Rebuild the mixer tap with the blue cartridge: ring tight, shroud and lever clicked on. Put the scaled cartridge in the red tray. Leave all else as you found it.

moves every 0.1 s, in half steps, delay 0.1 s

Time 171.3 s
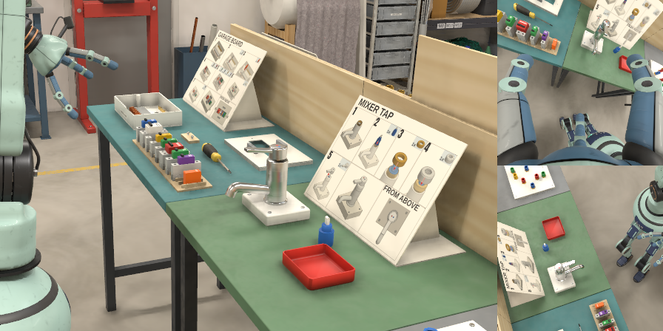C521 R412602642573564525528505404142t500418647i571541647m429541647e398526555

hold
B505500500
B517500500
B530499500
B535499500
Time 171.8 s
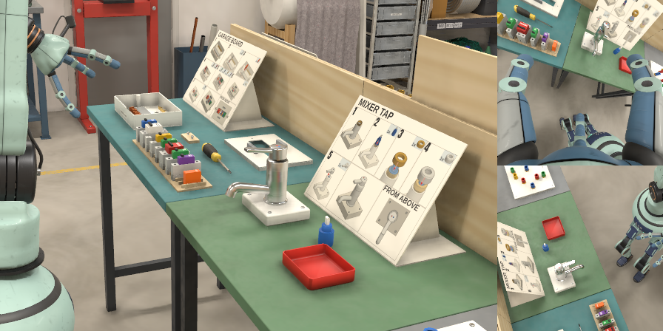C521 R414602644573564525528506404142t500418647i571541647m429541647e400526557

B526499500
B511500500
hold
hold
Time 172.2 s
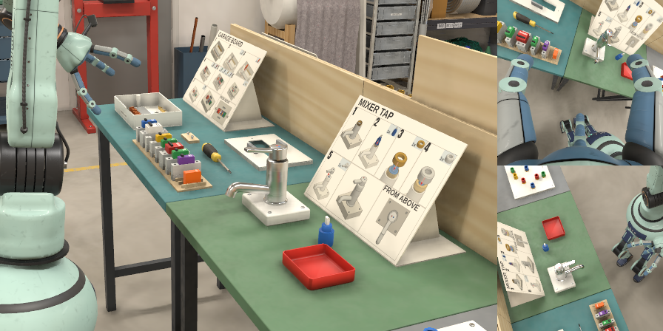C521 R422602653573564524528505404142t500418647i571541647m429541647e407526565

hold
hold
hold
hold
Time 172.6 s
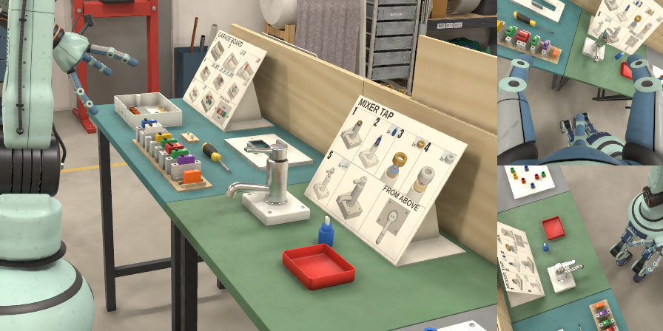C521 R421602652573564525528505404142t500418647i571541647m429541647e407526564

hold
hold
R522502501513514510500t500502500i498499500m502499500
R543506502527528522500t500512500i490494500m510494500
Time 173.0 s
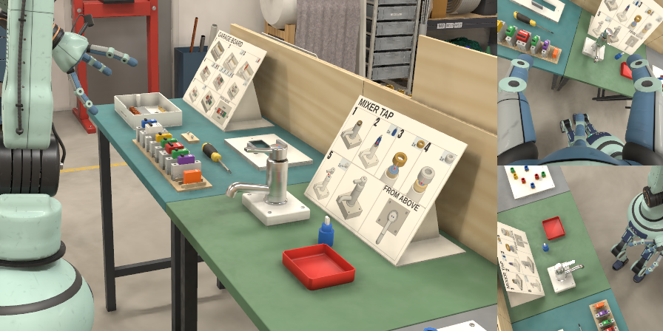C521 R422602652573564524527507404142t500418647i571541647m429541647e407526564

R556506502534538527500i490494500m510494500
R561508502536542528500t500510499i491495499m509495499
R562508504538544528500t500507499i491495499m509495499
R562506504538546528500t500506500i490495500m510495500
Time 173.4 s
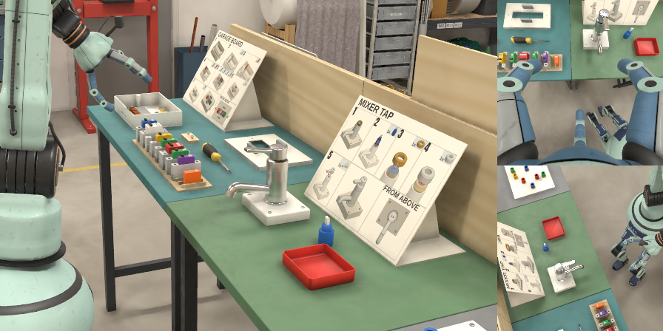C521 R434604652565572522494534406120t500432646i559534647m441534647e408526561

R560506504534548527500t500505500i489494500m511494500
R562508504532550526500t500506500i489494500m511494500
R564508505532552526500t500507500i490494500m510494500
R563508503530552525500t500508500i490494500m510494500
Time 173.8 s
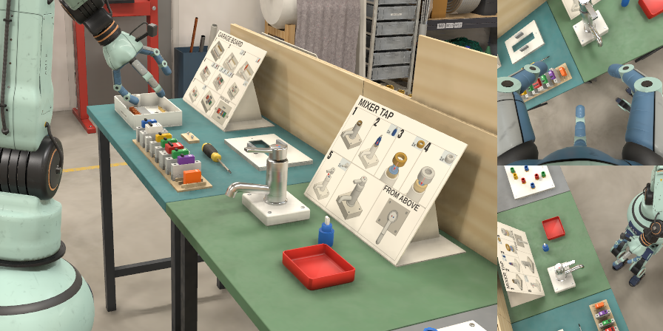C521 R447606653557580519453550427095t500439646i546527647m454527646e407526560

R563508503530552525500t500509500i490494500m510494500
R563508503528552526500t500509500i490494500m510494500
R563508503524554524500t500509500i496497500m504497500
R562508504523556522500t500512500i496497500m504497500
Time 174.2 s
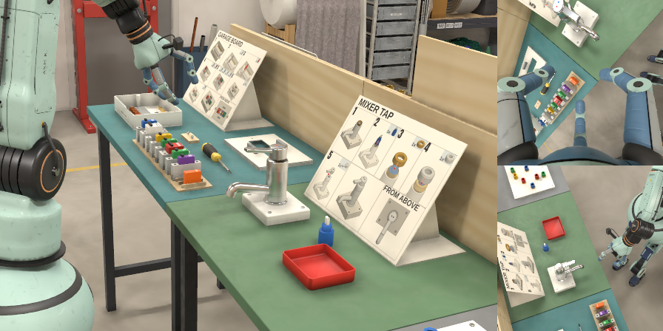C521 R461608654547587516421549464070t500450646i534520647m465520647e408526564

R564508505523558522500t500512500i497498500m503498500
R565508504520556523500t500502500i496498499m504498499
R565508504519558522500t500509498i484491496m516491496
R563508503517558521500t500504499i496498499m504498499
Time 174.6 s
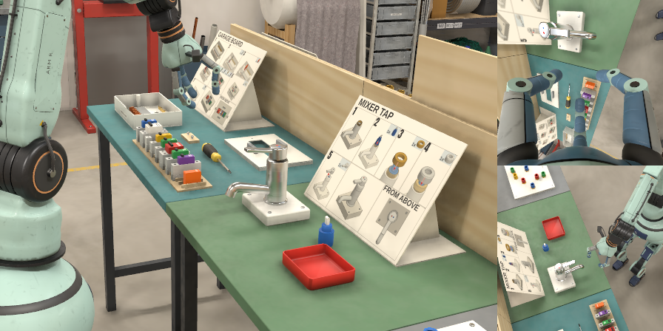C521 R474610655537592512407536509057t500460646i531517646m469517646e412528572

R563508503517560521500t500513497i489494496m511494496
R565508504515562520500t500499501i507504502m493504502
R565508504513562519500
R564510505510562520500t500495502
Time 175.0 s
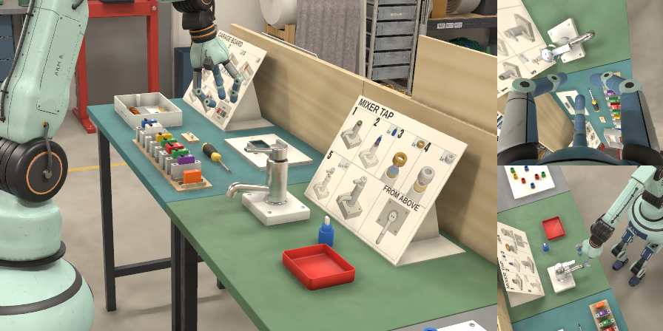C521 R488611655526596509417518553043t500468645i525514645m475514645e420531581

R564510505509560519500
R565510504507562519500
R563510503504562515500
R565510504503562517500
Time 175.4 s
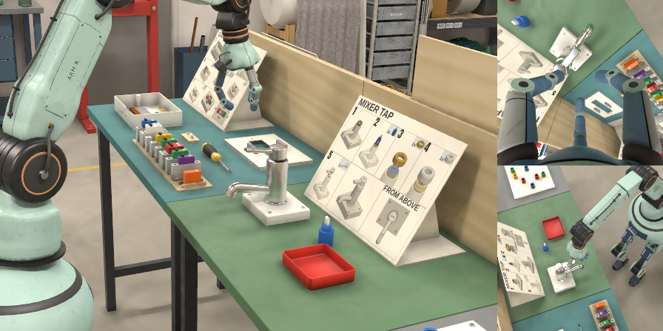C521 R501613656515599505449503586054t500464647i530517646m470517646e432538590

R565516504501562516500
R563526503500562515500
R554544503499554513500
R543558502498544510500
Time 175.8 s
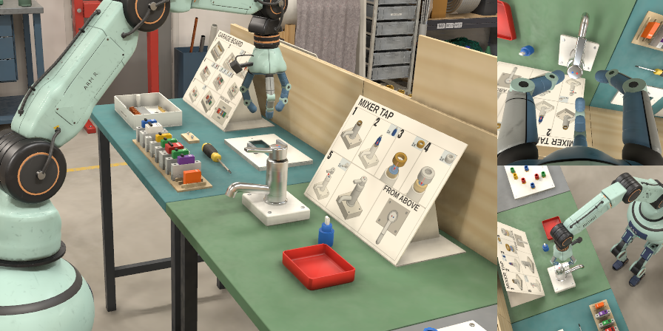C521 R514618657504600501493499600054t500464647i530517647m470517646e446550598

R525558503499526506500
R511550501499512502500
R503530499
hold
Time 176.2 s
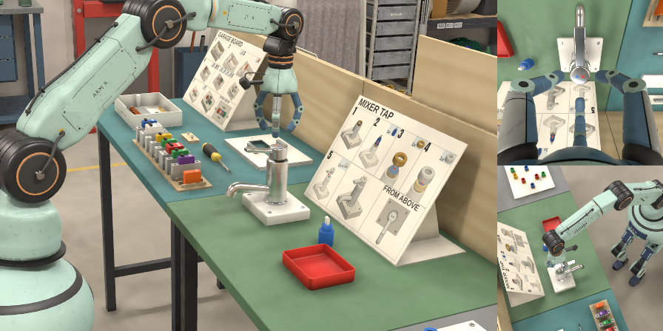C521 R519629657500600499510501599054t500464647i530517647m470517646e453559602

hold
hold
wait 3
R504514502
R507530503
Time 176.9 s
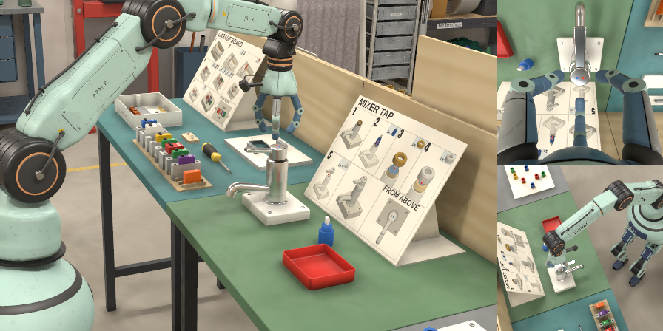C521 R519630657500600500510500599054t500464647i530517647m470517646e453559602

R507542503
R505544503t500505500i496498500m504498500
R502542501
R500536500t500505500i496498500m504498500
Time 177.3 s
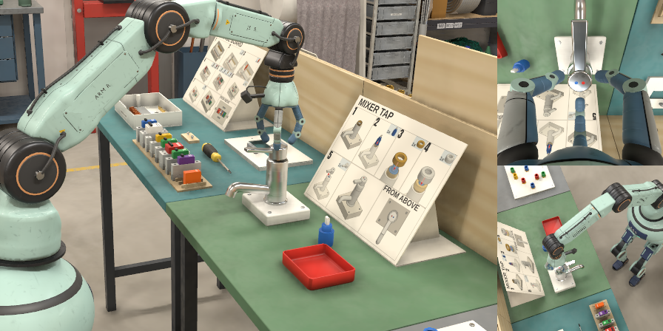C521 R521638658500600499510501599052t500466647i530517647m470517647e455562603

R500520500t500505500i496498500m504498500
Rt500505500i496498500m504498500
Rt500503499i496497499m504498499
Rt500511496i486492494m514492494
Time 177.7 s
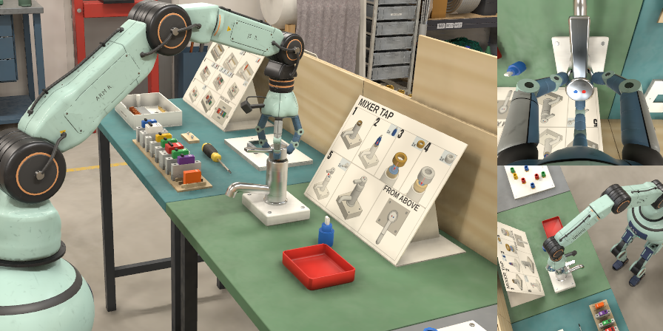C521 R521643658500600500510500599041t500472647i525514647m475515647e456563603

Rt500518492i478487488m522487488
Ri479488489m521487489
Rt500516494i481489491m519488491
R500494500
R500490500
R500488500
R500484500
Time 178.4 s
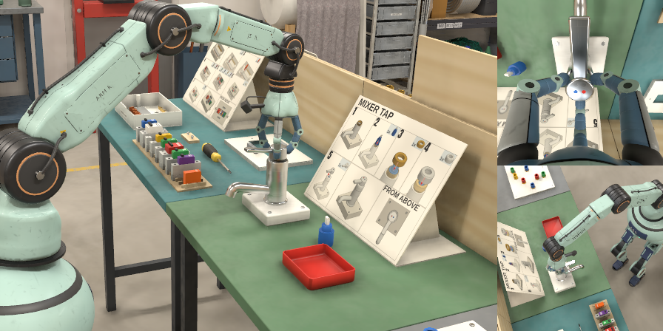C521 R521643658500600499510501599038t500473646i523513646m477514646e456563603

R500478500t500514494i483490491m517489491
R499478497i484491492m516490492
R500472500t500513495i485491493
R500466500
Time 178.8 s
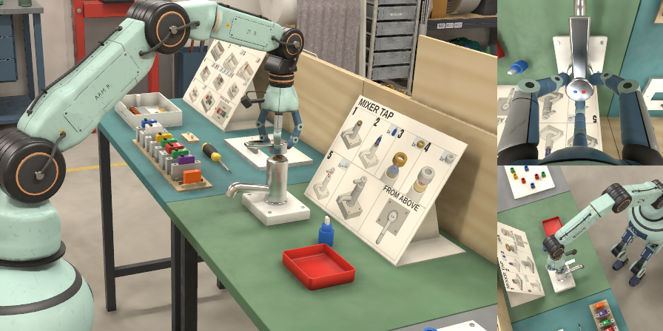C521 R521639658500600500510500599038t500473646i523513646m477514646e455562603

R500478500t500514494i484491492
hold
hold
Ri484490492m517489491
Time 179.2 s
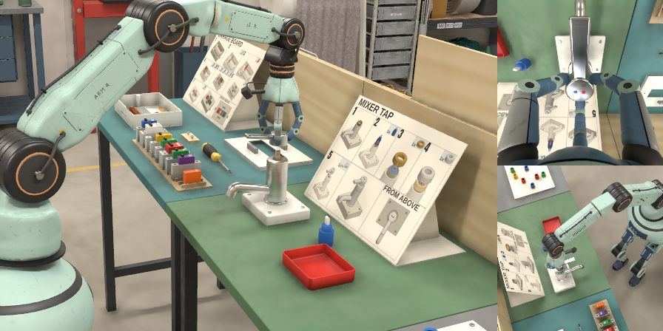C521 R521634658500600500510500599038t500473646i523513646m477514646e455561603

R496500500t500515494i483489491m518488491
R475504506
R452508513t500516494i482489491m519488491
R425510518m519488490
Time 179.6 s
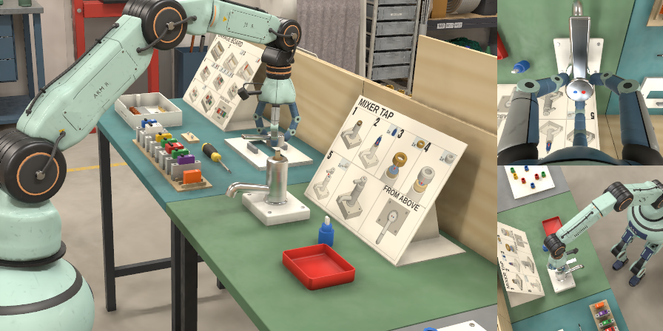C521 R517635658500600500510500599038t500473646i523513646m477513646e454560602

R405514524
R396522524
R400532524
R409548524
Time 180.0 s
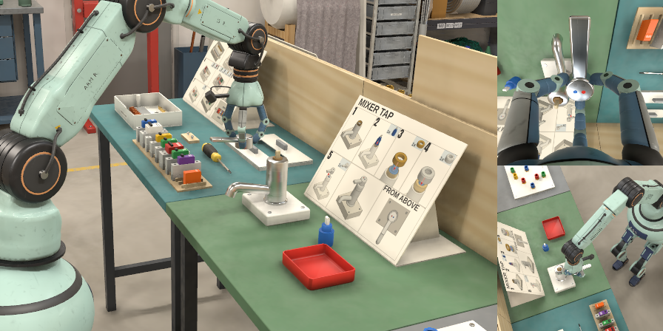C521 R497640663500600500510500599038t500473646i523513646m477513646e443551602

R417564521
R433580515
R453590511
R471600506m518488491
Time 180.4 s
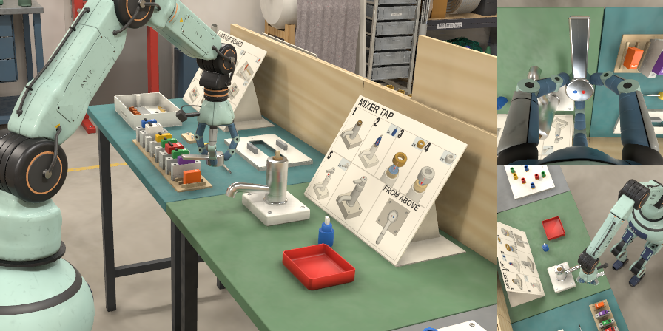C521 R481655668500600499510501599037t500473646i523513646m477513646e437550605

R486602502
R496586500
R498564499
R498542499
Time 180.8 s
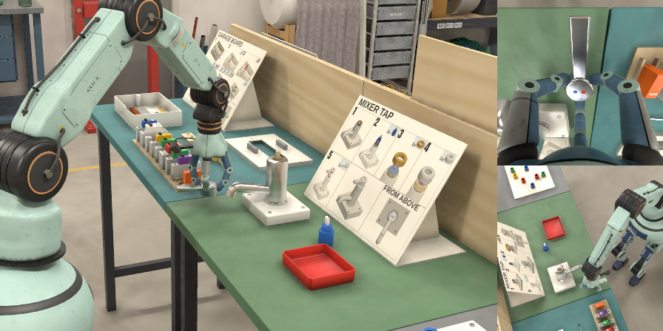C521 R478675668500600499510501599038t500473646i523513646m477513646e440558612

R498528499t500512496i487492494m514491494
R500512500t500504498i495497498m505497498
Rt500499500i501501500m499500500
Rt500497500i502501500m497501500
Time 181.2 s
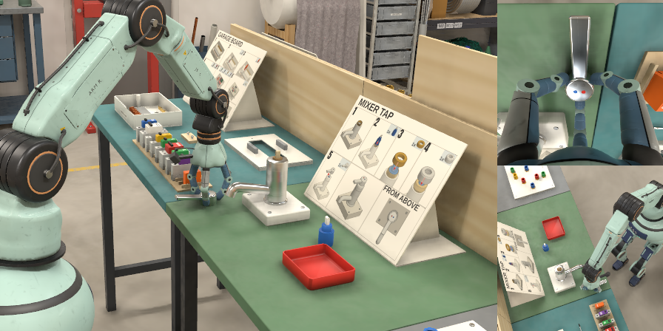C521 R478680668500600500510500599040t500471646i524514646m476514646e442561614

Ri502501500m498501500
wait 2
Ri501501500
Ri502501500m499501500
Rt500499500
hold
R500498500t500497500i502502500m498502500
R500480500
R500456500500502500500
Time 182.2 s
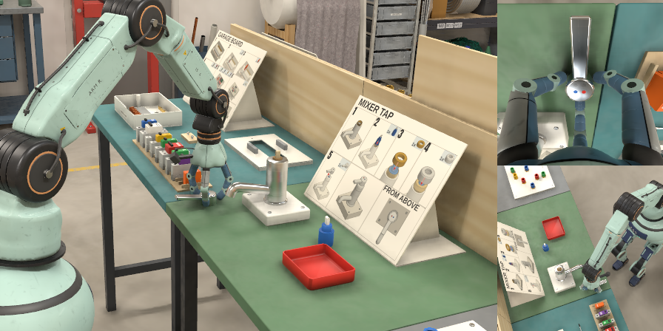C521 R478680668500600500510500599048t500468646i528516646m473516646e442561614

R502428501500522500500
R504408500500546500500t500494500i506503500m494503500
R512400497500566500500
R522404495500578500500
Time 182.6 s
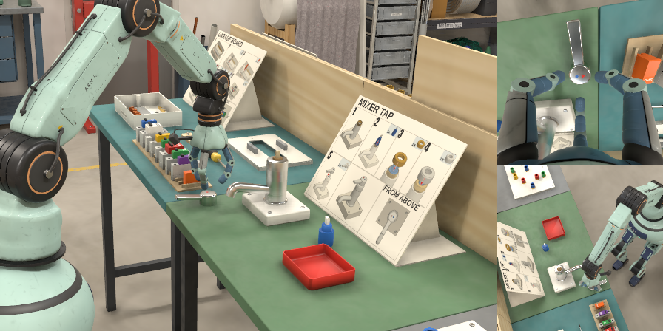C521 R478665668500600500527500596054t500465646i530518646m470518646e438554609

R534418494500584500500
R542430491500586500500
R547442489498588499500
R552452487498588499500
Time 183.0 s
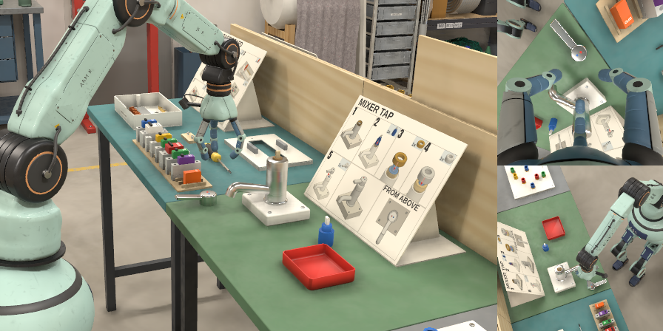C521 R485647667500600501578500563063t500460646i534520646m466520646e437549603

R557464487500586500500
R562468485500588500500
R565474484500588500500
R566480482500588500500
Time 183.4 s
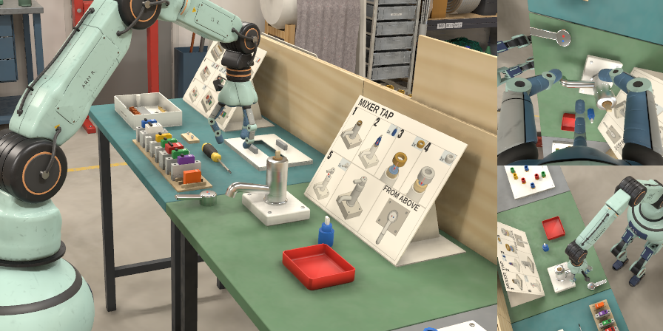C521 R497638664500600500600500502064t500460646i535520646m466520646e442550602

R566484482500588500500
R568486483498588499500
R567492485498584499500
R560502486499576497500
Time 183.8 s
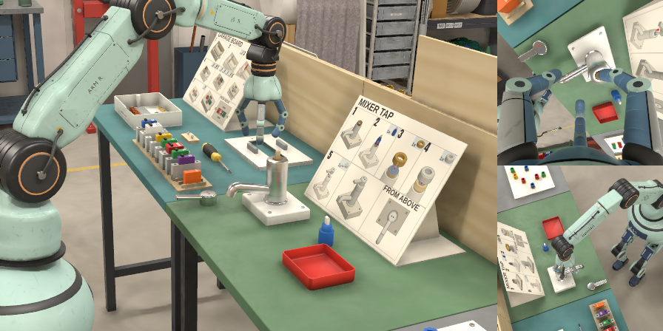C521 R512634660499600500580500440064t500460646i535520646m466520646e449556602

R540524490501550498500
R519544493500524500500
R503552497
R500556500t500504500i496497500m504498500
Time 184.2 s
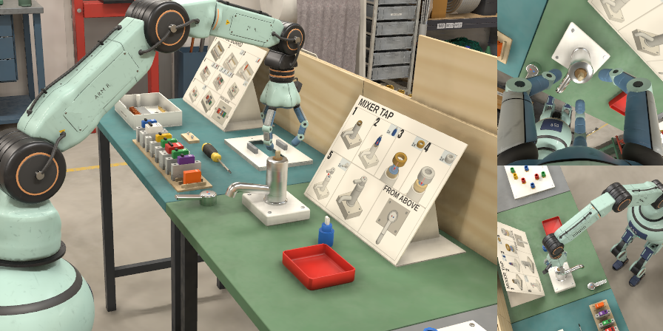C521 R521638657499600500550500414064t500460646i535520646m466520646e455562603

R499552502501500498500i492495500
R500546500t500504500i496498500
R498528499t500504500i496498500m504498500
Rt500504500i497498500m504498500
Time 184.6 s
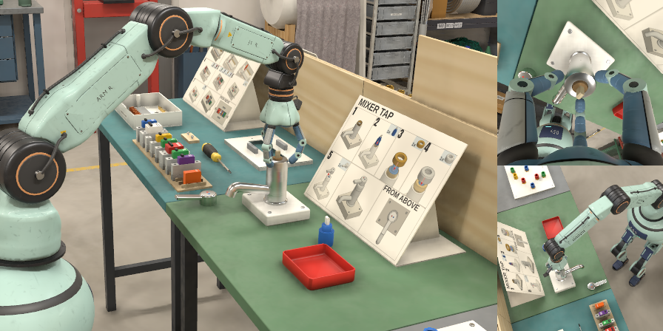C521 R521649658500600500550500413054t500464646i529517646m469518646e457564604

Rt500504500i501500500m504498500
Rt500504499i495497499m505497499
Rt500513496i482490493m516491494
Rt500521491i471483486m525485487
Rt500520492i474485487m523486488
R500496500t500517493i477486489m521488490
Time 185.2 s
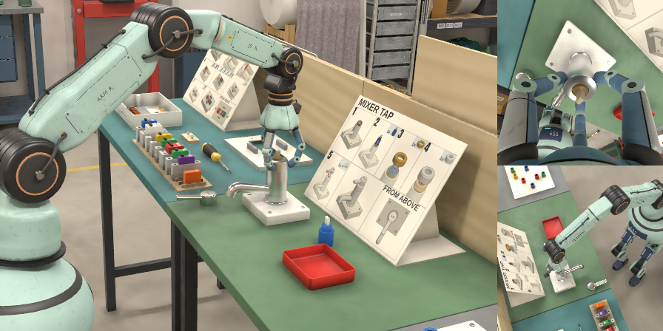C521 R521651657500600500550500413046t500469646i527516646m474515645e457564604

R500492500t500513496i482489493m516491494
R500488500i482488492m516491493
R500484500t500514495i481488492m517491493
R500484500
R500478500
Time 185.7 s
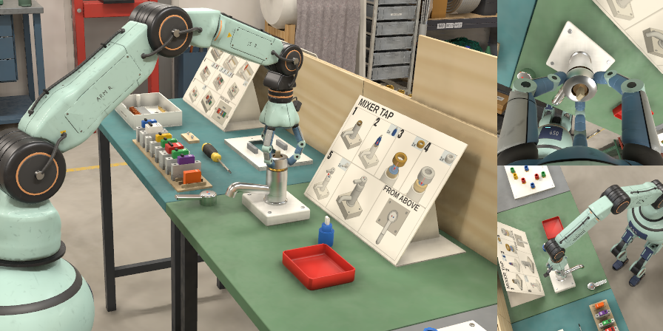C521 R521649657500600500550500413046t500468646i527516646m474515646e456563604

R500462500
R500446500
R500446500
R500456500
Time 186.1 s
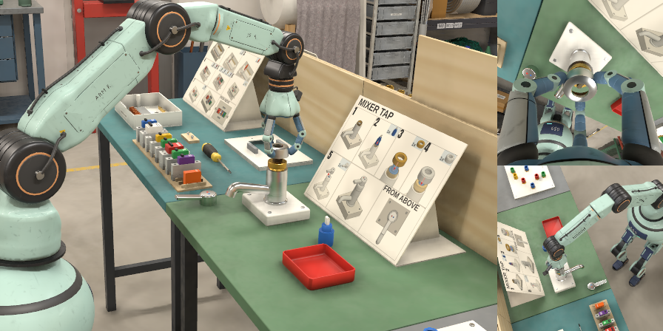C521 R521641657500600500550500413046t500468646i527516646m474515646e455562603

R502476501
hold
R500500500
hold
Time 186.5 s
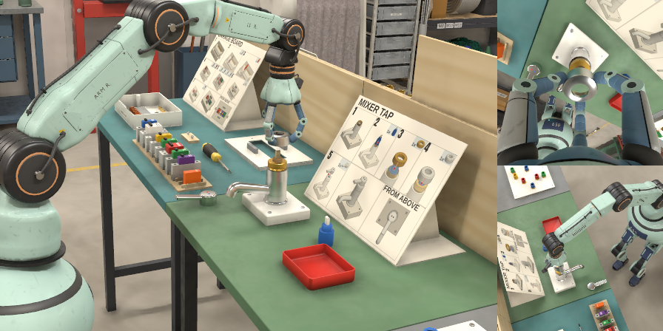C521 R521635657500600500550500413046t500468646i527516646m474515646e455561602

R500500496500502500500
R501504478500510500500
R501508456500518500500
R501512428500530500500
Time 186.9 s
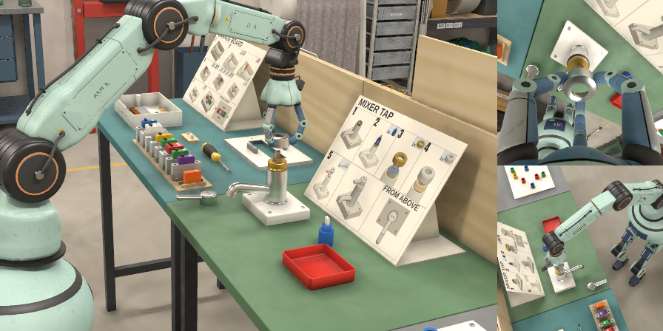C521 R521635654500600500545500411046t500468646i527516646m474515646e454560601

R503518409500540500500
R503528404500544500500t500514495i482488492m517492493
R501540408500544500500
R499556416497542501500
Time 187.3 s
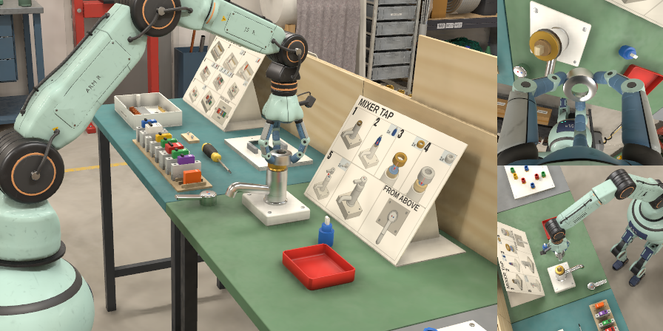C521 R521641635500600501517501402046t500468646i527516646m474516646e452551592

R501572426497542501500
R502584444500536500500
R501594461500530500500
R499598479498524499500
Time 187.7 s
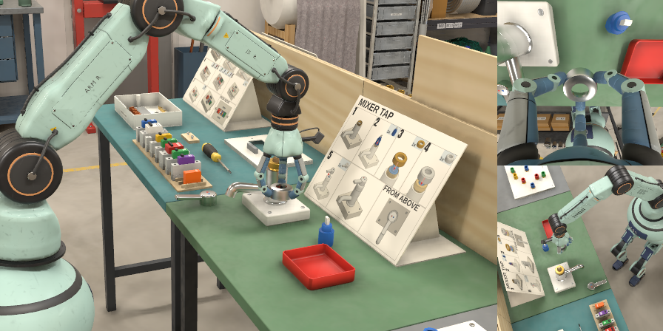C521 R522657621500600501488501401046t500468646i528516646m474516646e454550587

R500596491498518499500
R499580497500514500500
R500558500501510498500
R498538499
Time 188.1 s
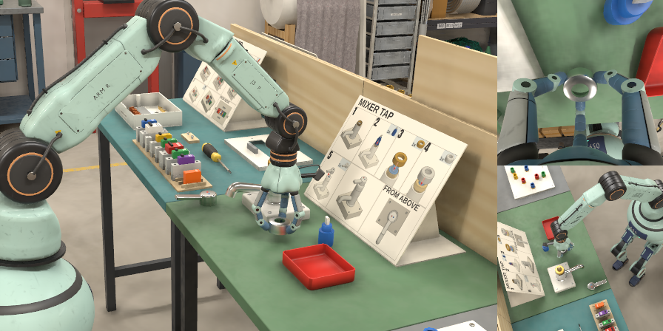C521 R522676619499600500475500403046t500468646i528516646m474516646e461558590

R498524499t500511497i486491495m512493496
R500512500t500504499i495497499m504498499
Rt500499500i501500500m499501500
Rt500497500i503501500m498502500
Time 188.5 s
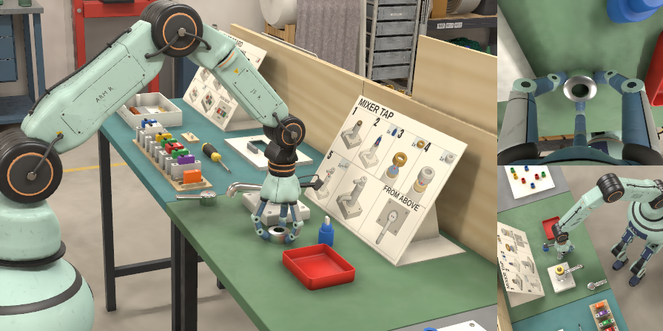C521 R522680619500600500474500403049t500467646i529517646m473516646e463561591

Rm498501500
hold
hold
Rt500499500i501501500m498501500
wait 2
Rt500499500m499500500
R500496500t500497500i502501500m497501500
R500480500
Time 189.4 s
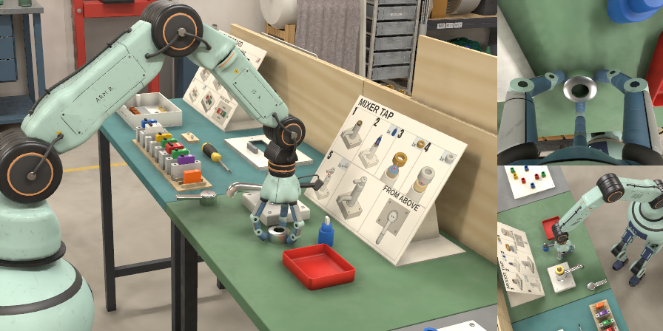C521 R522681619500600500474500403056t500464646i531518646m470518646e463561591

R500458500
R500430500500504500500
R500410504500508500500i499500500
R500398513500510500500t500504499i494497499m505497499
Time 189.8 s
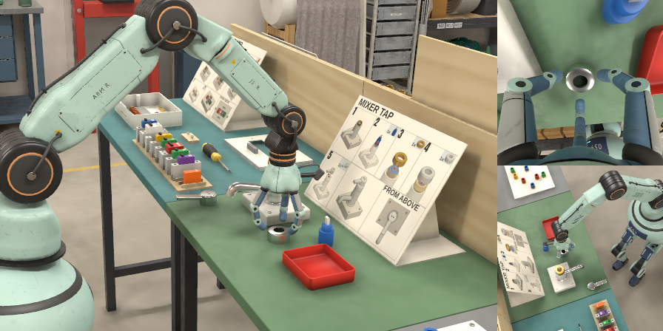C521 R522672619500600500473500404060t500462646i533519646m467519646e460556589

R501402522499512502500t500500501i499500500m500500501
R500406538499516502500t500505499i494496498m506497499
R500414553500518500500t500500501i502501501m499501501
R498426570500520500500
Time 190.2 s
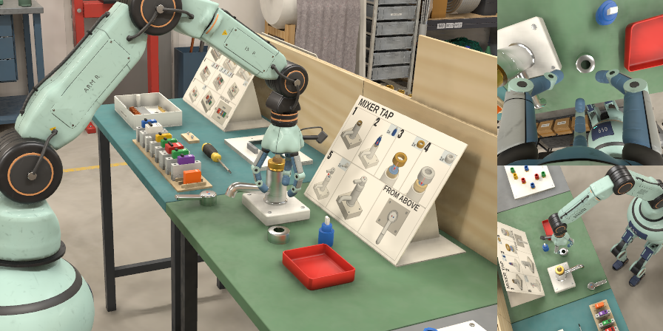C521 R521650624500600500464500407055t500463646i530517646m469518646e453549587

R500438581499520502500
R499454592499522502500t500499500
R499468597500522500500
R498482590500520500500
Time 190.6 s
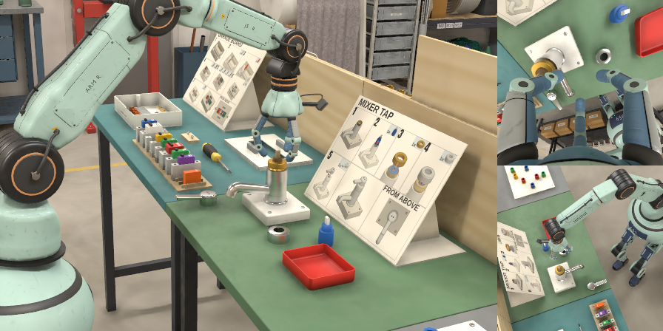C521 R521636641500600500450500413057t500463647i532518647m468519647e452552593

R498496576500516500500
R500520548502510501500
R500544520
R500554504
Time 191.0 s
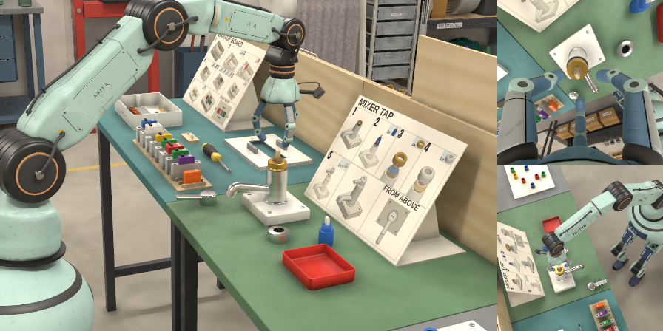C521 R521635657500600499440499420057t500463647i532518647m468519647e455561602

R499554502501500498500t500505500i495497500m504497500
R500552500
R500544500t500505500i495497500m504497500
R501526498t500505500i495497500m505497500
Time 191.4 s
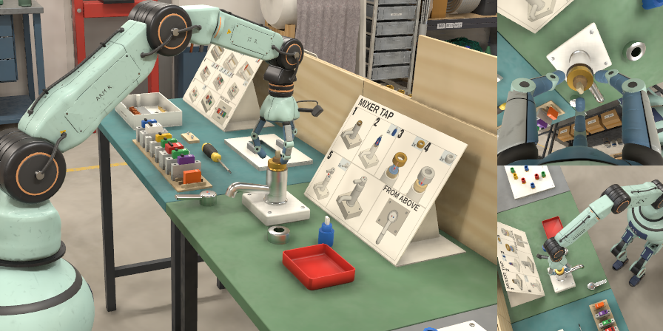C521 R521647658500600500440500420051t500467647i529516647m471517647e456563604

Rt500502499i496498499m503498499
Rt500510497i487492495m513493495
Rt500518493i478488489m522488489
Rt500520492i476486487m524487488
Rt500518493i478487489m522488489
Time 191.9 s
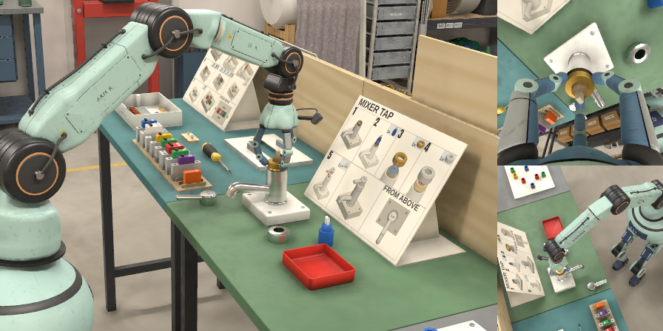C521 R521650657500600500440500420041t500471646i524514646m475514646e457564604

Rt500517494i480487490m521488490
Rt500516494
Ri481487491m520488491
Rt500515494i482488491m520489491
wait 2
R498498499500450500500
R498498499500400500500
R500498500499384502500
R500498500499382502500
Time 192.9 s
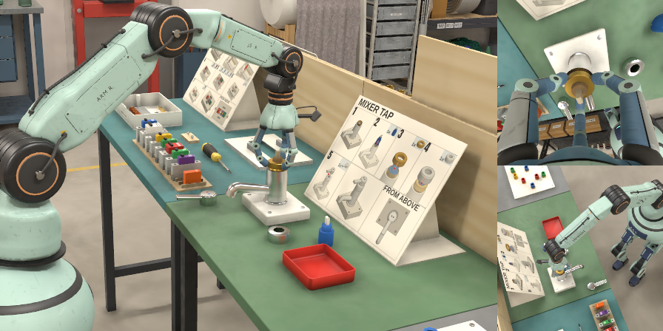C521 R521650657500600500472500404041t500471646i524514646m475514646e456564604

R498498499500380500500
R498498499502380501500
R498498499502382501500
R498498499500382500500m518489492
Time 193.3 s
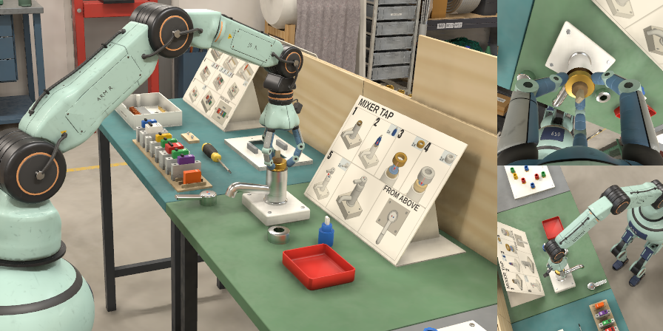C521 R521650657500600500557500418041t500471646i524514646m476514646e457564604

R498498499500380500500
R498498499499380502500
R498498499499380502500
R498498499500380500500
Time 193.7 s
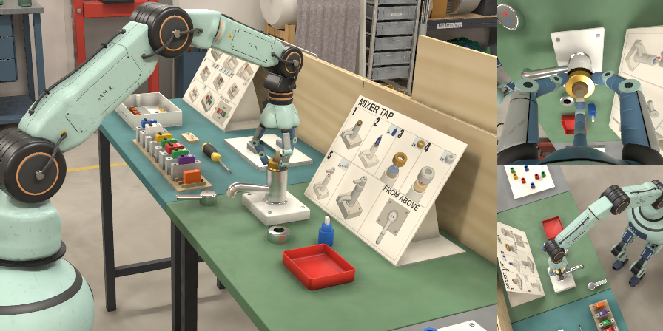C521 R521650658500600500600500493041t500471646i525514646m475514646e457564604

R498498499500380500500
R499498497500382500500
R499498497500380500500i481487491m519488491
R501498498500382500500
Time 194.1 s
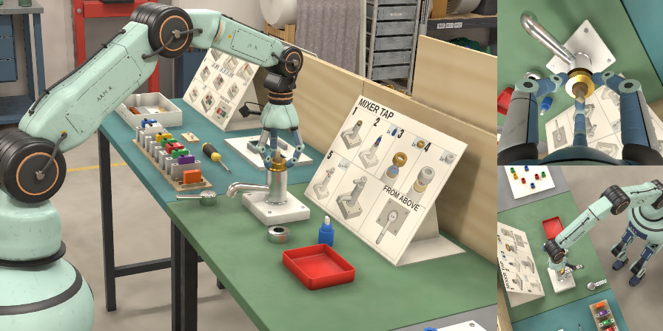C521 R521650658500600500568500573041t500472646i524514646m475514646e456564604

R501498498500382500500
R501498498500380500500
R500498500500378500500
R500498500500380500500
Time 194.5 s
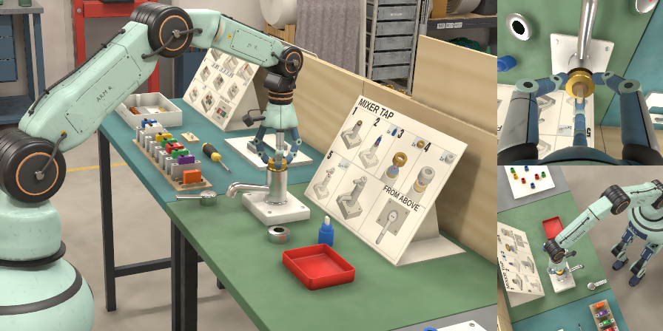C521 R521650658500600500486500599041t500472646i524514646m475514646e456564604

R501498498500380500500
R501498498500380500500
R500498500500382500500
R500498500500382500500t500513495i484489492m517490492
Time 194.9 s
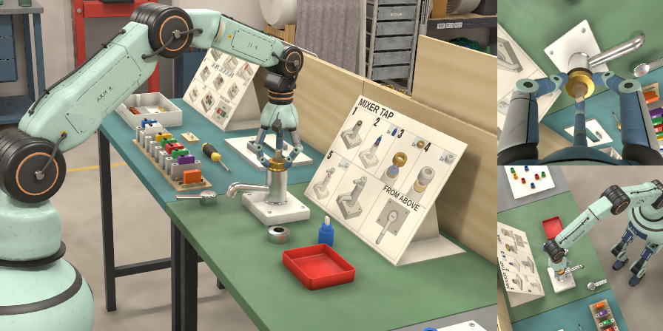C521 R521650657500600500413500550041t500472646i524514646m475514646e457564604

R500498500500380500500t500510497i487491495m513492495
R500498500500388500500t500507498i491493497m509495497
R500498500500428500500t500502499i497498499m503498499
R500500500502478501500t500499500i501500500m499500500
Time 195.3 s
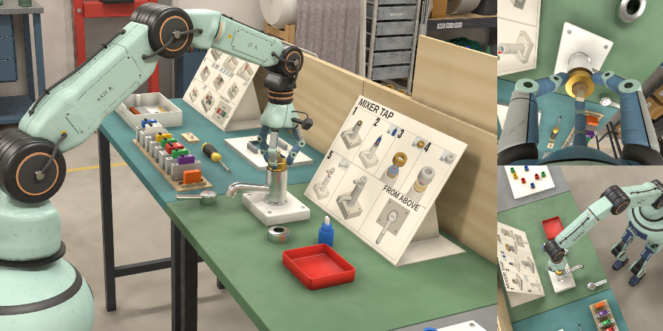C521 R521650657500600500406500467041t500471646i524514646m475514646e457564604

R500500500500538500500t500497500i502501500m498501500
R500500500500586500500t500497500i503502500m497502500
R500500500500606500500
R500500500500608500500
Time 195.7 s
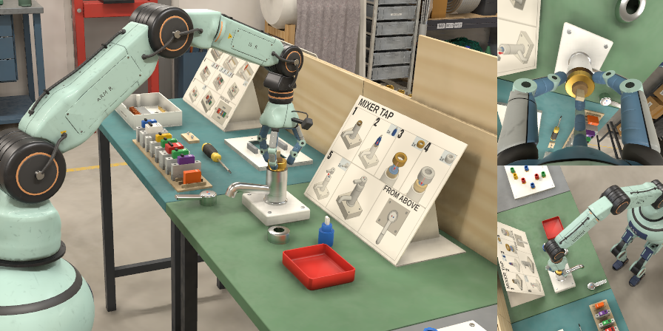C521 R521650657500600500401500487047t500468646i527515647m473516646e457564604

R500500500500610500500t500499500i502501500m499501500
R500500500498610499500t500499500i502501500m499501500
R500500500498610499500t500499500
R500500500500610500500
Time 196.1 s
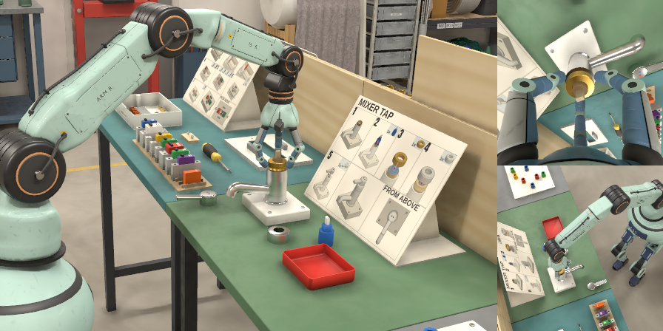C521 R521650657500600500423500563051t500466646i529517647m471517647e457564604

R500500500500610500500t500499500m499500500
R500500500500610500500
R500500500500608500500
R500500500500610500500
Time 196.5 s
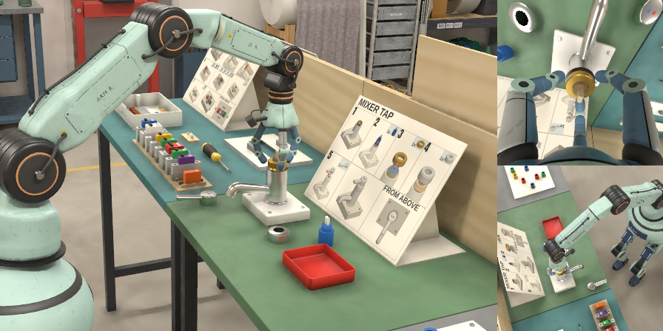C521 R521650657500600500494500600053t500465646i530517647m470517647e457564604

R500500500500610500500
R500500500500610500500
R500500500500608500500
R500500500500608500500
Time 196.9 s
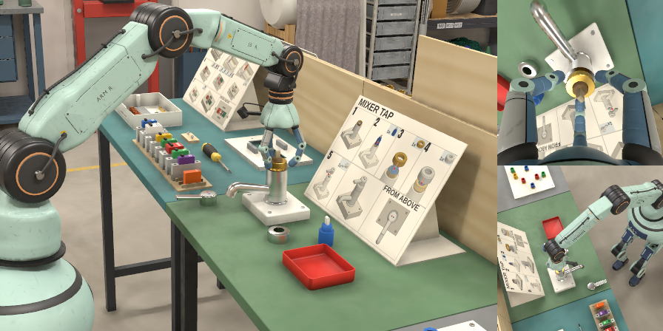C521 R521650657500600500569500572054t500465646i530517647m470517647e457564604

R500500500500610500500
R500500500500608500500
R500500500498610499500
R500500500498610499500
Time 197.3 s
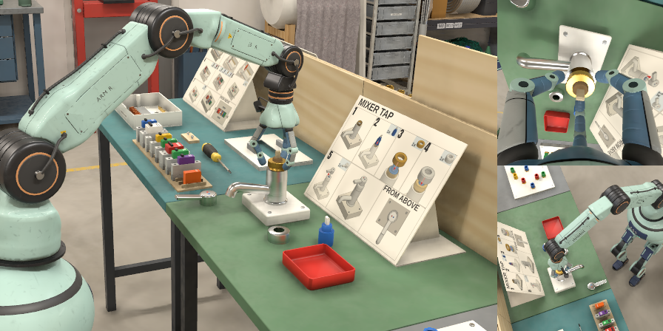C521 R521650657500600500600500499054t500465646i530517647m470517647e457564604

R500500500500610500500
R500500500500610500500t500504500i496497500m504498500
R501500498500610500500
R500500500501602498500t500504500i496497500m504498500
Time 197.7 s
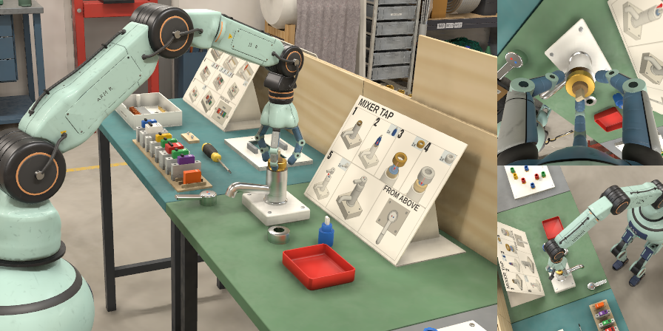C521 R521650657500600500567500426052t500466646i529517647m470517647e457564604

R500500500501562498500i497498499m503498499
R498500499500512500500t500509497i488493495m512493495
R500500500500452500500t500516494i479488490m521488490
R500500500500404500500t500516494i479489490m519489491
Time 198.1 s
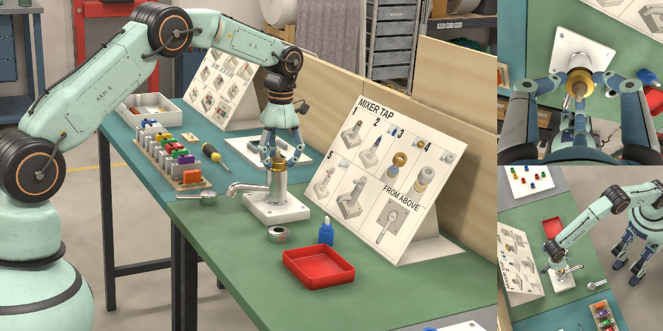C521 R521650657500600500527500404042t500470646i525514646m475514646e456564604

R500500500500384500500t500514495i482490492m517491493
R498500499500380500500t500513496i484490493m516492494
R498500499500380500500t500511496i485490493m515492494
R498500499500382500500t500510497i486491494m514493495
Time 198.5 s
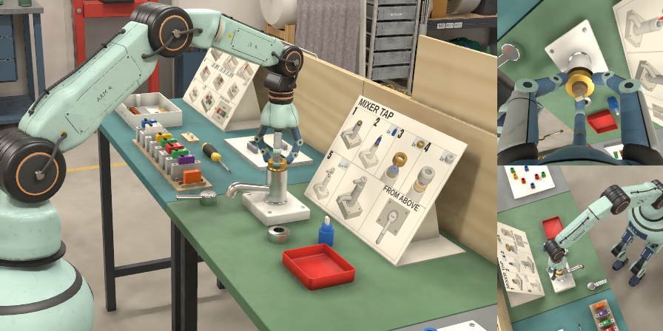C521 R521650657500600500588500452040t500471645i524514646m476514645e456564604

R500500500500380500500t500509497i487492495m512493496
R500500500499380502500i488492495m511493496
R498500499499380502500t500508497
R498500499500382500500t500507498i489492496m510494496
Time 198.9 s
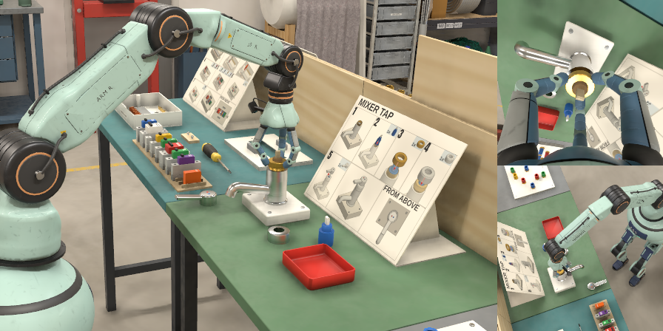C521 R521649658500600500593500538040t500471646i524514646m476514646e457564604

R498500499500382500500i490493496
R498500499500380500500m510495496
R499500497499380502500m510495497
R501500498499382502500t500506498i491493496
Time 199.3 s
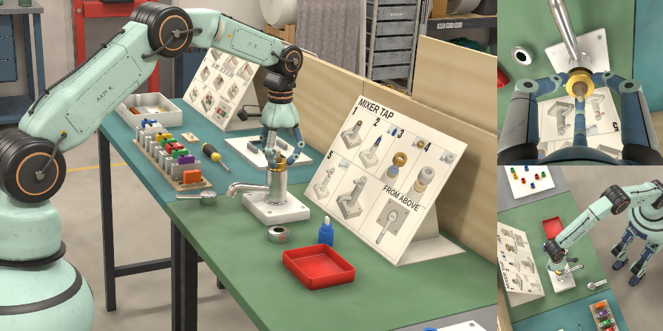C521 R521649658500600500529500596041t500471646i524514646m475514646e456564604

R500500500500382500500i492492497m509495497
R498500499500382500500
R499500497500380500500i492493497m509496497
R501500498499380502500t500506498
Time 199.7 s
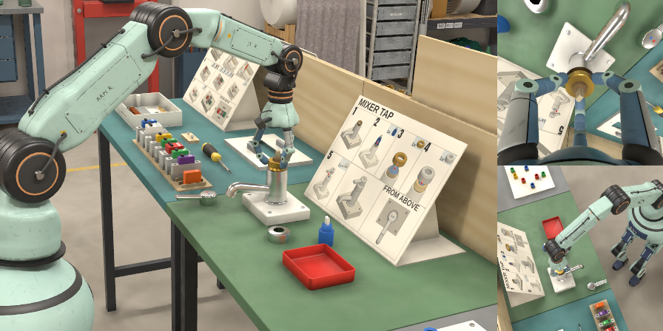C521 R521649658500600500444500583041t500471646i524514646m475514646e456564604

R501500498499380502500i493494497
R501500498500382500500
R500500500502380501500
R500500500500390500500t500504499i495495498m507497498
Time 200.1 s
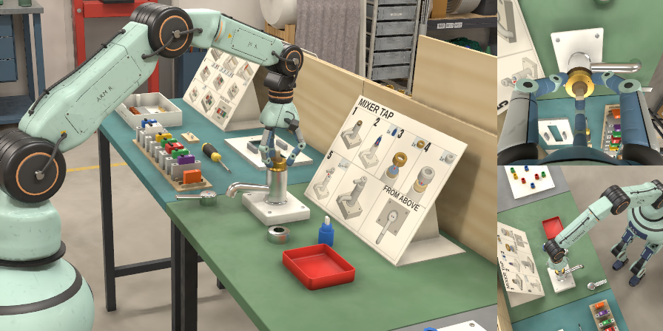C521 R521649657500600500400500508041t500471646i524514646m475514646e456564604

R500500500500430500500t500502499i498498499m502499499
R500500500500472500500t500499500i501501500m499501500
Rt500497500i502502500m497502500
Rt500496500i503502500m497502500
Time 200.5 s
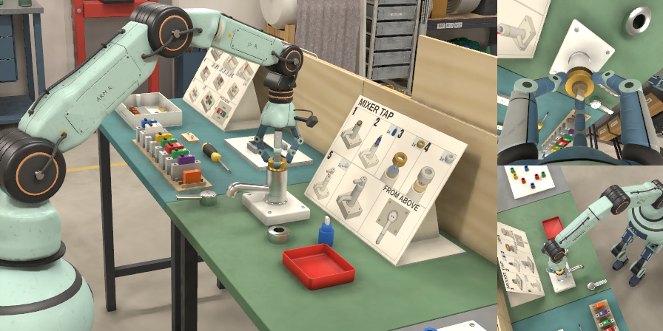C521 R521649657500600500411500455043t500470646i525514646m474514646e456564604

Rt500497500
Ri503502500m498501500
Rm498501500
Rt500499500i502501500
R500500500500524500500
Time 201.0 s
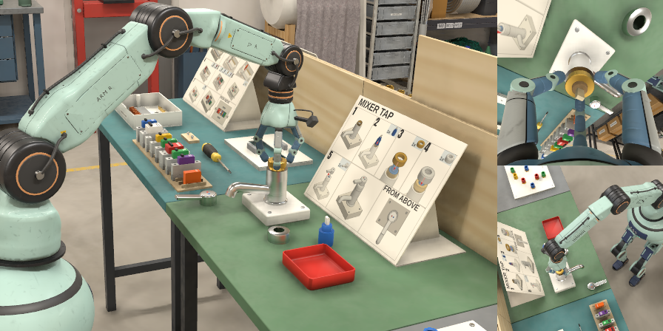C521 R521649657500600500411500455051t500466646i529517646m471517646e456564604

R500500500500568500500
R500500500500598500500
R500500500500608500500
R500500500500610500500
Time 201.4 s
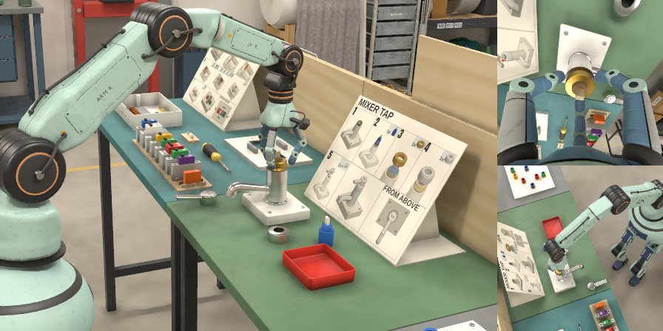C521 R521649657500600500400500496053t500465646i530517646m470517646e456564604

R500500500498610499500
R500500500498608499500
R500500500500610500500
R500500500500608500500
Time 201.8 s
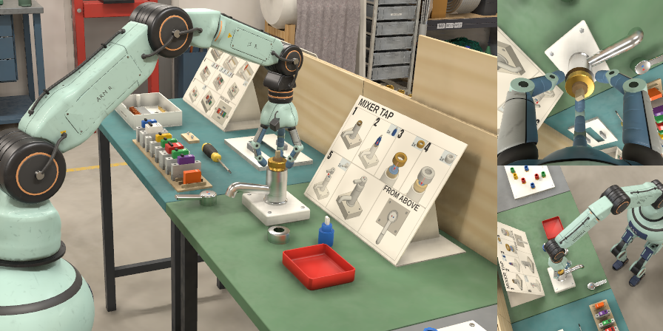C521 R521649657500600500430500571053t500465646i530517646m470517646e456564604

R500500500500610500500
R500502500500610500500
R500500500500610500500
R500500500500610500500
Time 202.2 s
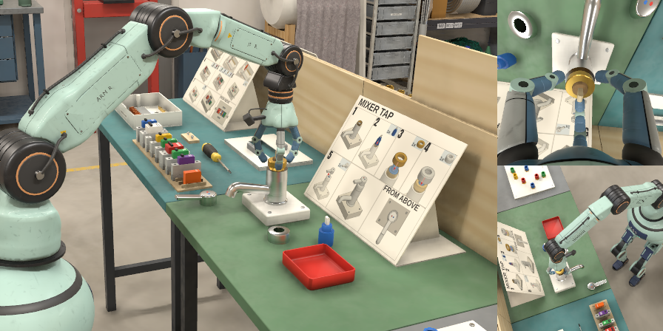C521 R521649657500600500504500600053t500465646i530517646m470517646e456564604

R500500500500610500500
R500500500500608500500
R500500500500608500500
R500500500500610500500
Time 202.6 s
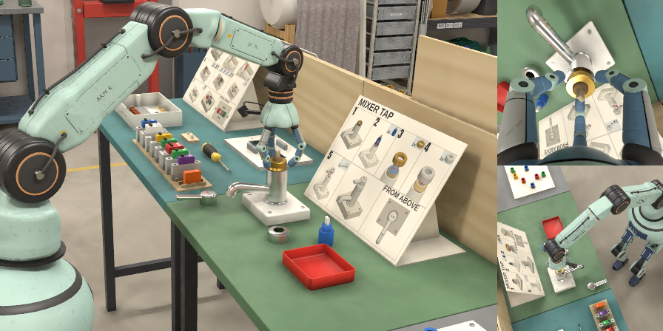C521 R521649657500600500576500565053t500465646i530517646m470517646e456564604

R500500500500610500500
R500500500500608500500
R500500500498608499500
R500500500498610499500
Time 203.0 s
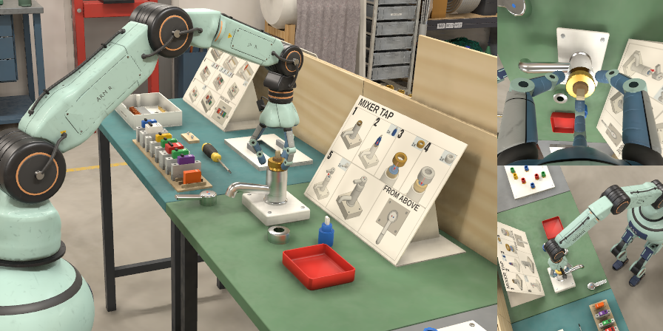C521 R521649657500600500599500489053t500465646i530517646m470517646e456564604

R500500500500610500500
R501500498500610500500t500504500i496498500m503498500
R501500498500610500500
R500500500501582498500i496498500m503498500
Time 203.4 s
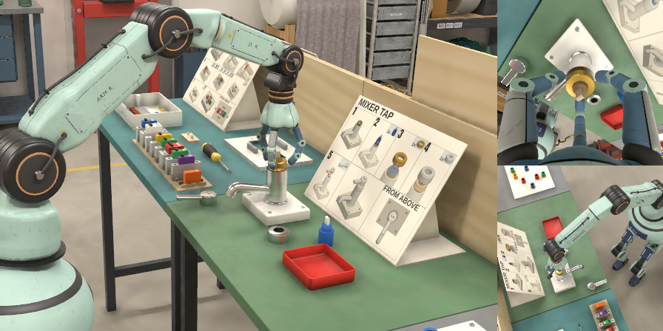C521 R521649657500600500559500419052t500466646i529517646m470517646e457564604

R499500502501538498500t500500501i499499500m501500500
R499500502500482500500t500506499i492495498m508496498
R500500500500424500500t500514495i482490492m517491493
R500500500500392500500t500519492i476486488m523487489
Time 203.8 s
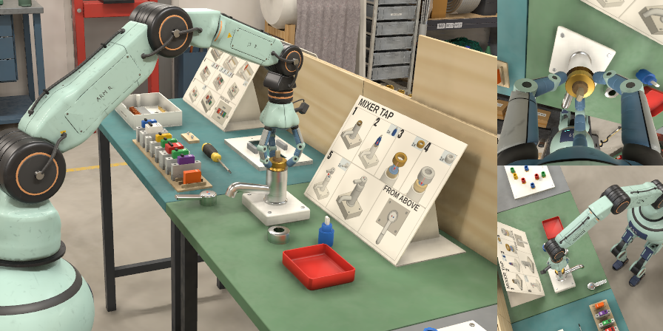C521 R521649657500600500533500405044t500470646i526515646m474515646e456564604

R500500500500382500500t500514494i481488491m518491492
R500500500500382500500t500512496i484490493m516493494
R500500500500382500500t500510497i486490494m514494495
R498500499499382502500t500509497i487491494m513494495
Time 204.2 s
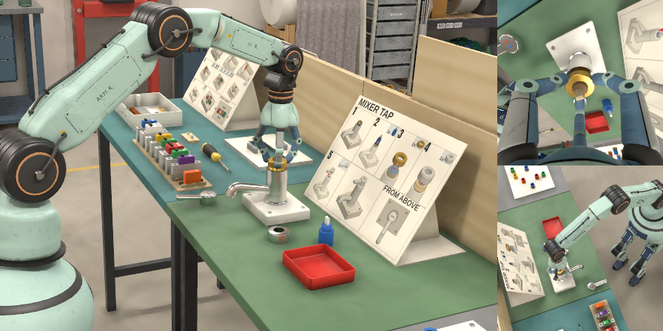C521 R521649657500600500592500462040t500472645i524515646m476513645e456564604

R498500499499380502500i488491495
R500500500500380500500t500508497i489492495m511495496
R498500499502380501500t500507497
R498500499499380502500t500507498i489493496m510496497
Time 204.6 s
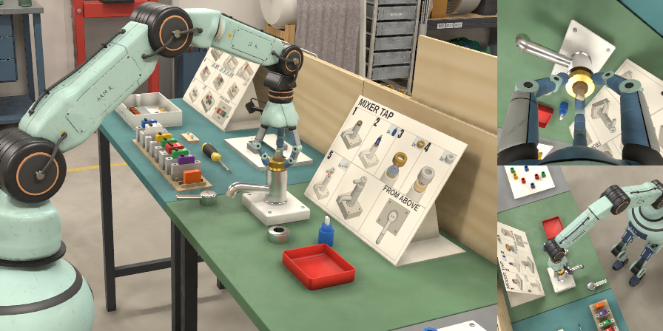C521 R521649657500600500588500548040t500472646i524515646m476514645e456564604

R500500500499382502500
R500500500500382500500i489492495m511495496
R499500497500382500500
R498500499500380500500i490492496
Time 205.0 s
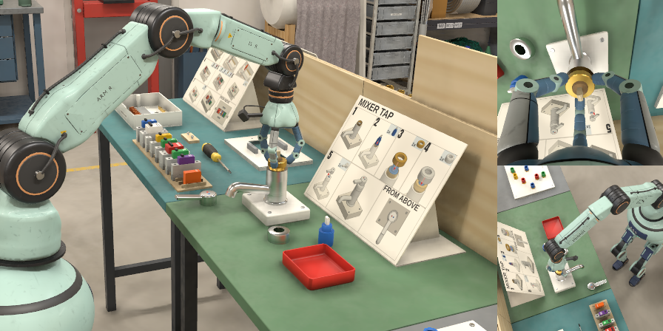C521 R521649658500600500518500598041t500471646i524515646m475514645e456564604

R500500500499380502500t500506498i491492496m510496497
R500500500499382502500
R499500497500382500500i492493497
R499500497500380500500t500506498
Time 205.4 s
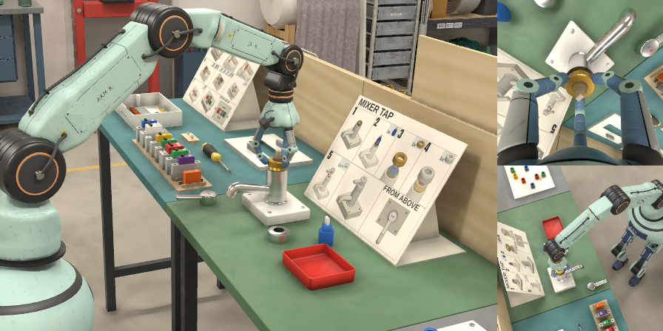C521 R521649658500600500435500576041t500471646i524514646m475514645e457564604

R501500498500380500500m510497497
R500500500500380500500i492494497
R500500500500382500500
R500500500500406500500t500503499i496497499m505498499
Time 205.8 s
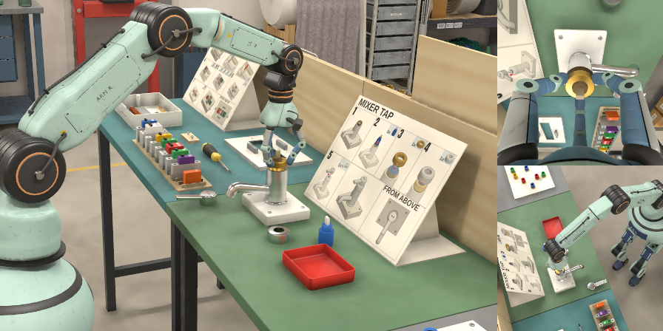C521 R521649658500600500400500497041t500471646i524514646m475514645e456564604

R501500498500452500500t500501500i499500500m499500500
R501502498500510500500t500498500i502501500m498501500
R500502500500566500500t500496500i504502500m497502500
R500500500500600500500
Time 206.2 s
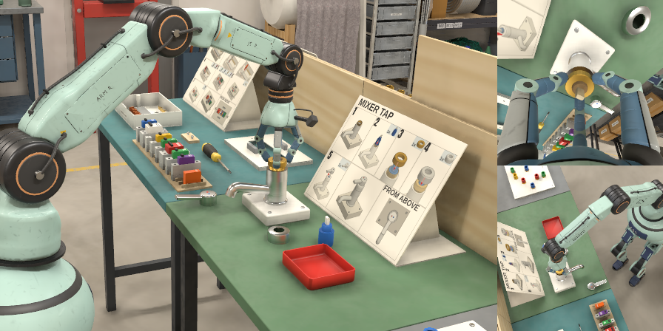C521 R521649657500600500408500461044t500470646i525515646m474514646e456564604

R500498500500610500500
R500500500500608500500t500499500i502501500m499501500
R500500500500610500500t500499500m499501500
R500500500498610499500
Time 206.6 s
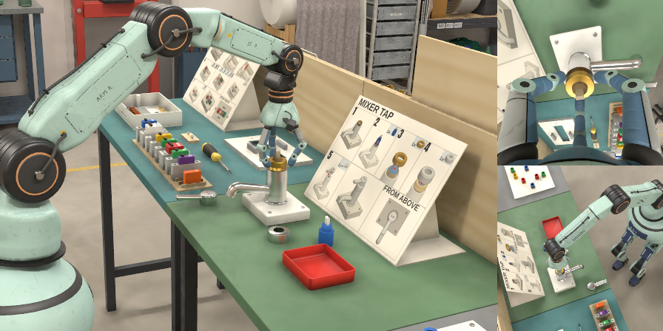C521 R521649657500600500407500536050t500467646i529517646m472516646e456563604

R500498500498610499500t500499500m499501500
R499500502500610500500i501500500
R500500500500610500500
R500500500500610500500
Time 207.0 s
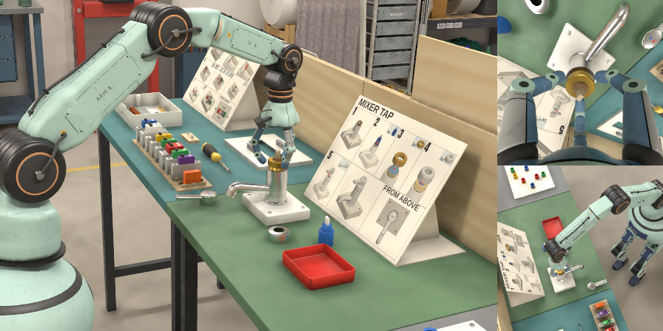C521 R521649657500600500463500593052t500465646i530517646m471517646e456563604

R500500500500608500500
R500500500500608500500
R500500500500610500500
R500498500500610500500
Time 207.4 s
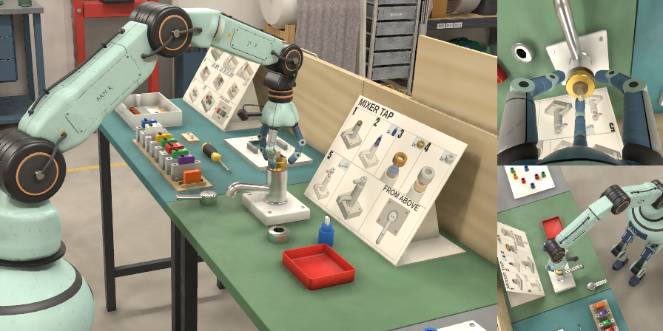C521 R521649657500600500543500590053t500465646i530517646m470517646e456564604

R500498500500610500500
R500500500500610500500
R500500500500608500500
R500500500500608500500
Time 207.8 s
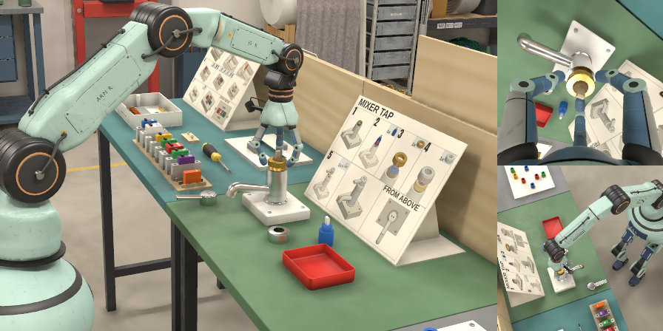C521 R520649657500600500596500529053t500465646i530517646m470517646e456564604

R500500500500610500500
R500500500498610499500
R500500500498610499500
R500500500501608498500t500504500i496498500m503498500
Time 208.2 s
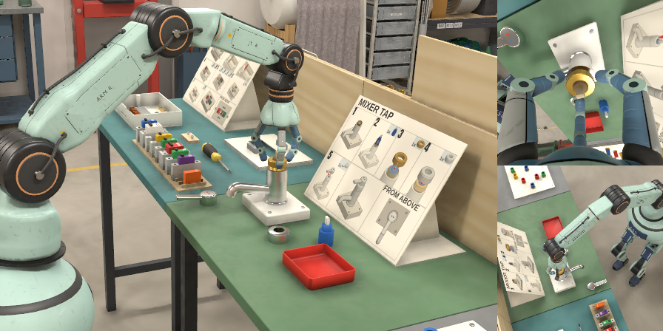C521 R521649657500600500586500450053t500465646i530517646m470517646e457564604

R500500500501610498500
R500498500500584500500t500504500i496498500
Rt500500501i499500500m500500501
Rt500506498i492495497m508496498
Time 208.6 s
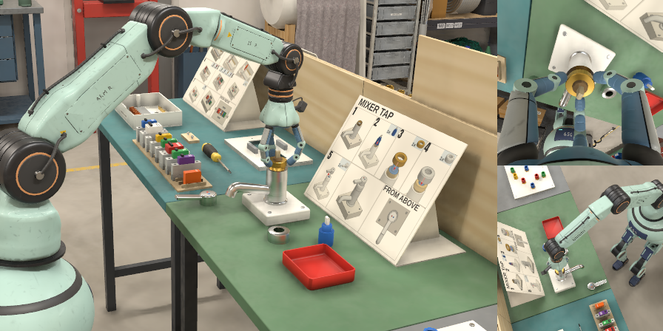C521 R521648657500600500529500404046t500469646i527515646m473516646e456564604

Rt500514495i482490492m517490493
Rt500518493i478487490m521488490
Rt500515495i481490492m517490492
Rt500513495i483491493m515491493
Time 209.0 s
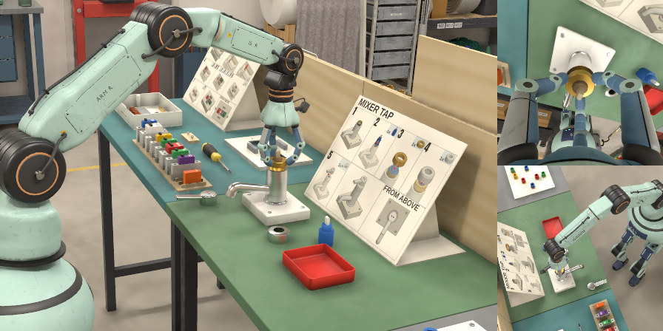C521 R521649657500600500526500403041t500471646i525514645m476514645e456564604

R500500500500474500500t500515494i479489491m519489491
R500500500500426500500t500516494i479488490m520488491
R498498499500394500500
R498498499500382500500i480487490m521490490
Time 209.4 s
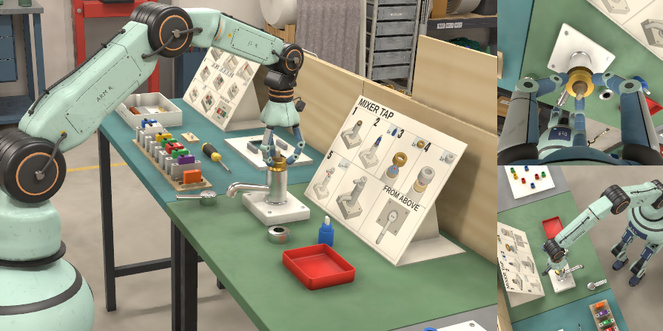C521 R521649658500600500549500413040t500472646i524515645m475513645e456564604

R498500499500382500500
R498500499500380500500i481487491m520490491
R498498499500380500500
R501498498499380502500
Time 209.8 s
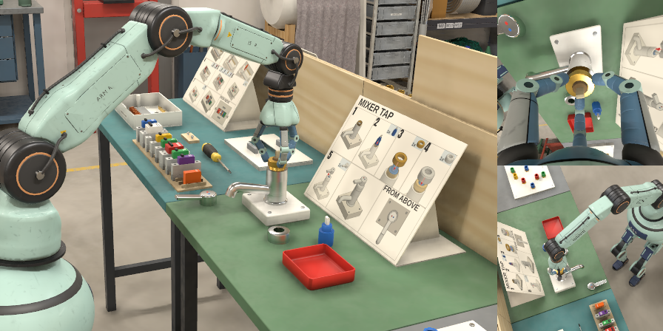C521 R521648658500600500598500483040t500472646i524515646m475513645e456563604

R501498498499382502500
R500498500500382500500t500514495i482487491m519491492
R498498499502380501500
R498498499500380500500
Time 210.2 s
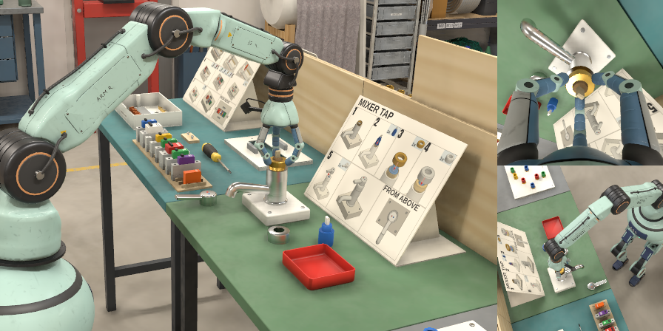C521 R521648658500600500575500566040t500472646i524515646m475514645e456564604

R500498500500380500500t500513495
R500496500500382500500
R500496500500382500500i483488492m518491492
R500496500500380500500
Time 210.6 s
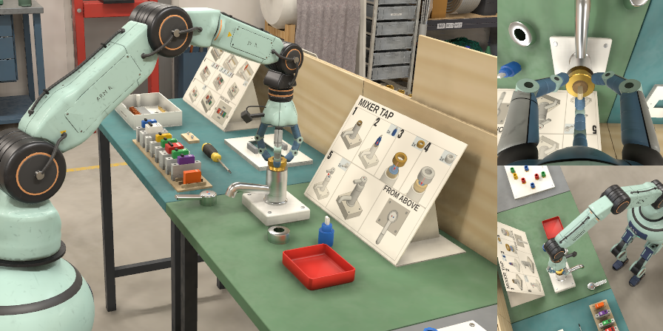C521 R521648657500600500496500600040t500472646i524514646m475514646e456563604

R498496499500380500500
R498496499500382500500
R500496500500380500500
R500498500500380500500
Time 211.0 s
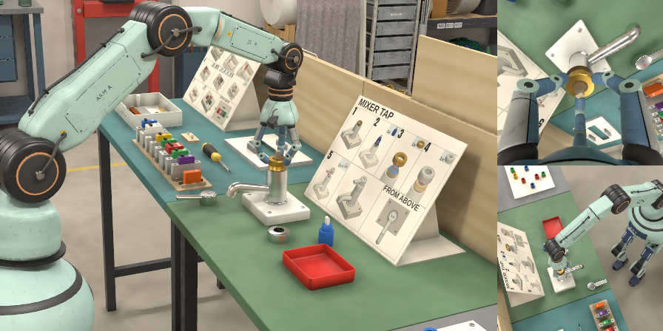C521 R521648657500600500420500560040t500472646i524514646m476514646e456563604

R500500500500382500500
R500500500500380500500
R500498500500408500500
R500498500500456500500
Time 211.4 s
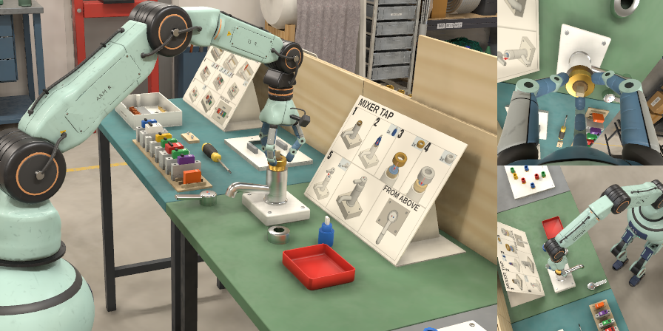C521 R521648657500600500403500474040t500472646i525514646m476514646e456563604

hold
hold
hold
hold
R500486500
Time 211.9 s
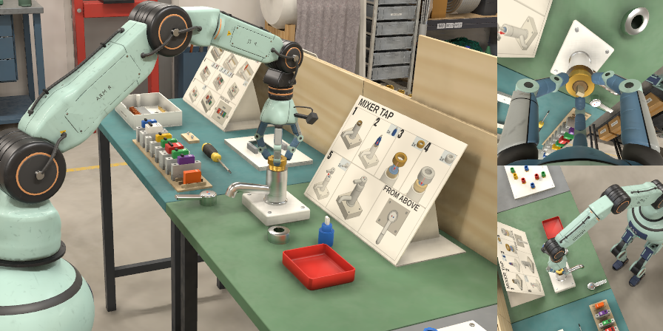C521 R521647657500600500410500456040t500472646i525514646m476514646e456563604

R500470500
R500458500
R501454498
R500458500
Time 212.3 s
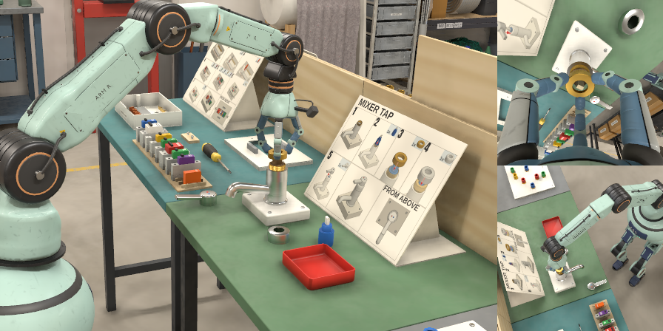C521 R521642657500600500410500456040t500472646i525514646m476514646e455562603

R500466500
R500480500
hold
hold
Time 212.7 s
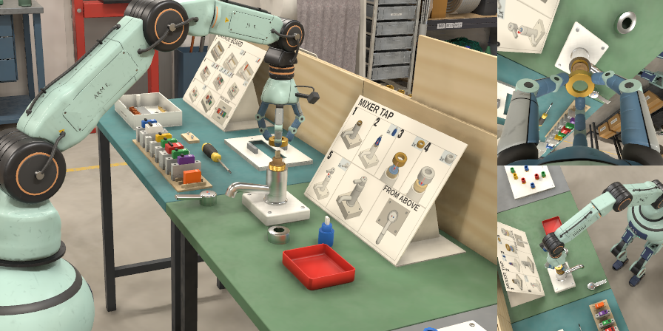C521 R521635657500600500410500456040t500472646i525514646m476514646e454560602

hold
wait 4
R488504479500506500500
R475508455500516500500
R460510429500524500500
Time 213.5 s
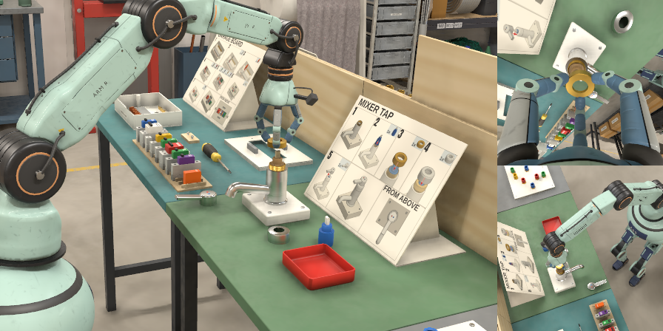C521 R519636654500600500409500459040t500472646i525514646m476514646e454559601

R450514413500530500500
R448520408500532500500
R450530408499532502500
R454546415499534502500
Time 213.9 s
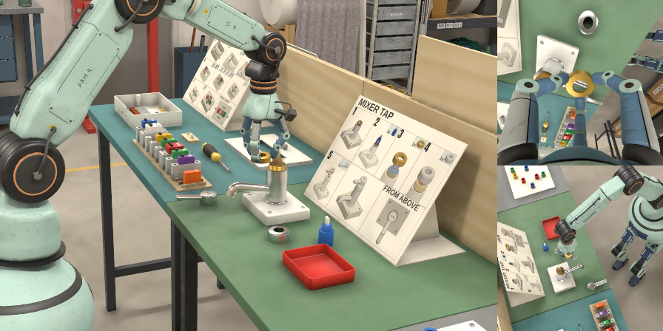C521 R509640636501600501402501481040t500472646i525514646m476514646e444545590

R458562425499534502500
R465580442497530501500
R476594458498524499500
R486604474498520499500
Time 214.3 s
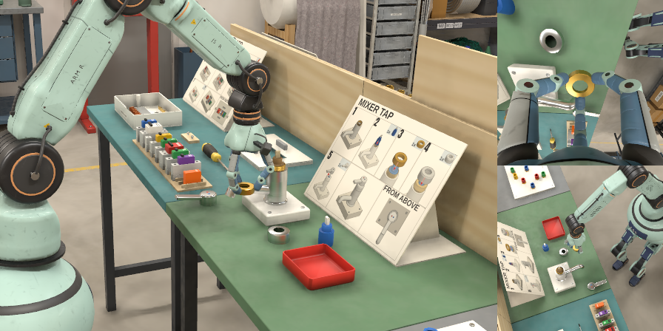C521 R500655621500600500400500504040t500472646i525514646m476514646e441540584

R493602486500518500500
R496586494500512500500
R498566499500508500500
R497544501
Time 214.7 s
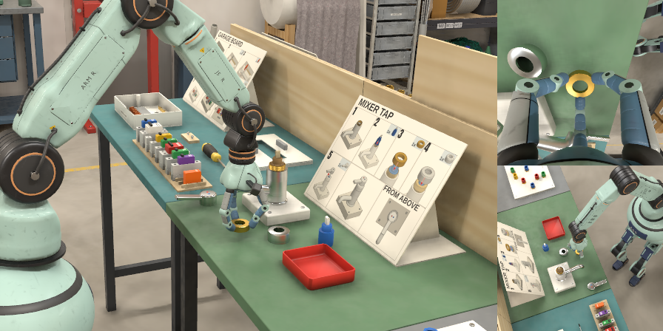C521 R499675618500600500401500516040t500472646i525514646m476514646e449547589

R500528500t500510497i486491494m513493495
R500514500t500503499i495497499m505498499
R500504500t500499500i501500500m499501500
Rt500497500i502501500m497502500
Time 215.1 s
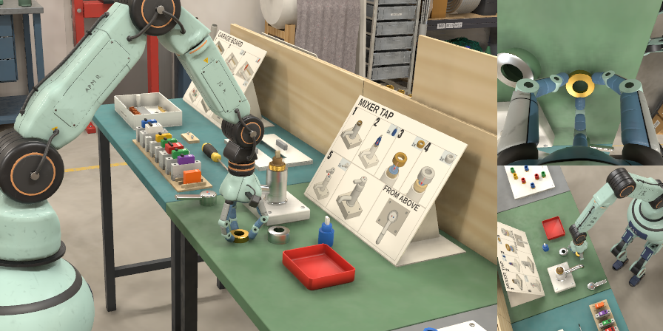C521 R499681618500600500401500517042t500471646i525515646m475514646e452551591

Ri502501500m498501500
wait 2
Rt500499500
Ri501501500m499501500
Rt500498500
Rm498501501
R500496500t500497501i503502501m497502501
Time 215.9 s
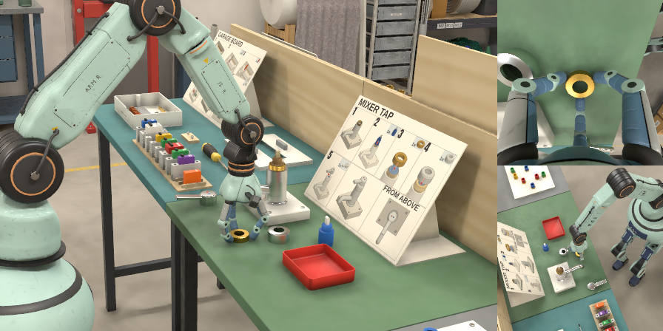C521 R499681618500600500401500517049t500467646i528516646m472516646e452551591

R500478500
R500456500500502500500t500498500i502501500m498501500
R500430500500506500500
R503410503500508500500t500506500i495497500m504497500
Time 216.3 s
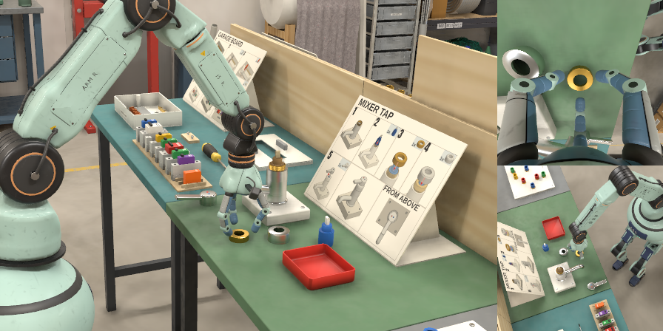C521 R499674618500600500402500518054t500465647i530518647m470518647e450548589

R508398512500512500500t500505500i496497500
R512400521499516502500t500505500i496497500m504497500
R521406536499520502500t500501500i499499500m501500500
R527416550500524500500t500507498i492496497m508496497
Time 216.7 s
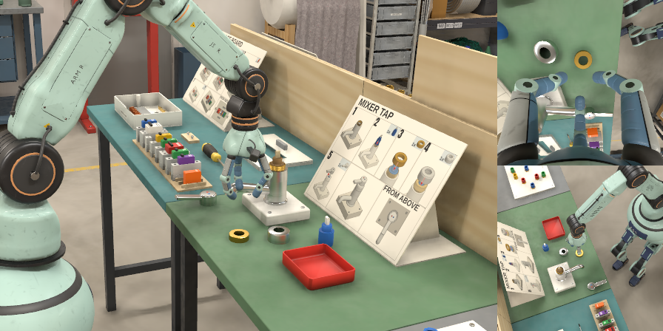C521 R501652622500600500404500528044t500470647i526515647m473515647e441541584

R536430565500526500500t500502500i498499500m503499500
R542444575499526502500t500506498i492496497m508495497
R549458584499526502500t500498501i502501501m498501501
R550470587500526500500t500499501i502501501m498501501
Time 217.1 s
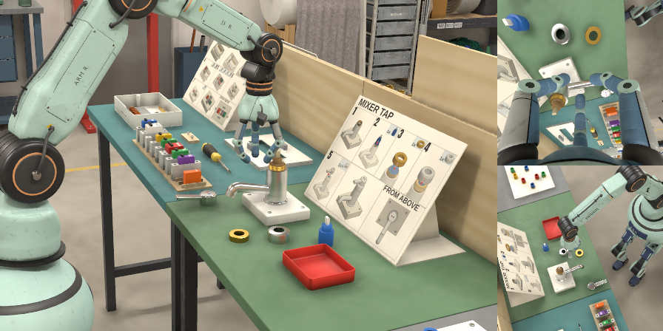C521 R508638636500600500411500546032t500475645i521512645m479512645e442543588

R551478590501526498500
R547486584501524498500
R535508563500518500500
R522532539500512500500
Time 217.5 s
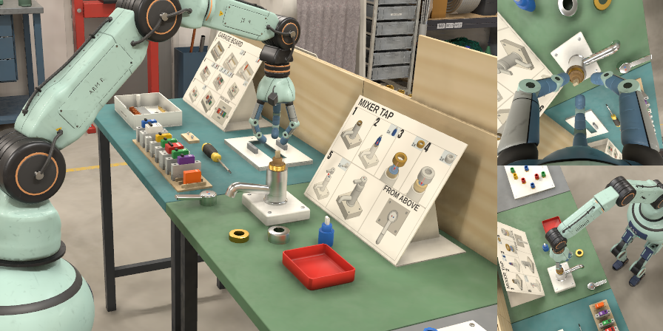C521 R518633654500600499421500561038t500473647i524513646m477514646e451555599

R511548518
R504554506t500506500i495497500m505497500
R500554500503500499500t500504499i497499499m502499499
R500546500t500511496i487493495m513493495
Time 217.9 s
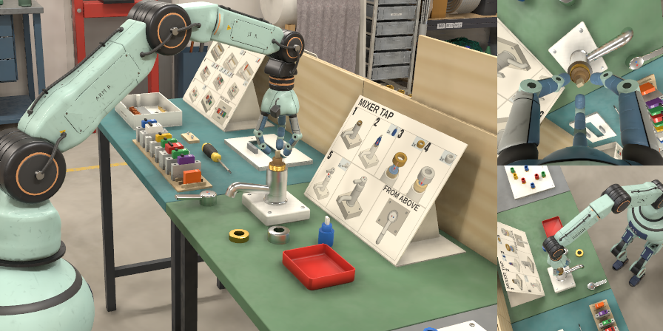C521 R521643658500600499423500564033t500476647i522512646m478513646e456563603

R501526498t500505500i496498500m504498500
R500510500t500502501
Rt500499500i498499500m501499500
Rt500510495i486491492m514491492
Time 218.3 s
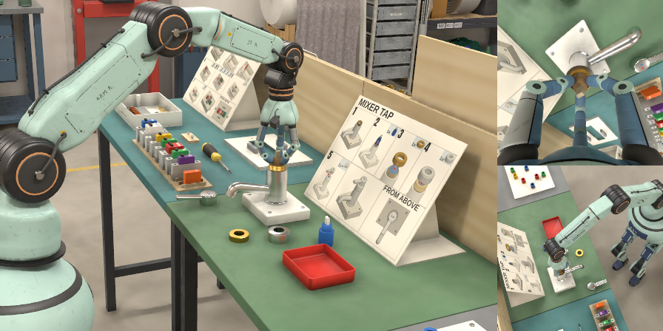C521 R521648657500600500423500564023t500481646i517510646m483510646e456563604

Rt500519489i476486483m524486483
Rt500521488i475486482m525486482
R500496500
R500484500t500519489
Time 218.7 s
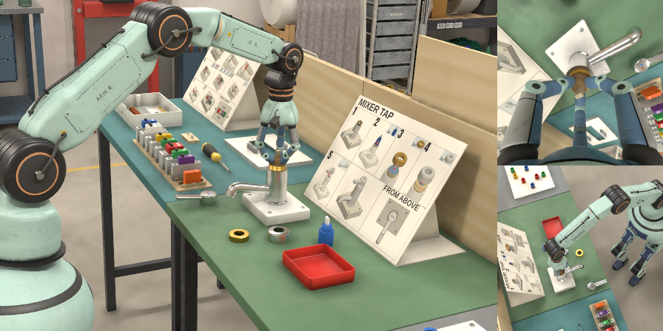C521 R521648658500600500423500564017t500483644i514508644m486508644e456563604

R500470500
R500452500m524486484
R500440496
R506442477500502500500
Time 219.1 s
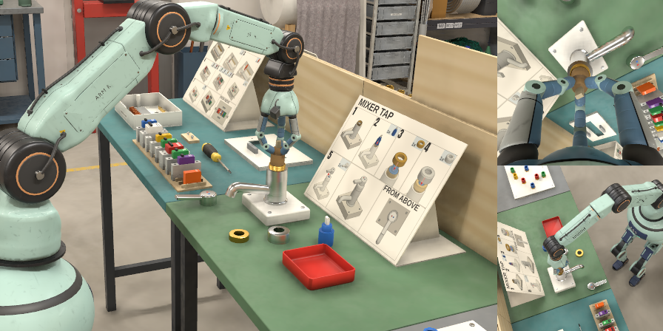C521 R521640658500600500423500564017t500483644i514509644m486508644e455562603

R514460451500506500500
R519482425500508500500
R524502405499510502500
R525512399499512502500
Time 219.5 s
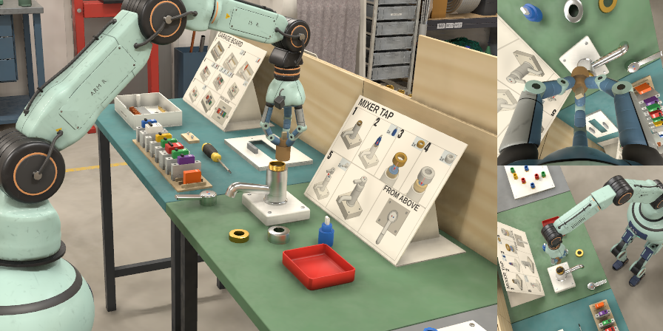C521 R524633645500600500426500568017t500483644i514509644m486508644e454556597

R527514398500512500500
R526512397498512499500
R525512399498512499500i477485483
R527512400498512499500
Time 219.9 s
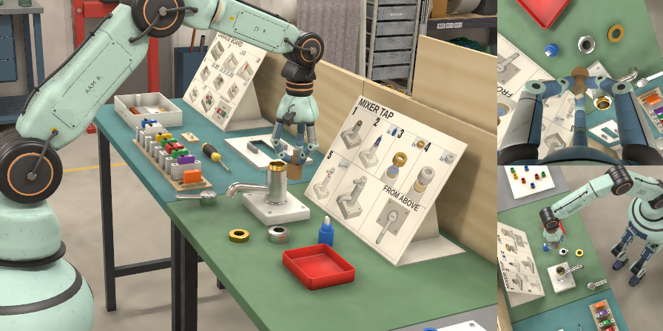C521 R530636623500600500433500574017t500483644i514509644m486508644e455551587

R527514398500512500500
R524516401499512502500
R526522402498512499500
R524534405498514499500
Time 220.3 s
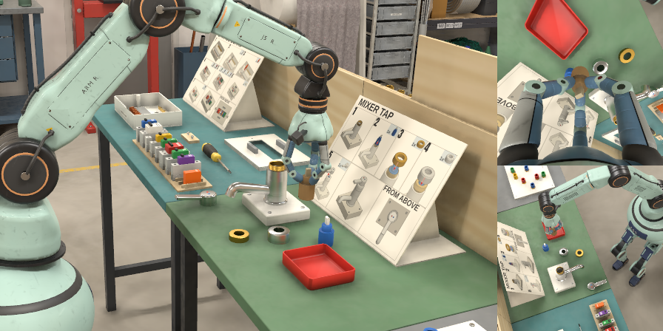C521 R535640601500600501440499580017t500483644i514508644m486508644e457549579

R522546411498516499500
R518564427500516500500
R513574449500516500500
R507570470498514499500
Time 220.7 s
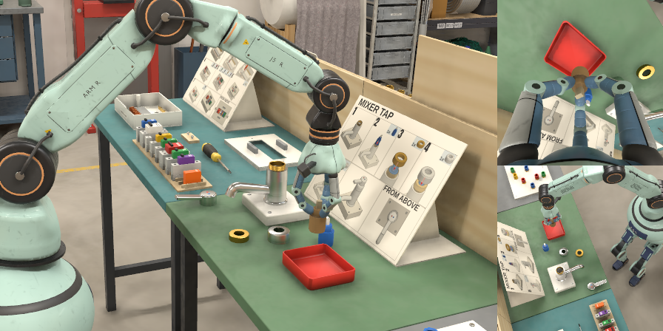C521 R540652583500600501449499586017t500483644i514508644m486508644e462551572

R503554488498510499500
R499530497
hold
hold
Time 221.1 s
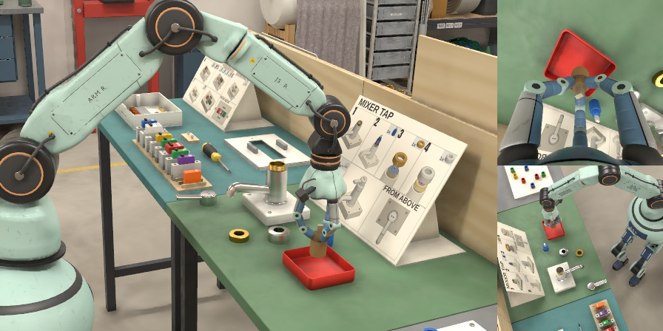C521 R540661581500600500455500589017t500483644i514508644m486508644e466556571

hold
R500514500
R500530500
R500536500
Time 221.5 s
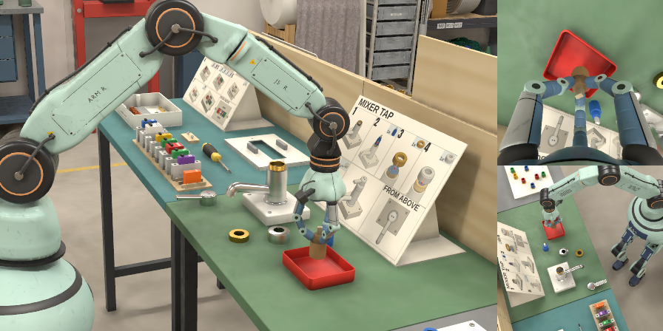C521 R540663581500600500455500589017t500483644i514508644m486508644e466556571

R502534501
R500528500
R500518500t500515493i482489489m518489489
Rt500505498i493496497m507496497
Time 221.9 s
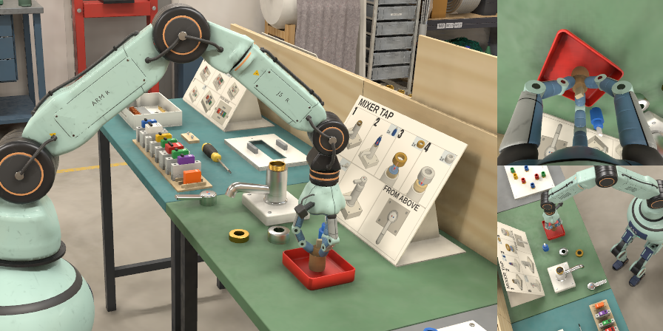C521 R541670581500600500455500589017t500483644i514508644m486508644e469559572

R500504500t500499500i501500500m499500500
Rt500498500i502501500m498501500
R500500500
hold
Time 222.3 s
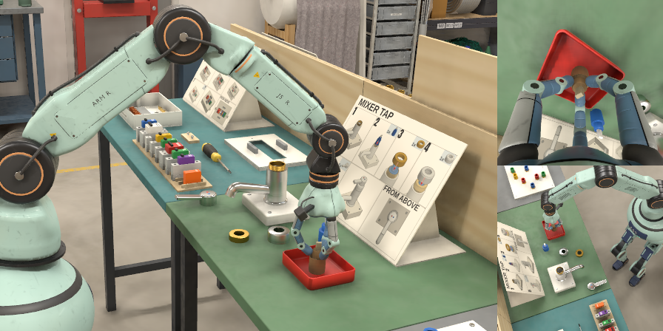C521 R541671581500600500455500589022t500480645i516509645m484509645e470560572

hold
hold
R500478500t500498500i502501500m498501500
R500454500
R500434500t500498500i503502500m497502500
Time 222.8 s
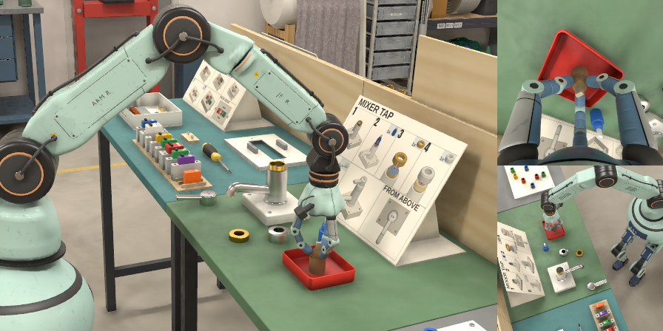C521 R541669581500600500455500589024t500479645i517510644m483510644e469559572

R503428508t500497501i504502501m496502501
R509444537t500496502i504503502m496502502
R515470568t500496501i504502502m496502502
R521488592
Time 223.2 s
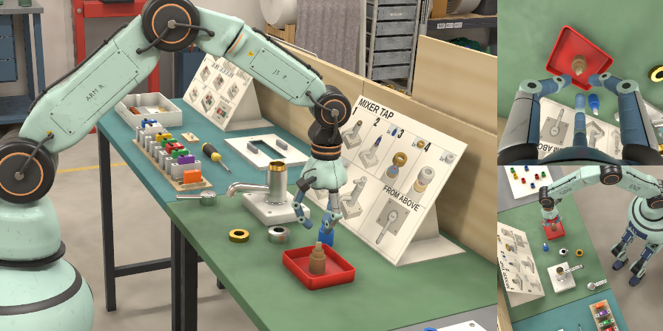C521 R541656584500600500455500589032t500476646i521512645m479512645e465554572

R524500601t500498500
R525506602i501501500m499501500
R523510597
R516524569
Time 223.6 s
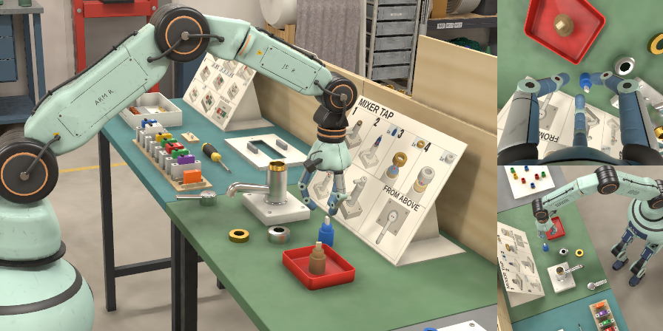C521 R546654605500600499455500589038t500473646i523513646m477513646e468562581

R507534536
R503522512
R501508503
hold
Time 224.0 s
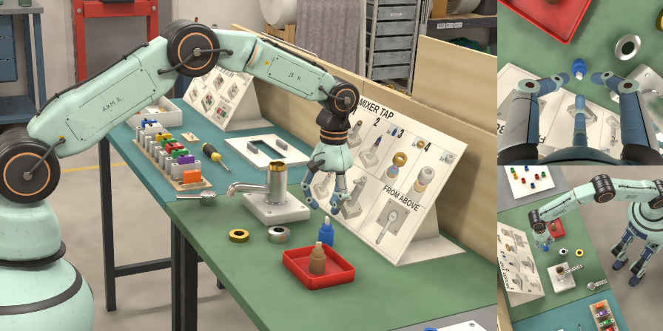C521 R548660615500600500455500589039t500473646i524514646m476514646e472569586

hold
hold
R501514498
R501530498
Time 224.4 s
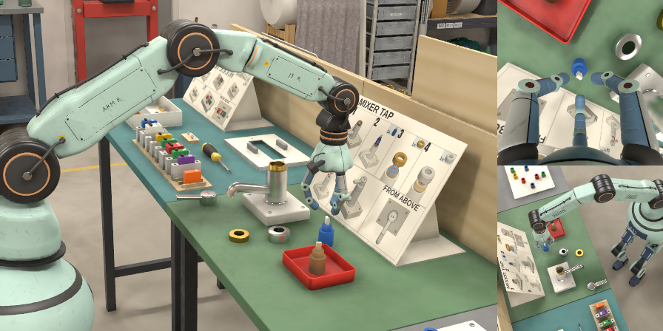C521 R548660615500600500455500589039t500473646i524514646m476514646e472569586

R501542498
R501546498t500505500i495497500m505497500
R498540499t500504499i498498499m503498499
R500528500t500510497i487493495m513493495
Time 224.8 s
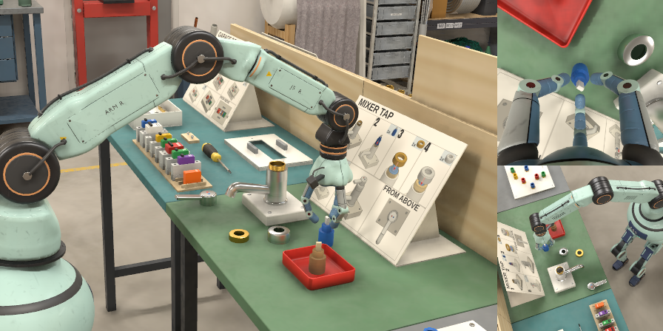C521 R549669614500600500455500589034t500475646i522513646m478513646e474572587

R500514500t500504500i496498500m504498500
hold
Rt500499500i500500501m500500501
Rt500512495i485491492m515491492
Rt500521489i474485483m526485483
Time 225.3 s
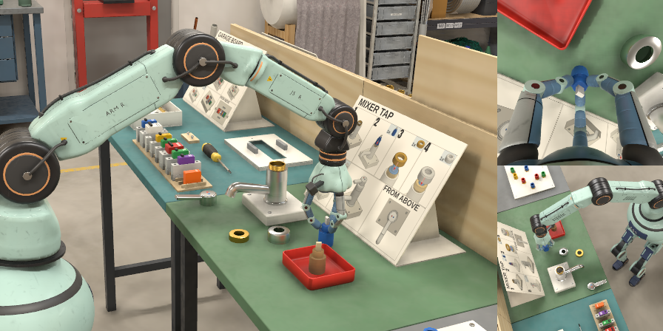C521 R548671614500600500455500589024t500480646i517510646m483510646e474574587

Rt500523488i473484480m527484480
R500496500500502500500i474485481m526485481
R500478500500508500500
R499456502500516500500
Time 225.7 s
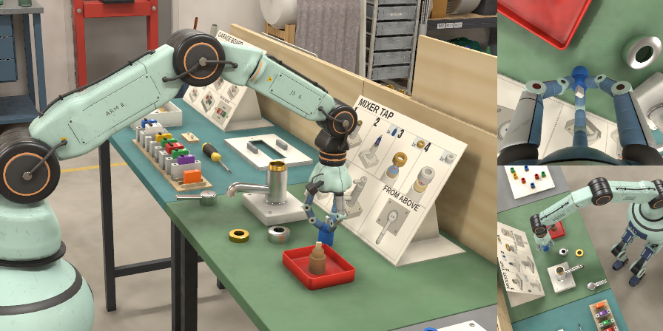C521 R548671614500600500455500589017t500483645i514508644m486508645e474573587

R497430507500530500500t500521488
R491410515500542500500
R480406528500552500500
R474410543500560500500
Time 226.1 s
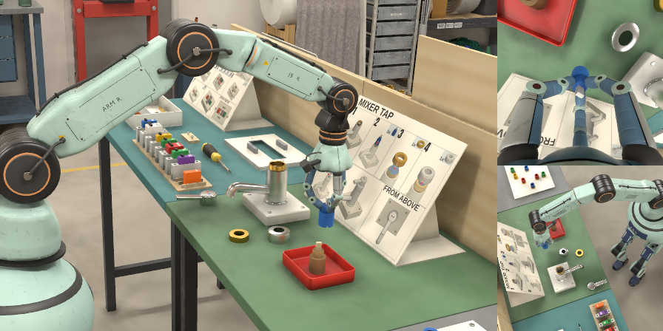C521 R548657616500600500475500597017t500483645i514509644m486509645e471567586

R465424556499564502500
R457438568499566502500
R451454577500568500500
R447466581500568500500
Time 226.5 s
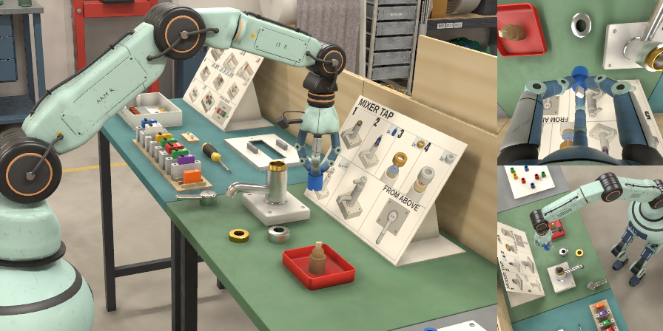C521 R540640628500600500522500598017t500483645i514509644m486509645e464561590

R446474583499566502500
R445478585500566500500
R449484582500562500500
R453490573502554501500
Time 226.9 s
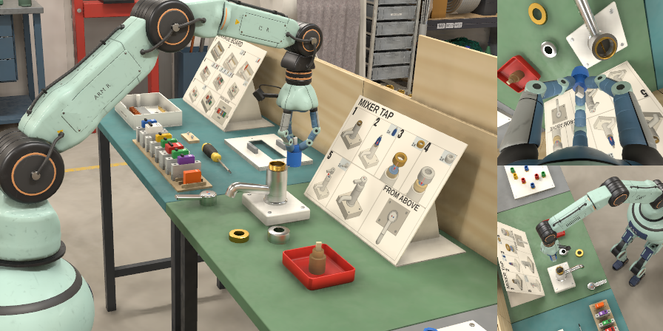C521 R528634646501600500566500575017t500483645i514509644m486509645e457559597

R467510551502538501500
R484524526500520500500
R494520508500508500500
hold
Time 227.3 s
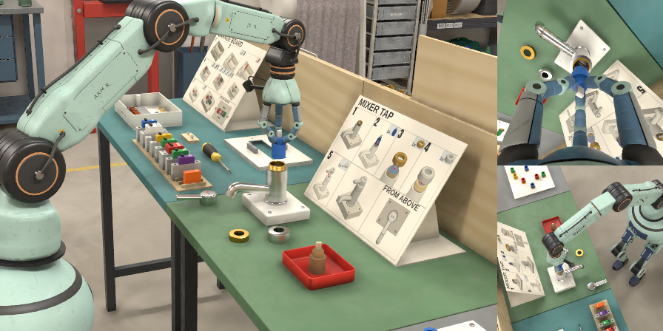C521 R521635657500600499585500552017t500483645i514509644m486509645e455561602

R500500500502500501500
hold
hold
R501510498500498500500
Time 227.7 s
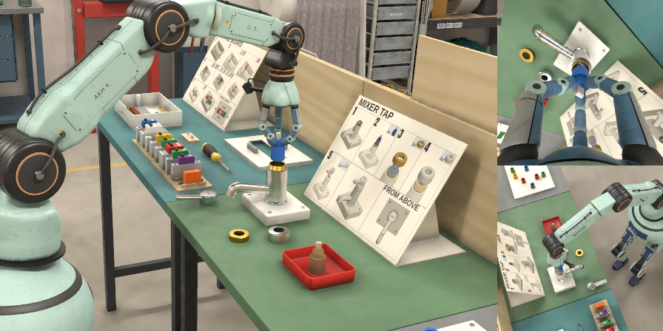C521 R521636658500600500586500552017t500483645i514509644m486509645e455561602

R499520497
R500526500500498500500
R500526500
R500532500
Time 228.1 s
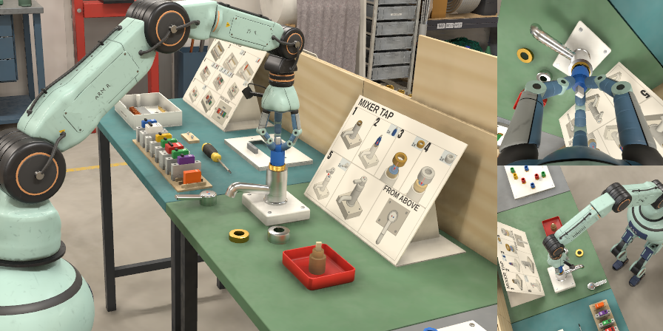C521 R521640657500600500585500553017t500483645i514509644m486509645e455562603

R500536500
R500532500
R500522500
R498510499
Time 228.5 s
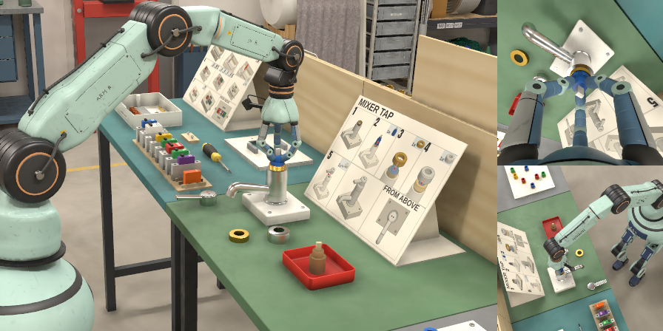C521 R521647657500600500585500553017t500483645i514509644m486509645e456563604

R498504499
Ri475484482m525484482
hold
Rt500516491i481487487m520487487
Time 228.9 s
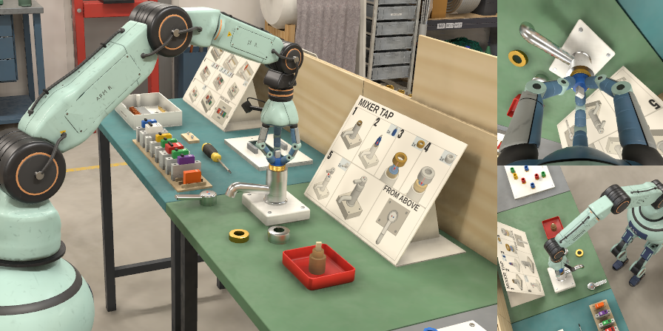C521 R521648657500600500585500553017t500483644i514509645m486509645e456563604

Rt500506498i493495497m507495497
Rt500499500i501501500m499501500
Rt500497500i502501500m498501500
hold
Ri501500500
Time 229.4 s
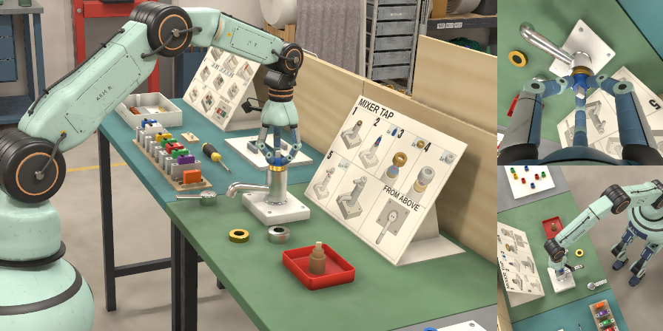C521 R521648657500600500585500553022t500481645i516510645m484510645e456563604

R500496500t500498500i502501500m498501500
R500478500m497501500
R500454500t500499500m498501500
R501434498500498500500t500498501i503501501m497502501
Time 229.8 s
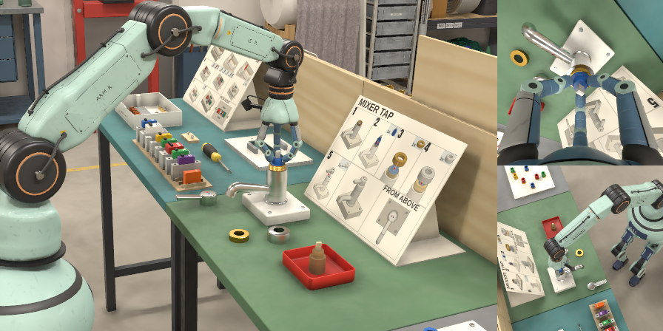C521 R521645657500600500585500553026t500479645i518511645m482511645e456563603

R497430492500490500500t500497501i504502501m497502501
R484454473500462500500t500496501m496501501
R473482450500434500500t500492501i507504501m493503501
R465502437500418500500t500487501i511506501m489506501
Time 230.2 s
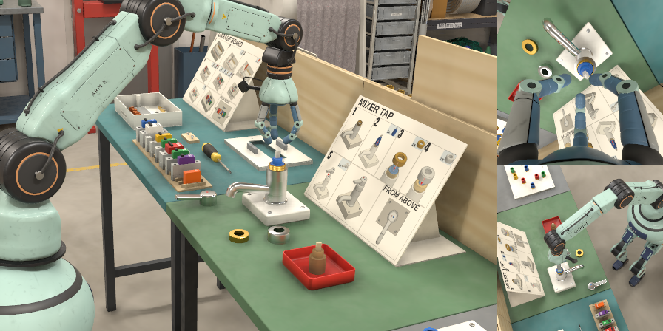C521 R518634653500600500573499568034t500475646i521513646m478513646e453557600

R463512432499412502500
R462518434499410502500
R464520435500408500500
R467524438498410499500
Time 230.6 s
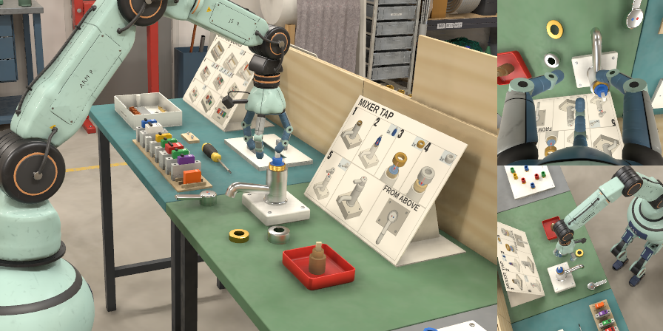C521 R511637639500600501516499599057t500463647i531518647m469518647e445546591

R466532440497410501500
R470542446499412502500
R473550450500410500500
R476562458500410500500
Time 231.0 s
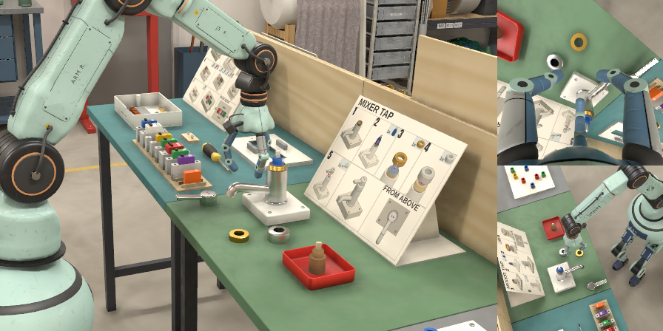C521 R504645627500600501451500587057t500463647i532518647m468518647e440541585

R478574461500410500500
R485588471500416500500
R489592482498426499500
R493578490498444499500
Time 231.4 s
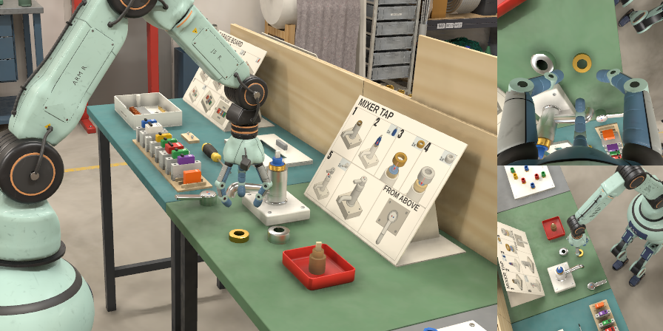C521 R500662619500600500408500540058t500463647i532518647m468518647e443542585

R497556497500462500500
R498530499500482500500
R500510500500494500500
hold
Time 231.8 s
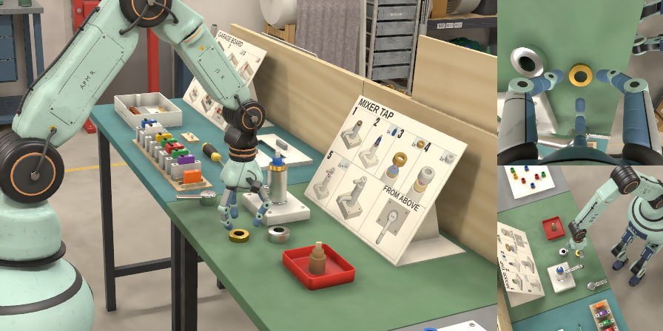C521 R499672618500600500401500517058t500463647i532518647m468518647e448547588

hold
hold
R498520499
R497538501t500505500i495497500m505497500
R499540502
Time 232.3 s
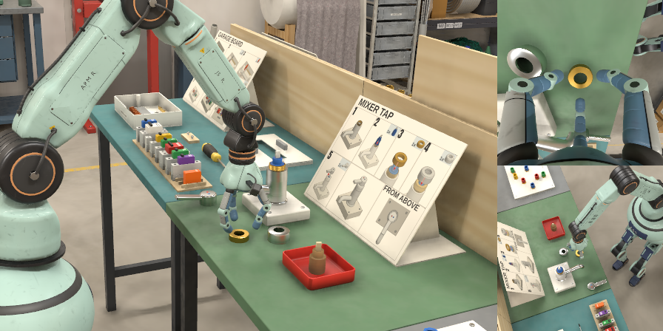C521 R499675618500600500401500516057t500463647i532518647m468518647e449547589

R500532500t500505500
R498518499t500505500i495497500m505497500
Rt500501500i498499500m502499500
Rt500507498i491494497m509494497
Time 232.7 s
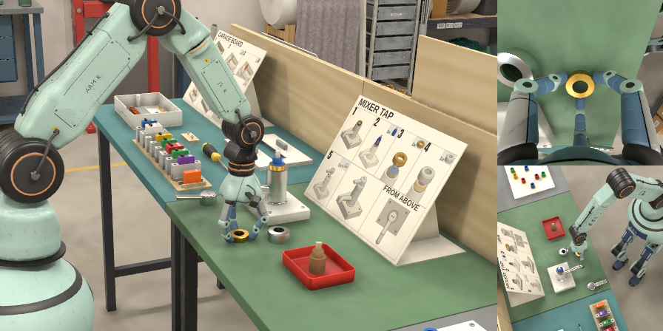C521 R499681618500600500401500516044t500470647i526515647m474515647e452551591

Rt500513495i483490492m516490492
Rt500516494i480488491m520489491
Ri482490492m518490492
R500496500t500514495
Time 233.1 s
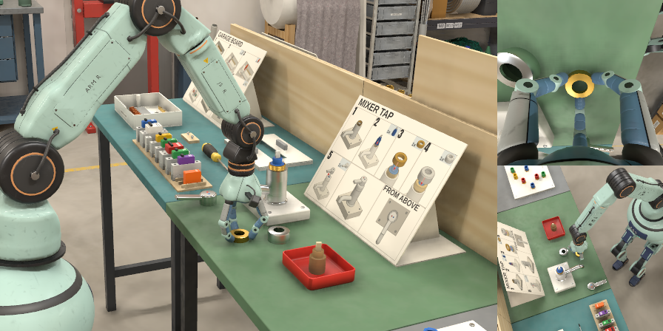C521 R499681618500600500401500516040t500471646i524514646m476513646e452551591

R500476500500498500500m517491492
R500450500500494500500i483490492
R502422501500490500500
R503404503500488500500
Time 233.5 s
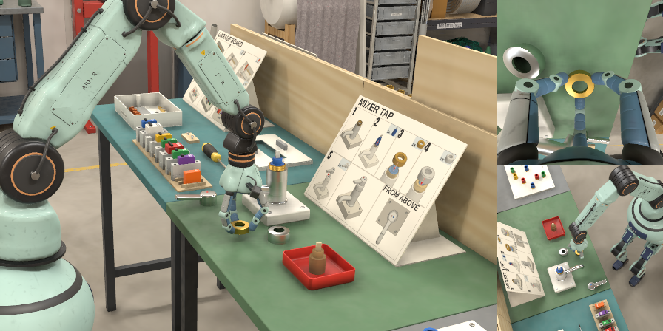C521 R499673618500600500401500514040t500471646i524514646m476513646e449548589

R508394512500484500500
R515398525500480500500m517491493
R524406542499476502500i484490493
R533416557499472502500
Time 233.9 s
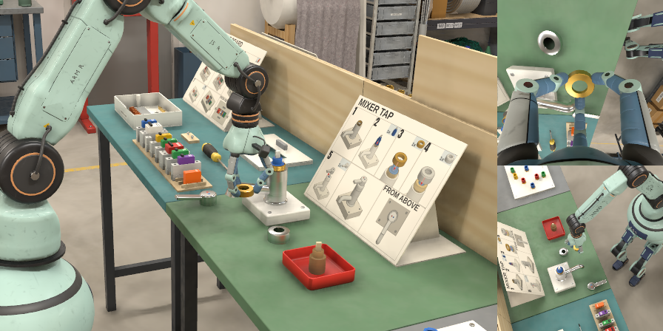C521 R501651622501600500400501500040t500471646i524514646m476513646e440540584

R540432571500468500500t500513495
R544448580500468500500
R550462587500468500500
R553472591500468500500
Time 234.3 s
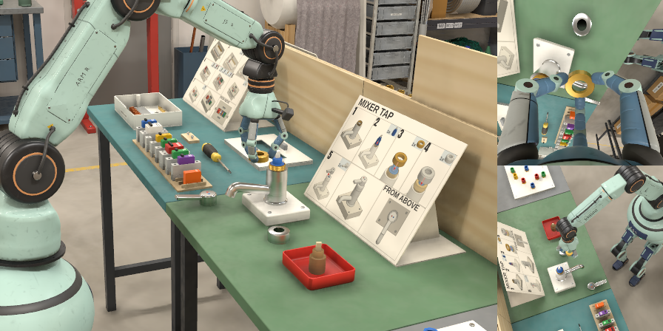C521 R510637638500600500403500477040t500471646i524514646m476514646e443544589

R550480587502468501500
R543490579502472501500
R530512554501482498500
R515530525501492498500
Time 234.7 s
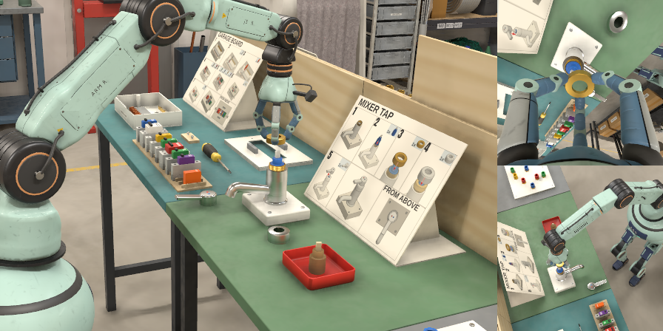C521 R519633656499600499410499457040t500471646i524514646m476513646e453557600

R506524507
hold
hold
hold
R499516502
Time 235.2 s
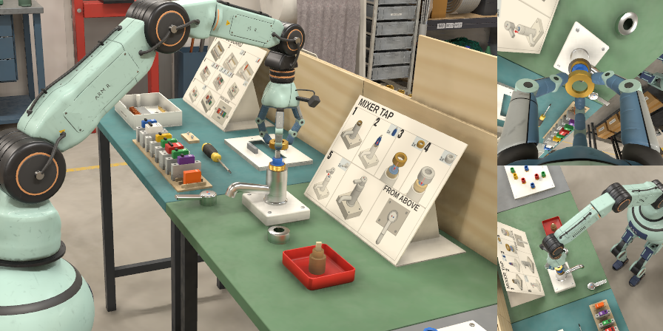C521 R521637657500600500411500455040t500471646i524514646m476514646e455561603

R497530501
R497536501500498500500
R500534500
R500530500
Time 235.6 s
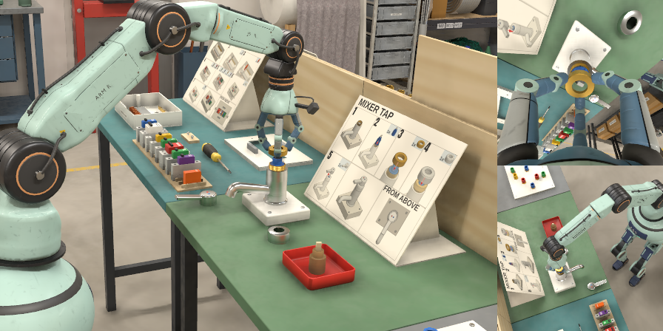C521 R520642658500600500411500454040t500471646i524514646m476514646e455562603

R500522500
R500518500
R500518500500508500500
R500512500500550500500
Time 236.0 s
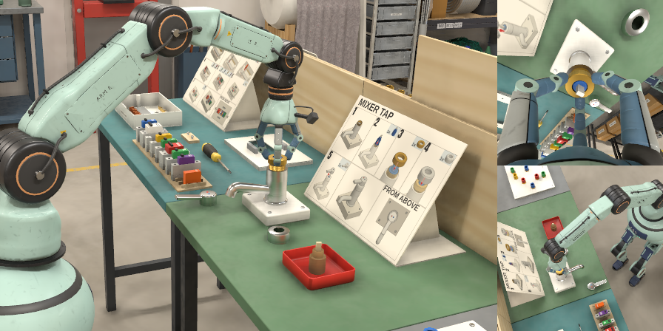C521 R520648658500600500411500454040t500471646i524514646m476514646e456564604

R500504500500596500500
R500504500500616500500t500513495i483489492
R500504500500618500500
R500504500500620500500
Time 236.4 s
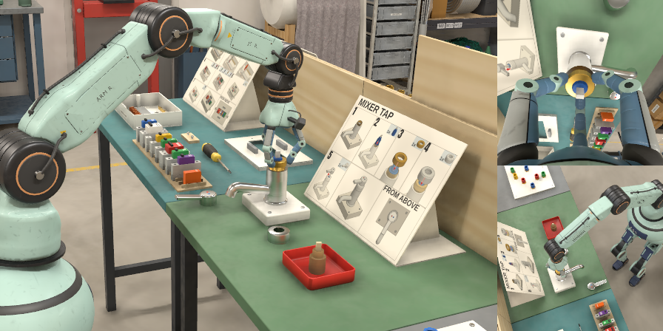C521 R521649658500600500401500511040t500471646i525514646m477514646e456564604

R500504500500620500500
R498504499500620500500t500515495i482489492m517490492
R498504499500622500500
R498504499500620500500i482489492
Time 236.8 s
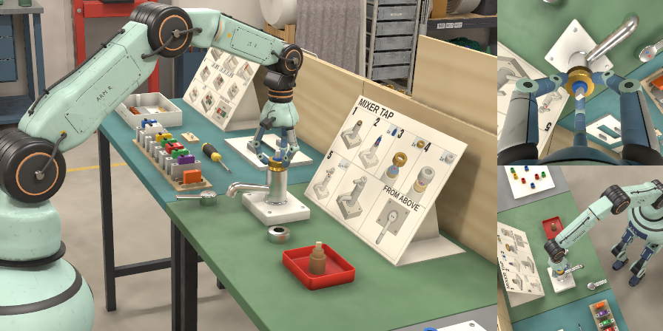C521 R521649658500600500446500584040t500471646i525513646m476514646e456564604

R498504499500620500500
R498504499499620502500
R498504499499620502500i483489492
R498504499500620500500
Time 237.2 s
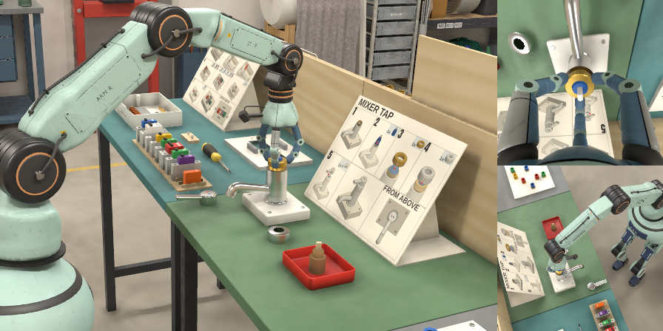C521 R521649658500600500532500595040t500472646i524514646m476514646e456564604

R497504501500622500500
R497504501500620500500t500513495m516490493
R497504501500622500500
R497504501500622500500
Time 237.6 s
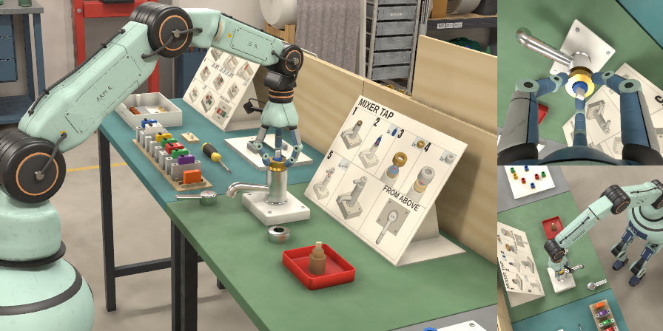C521 R521649657500600500594500535040t500472646i524514646m476514646e456564604

R497504501499620502500
R499504502499618502500
R499504502500620500500
R497504501498620499500
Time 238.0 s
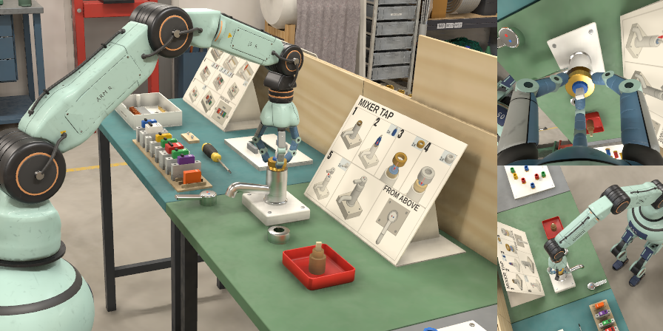C521 R521649657500600500586500449040t500472646i524514646m476514646e457564604

R499504502500620500500
R499504502500620500500
R499504502499620502500t500510497i487491495m513492495
R499504502499620502500t500504499i495497499m504497499
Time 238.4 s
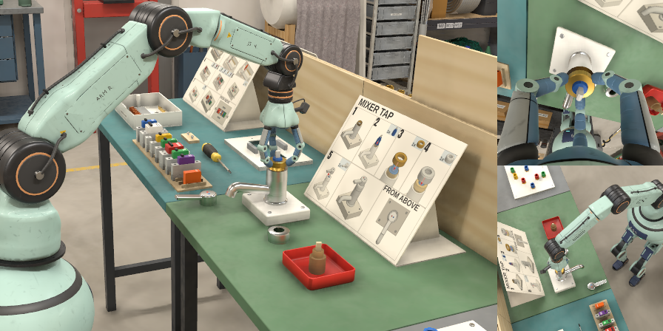C521 R521649657501600500514500401040t500472646i525514646m476514646e456563604

R499504502500612500500t500501500i499500500m501500500
R499504502500572500500t500501500
Rm501499500
R500504500
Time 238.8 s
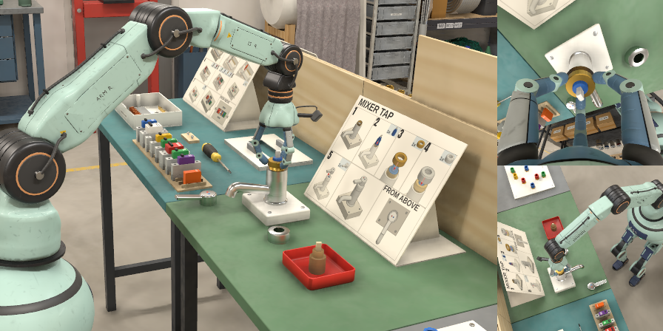C521 R520649658500600500444500417043t500471646i526515646m476515646e456564604

R500504500500502500500
Rt500502499i497498499
Ri496498499m502497499
Rt500497499i501501499m497500499
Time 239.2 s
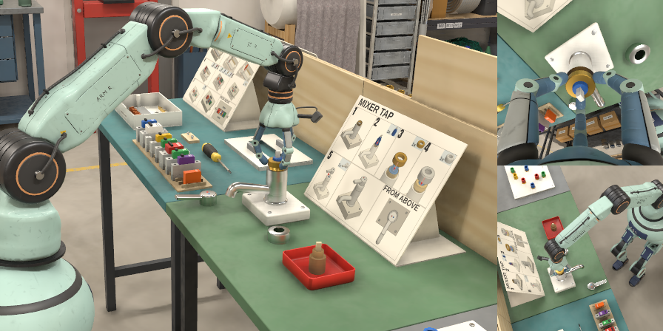C521 R521649658500600500441501419043t500471646i526515646m475515647e456564604

R500502500500502500500t500496499
R500502500500496500500i502501499m496501499
R500500500500456500500t500499500m498501500
R500498500500414500500i501501500
R500498500500396500500t500499501i501501501m499501501
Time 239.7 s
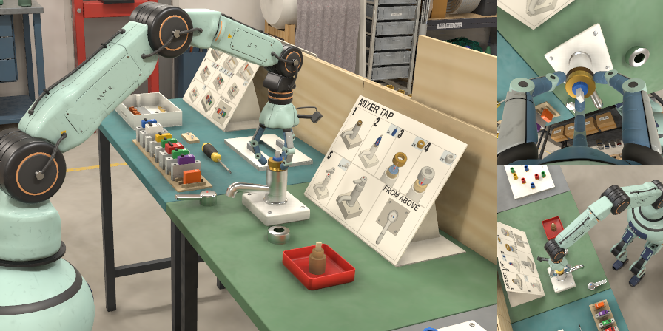C521 R520650658500600500452500412049t500467645i528516645m472516646e456564604

R500500500500392500500i502501501m498501501
R500500500500390500500
R500500500500390500500m499501500
R500500500500390500500t500499501
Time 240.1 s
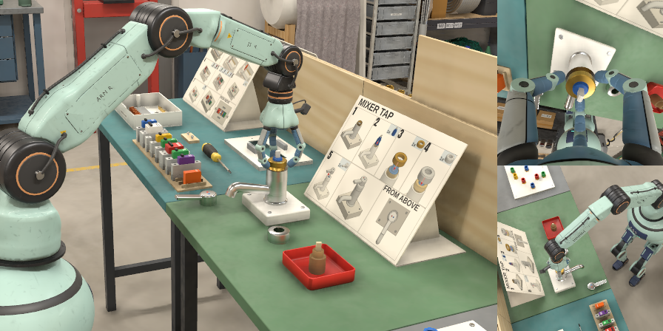C521 R520650658500600500530500405052t500466646i530517646m470517647e456564604

R500500500499392502500
R500500500499392502500
R500500500500390500500
R500500500502392501500
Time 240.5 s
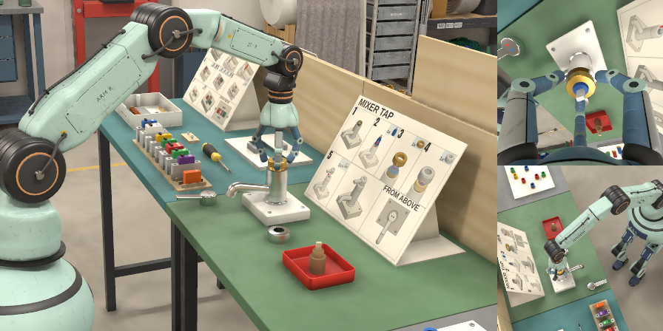C521 R520650658500600500591500458054t500465647i530517646m470518646e456564604

R500500500502390501500
R500500500500390500500
R500500500500390500500
R500500500500392500500
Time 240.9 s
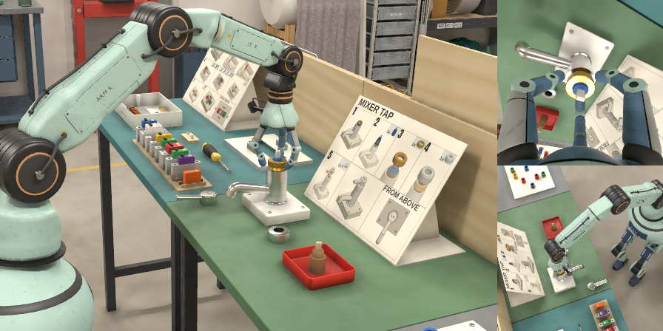C521 R520649658500600500593500538054t500465647i530517646m470518646e456564604

R500500500500390500500
R500500500500390500500
R500500500500392500500
R500500500500392500500
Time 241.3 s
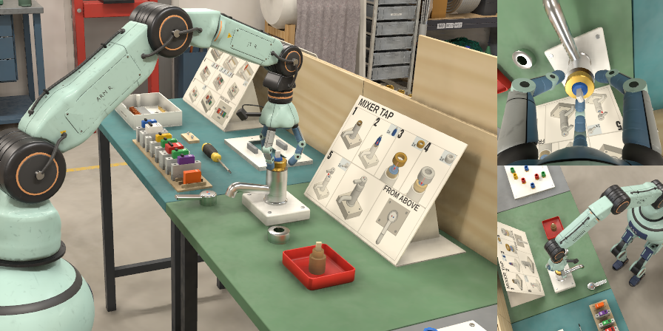C521 R520649658500600500535500594054t500465647i530517646m470518646e456564604

R500500500500390500500
R500500500500390500500
R500500500500392500500t500506499i496498500m504498500
R500500500500390500500
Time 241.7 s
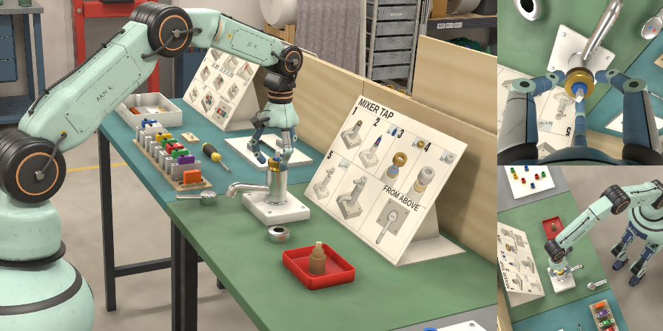C521 R520649658500600500456500590054t500465647i530517646m470518646e456564604

R500500500500398500500t500505500m504497500
R500500500500440500500t500502499m502498499
R500500500500488500500t500508498i491495497m509495497
R500500500500548500500t500513495i485491493m516491493
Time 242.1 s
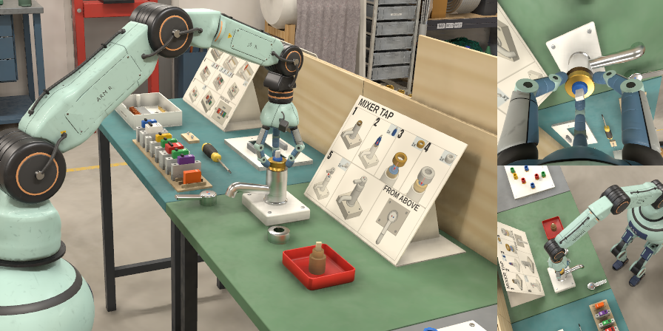C521 R521649658500600500409500542045t500470647i526515646m473515646e456564604

R500500500500594500500t500513495i485491493m516491493
R500500500498616499500t500511496i486493495m513492495
R497500501498620499500i487495495m512493495
R497500501500618500500t500509497i488495496
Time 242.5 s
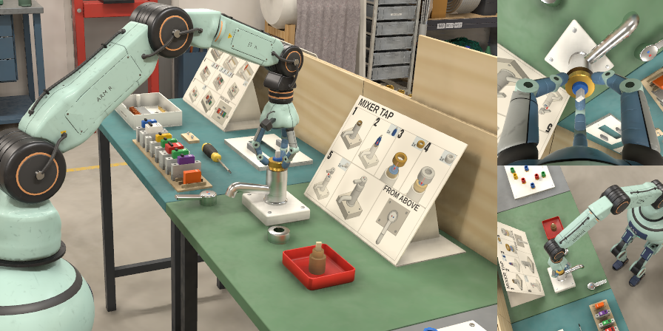C521 R521649658500600500447500585041t500472646i525513645m476514645e456564604

R500500500500620500500m511493496
R500500500500620500500i489495496
R497500501500620500500
R498500499500618500500
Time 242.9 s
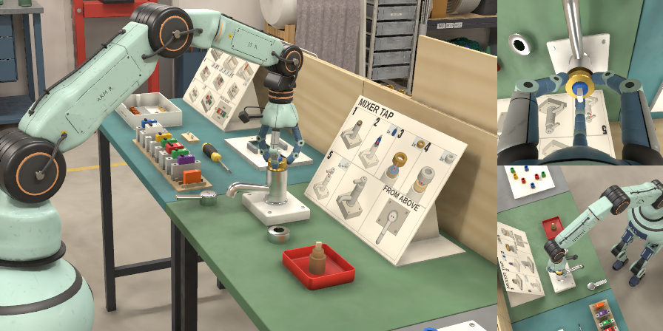C521 R521649658500600500533500594041t500471646i525514645m475514646e456564604

R500500500500620500500
R499500502500620500500
R499500502500618500500t500508498i490495497m510493496
R500500500500618500500
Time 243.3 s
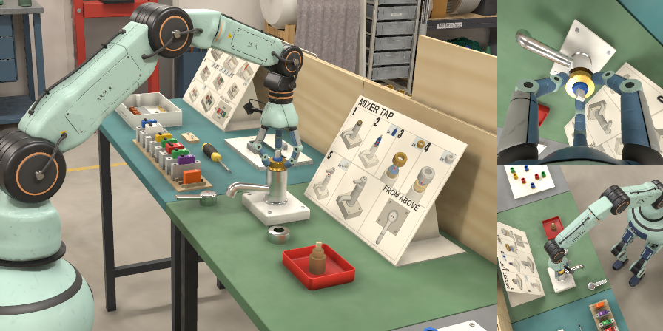C521 R521650658500600500594500533041t500472646i525514645m475514646e457564604

R500500500500618500500t500507498i491495497m510494496
R499500502500620500500i491496497
R499500502500620500500t500506498i492496497m508495497
R500500500498620499500t500505498i493497497m507495497
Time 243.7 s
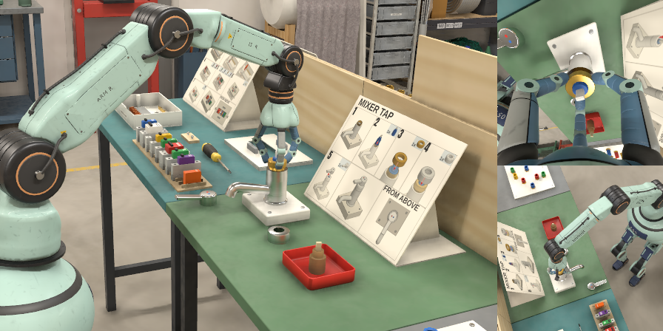C521 R521649658500600500585500448041t500472646i525514646m475515646e457564604

R500500500498618499500
R500500500500618500500i493497498m506495498
R498500499501618498500t500506498i491496497m508494497
R498500499498618499500t500507497i489495496m509493496
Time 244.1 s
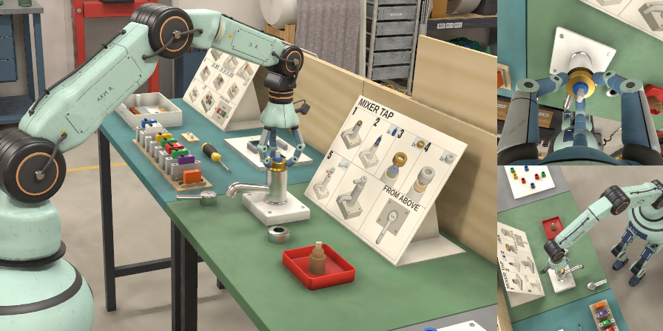C521 R521650658500600500513500401042t500472646i525515645m475515646e457564604

R500500500500610500500t500506498i492496497m507495497
R500500500500572500500t500502499i497499499m502499499
R500500500500522500500t500499500i501501500m499501500
R499500502500462500500t500497500i503502500m497502500
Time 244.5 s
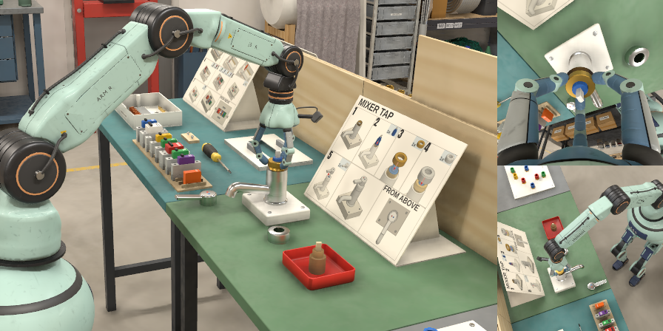C521 R521650658500600500443500418042t500471646i526514645m475514646e457564604

R500500500500414500500t500497500i503502500m497502500
R500500500500394500500
R500500500500390500500t500498500
R500500500500390500500t500498500m498501500
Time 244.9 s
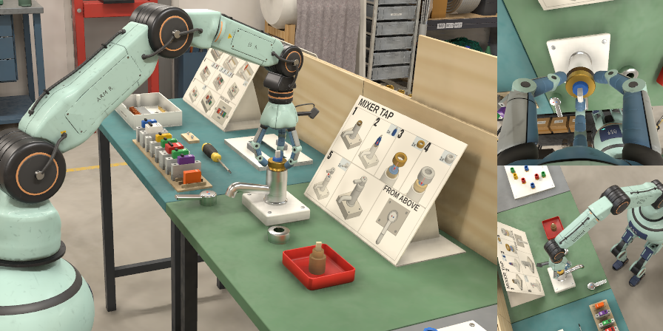C521 R521650658500600500489500401049t500468646i529516646m472517646e457564604

R500500500500390500500i501501501m498501501
R500500500500390500500t500499501
R500500500502390501500
R500500500502392501500t500499500
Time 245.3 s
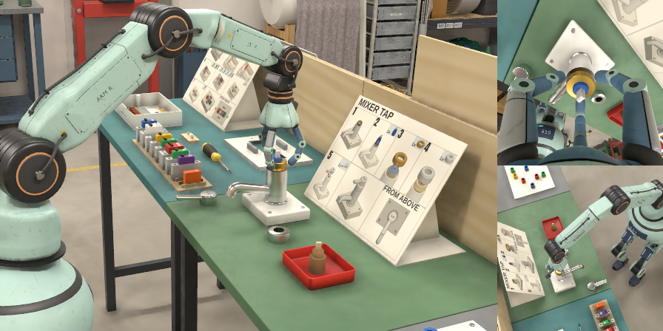C521 R520650658500600500566500425053t500466646i530517646m470518646e456564604

R501500498500390500500
R500500500500390500500
R500500500500390500500
R500500500500390500500
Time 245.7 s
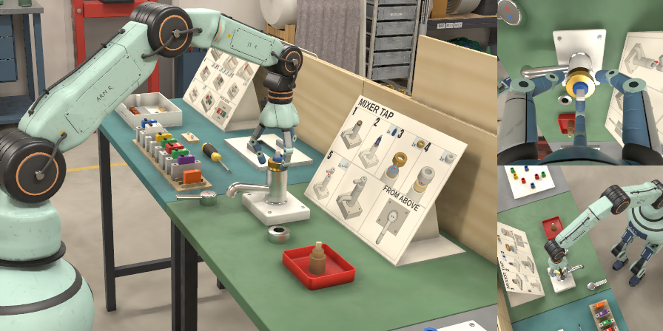C521 R520650658500600500600500497054t500465646i530517646m470518647e456564604

R500500500499390502500
R500500500499392502500
R500500500500392500500
R500500500500390500500
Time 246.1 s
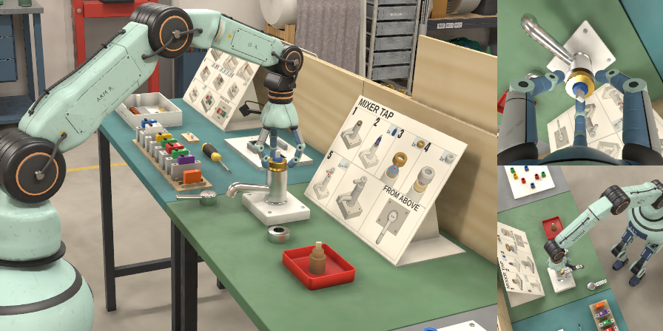C521 R520650658500600500570500571054t500465646i530517646m470518647e457564604

R500500500500392500500
R500500500500390500500
R500500500500390500500
R500500500500390500500
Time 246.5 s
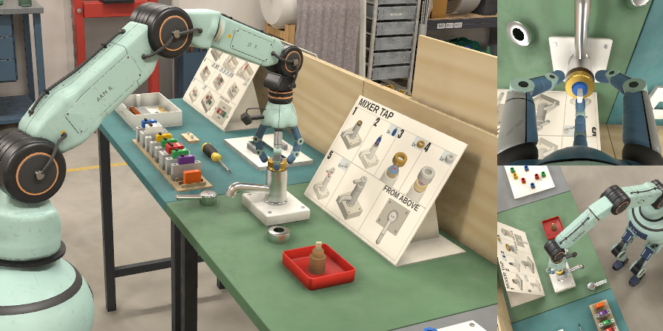C521 R521650658500600500496500600054t500465646i530517646m470518647e456564604

R500500500500390500500t500504500i496498500m504497500
R500500500500390500500
R500500500500398500500t500504500i496498500m504497500
R500500500500438500500i497498499m503498499
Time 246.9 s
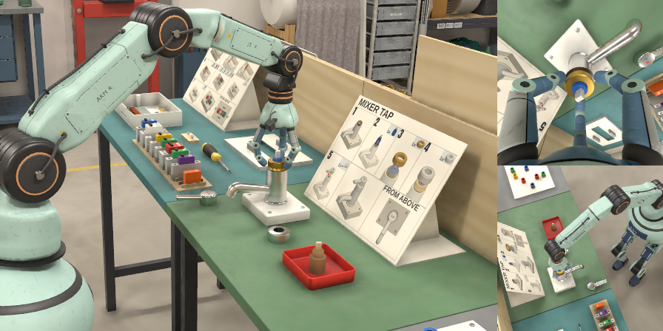C521 R521650658500600500424500564048t500468646i528516647m472516647e456564604

Rt500509498i489493496m512493496
R500500500500500500500t500515495i481489492m519489492
Rt500516494i481489491m520489491
Rt500513495i484491493m516491493
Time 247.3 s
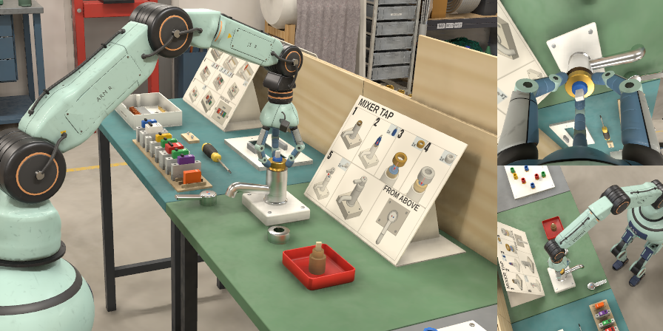C521 R521650658500600500409500542041t500471646i524514646m476514646e456564604

Rt500510497i487492495m513493495
R500500500500508500500t500508498i489494496m511494496
R500500500500550500500t500507497i490494496m510494496
R500502500500594500500t500507498i491495497m509494497
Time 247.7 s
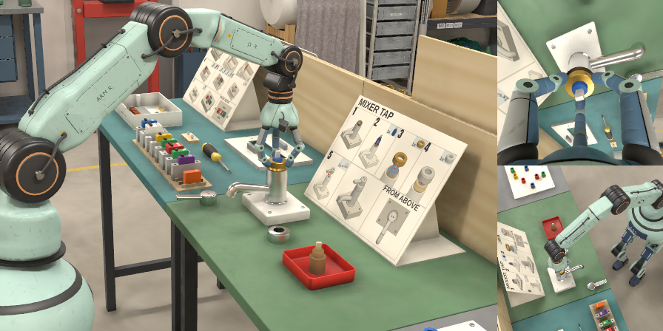C521 R521649658500600500413500549041t500471646i525514646m476514646e456564604

R500502500500614500500t500506498i491496497m508495497
R500500500500620500500m508494497
R500500500500618500500
R500502500500618500500i491497497
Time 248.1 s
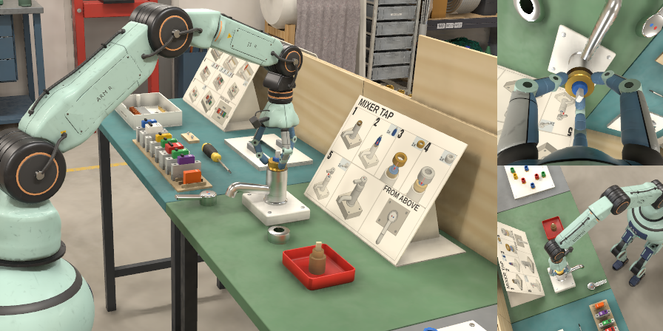C521 R521650658500600500478500598041t500470646i525513646m476514646e456564604

R498502499500618500500
R498500499500618500500
R500500500500618500500
R500502500500618500500
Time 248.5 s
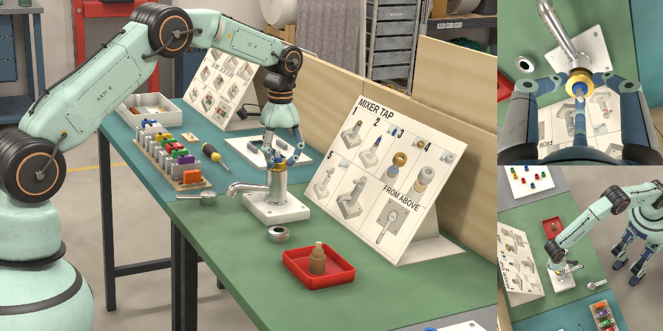C521 R521650658500600500562500578041t500471646i524514646m475515646e456564604

R498502499500620500500
R498500499500620500500
R498500499500618500500
R498500499500620500500
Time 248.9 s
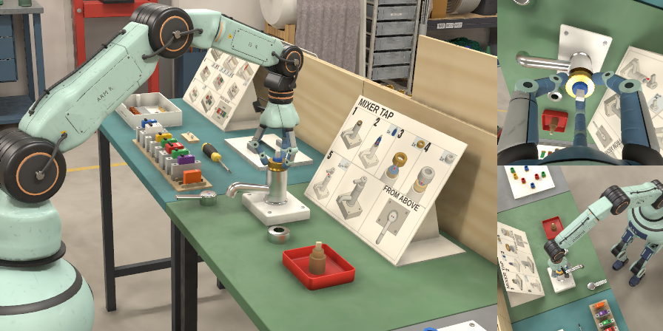C521 R521650658500600500600500501041t500471646i524514646m475515646e457564604

R498500499500620500500
R497502501500620500500
R497502501498618499500
R497500501498618499500m508492496
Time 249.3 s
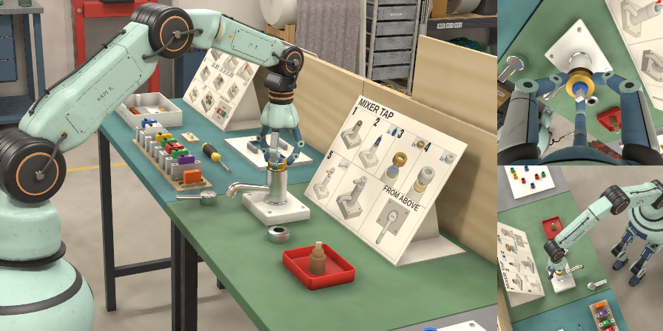C521 R521650658500600500563500423041t500471646i525514646m476515646e457564604

R499500502500620500500
R500502500501618498500
R497502501498620499500
R497500501498610499500t500504499i493497498m506494498
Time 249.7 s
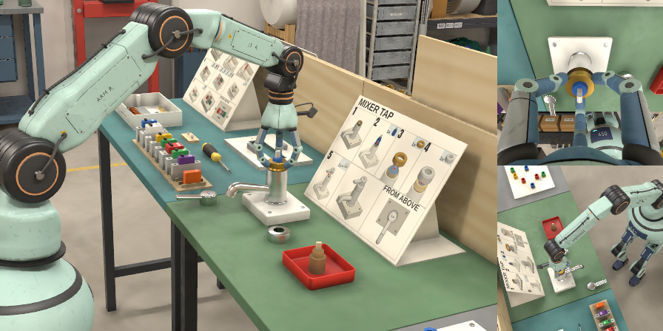C521 R521650657500600500479500402041t500471646i525514646m476514646e457564604

R499500502500570500500t500502499i497499499m502498499
R499500502500522500500t500499500i501501500m499501500
R499502502500462500500t500497500i502502500m497502500
R499502502500414500500t500497500i503502500m496502500
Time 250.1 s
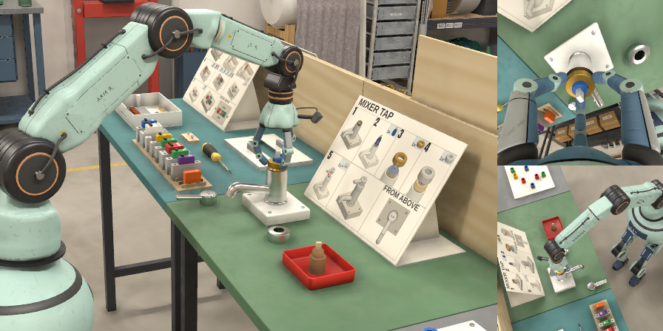C521 R520650658500600500445500416044t500470646i526515646m475515646e457564604

R500500500500392500500i502501500
R501498498500390500500
R501500498500388500500t500499500
R500500500502390501500i501501500m499500500
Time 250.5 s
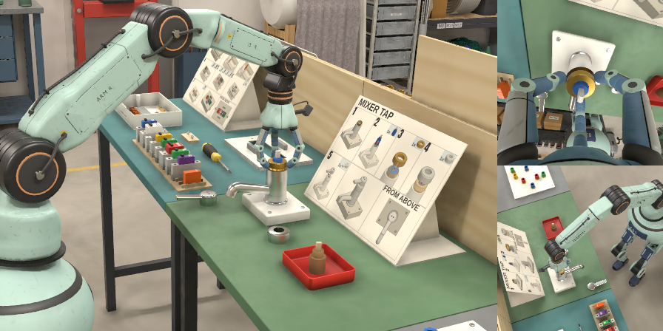C521 R520650658500600500521500402050t500467646i529516646m471517646e456564604

R500500500502390501500t500499500m499500500
R500500500500390500500i501501500
R500500500500390500500t500499500
R500500500499390502500
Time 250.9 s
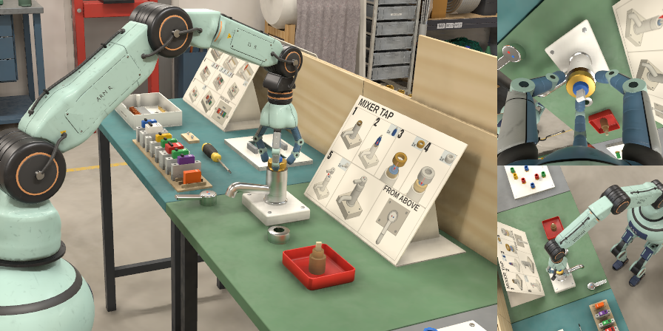C521 R520650658500600500586500449052t500466646i530517646m471517646e456564604

R502500501500388500500
R502500501500388500500m499500500
R500500500500390500500
R498500499500390500500
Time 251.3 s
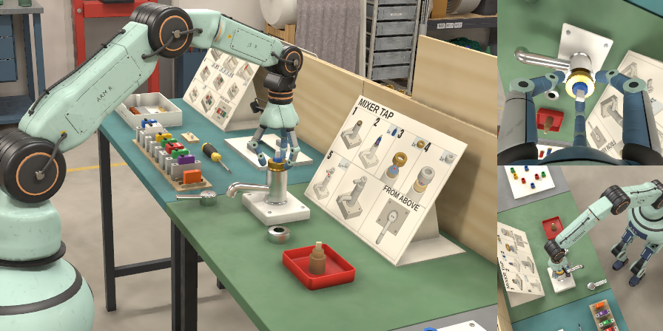C521 R521650658500600500596500529053t500465646i530518646m470517646e456564604

R500500500500390500500
R500500500499388502500
R500502500499390502500
R500500500500390500500
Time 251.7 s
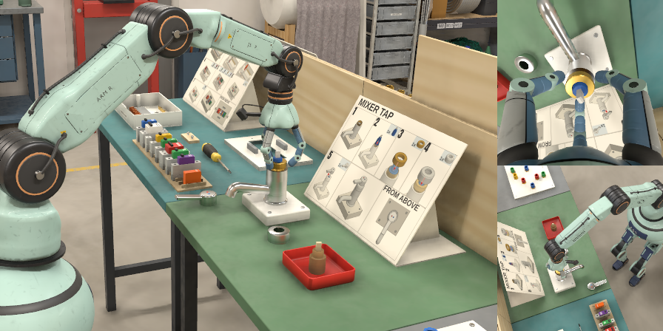C521 R520650658500600500543500590053t500465646i530518646m470517646e456564604

R500500500500390500500
R500500500500390500500
R500500500500390500500
R500500500500390500500
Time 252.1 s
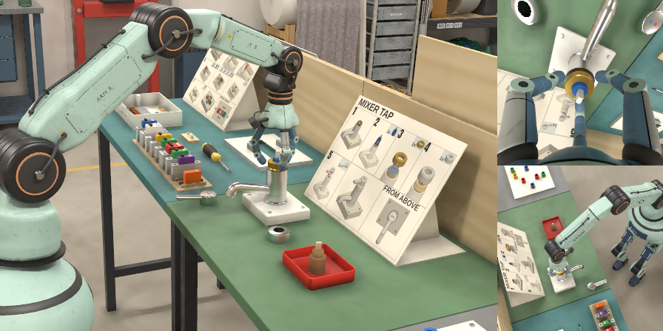C521 R520650658500600500463500593053t500465646i530518646m470517646e456564604

R500500500500388500500
R500500500500390500500t500504500i496498500m504498500
R500500500500392500500
R500500500500398500500i496498500m504498500
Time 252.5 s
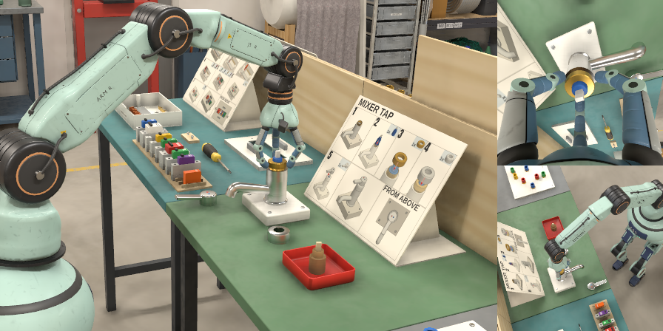C521 R520650658500600500406500535049t500467646i528517646m471516646e456564604

R500500500500438500500i498498499
R500500500500488500500t500510497i488492495m513493495
R500500500500548500500t500519493i476486488m524487488
R500500500500596500500t500525489i470483483m530483483
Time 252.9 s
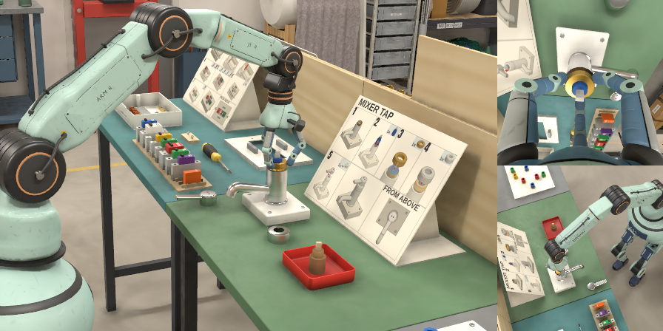C521 R520650658500600500400500505041t500471646i525514645m476514646e456564604

R500500500500614500500m528483484
R500500500500620500500t500522490i472485485m526483485
R500500500500620500500t500521491i473486486m525484486
R498500499500618500500i474486486m524484486
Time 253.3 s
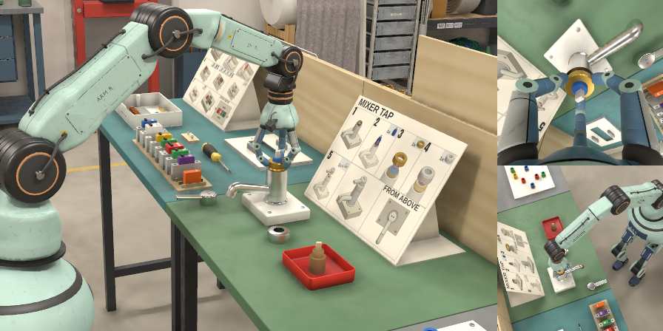C521 R521650658500600500438500578039t500471645i524514645m477514645e456564604

R498500499500620500500i475486487
R498500499500620500500t500520491
R498500499500618500500t500520492m524485487
R498500499500620500500i476486488
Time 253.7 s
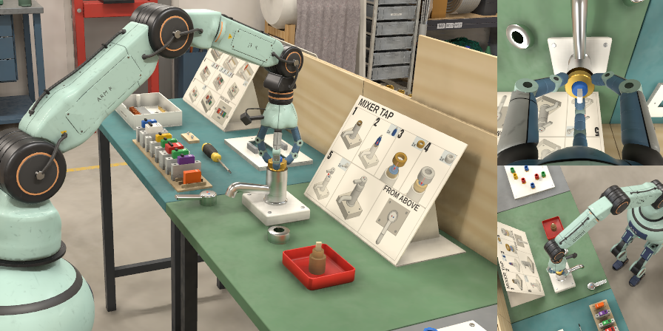C521 R521650658500600500522500598039t500471645i523514645m476513645e457564604

R498500499500618500500
R498500499500618500500
R498500499498620499500
R497500501498620499500t500518492i477486488m523485487
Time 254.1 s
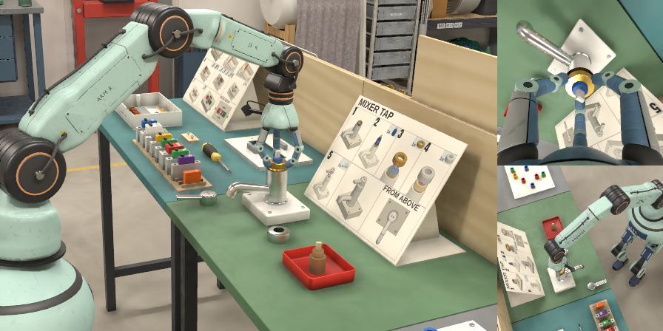C521 R521650658500600500589500545039t500472645i523514645m476514645e457564604

R497500501500620500500
R497500501500620500500t500518493i478487489m522485488
R497500501500620500500
R497500501500618500500i477487489
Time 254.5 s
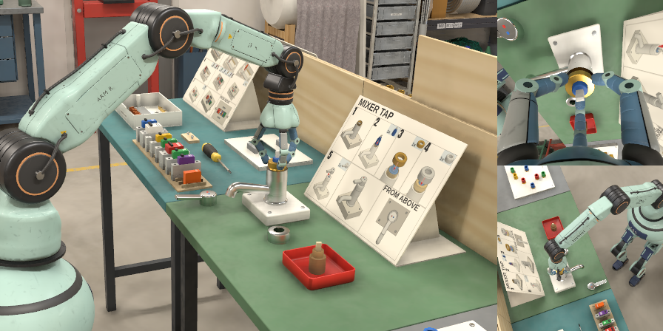C521 R521650657500600500591500458039t500472645i524514645m476514645e457564604

R497500501500618500500
R499500502500620500500
R499502502500620500500t500517493i476490489m520484489
R499502502500620500500i474494489m517481489
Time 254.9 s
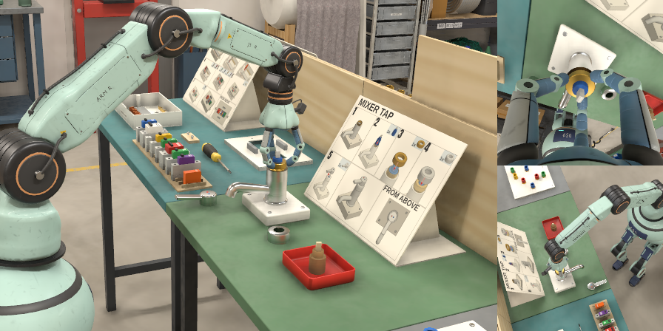C521 R521650658500600500524500403040t500472645i527509645m480518645e456564604

R500502500500620500500t500516494i473499490m513477490
R497502501499612502500t500515494i473504491m509472490
R495502502499572502500t500514495i475510493m506468491
R493500506500528500500i480507494m505468491
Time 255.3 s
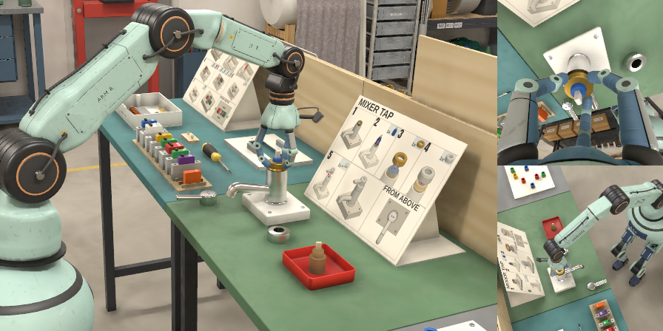C521 R521650657500600500446500416038t500472646i523508645m482523645e457564604

Rm508472491
Ri483496493
R498502504500502500500t500512495i489493495m511484493
R498502504t500503499i496496499m506500499
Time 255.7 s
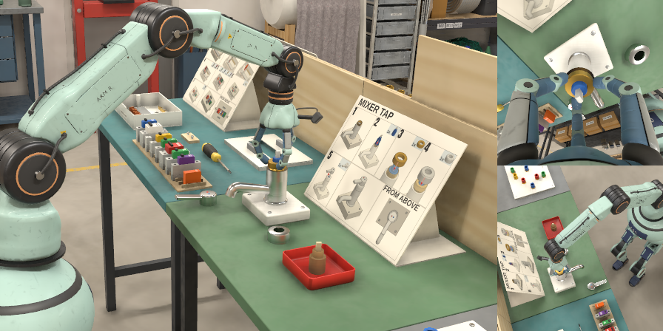C521 R521650657500600500442500419040t500471646i519519645m472506645e456564604

Rt500498500i501499500m502507500
Rt500496501i502500500m500506501
Rt500496500m499505500
Rm500504500
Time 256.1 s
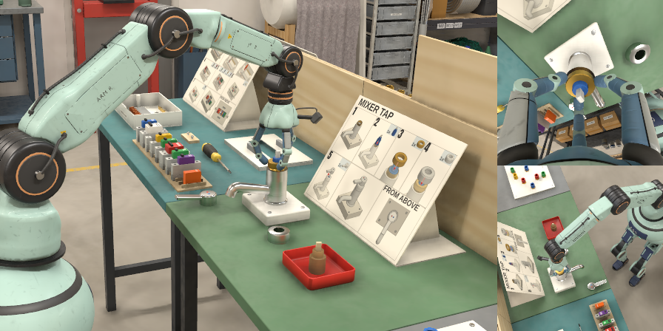C521 R520650658500600500441500419045t500468646i523520646m473513646e456564604

R500498500t500498500i501501500m499506500
R500478500
R500454500t500499500i501501499
R500436500i503501500m499501500
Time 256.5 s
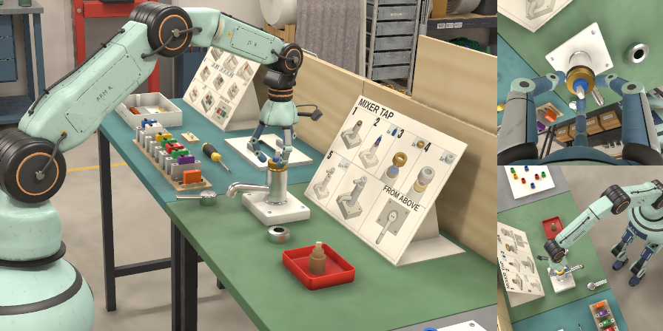C521 R520647658500600500441500419050t500466646i524521646m472519646e456563604

R501430494t500499500i505499500m498500500
R502446468500494500500t500499500i505498501
R502472439499486502500t500495501i508499501m494501501
R502502415499482502500
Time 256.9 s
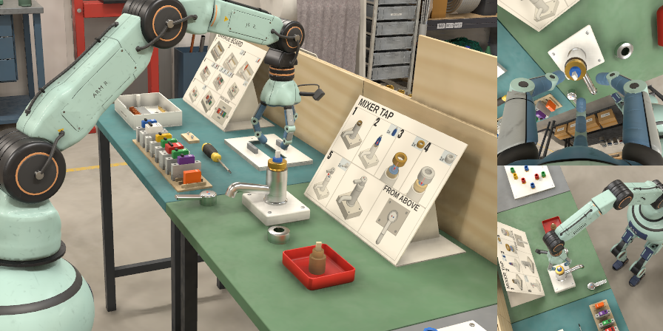C521 R521634653500600500444501417054t500465646i528520646m471519646e454559601

R503524402500478500500t500496500
R503542402500478500500
R503556409500478500500
R502570424498480499500i501500500
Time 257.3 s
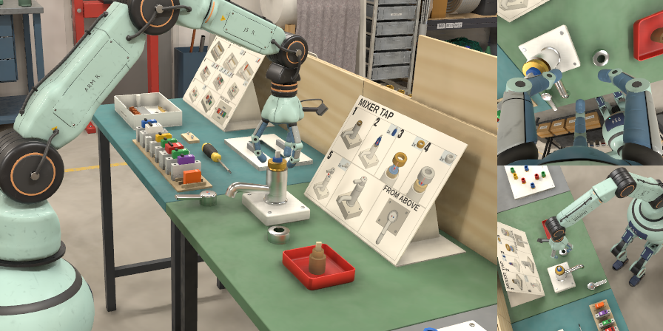C521 R521641633500600501458501409063t500460646i534520646m466520647e452550591

R501584436498480499500
R501594454500482500500
R501596470500486500500
R500584485500490500500
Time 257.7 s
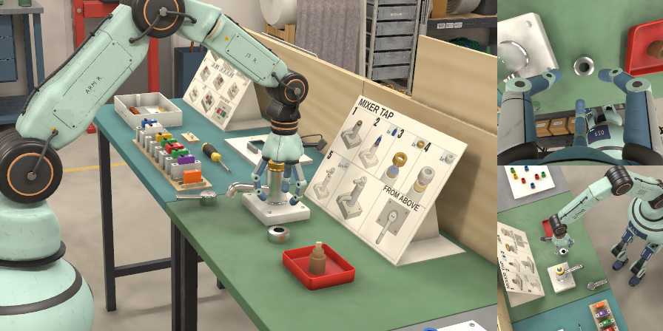C521 R522660620500600500471500404063t500460646i534520646m466520647e455551587

R500562496500494500500
R498532499
R498510499498498499500
R500500500
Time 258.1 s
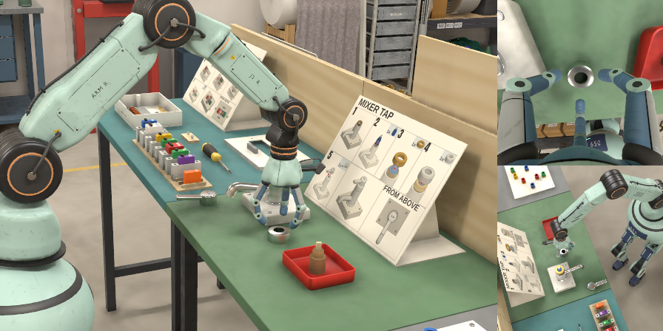C521 R522671619500600500475500403063t500460646i534520646m466520647e459556589

R500500500500500500500
R500500500
hold
hold
R500520500
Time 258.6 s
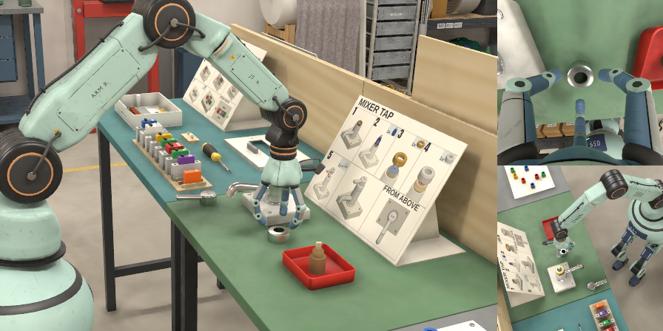C521 R522671619500600500475500403063t500460646i534520646m466520647e459556589

R499542497t500505500i496498500m504497500
R499546497
R500536500i496498500m504497500
R500522500t500504500i496498500m504498500
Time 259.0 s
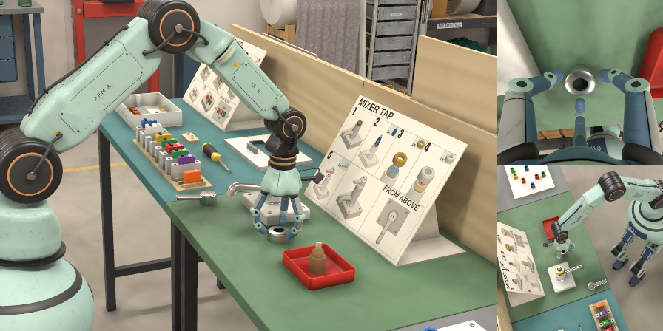C521 R522677619500600500475500403057t500464646i532519646m468518647e462559590

Rt500504500i496498500m504498500
Ri496498499m504498499
Rt500509497i488493496m513493495
Rt500516494i479488491m521488490
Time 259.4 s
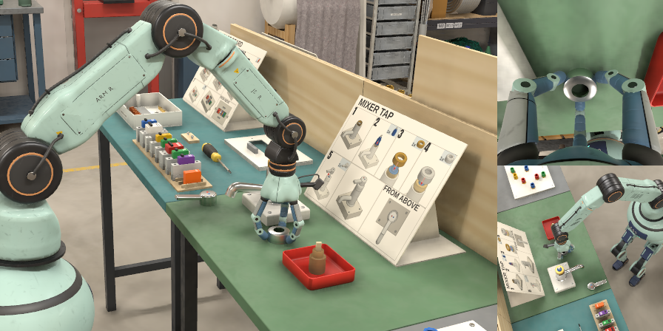C521 R522680619500600500475500403050t500467647i529517646m472516647e463561591

Rt500516494i479488491m521488491
R500496500t500514495i481489492m519489492
R500478500500496500500m518490493
R500454500500494500500i482489492m517490493
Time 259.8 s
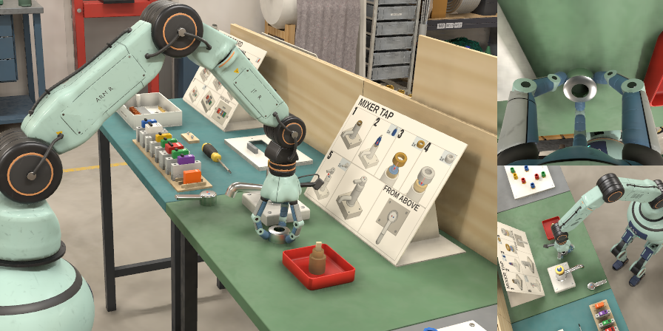C521 R522680619500600500475500403046t500468646i527516646m474515645e463561591

R499430502500490500500
R500412504500486500500
R501402512500482500500
R501402522500478500500
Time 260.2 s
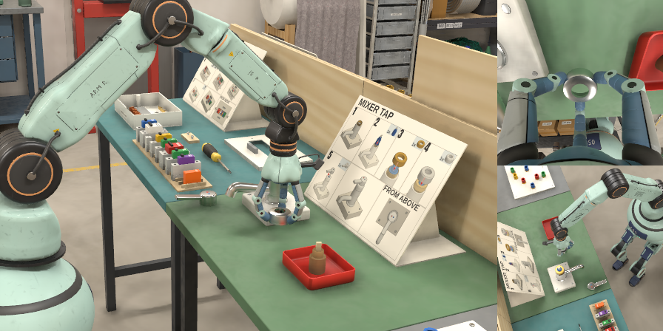C521 R522666619500600500482500402046t500468646i527516646m473515645e458554588

R500408538500472500500
R500414553499466502500
R499428568499462502500
R501440580500460500500
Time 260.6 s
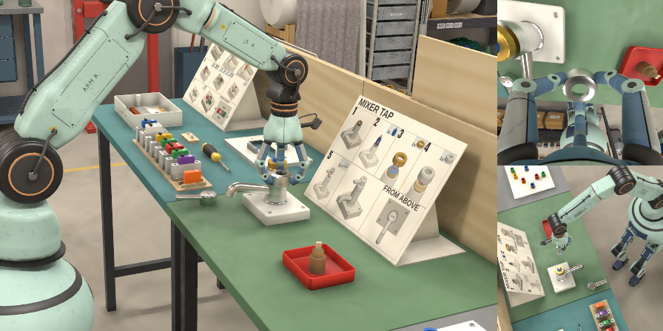C521 R521645627500600500503500400046t500468646i527516646m473515645e452549588

R498454590500460500500
R498466594502458501500
R498478590502460501500
R499490579500466500500
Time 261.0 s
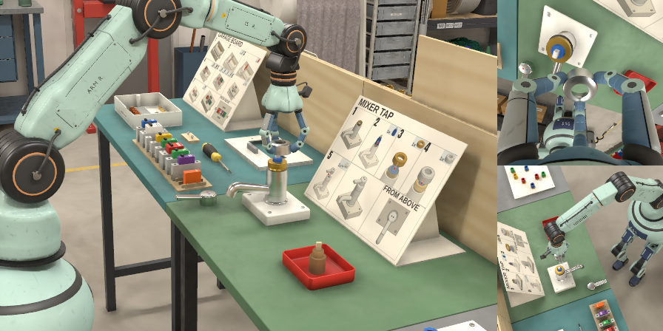C521 R521634646500600500534500406046t500468646i527516646m473515645e452554596

R498512552500478500500
R500528524500490500500
R501522507
R500508500502500501500
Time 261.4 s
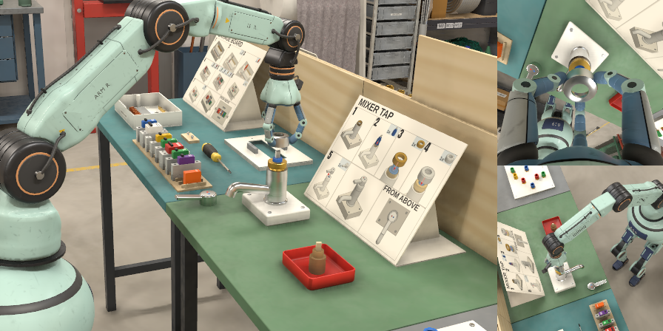C521 R521636657500600499550499413046t500468646i527516646m473515645e455561603

hold
R500500500
R500502500
R500514500
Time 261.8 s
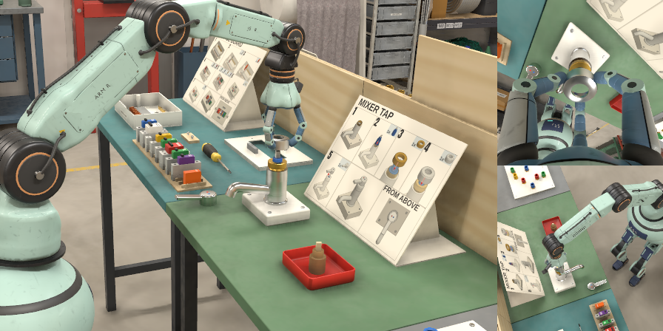C521 R521637658500600500550500413046t500468646i527516646m473515645e455561603

R498526499
R498536499
R500538500
R500532500
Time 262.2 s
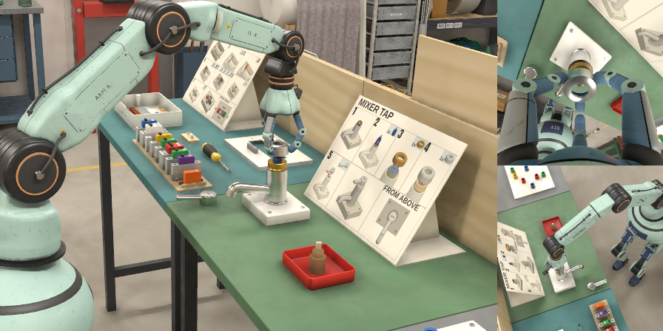C521 R520642657500600500550500413046t500468646i527516646m473515645e456562603

R500524500
R500522500
R500522500
R500522500
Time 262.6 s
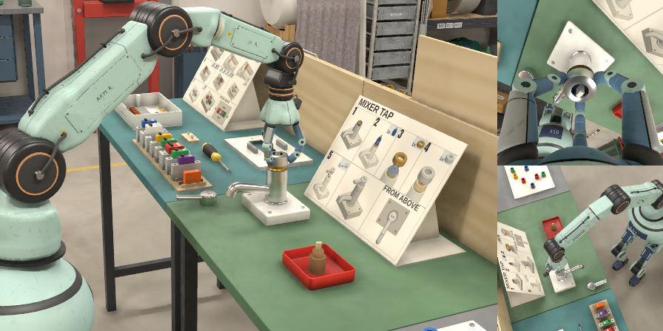C521 R521648658500600500550500413046t500468646i527516646m473515645e456564604

R498520499
R500512500
hold
R500502500
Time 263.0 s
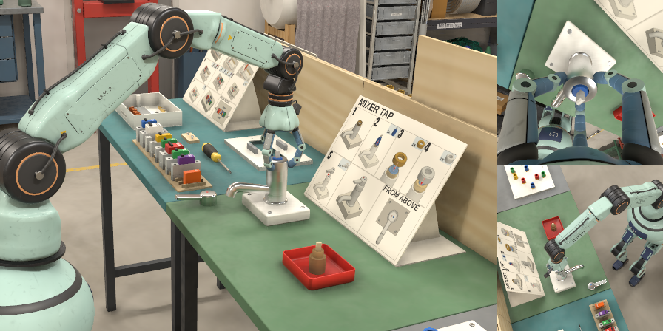C521 R521651657500600500550500413046t500469646i527516645m473515645e457564604

R500496500t500515495i481488492m518489493
R500496500
hold
hold
Rt500508498i490494497m509494497
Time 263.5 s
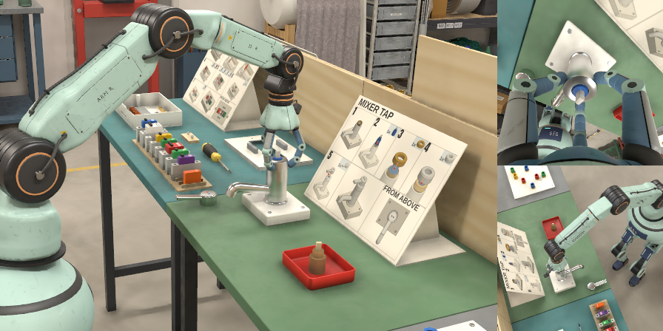C521 R521651657500600500550500413047t500468646i528516646m473515646e457564604

Rt500501500i499500500m501500500
Rt500498500i502501500m498501500
Rt500497500i502501500m498501500
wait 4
R500490500t500498500i502501500m498501500
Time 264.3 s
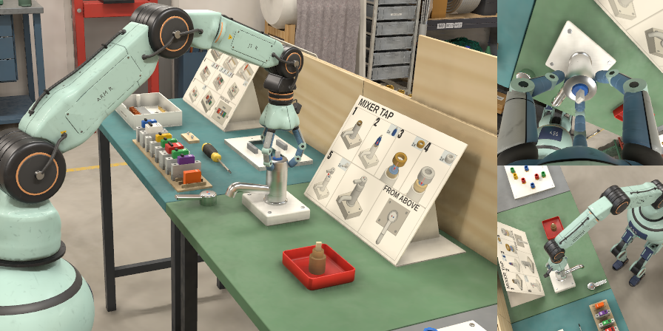C521 R521650657500600500550500413053t500465646i530517646m471517646e457564604

R500470500
R500448500i502501500m497502500
R500434500t500498500i502501500m497502500
R490434502500488500500
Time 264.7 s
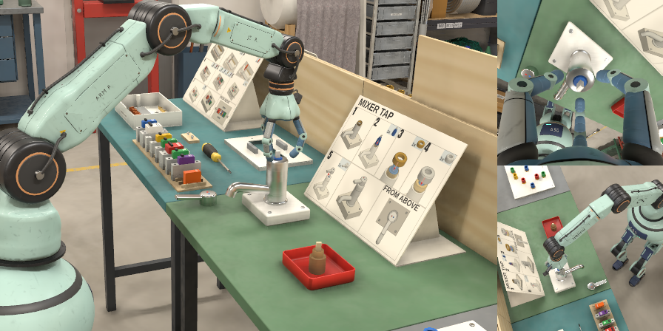C521 R521642657500600500550500413057t500463646i532518646m468518646e456563603

R472450507500466500500
R455472512500444500500t500502500i497498500m503498500
R442496515500428500500t500509498i489494497m511494497
R437510517500418500500t500504499i496497499m505497499
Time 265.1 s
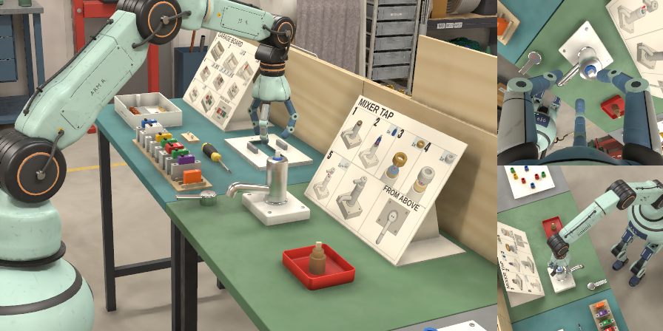C521 R514633659500600501574500433057t500463646i531518646m468518646e451557602

R435516516499416502500t500511497i488493496m513493496
R435518516499416502500t500497502i505503502m495503502
R435520516500416500500
R440522516500416500500
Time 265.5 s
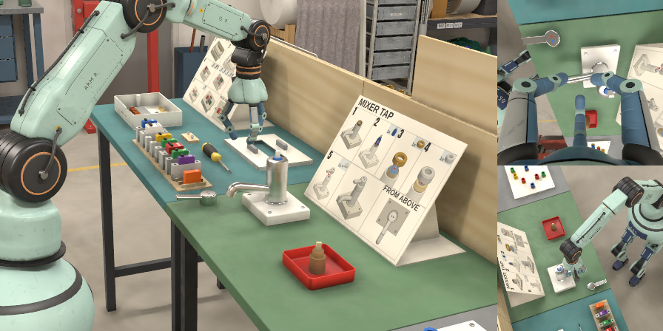C521 R499637663500600500599500490044t500469646i525515645m475515645e444551602

R442528515499416502500
R447536515499416502500t500499500
R450542512502416501500
R456550510502416501500
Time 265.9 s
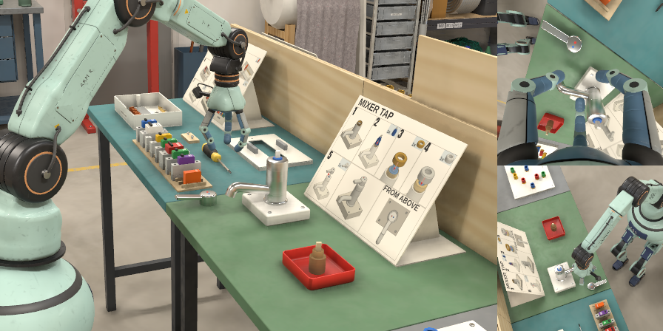C521 R487644666500600500586500550055t500465647i531518646m469518647e438549603

R461558508499416502500
R468570507499418502500
R475578506500420500500
R485574504500432500500
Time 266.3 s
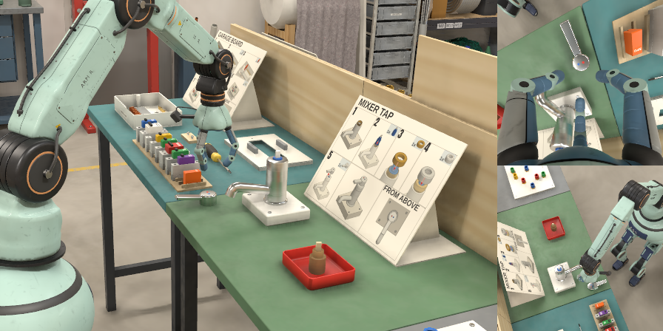C521 R479658668500600500540500591055t500464647i531518646m469518647e437550606

R493558501502452501500
R498538499502472501500
R500516500500488500500
R500504500
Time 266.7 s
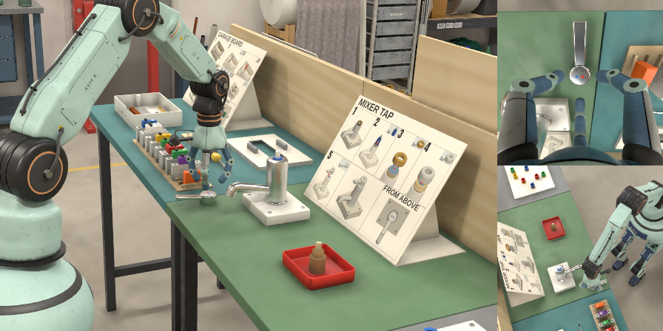C521 R478669668500600500510500600055t500464647i531518646m469518647e439555610

hold
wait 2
R500512500500502500500
R501526498
R501536498500502500500
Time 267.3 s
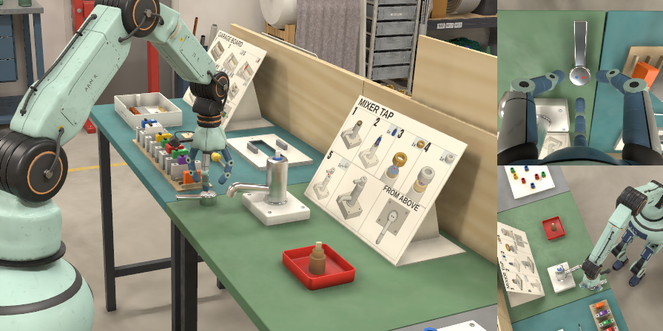C521 R478670668500600500510500600055t500464647i531518646m469518647e439556611

R498540499t500506500i496498500m504497500
R498534499
R500524500t500506500i496498500m505497500
R500512500t500505500i496497500m505498500
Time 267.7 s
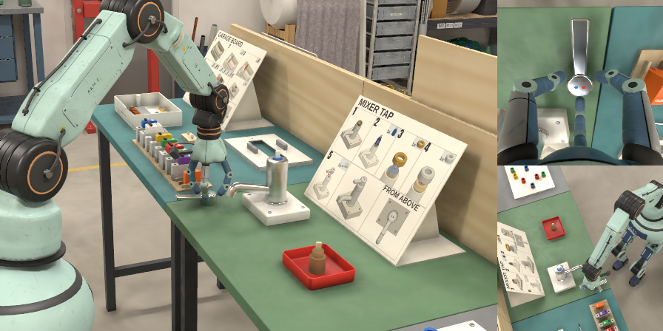C521 R478677668500600500511500599048t500469647i528517646m472516647e441559613

R500504500i496497500m504498500
Ri499499500m501499500
Rt500508497i492495497m510494496
Rt500514494i485491493m517490492
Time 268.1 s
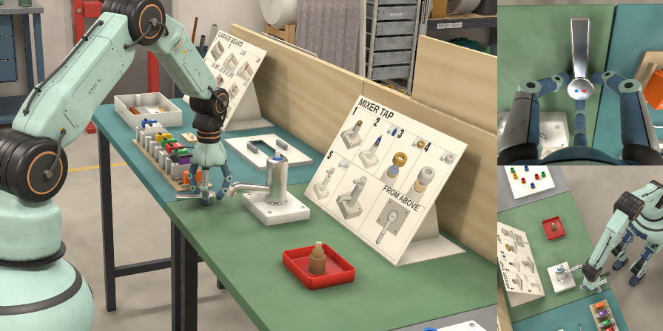C521 R478679668500600500511500599041t500472647i525514647m475515647e441560614

Rt500509496i490494496m511493495
R500496500t500507498i492496497m509494497
R500476500t500506498m508494497
R500452500t500508497i490495496m510493496
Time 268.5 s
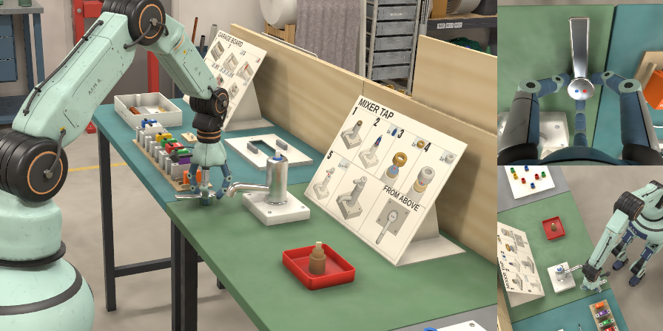C521 R478678668500600500511500599039t500473646i524514646m476514646e441560614

R503426499t500507497i492496497m509494496
R505406498t500508497i491496497
R515398496t500509497i490495496m511493496
R529402496t500511496i487493495m514491494
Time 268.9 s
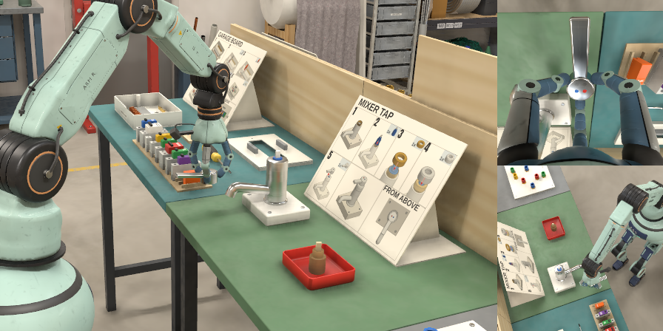C521 R479661668500600500511500599039t500473646i524514646m476514646e438553608

R544410490t500512495i486493494m515491493
R560418486
R575430482500502500500t500511496m514491494
R584448480m515491494
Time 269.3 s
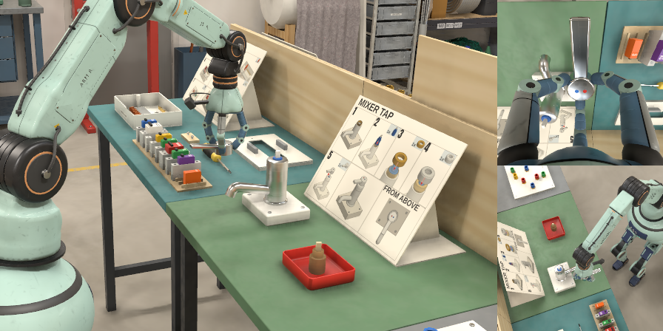C521 R489642665500600500511500599038t500474646i524514646m476514646e438549603

R594462478
R597470477
R594478478
R586488481
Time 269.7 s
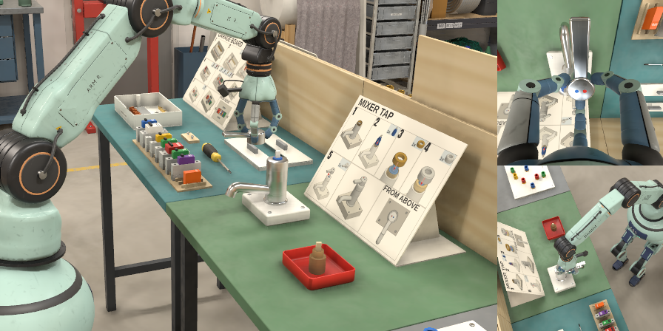C521 R510634660500600500512500599038t500474646i524514646m476514646e447553602

R560508486
R530524492
R511520496
R503506499
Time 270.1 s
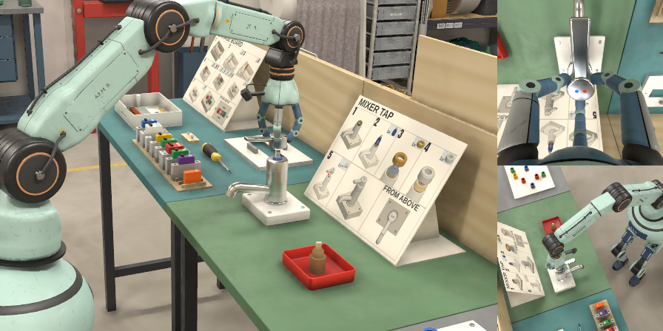C521 R521636658500600500512500599038t500474646i524514646m476514646e455561602

hold
hold
R498508499500502500500
R498516499500504500500
R498520499
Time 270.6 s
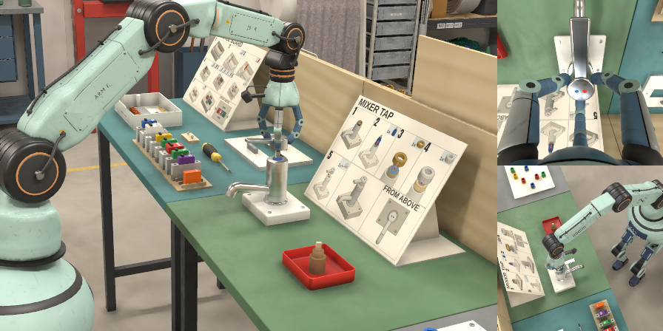C521 R521637657500600500512500599038t500474646i524514646m476514646e455561603

R500522500
R500524500
R500524500
R500514500
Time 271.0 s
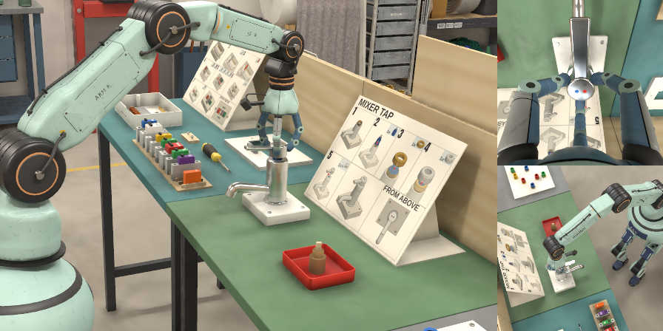C521 R521642657500600500513500599038t500474646i524514646m476514646e455562603

hold
R499502502
R499494502t500512496i485493494m515490493
hold
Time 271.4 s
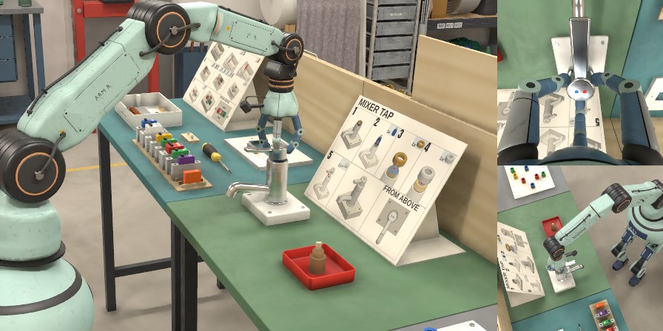C521 R521642657500600500513500599038t500474646i524514645m476514646e455562603

hold
R500496500t500509497i489495496m512493495
Rt500503499i496498499m504498499
Rt500499500i501500500m499501500
Rt500497500i503502500m497501500
Rt500497500m497501500
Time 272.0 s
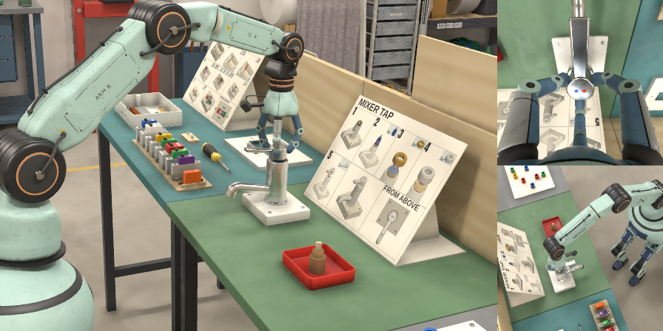C521 R521642657500600500513500599040t500472647i525514646m475514647e455562603

Rm498501500
Rt500498500
Rt500498500
R500498500t500494500i505503501m496503500
R500478500t500488500i510506501m491506500
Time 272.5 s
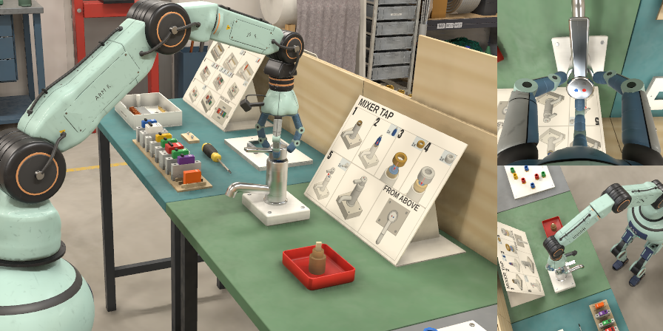C521 R521642657500600500513500599047t500468647i527516646m472515646e455562603

R500456500t500490500
R499434497502500496500m494504500
R494424495505500494500
R481432484513500486500
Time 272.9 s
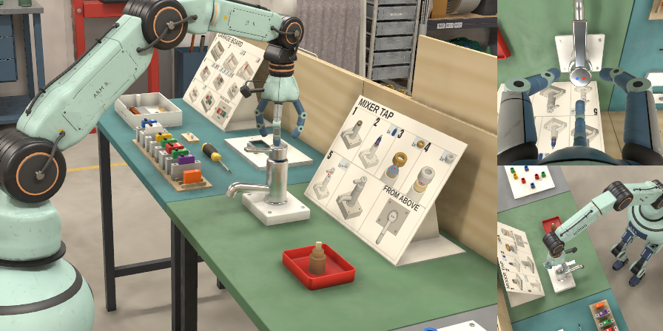C521 R520631657502600501513499599068t500457647i536521647m464521647e454559602

R472452476519500478500
R465464471523500473500
R465472471524500472500
R465476471523500473500
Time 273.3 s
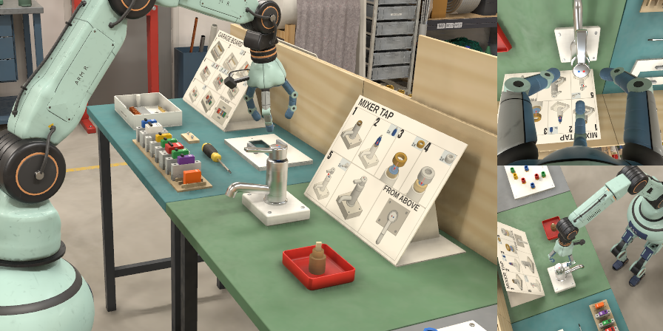C521 R515621652518597516512482598069t500457647i537521647m463522647e441543591

R465478471523500473500
R467480471523500473500
R467478471523500473500
R469480472523500475500
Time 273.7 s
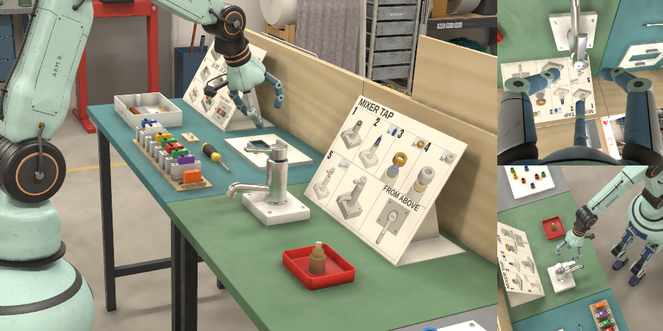C521 R508616647538587533506463593069t500457647i537521647m463522647e424531577

R472482474519500478500
R483490483511500485500
R495496496504500495500
hold
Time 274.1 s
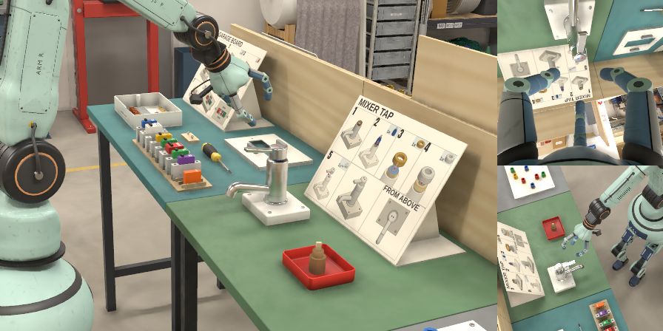C521 R503613642549576542500452588069t500457647i537521647m463522647e413527568

hold
hold
hold
hold
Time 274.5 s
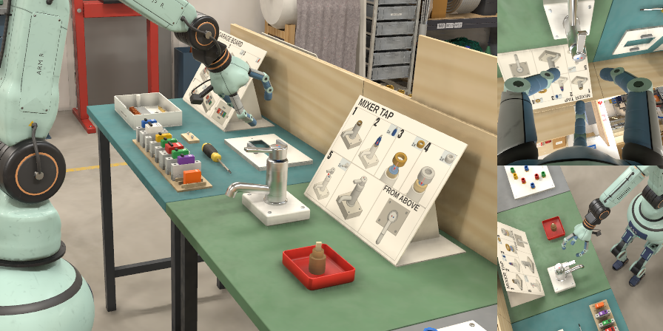C521 R504613643549577542500452587069t500457647i537521647m463522647e413527567

hold
hold
hold
hold
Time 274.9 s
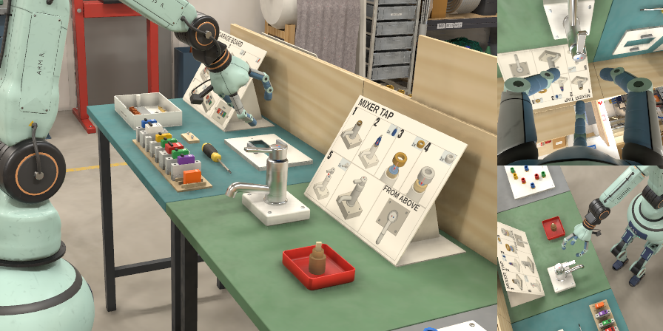C521 R504613643548577542500452588069t500457647i537521647m463522647e413527567

hold
hold
hold
hold
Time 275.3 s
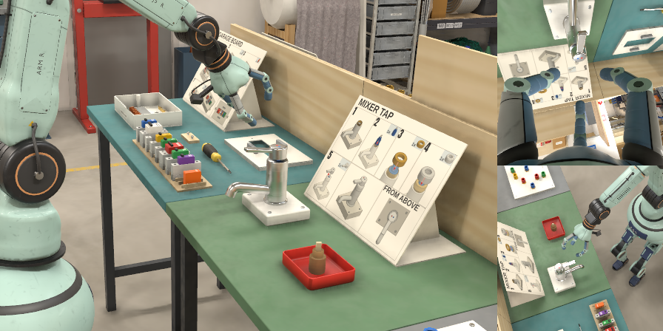C521 R504613643548577542500452588069t500457647i537521647m463522647e413527567

done
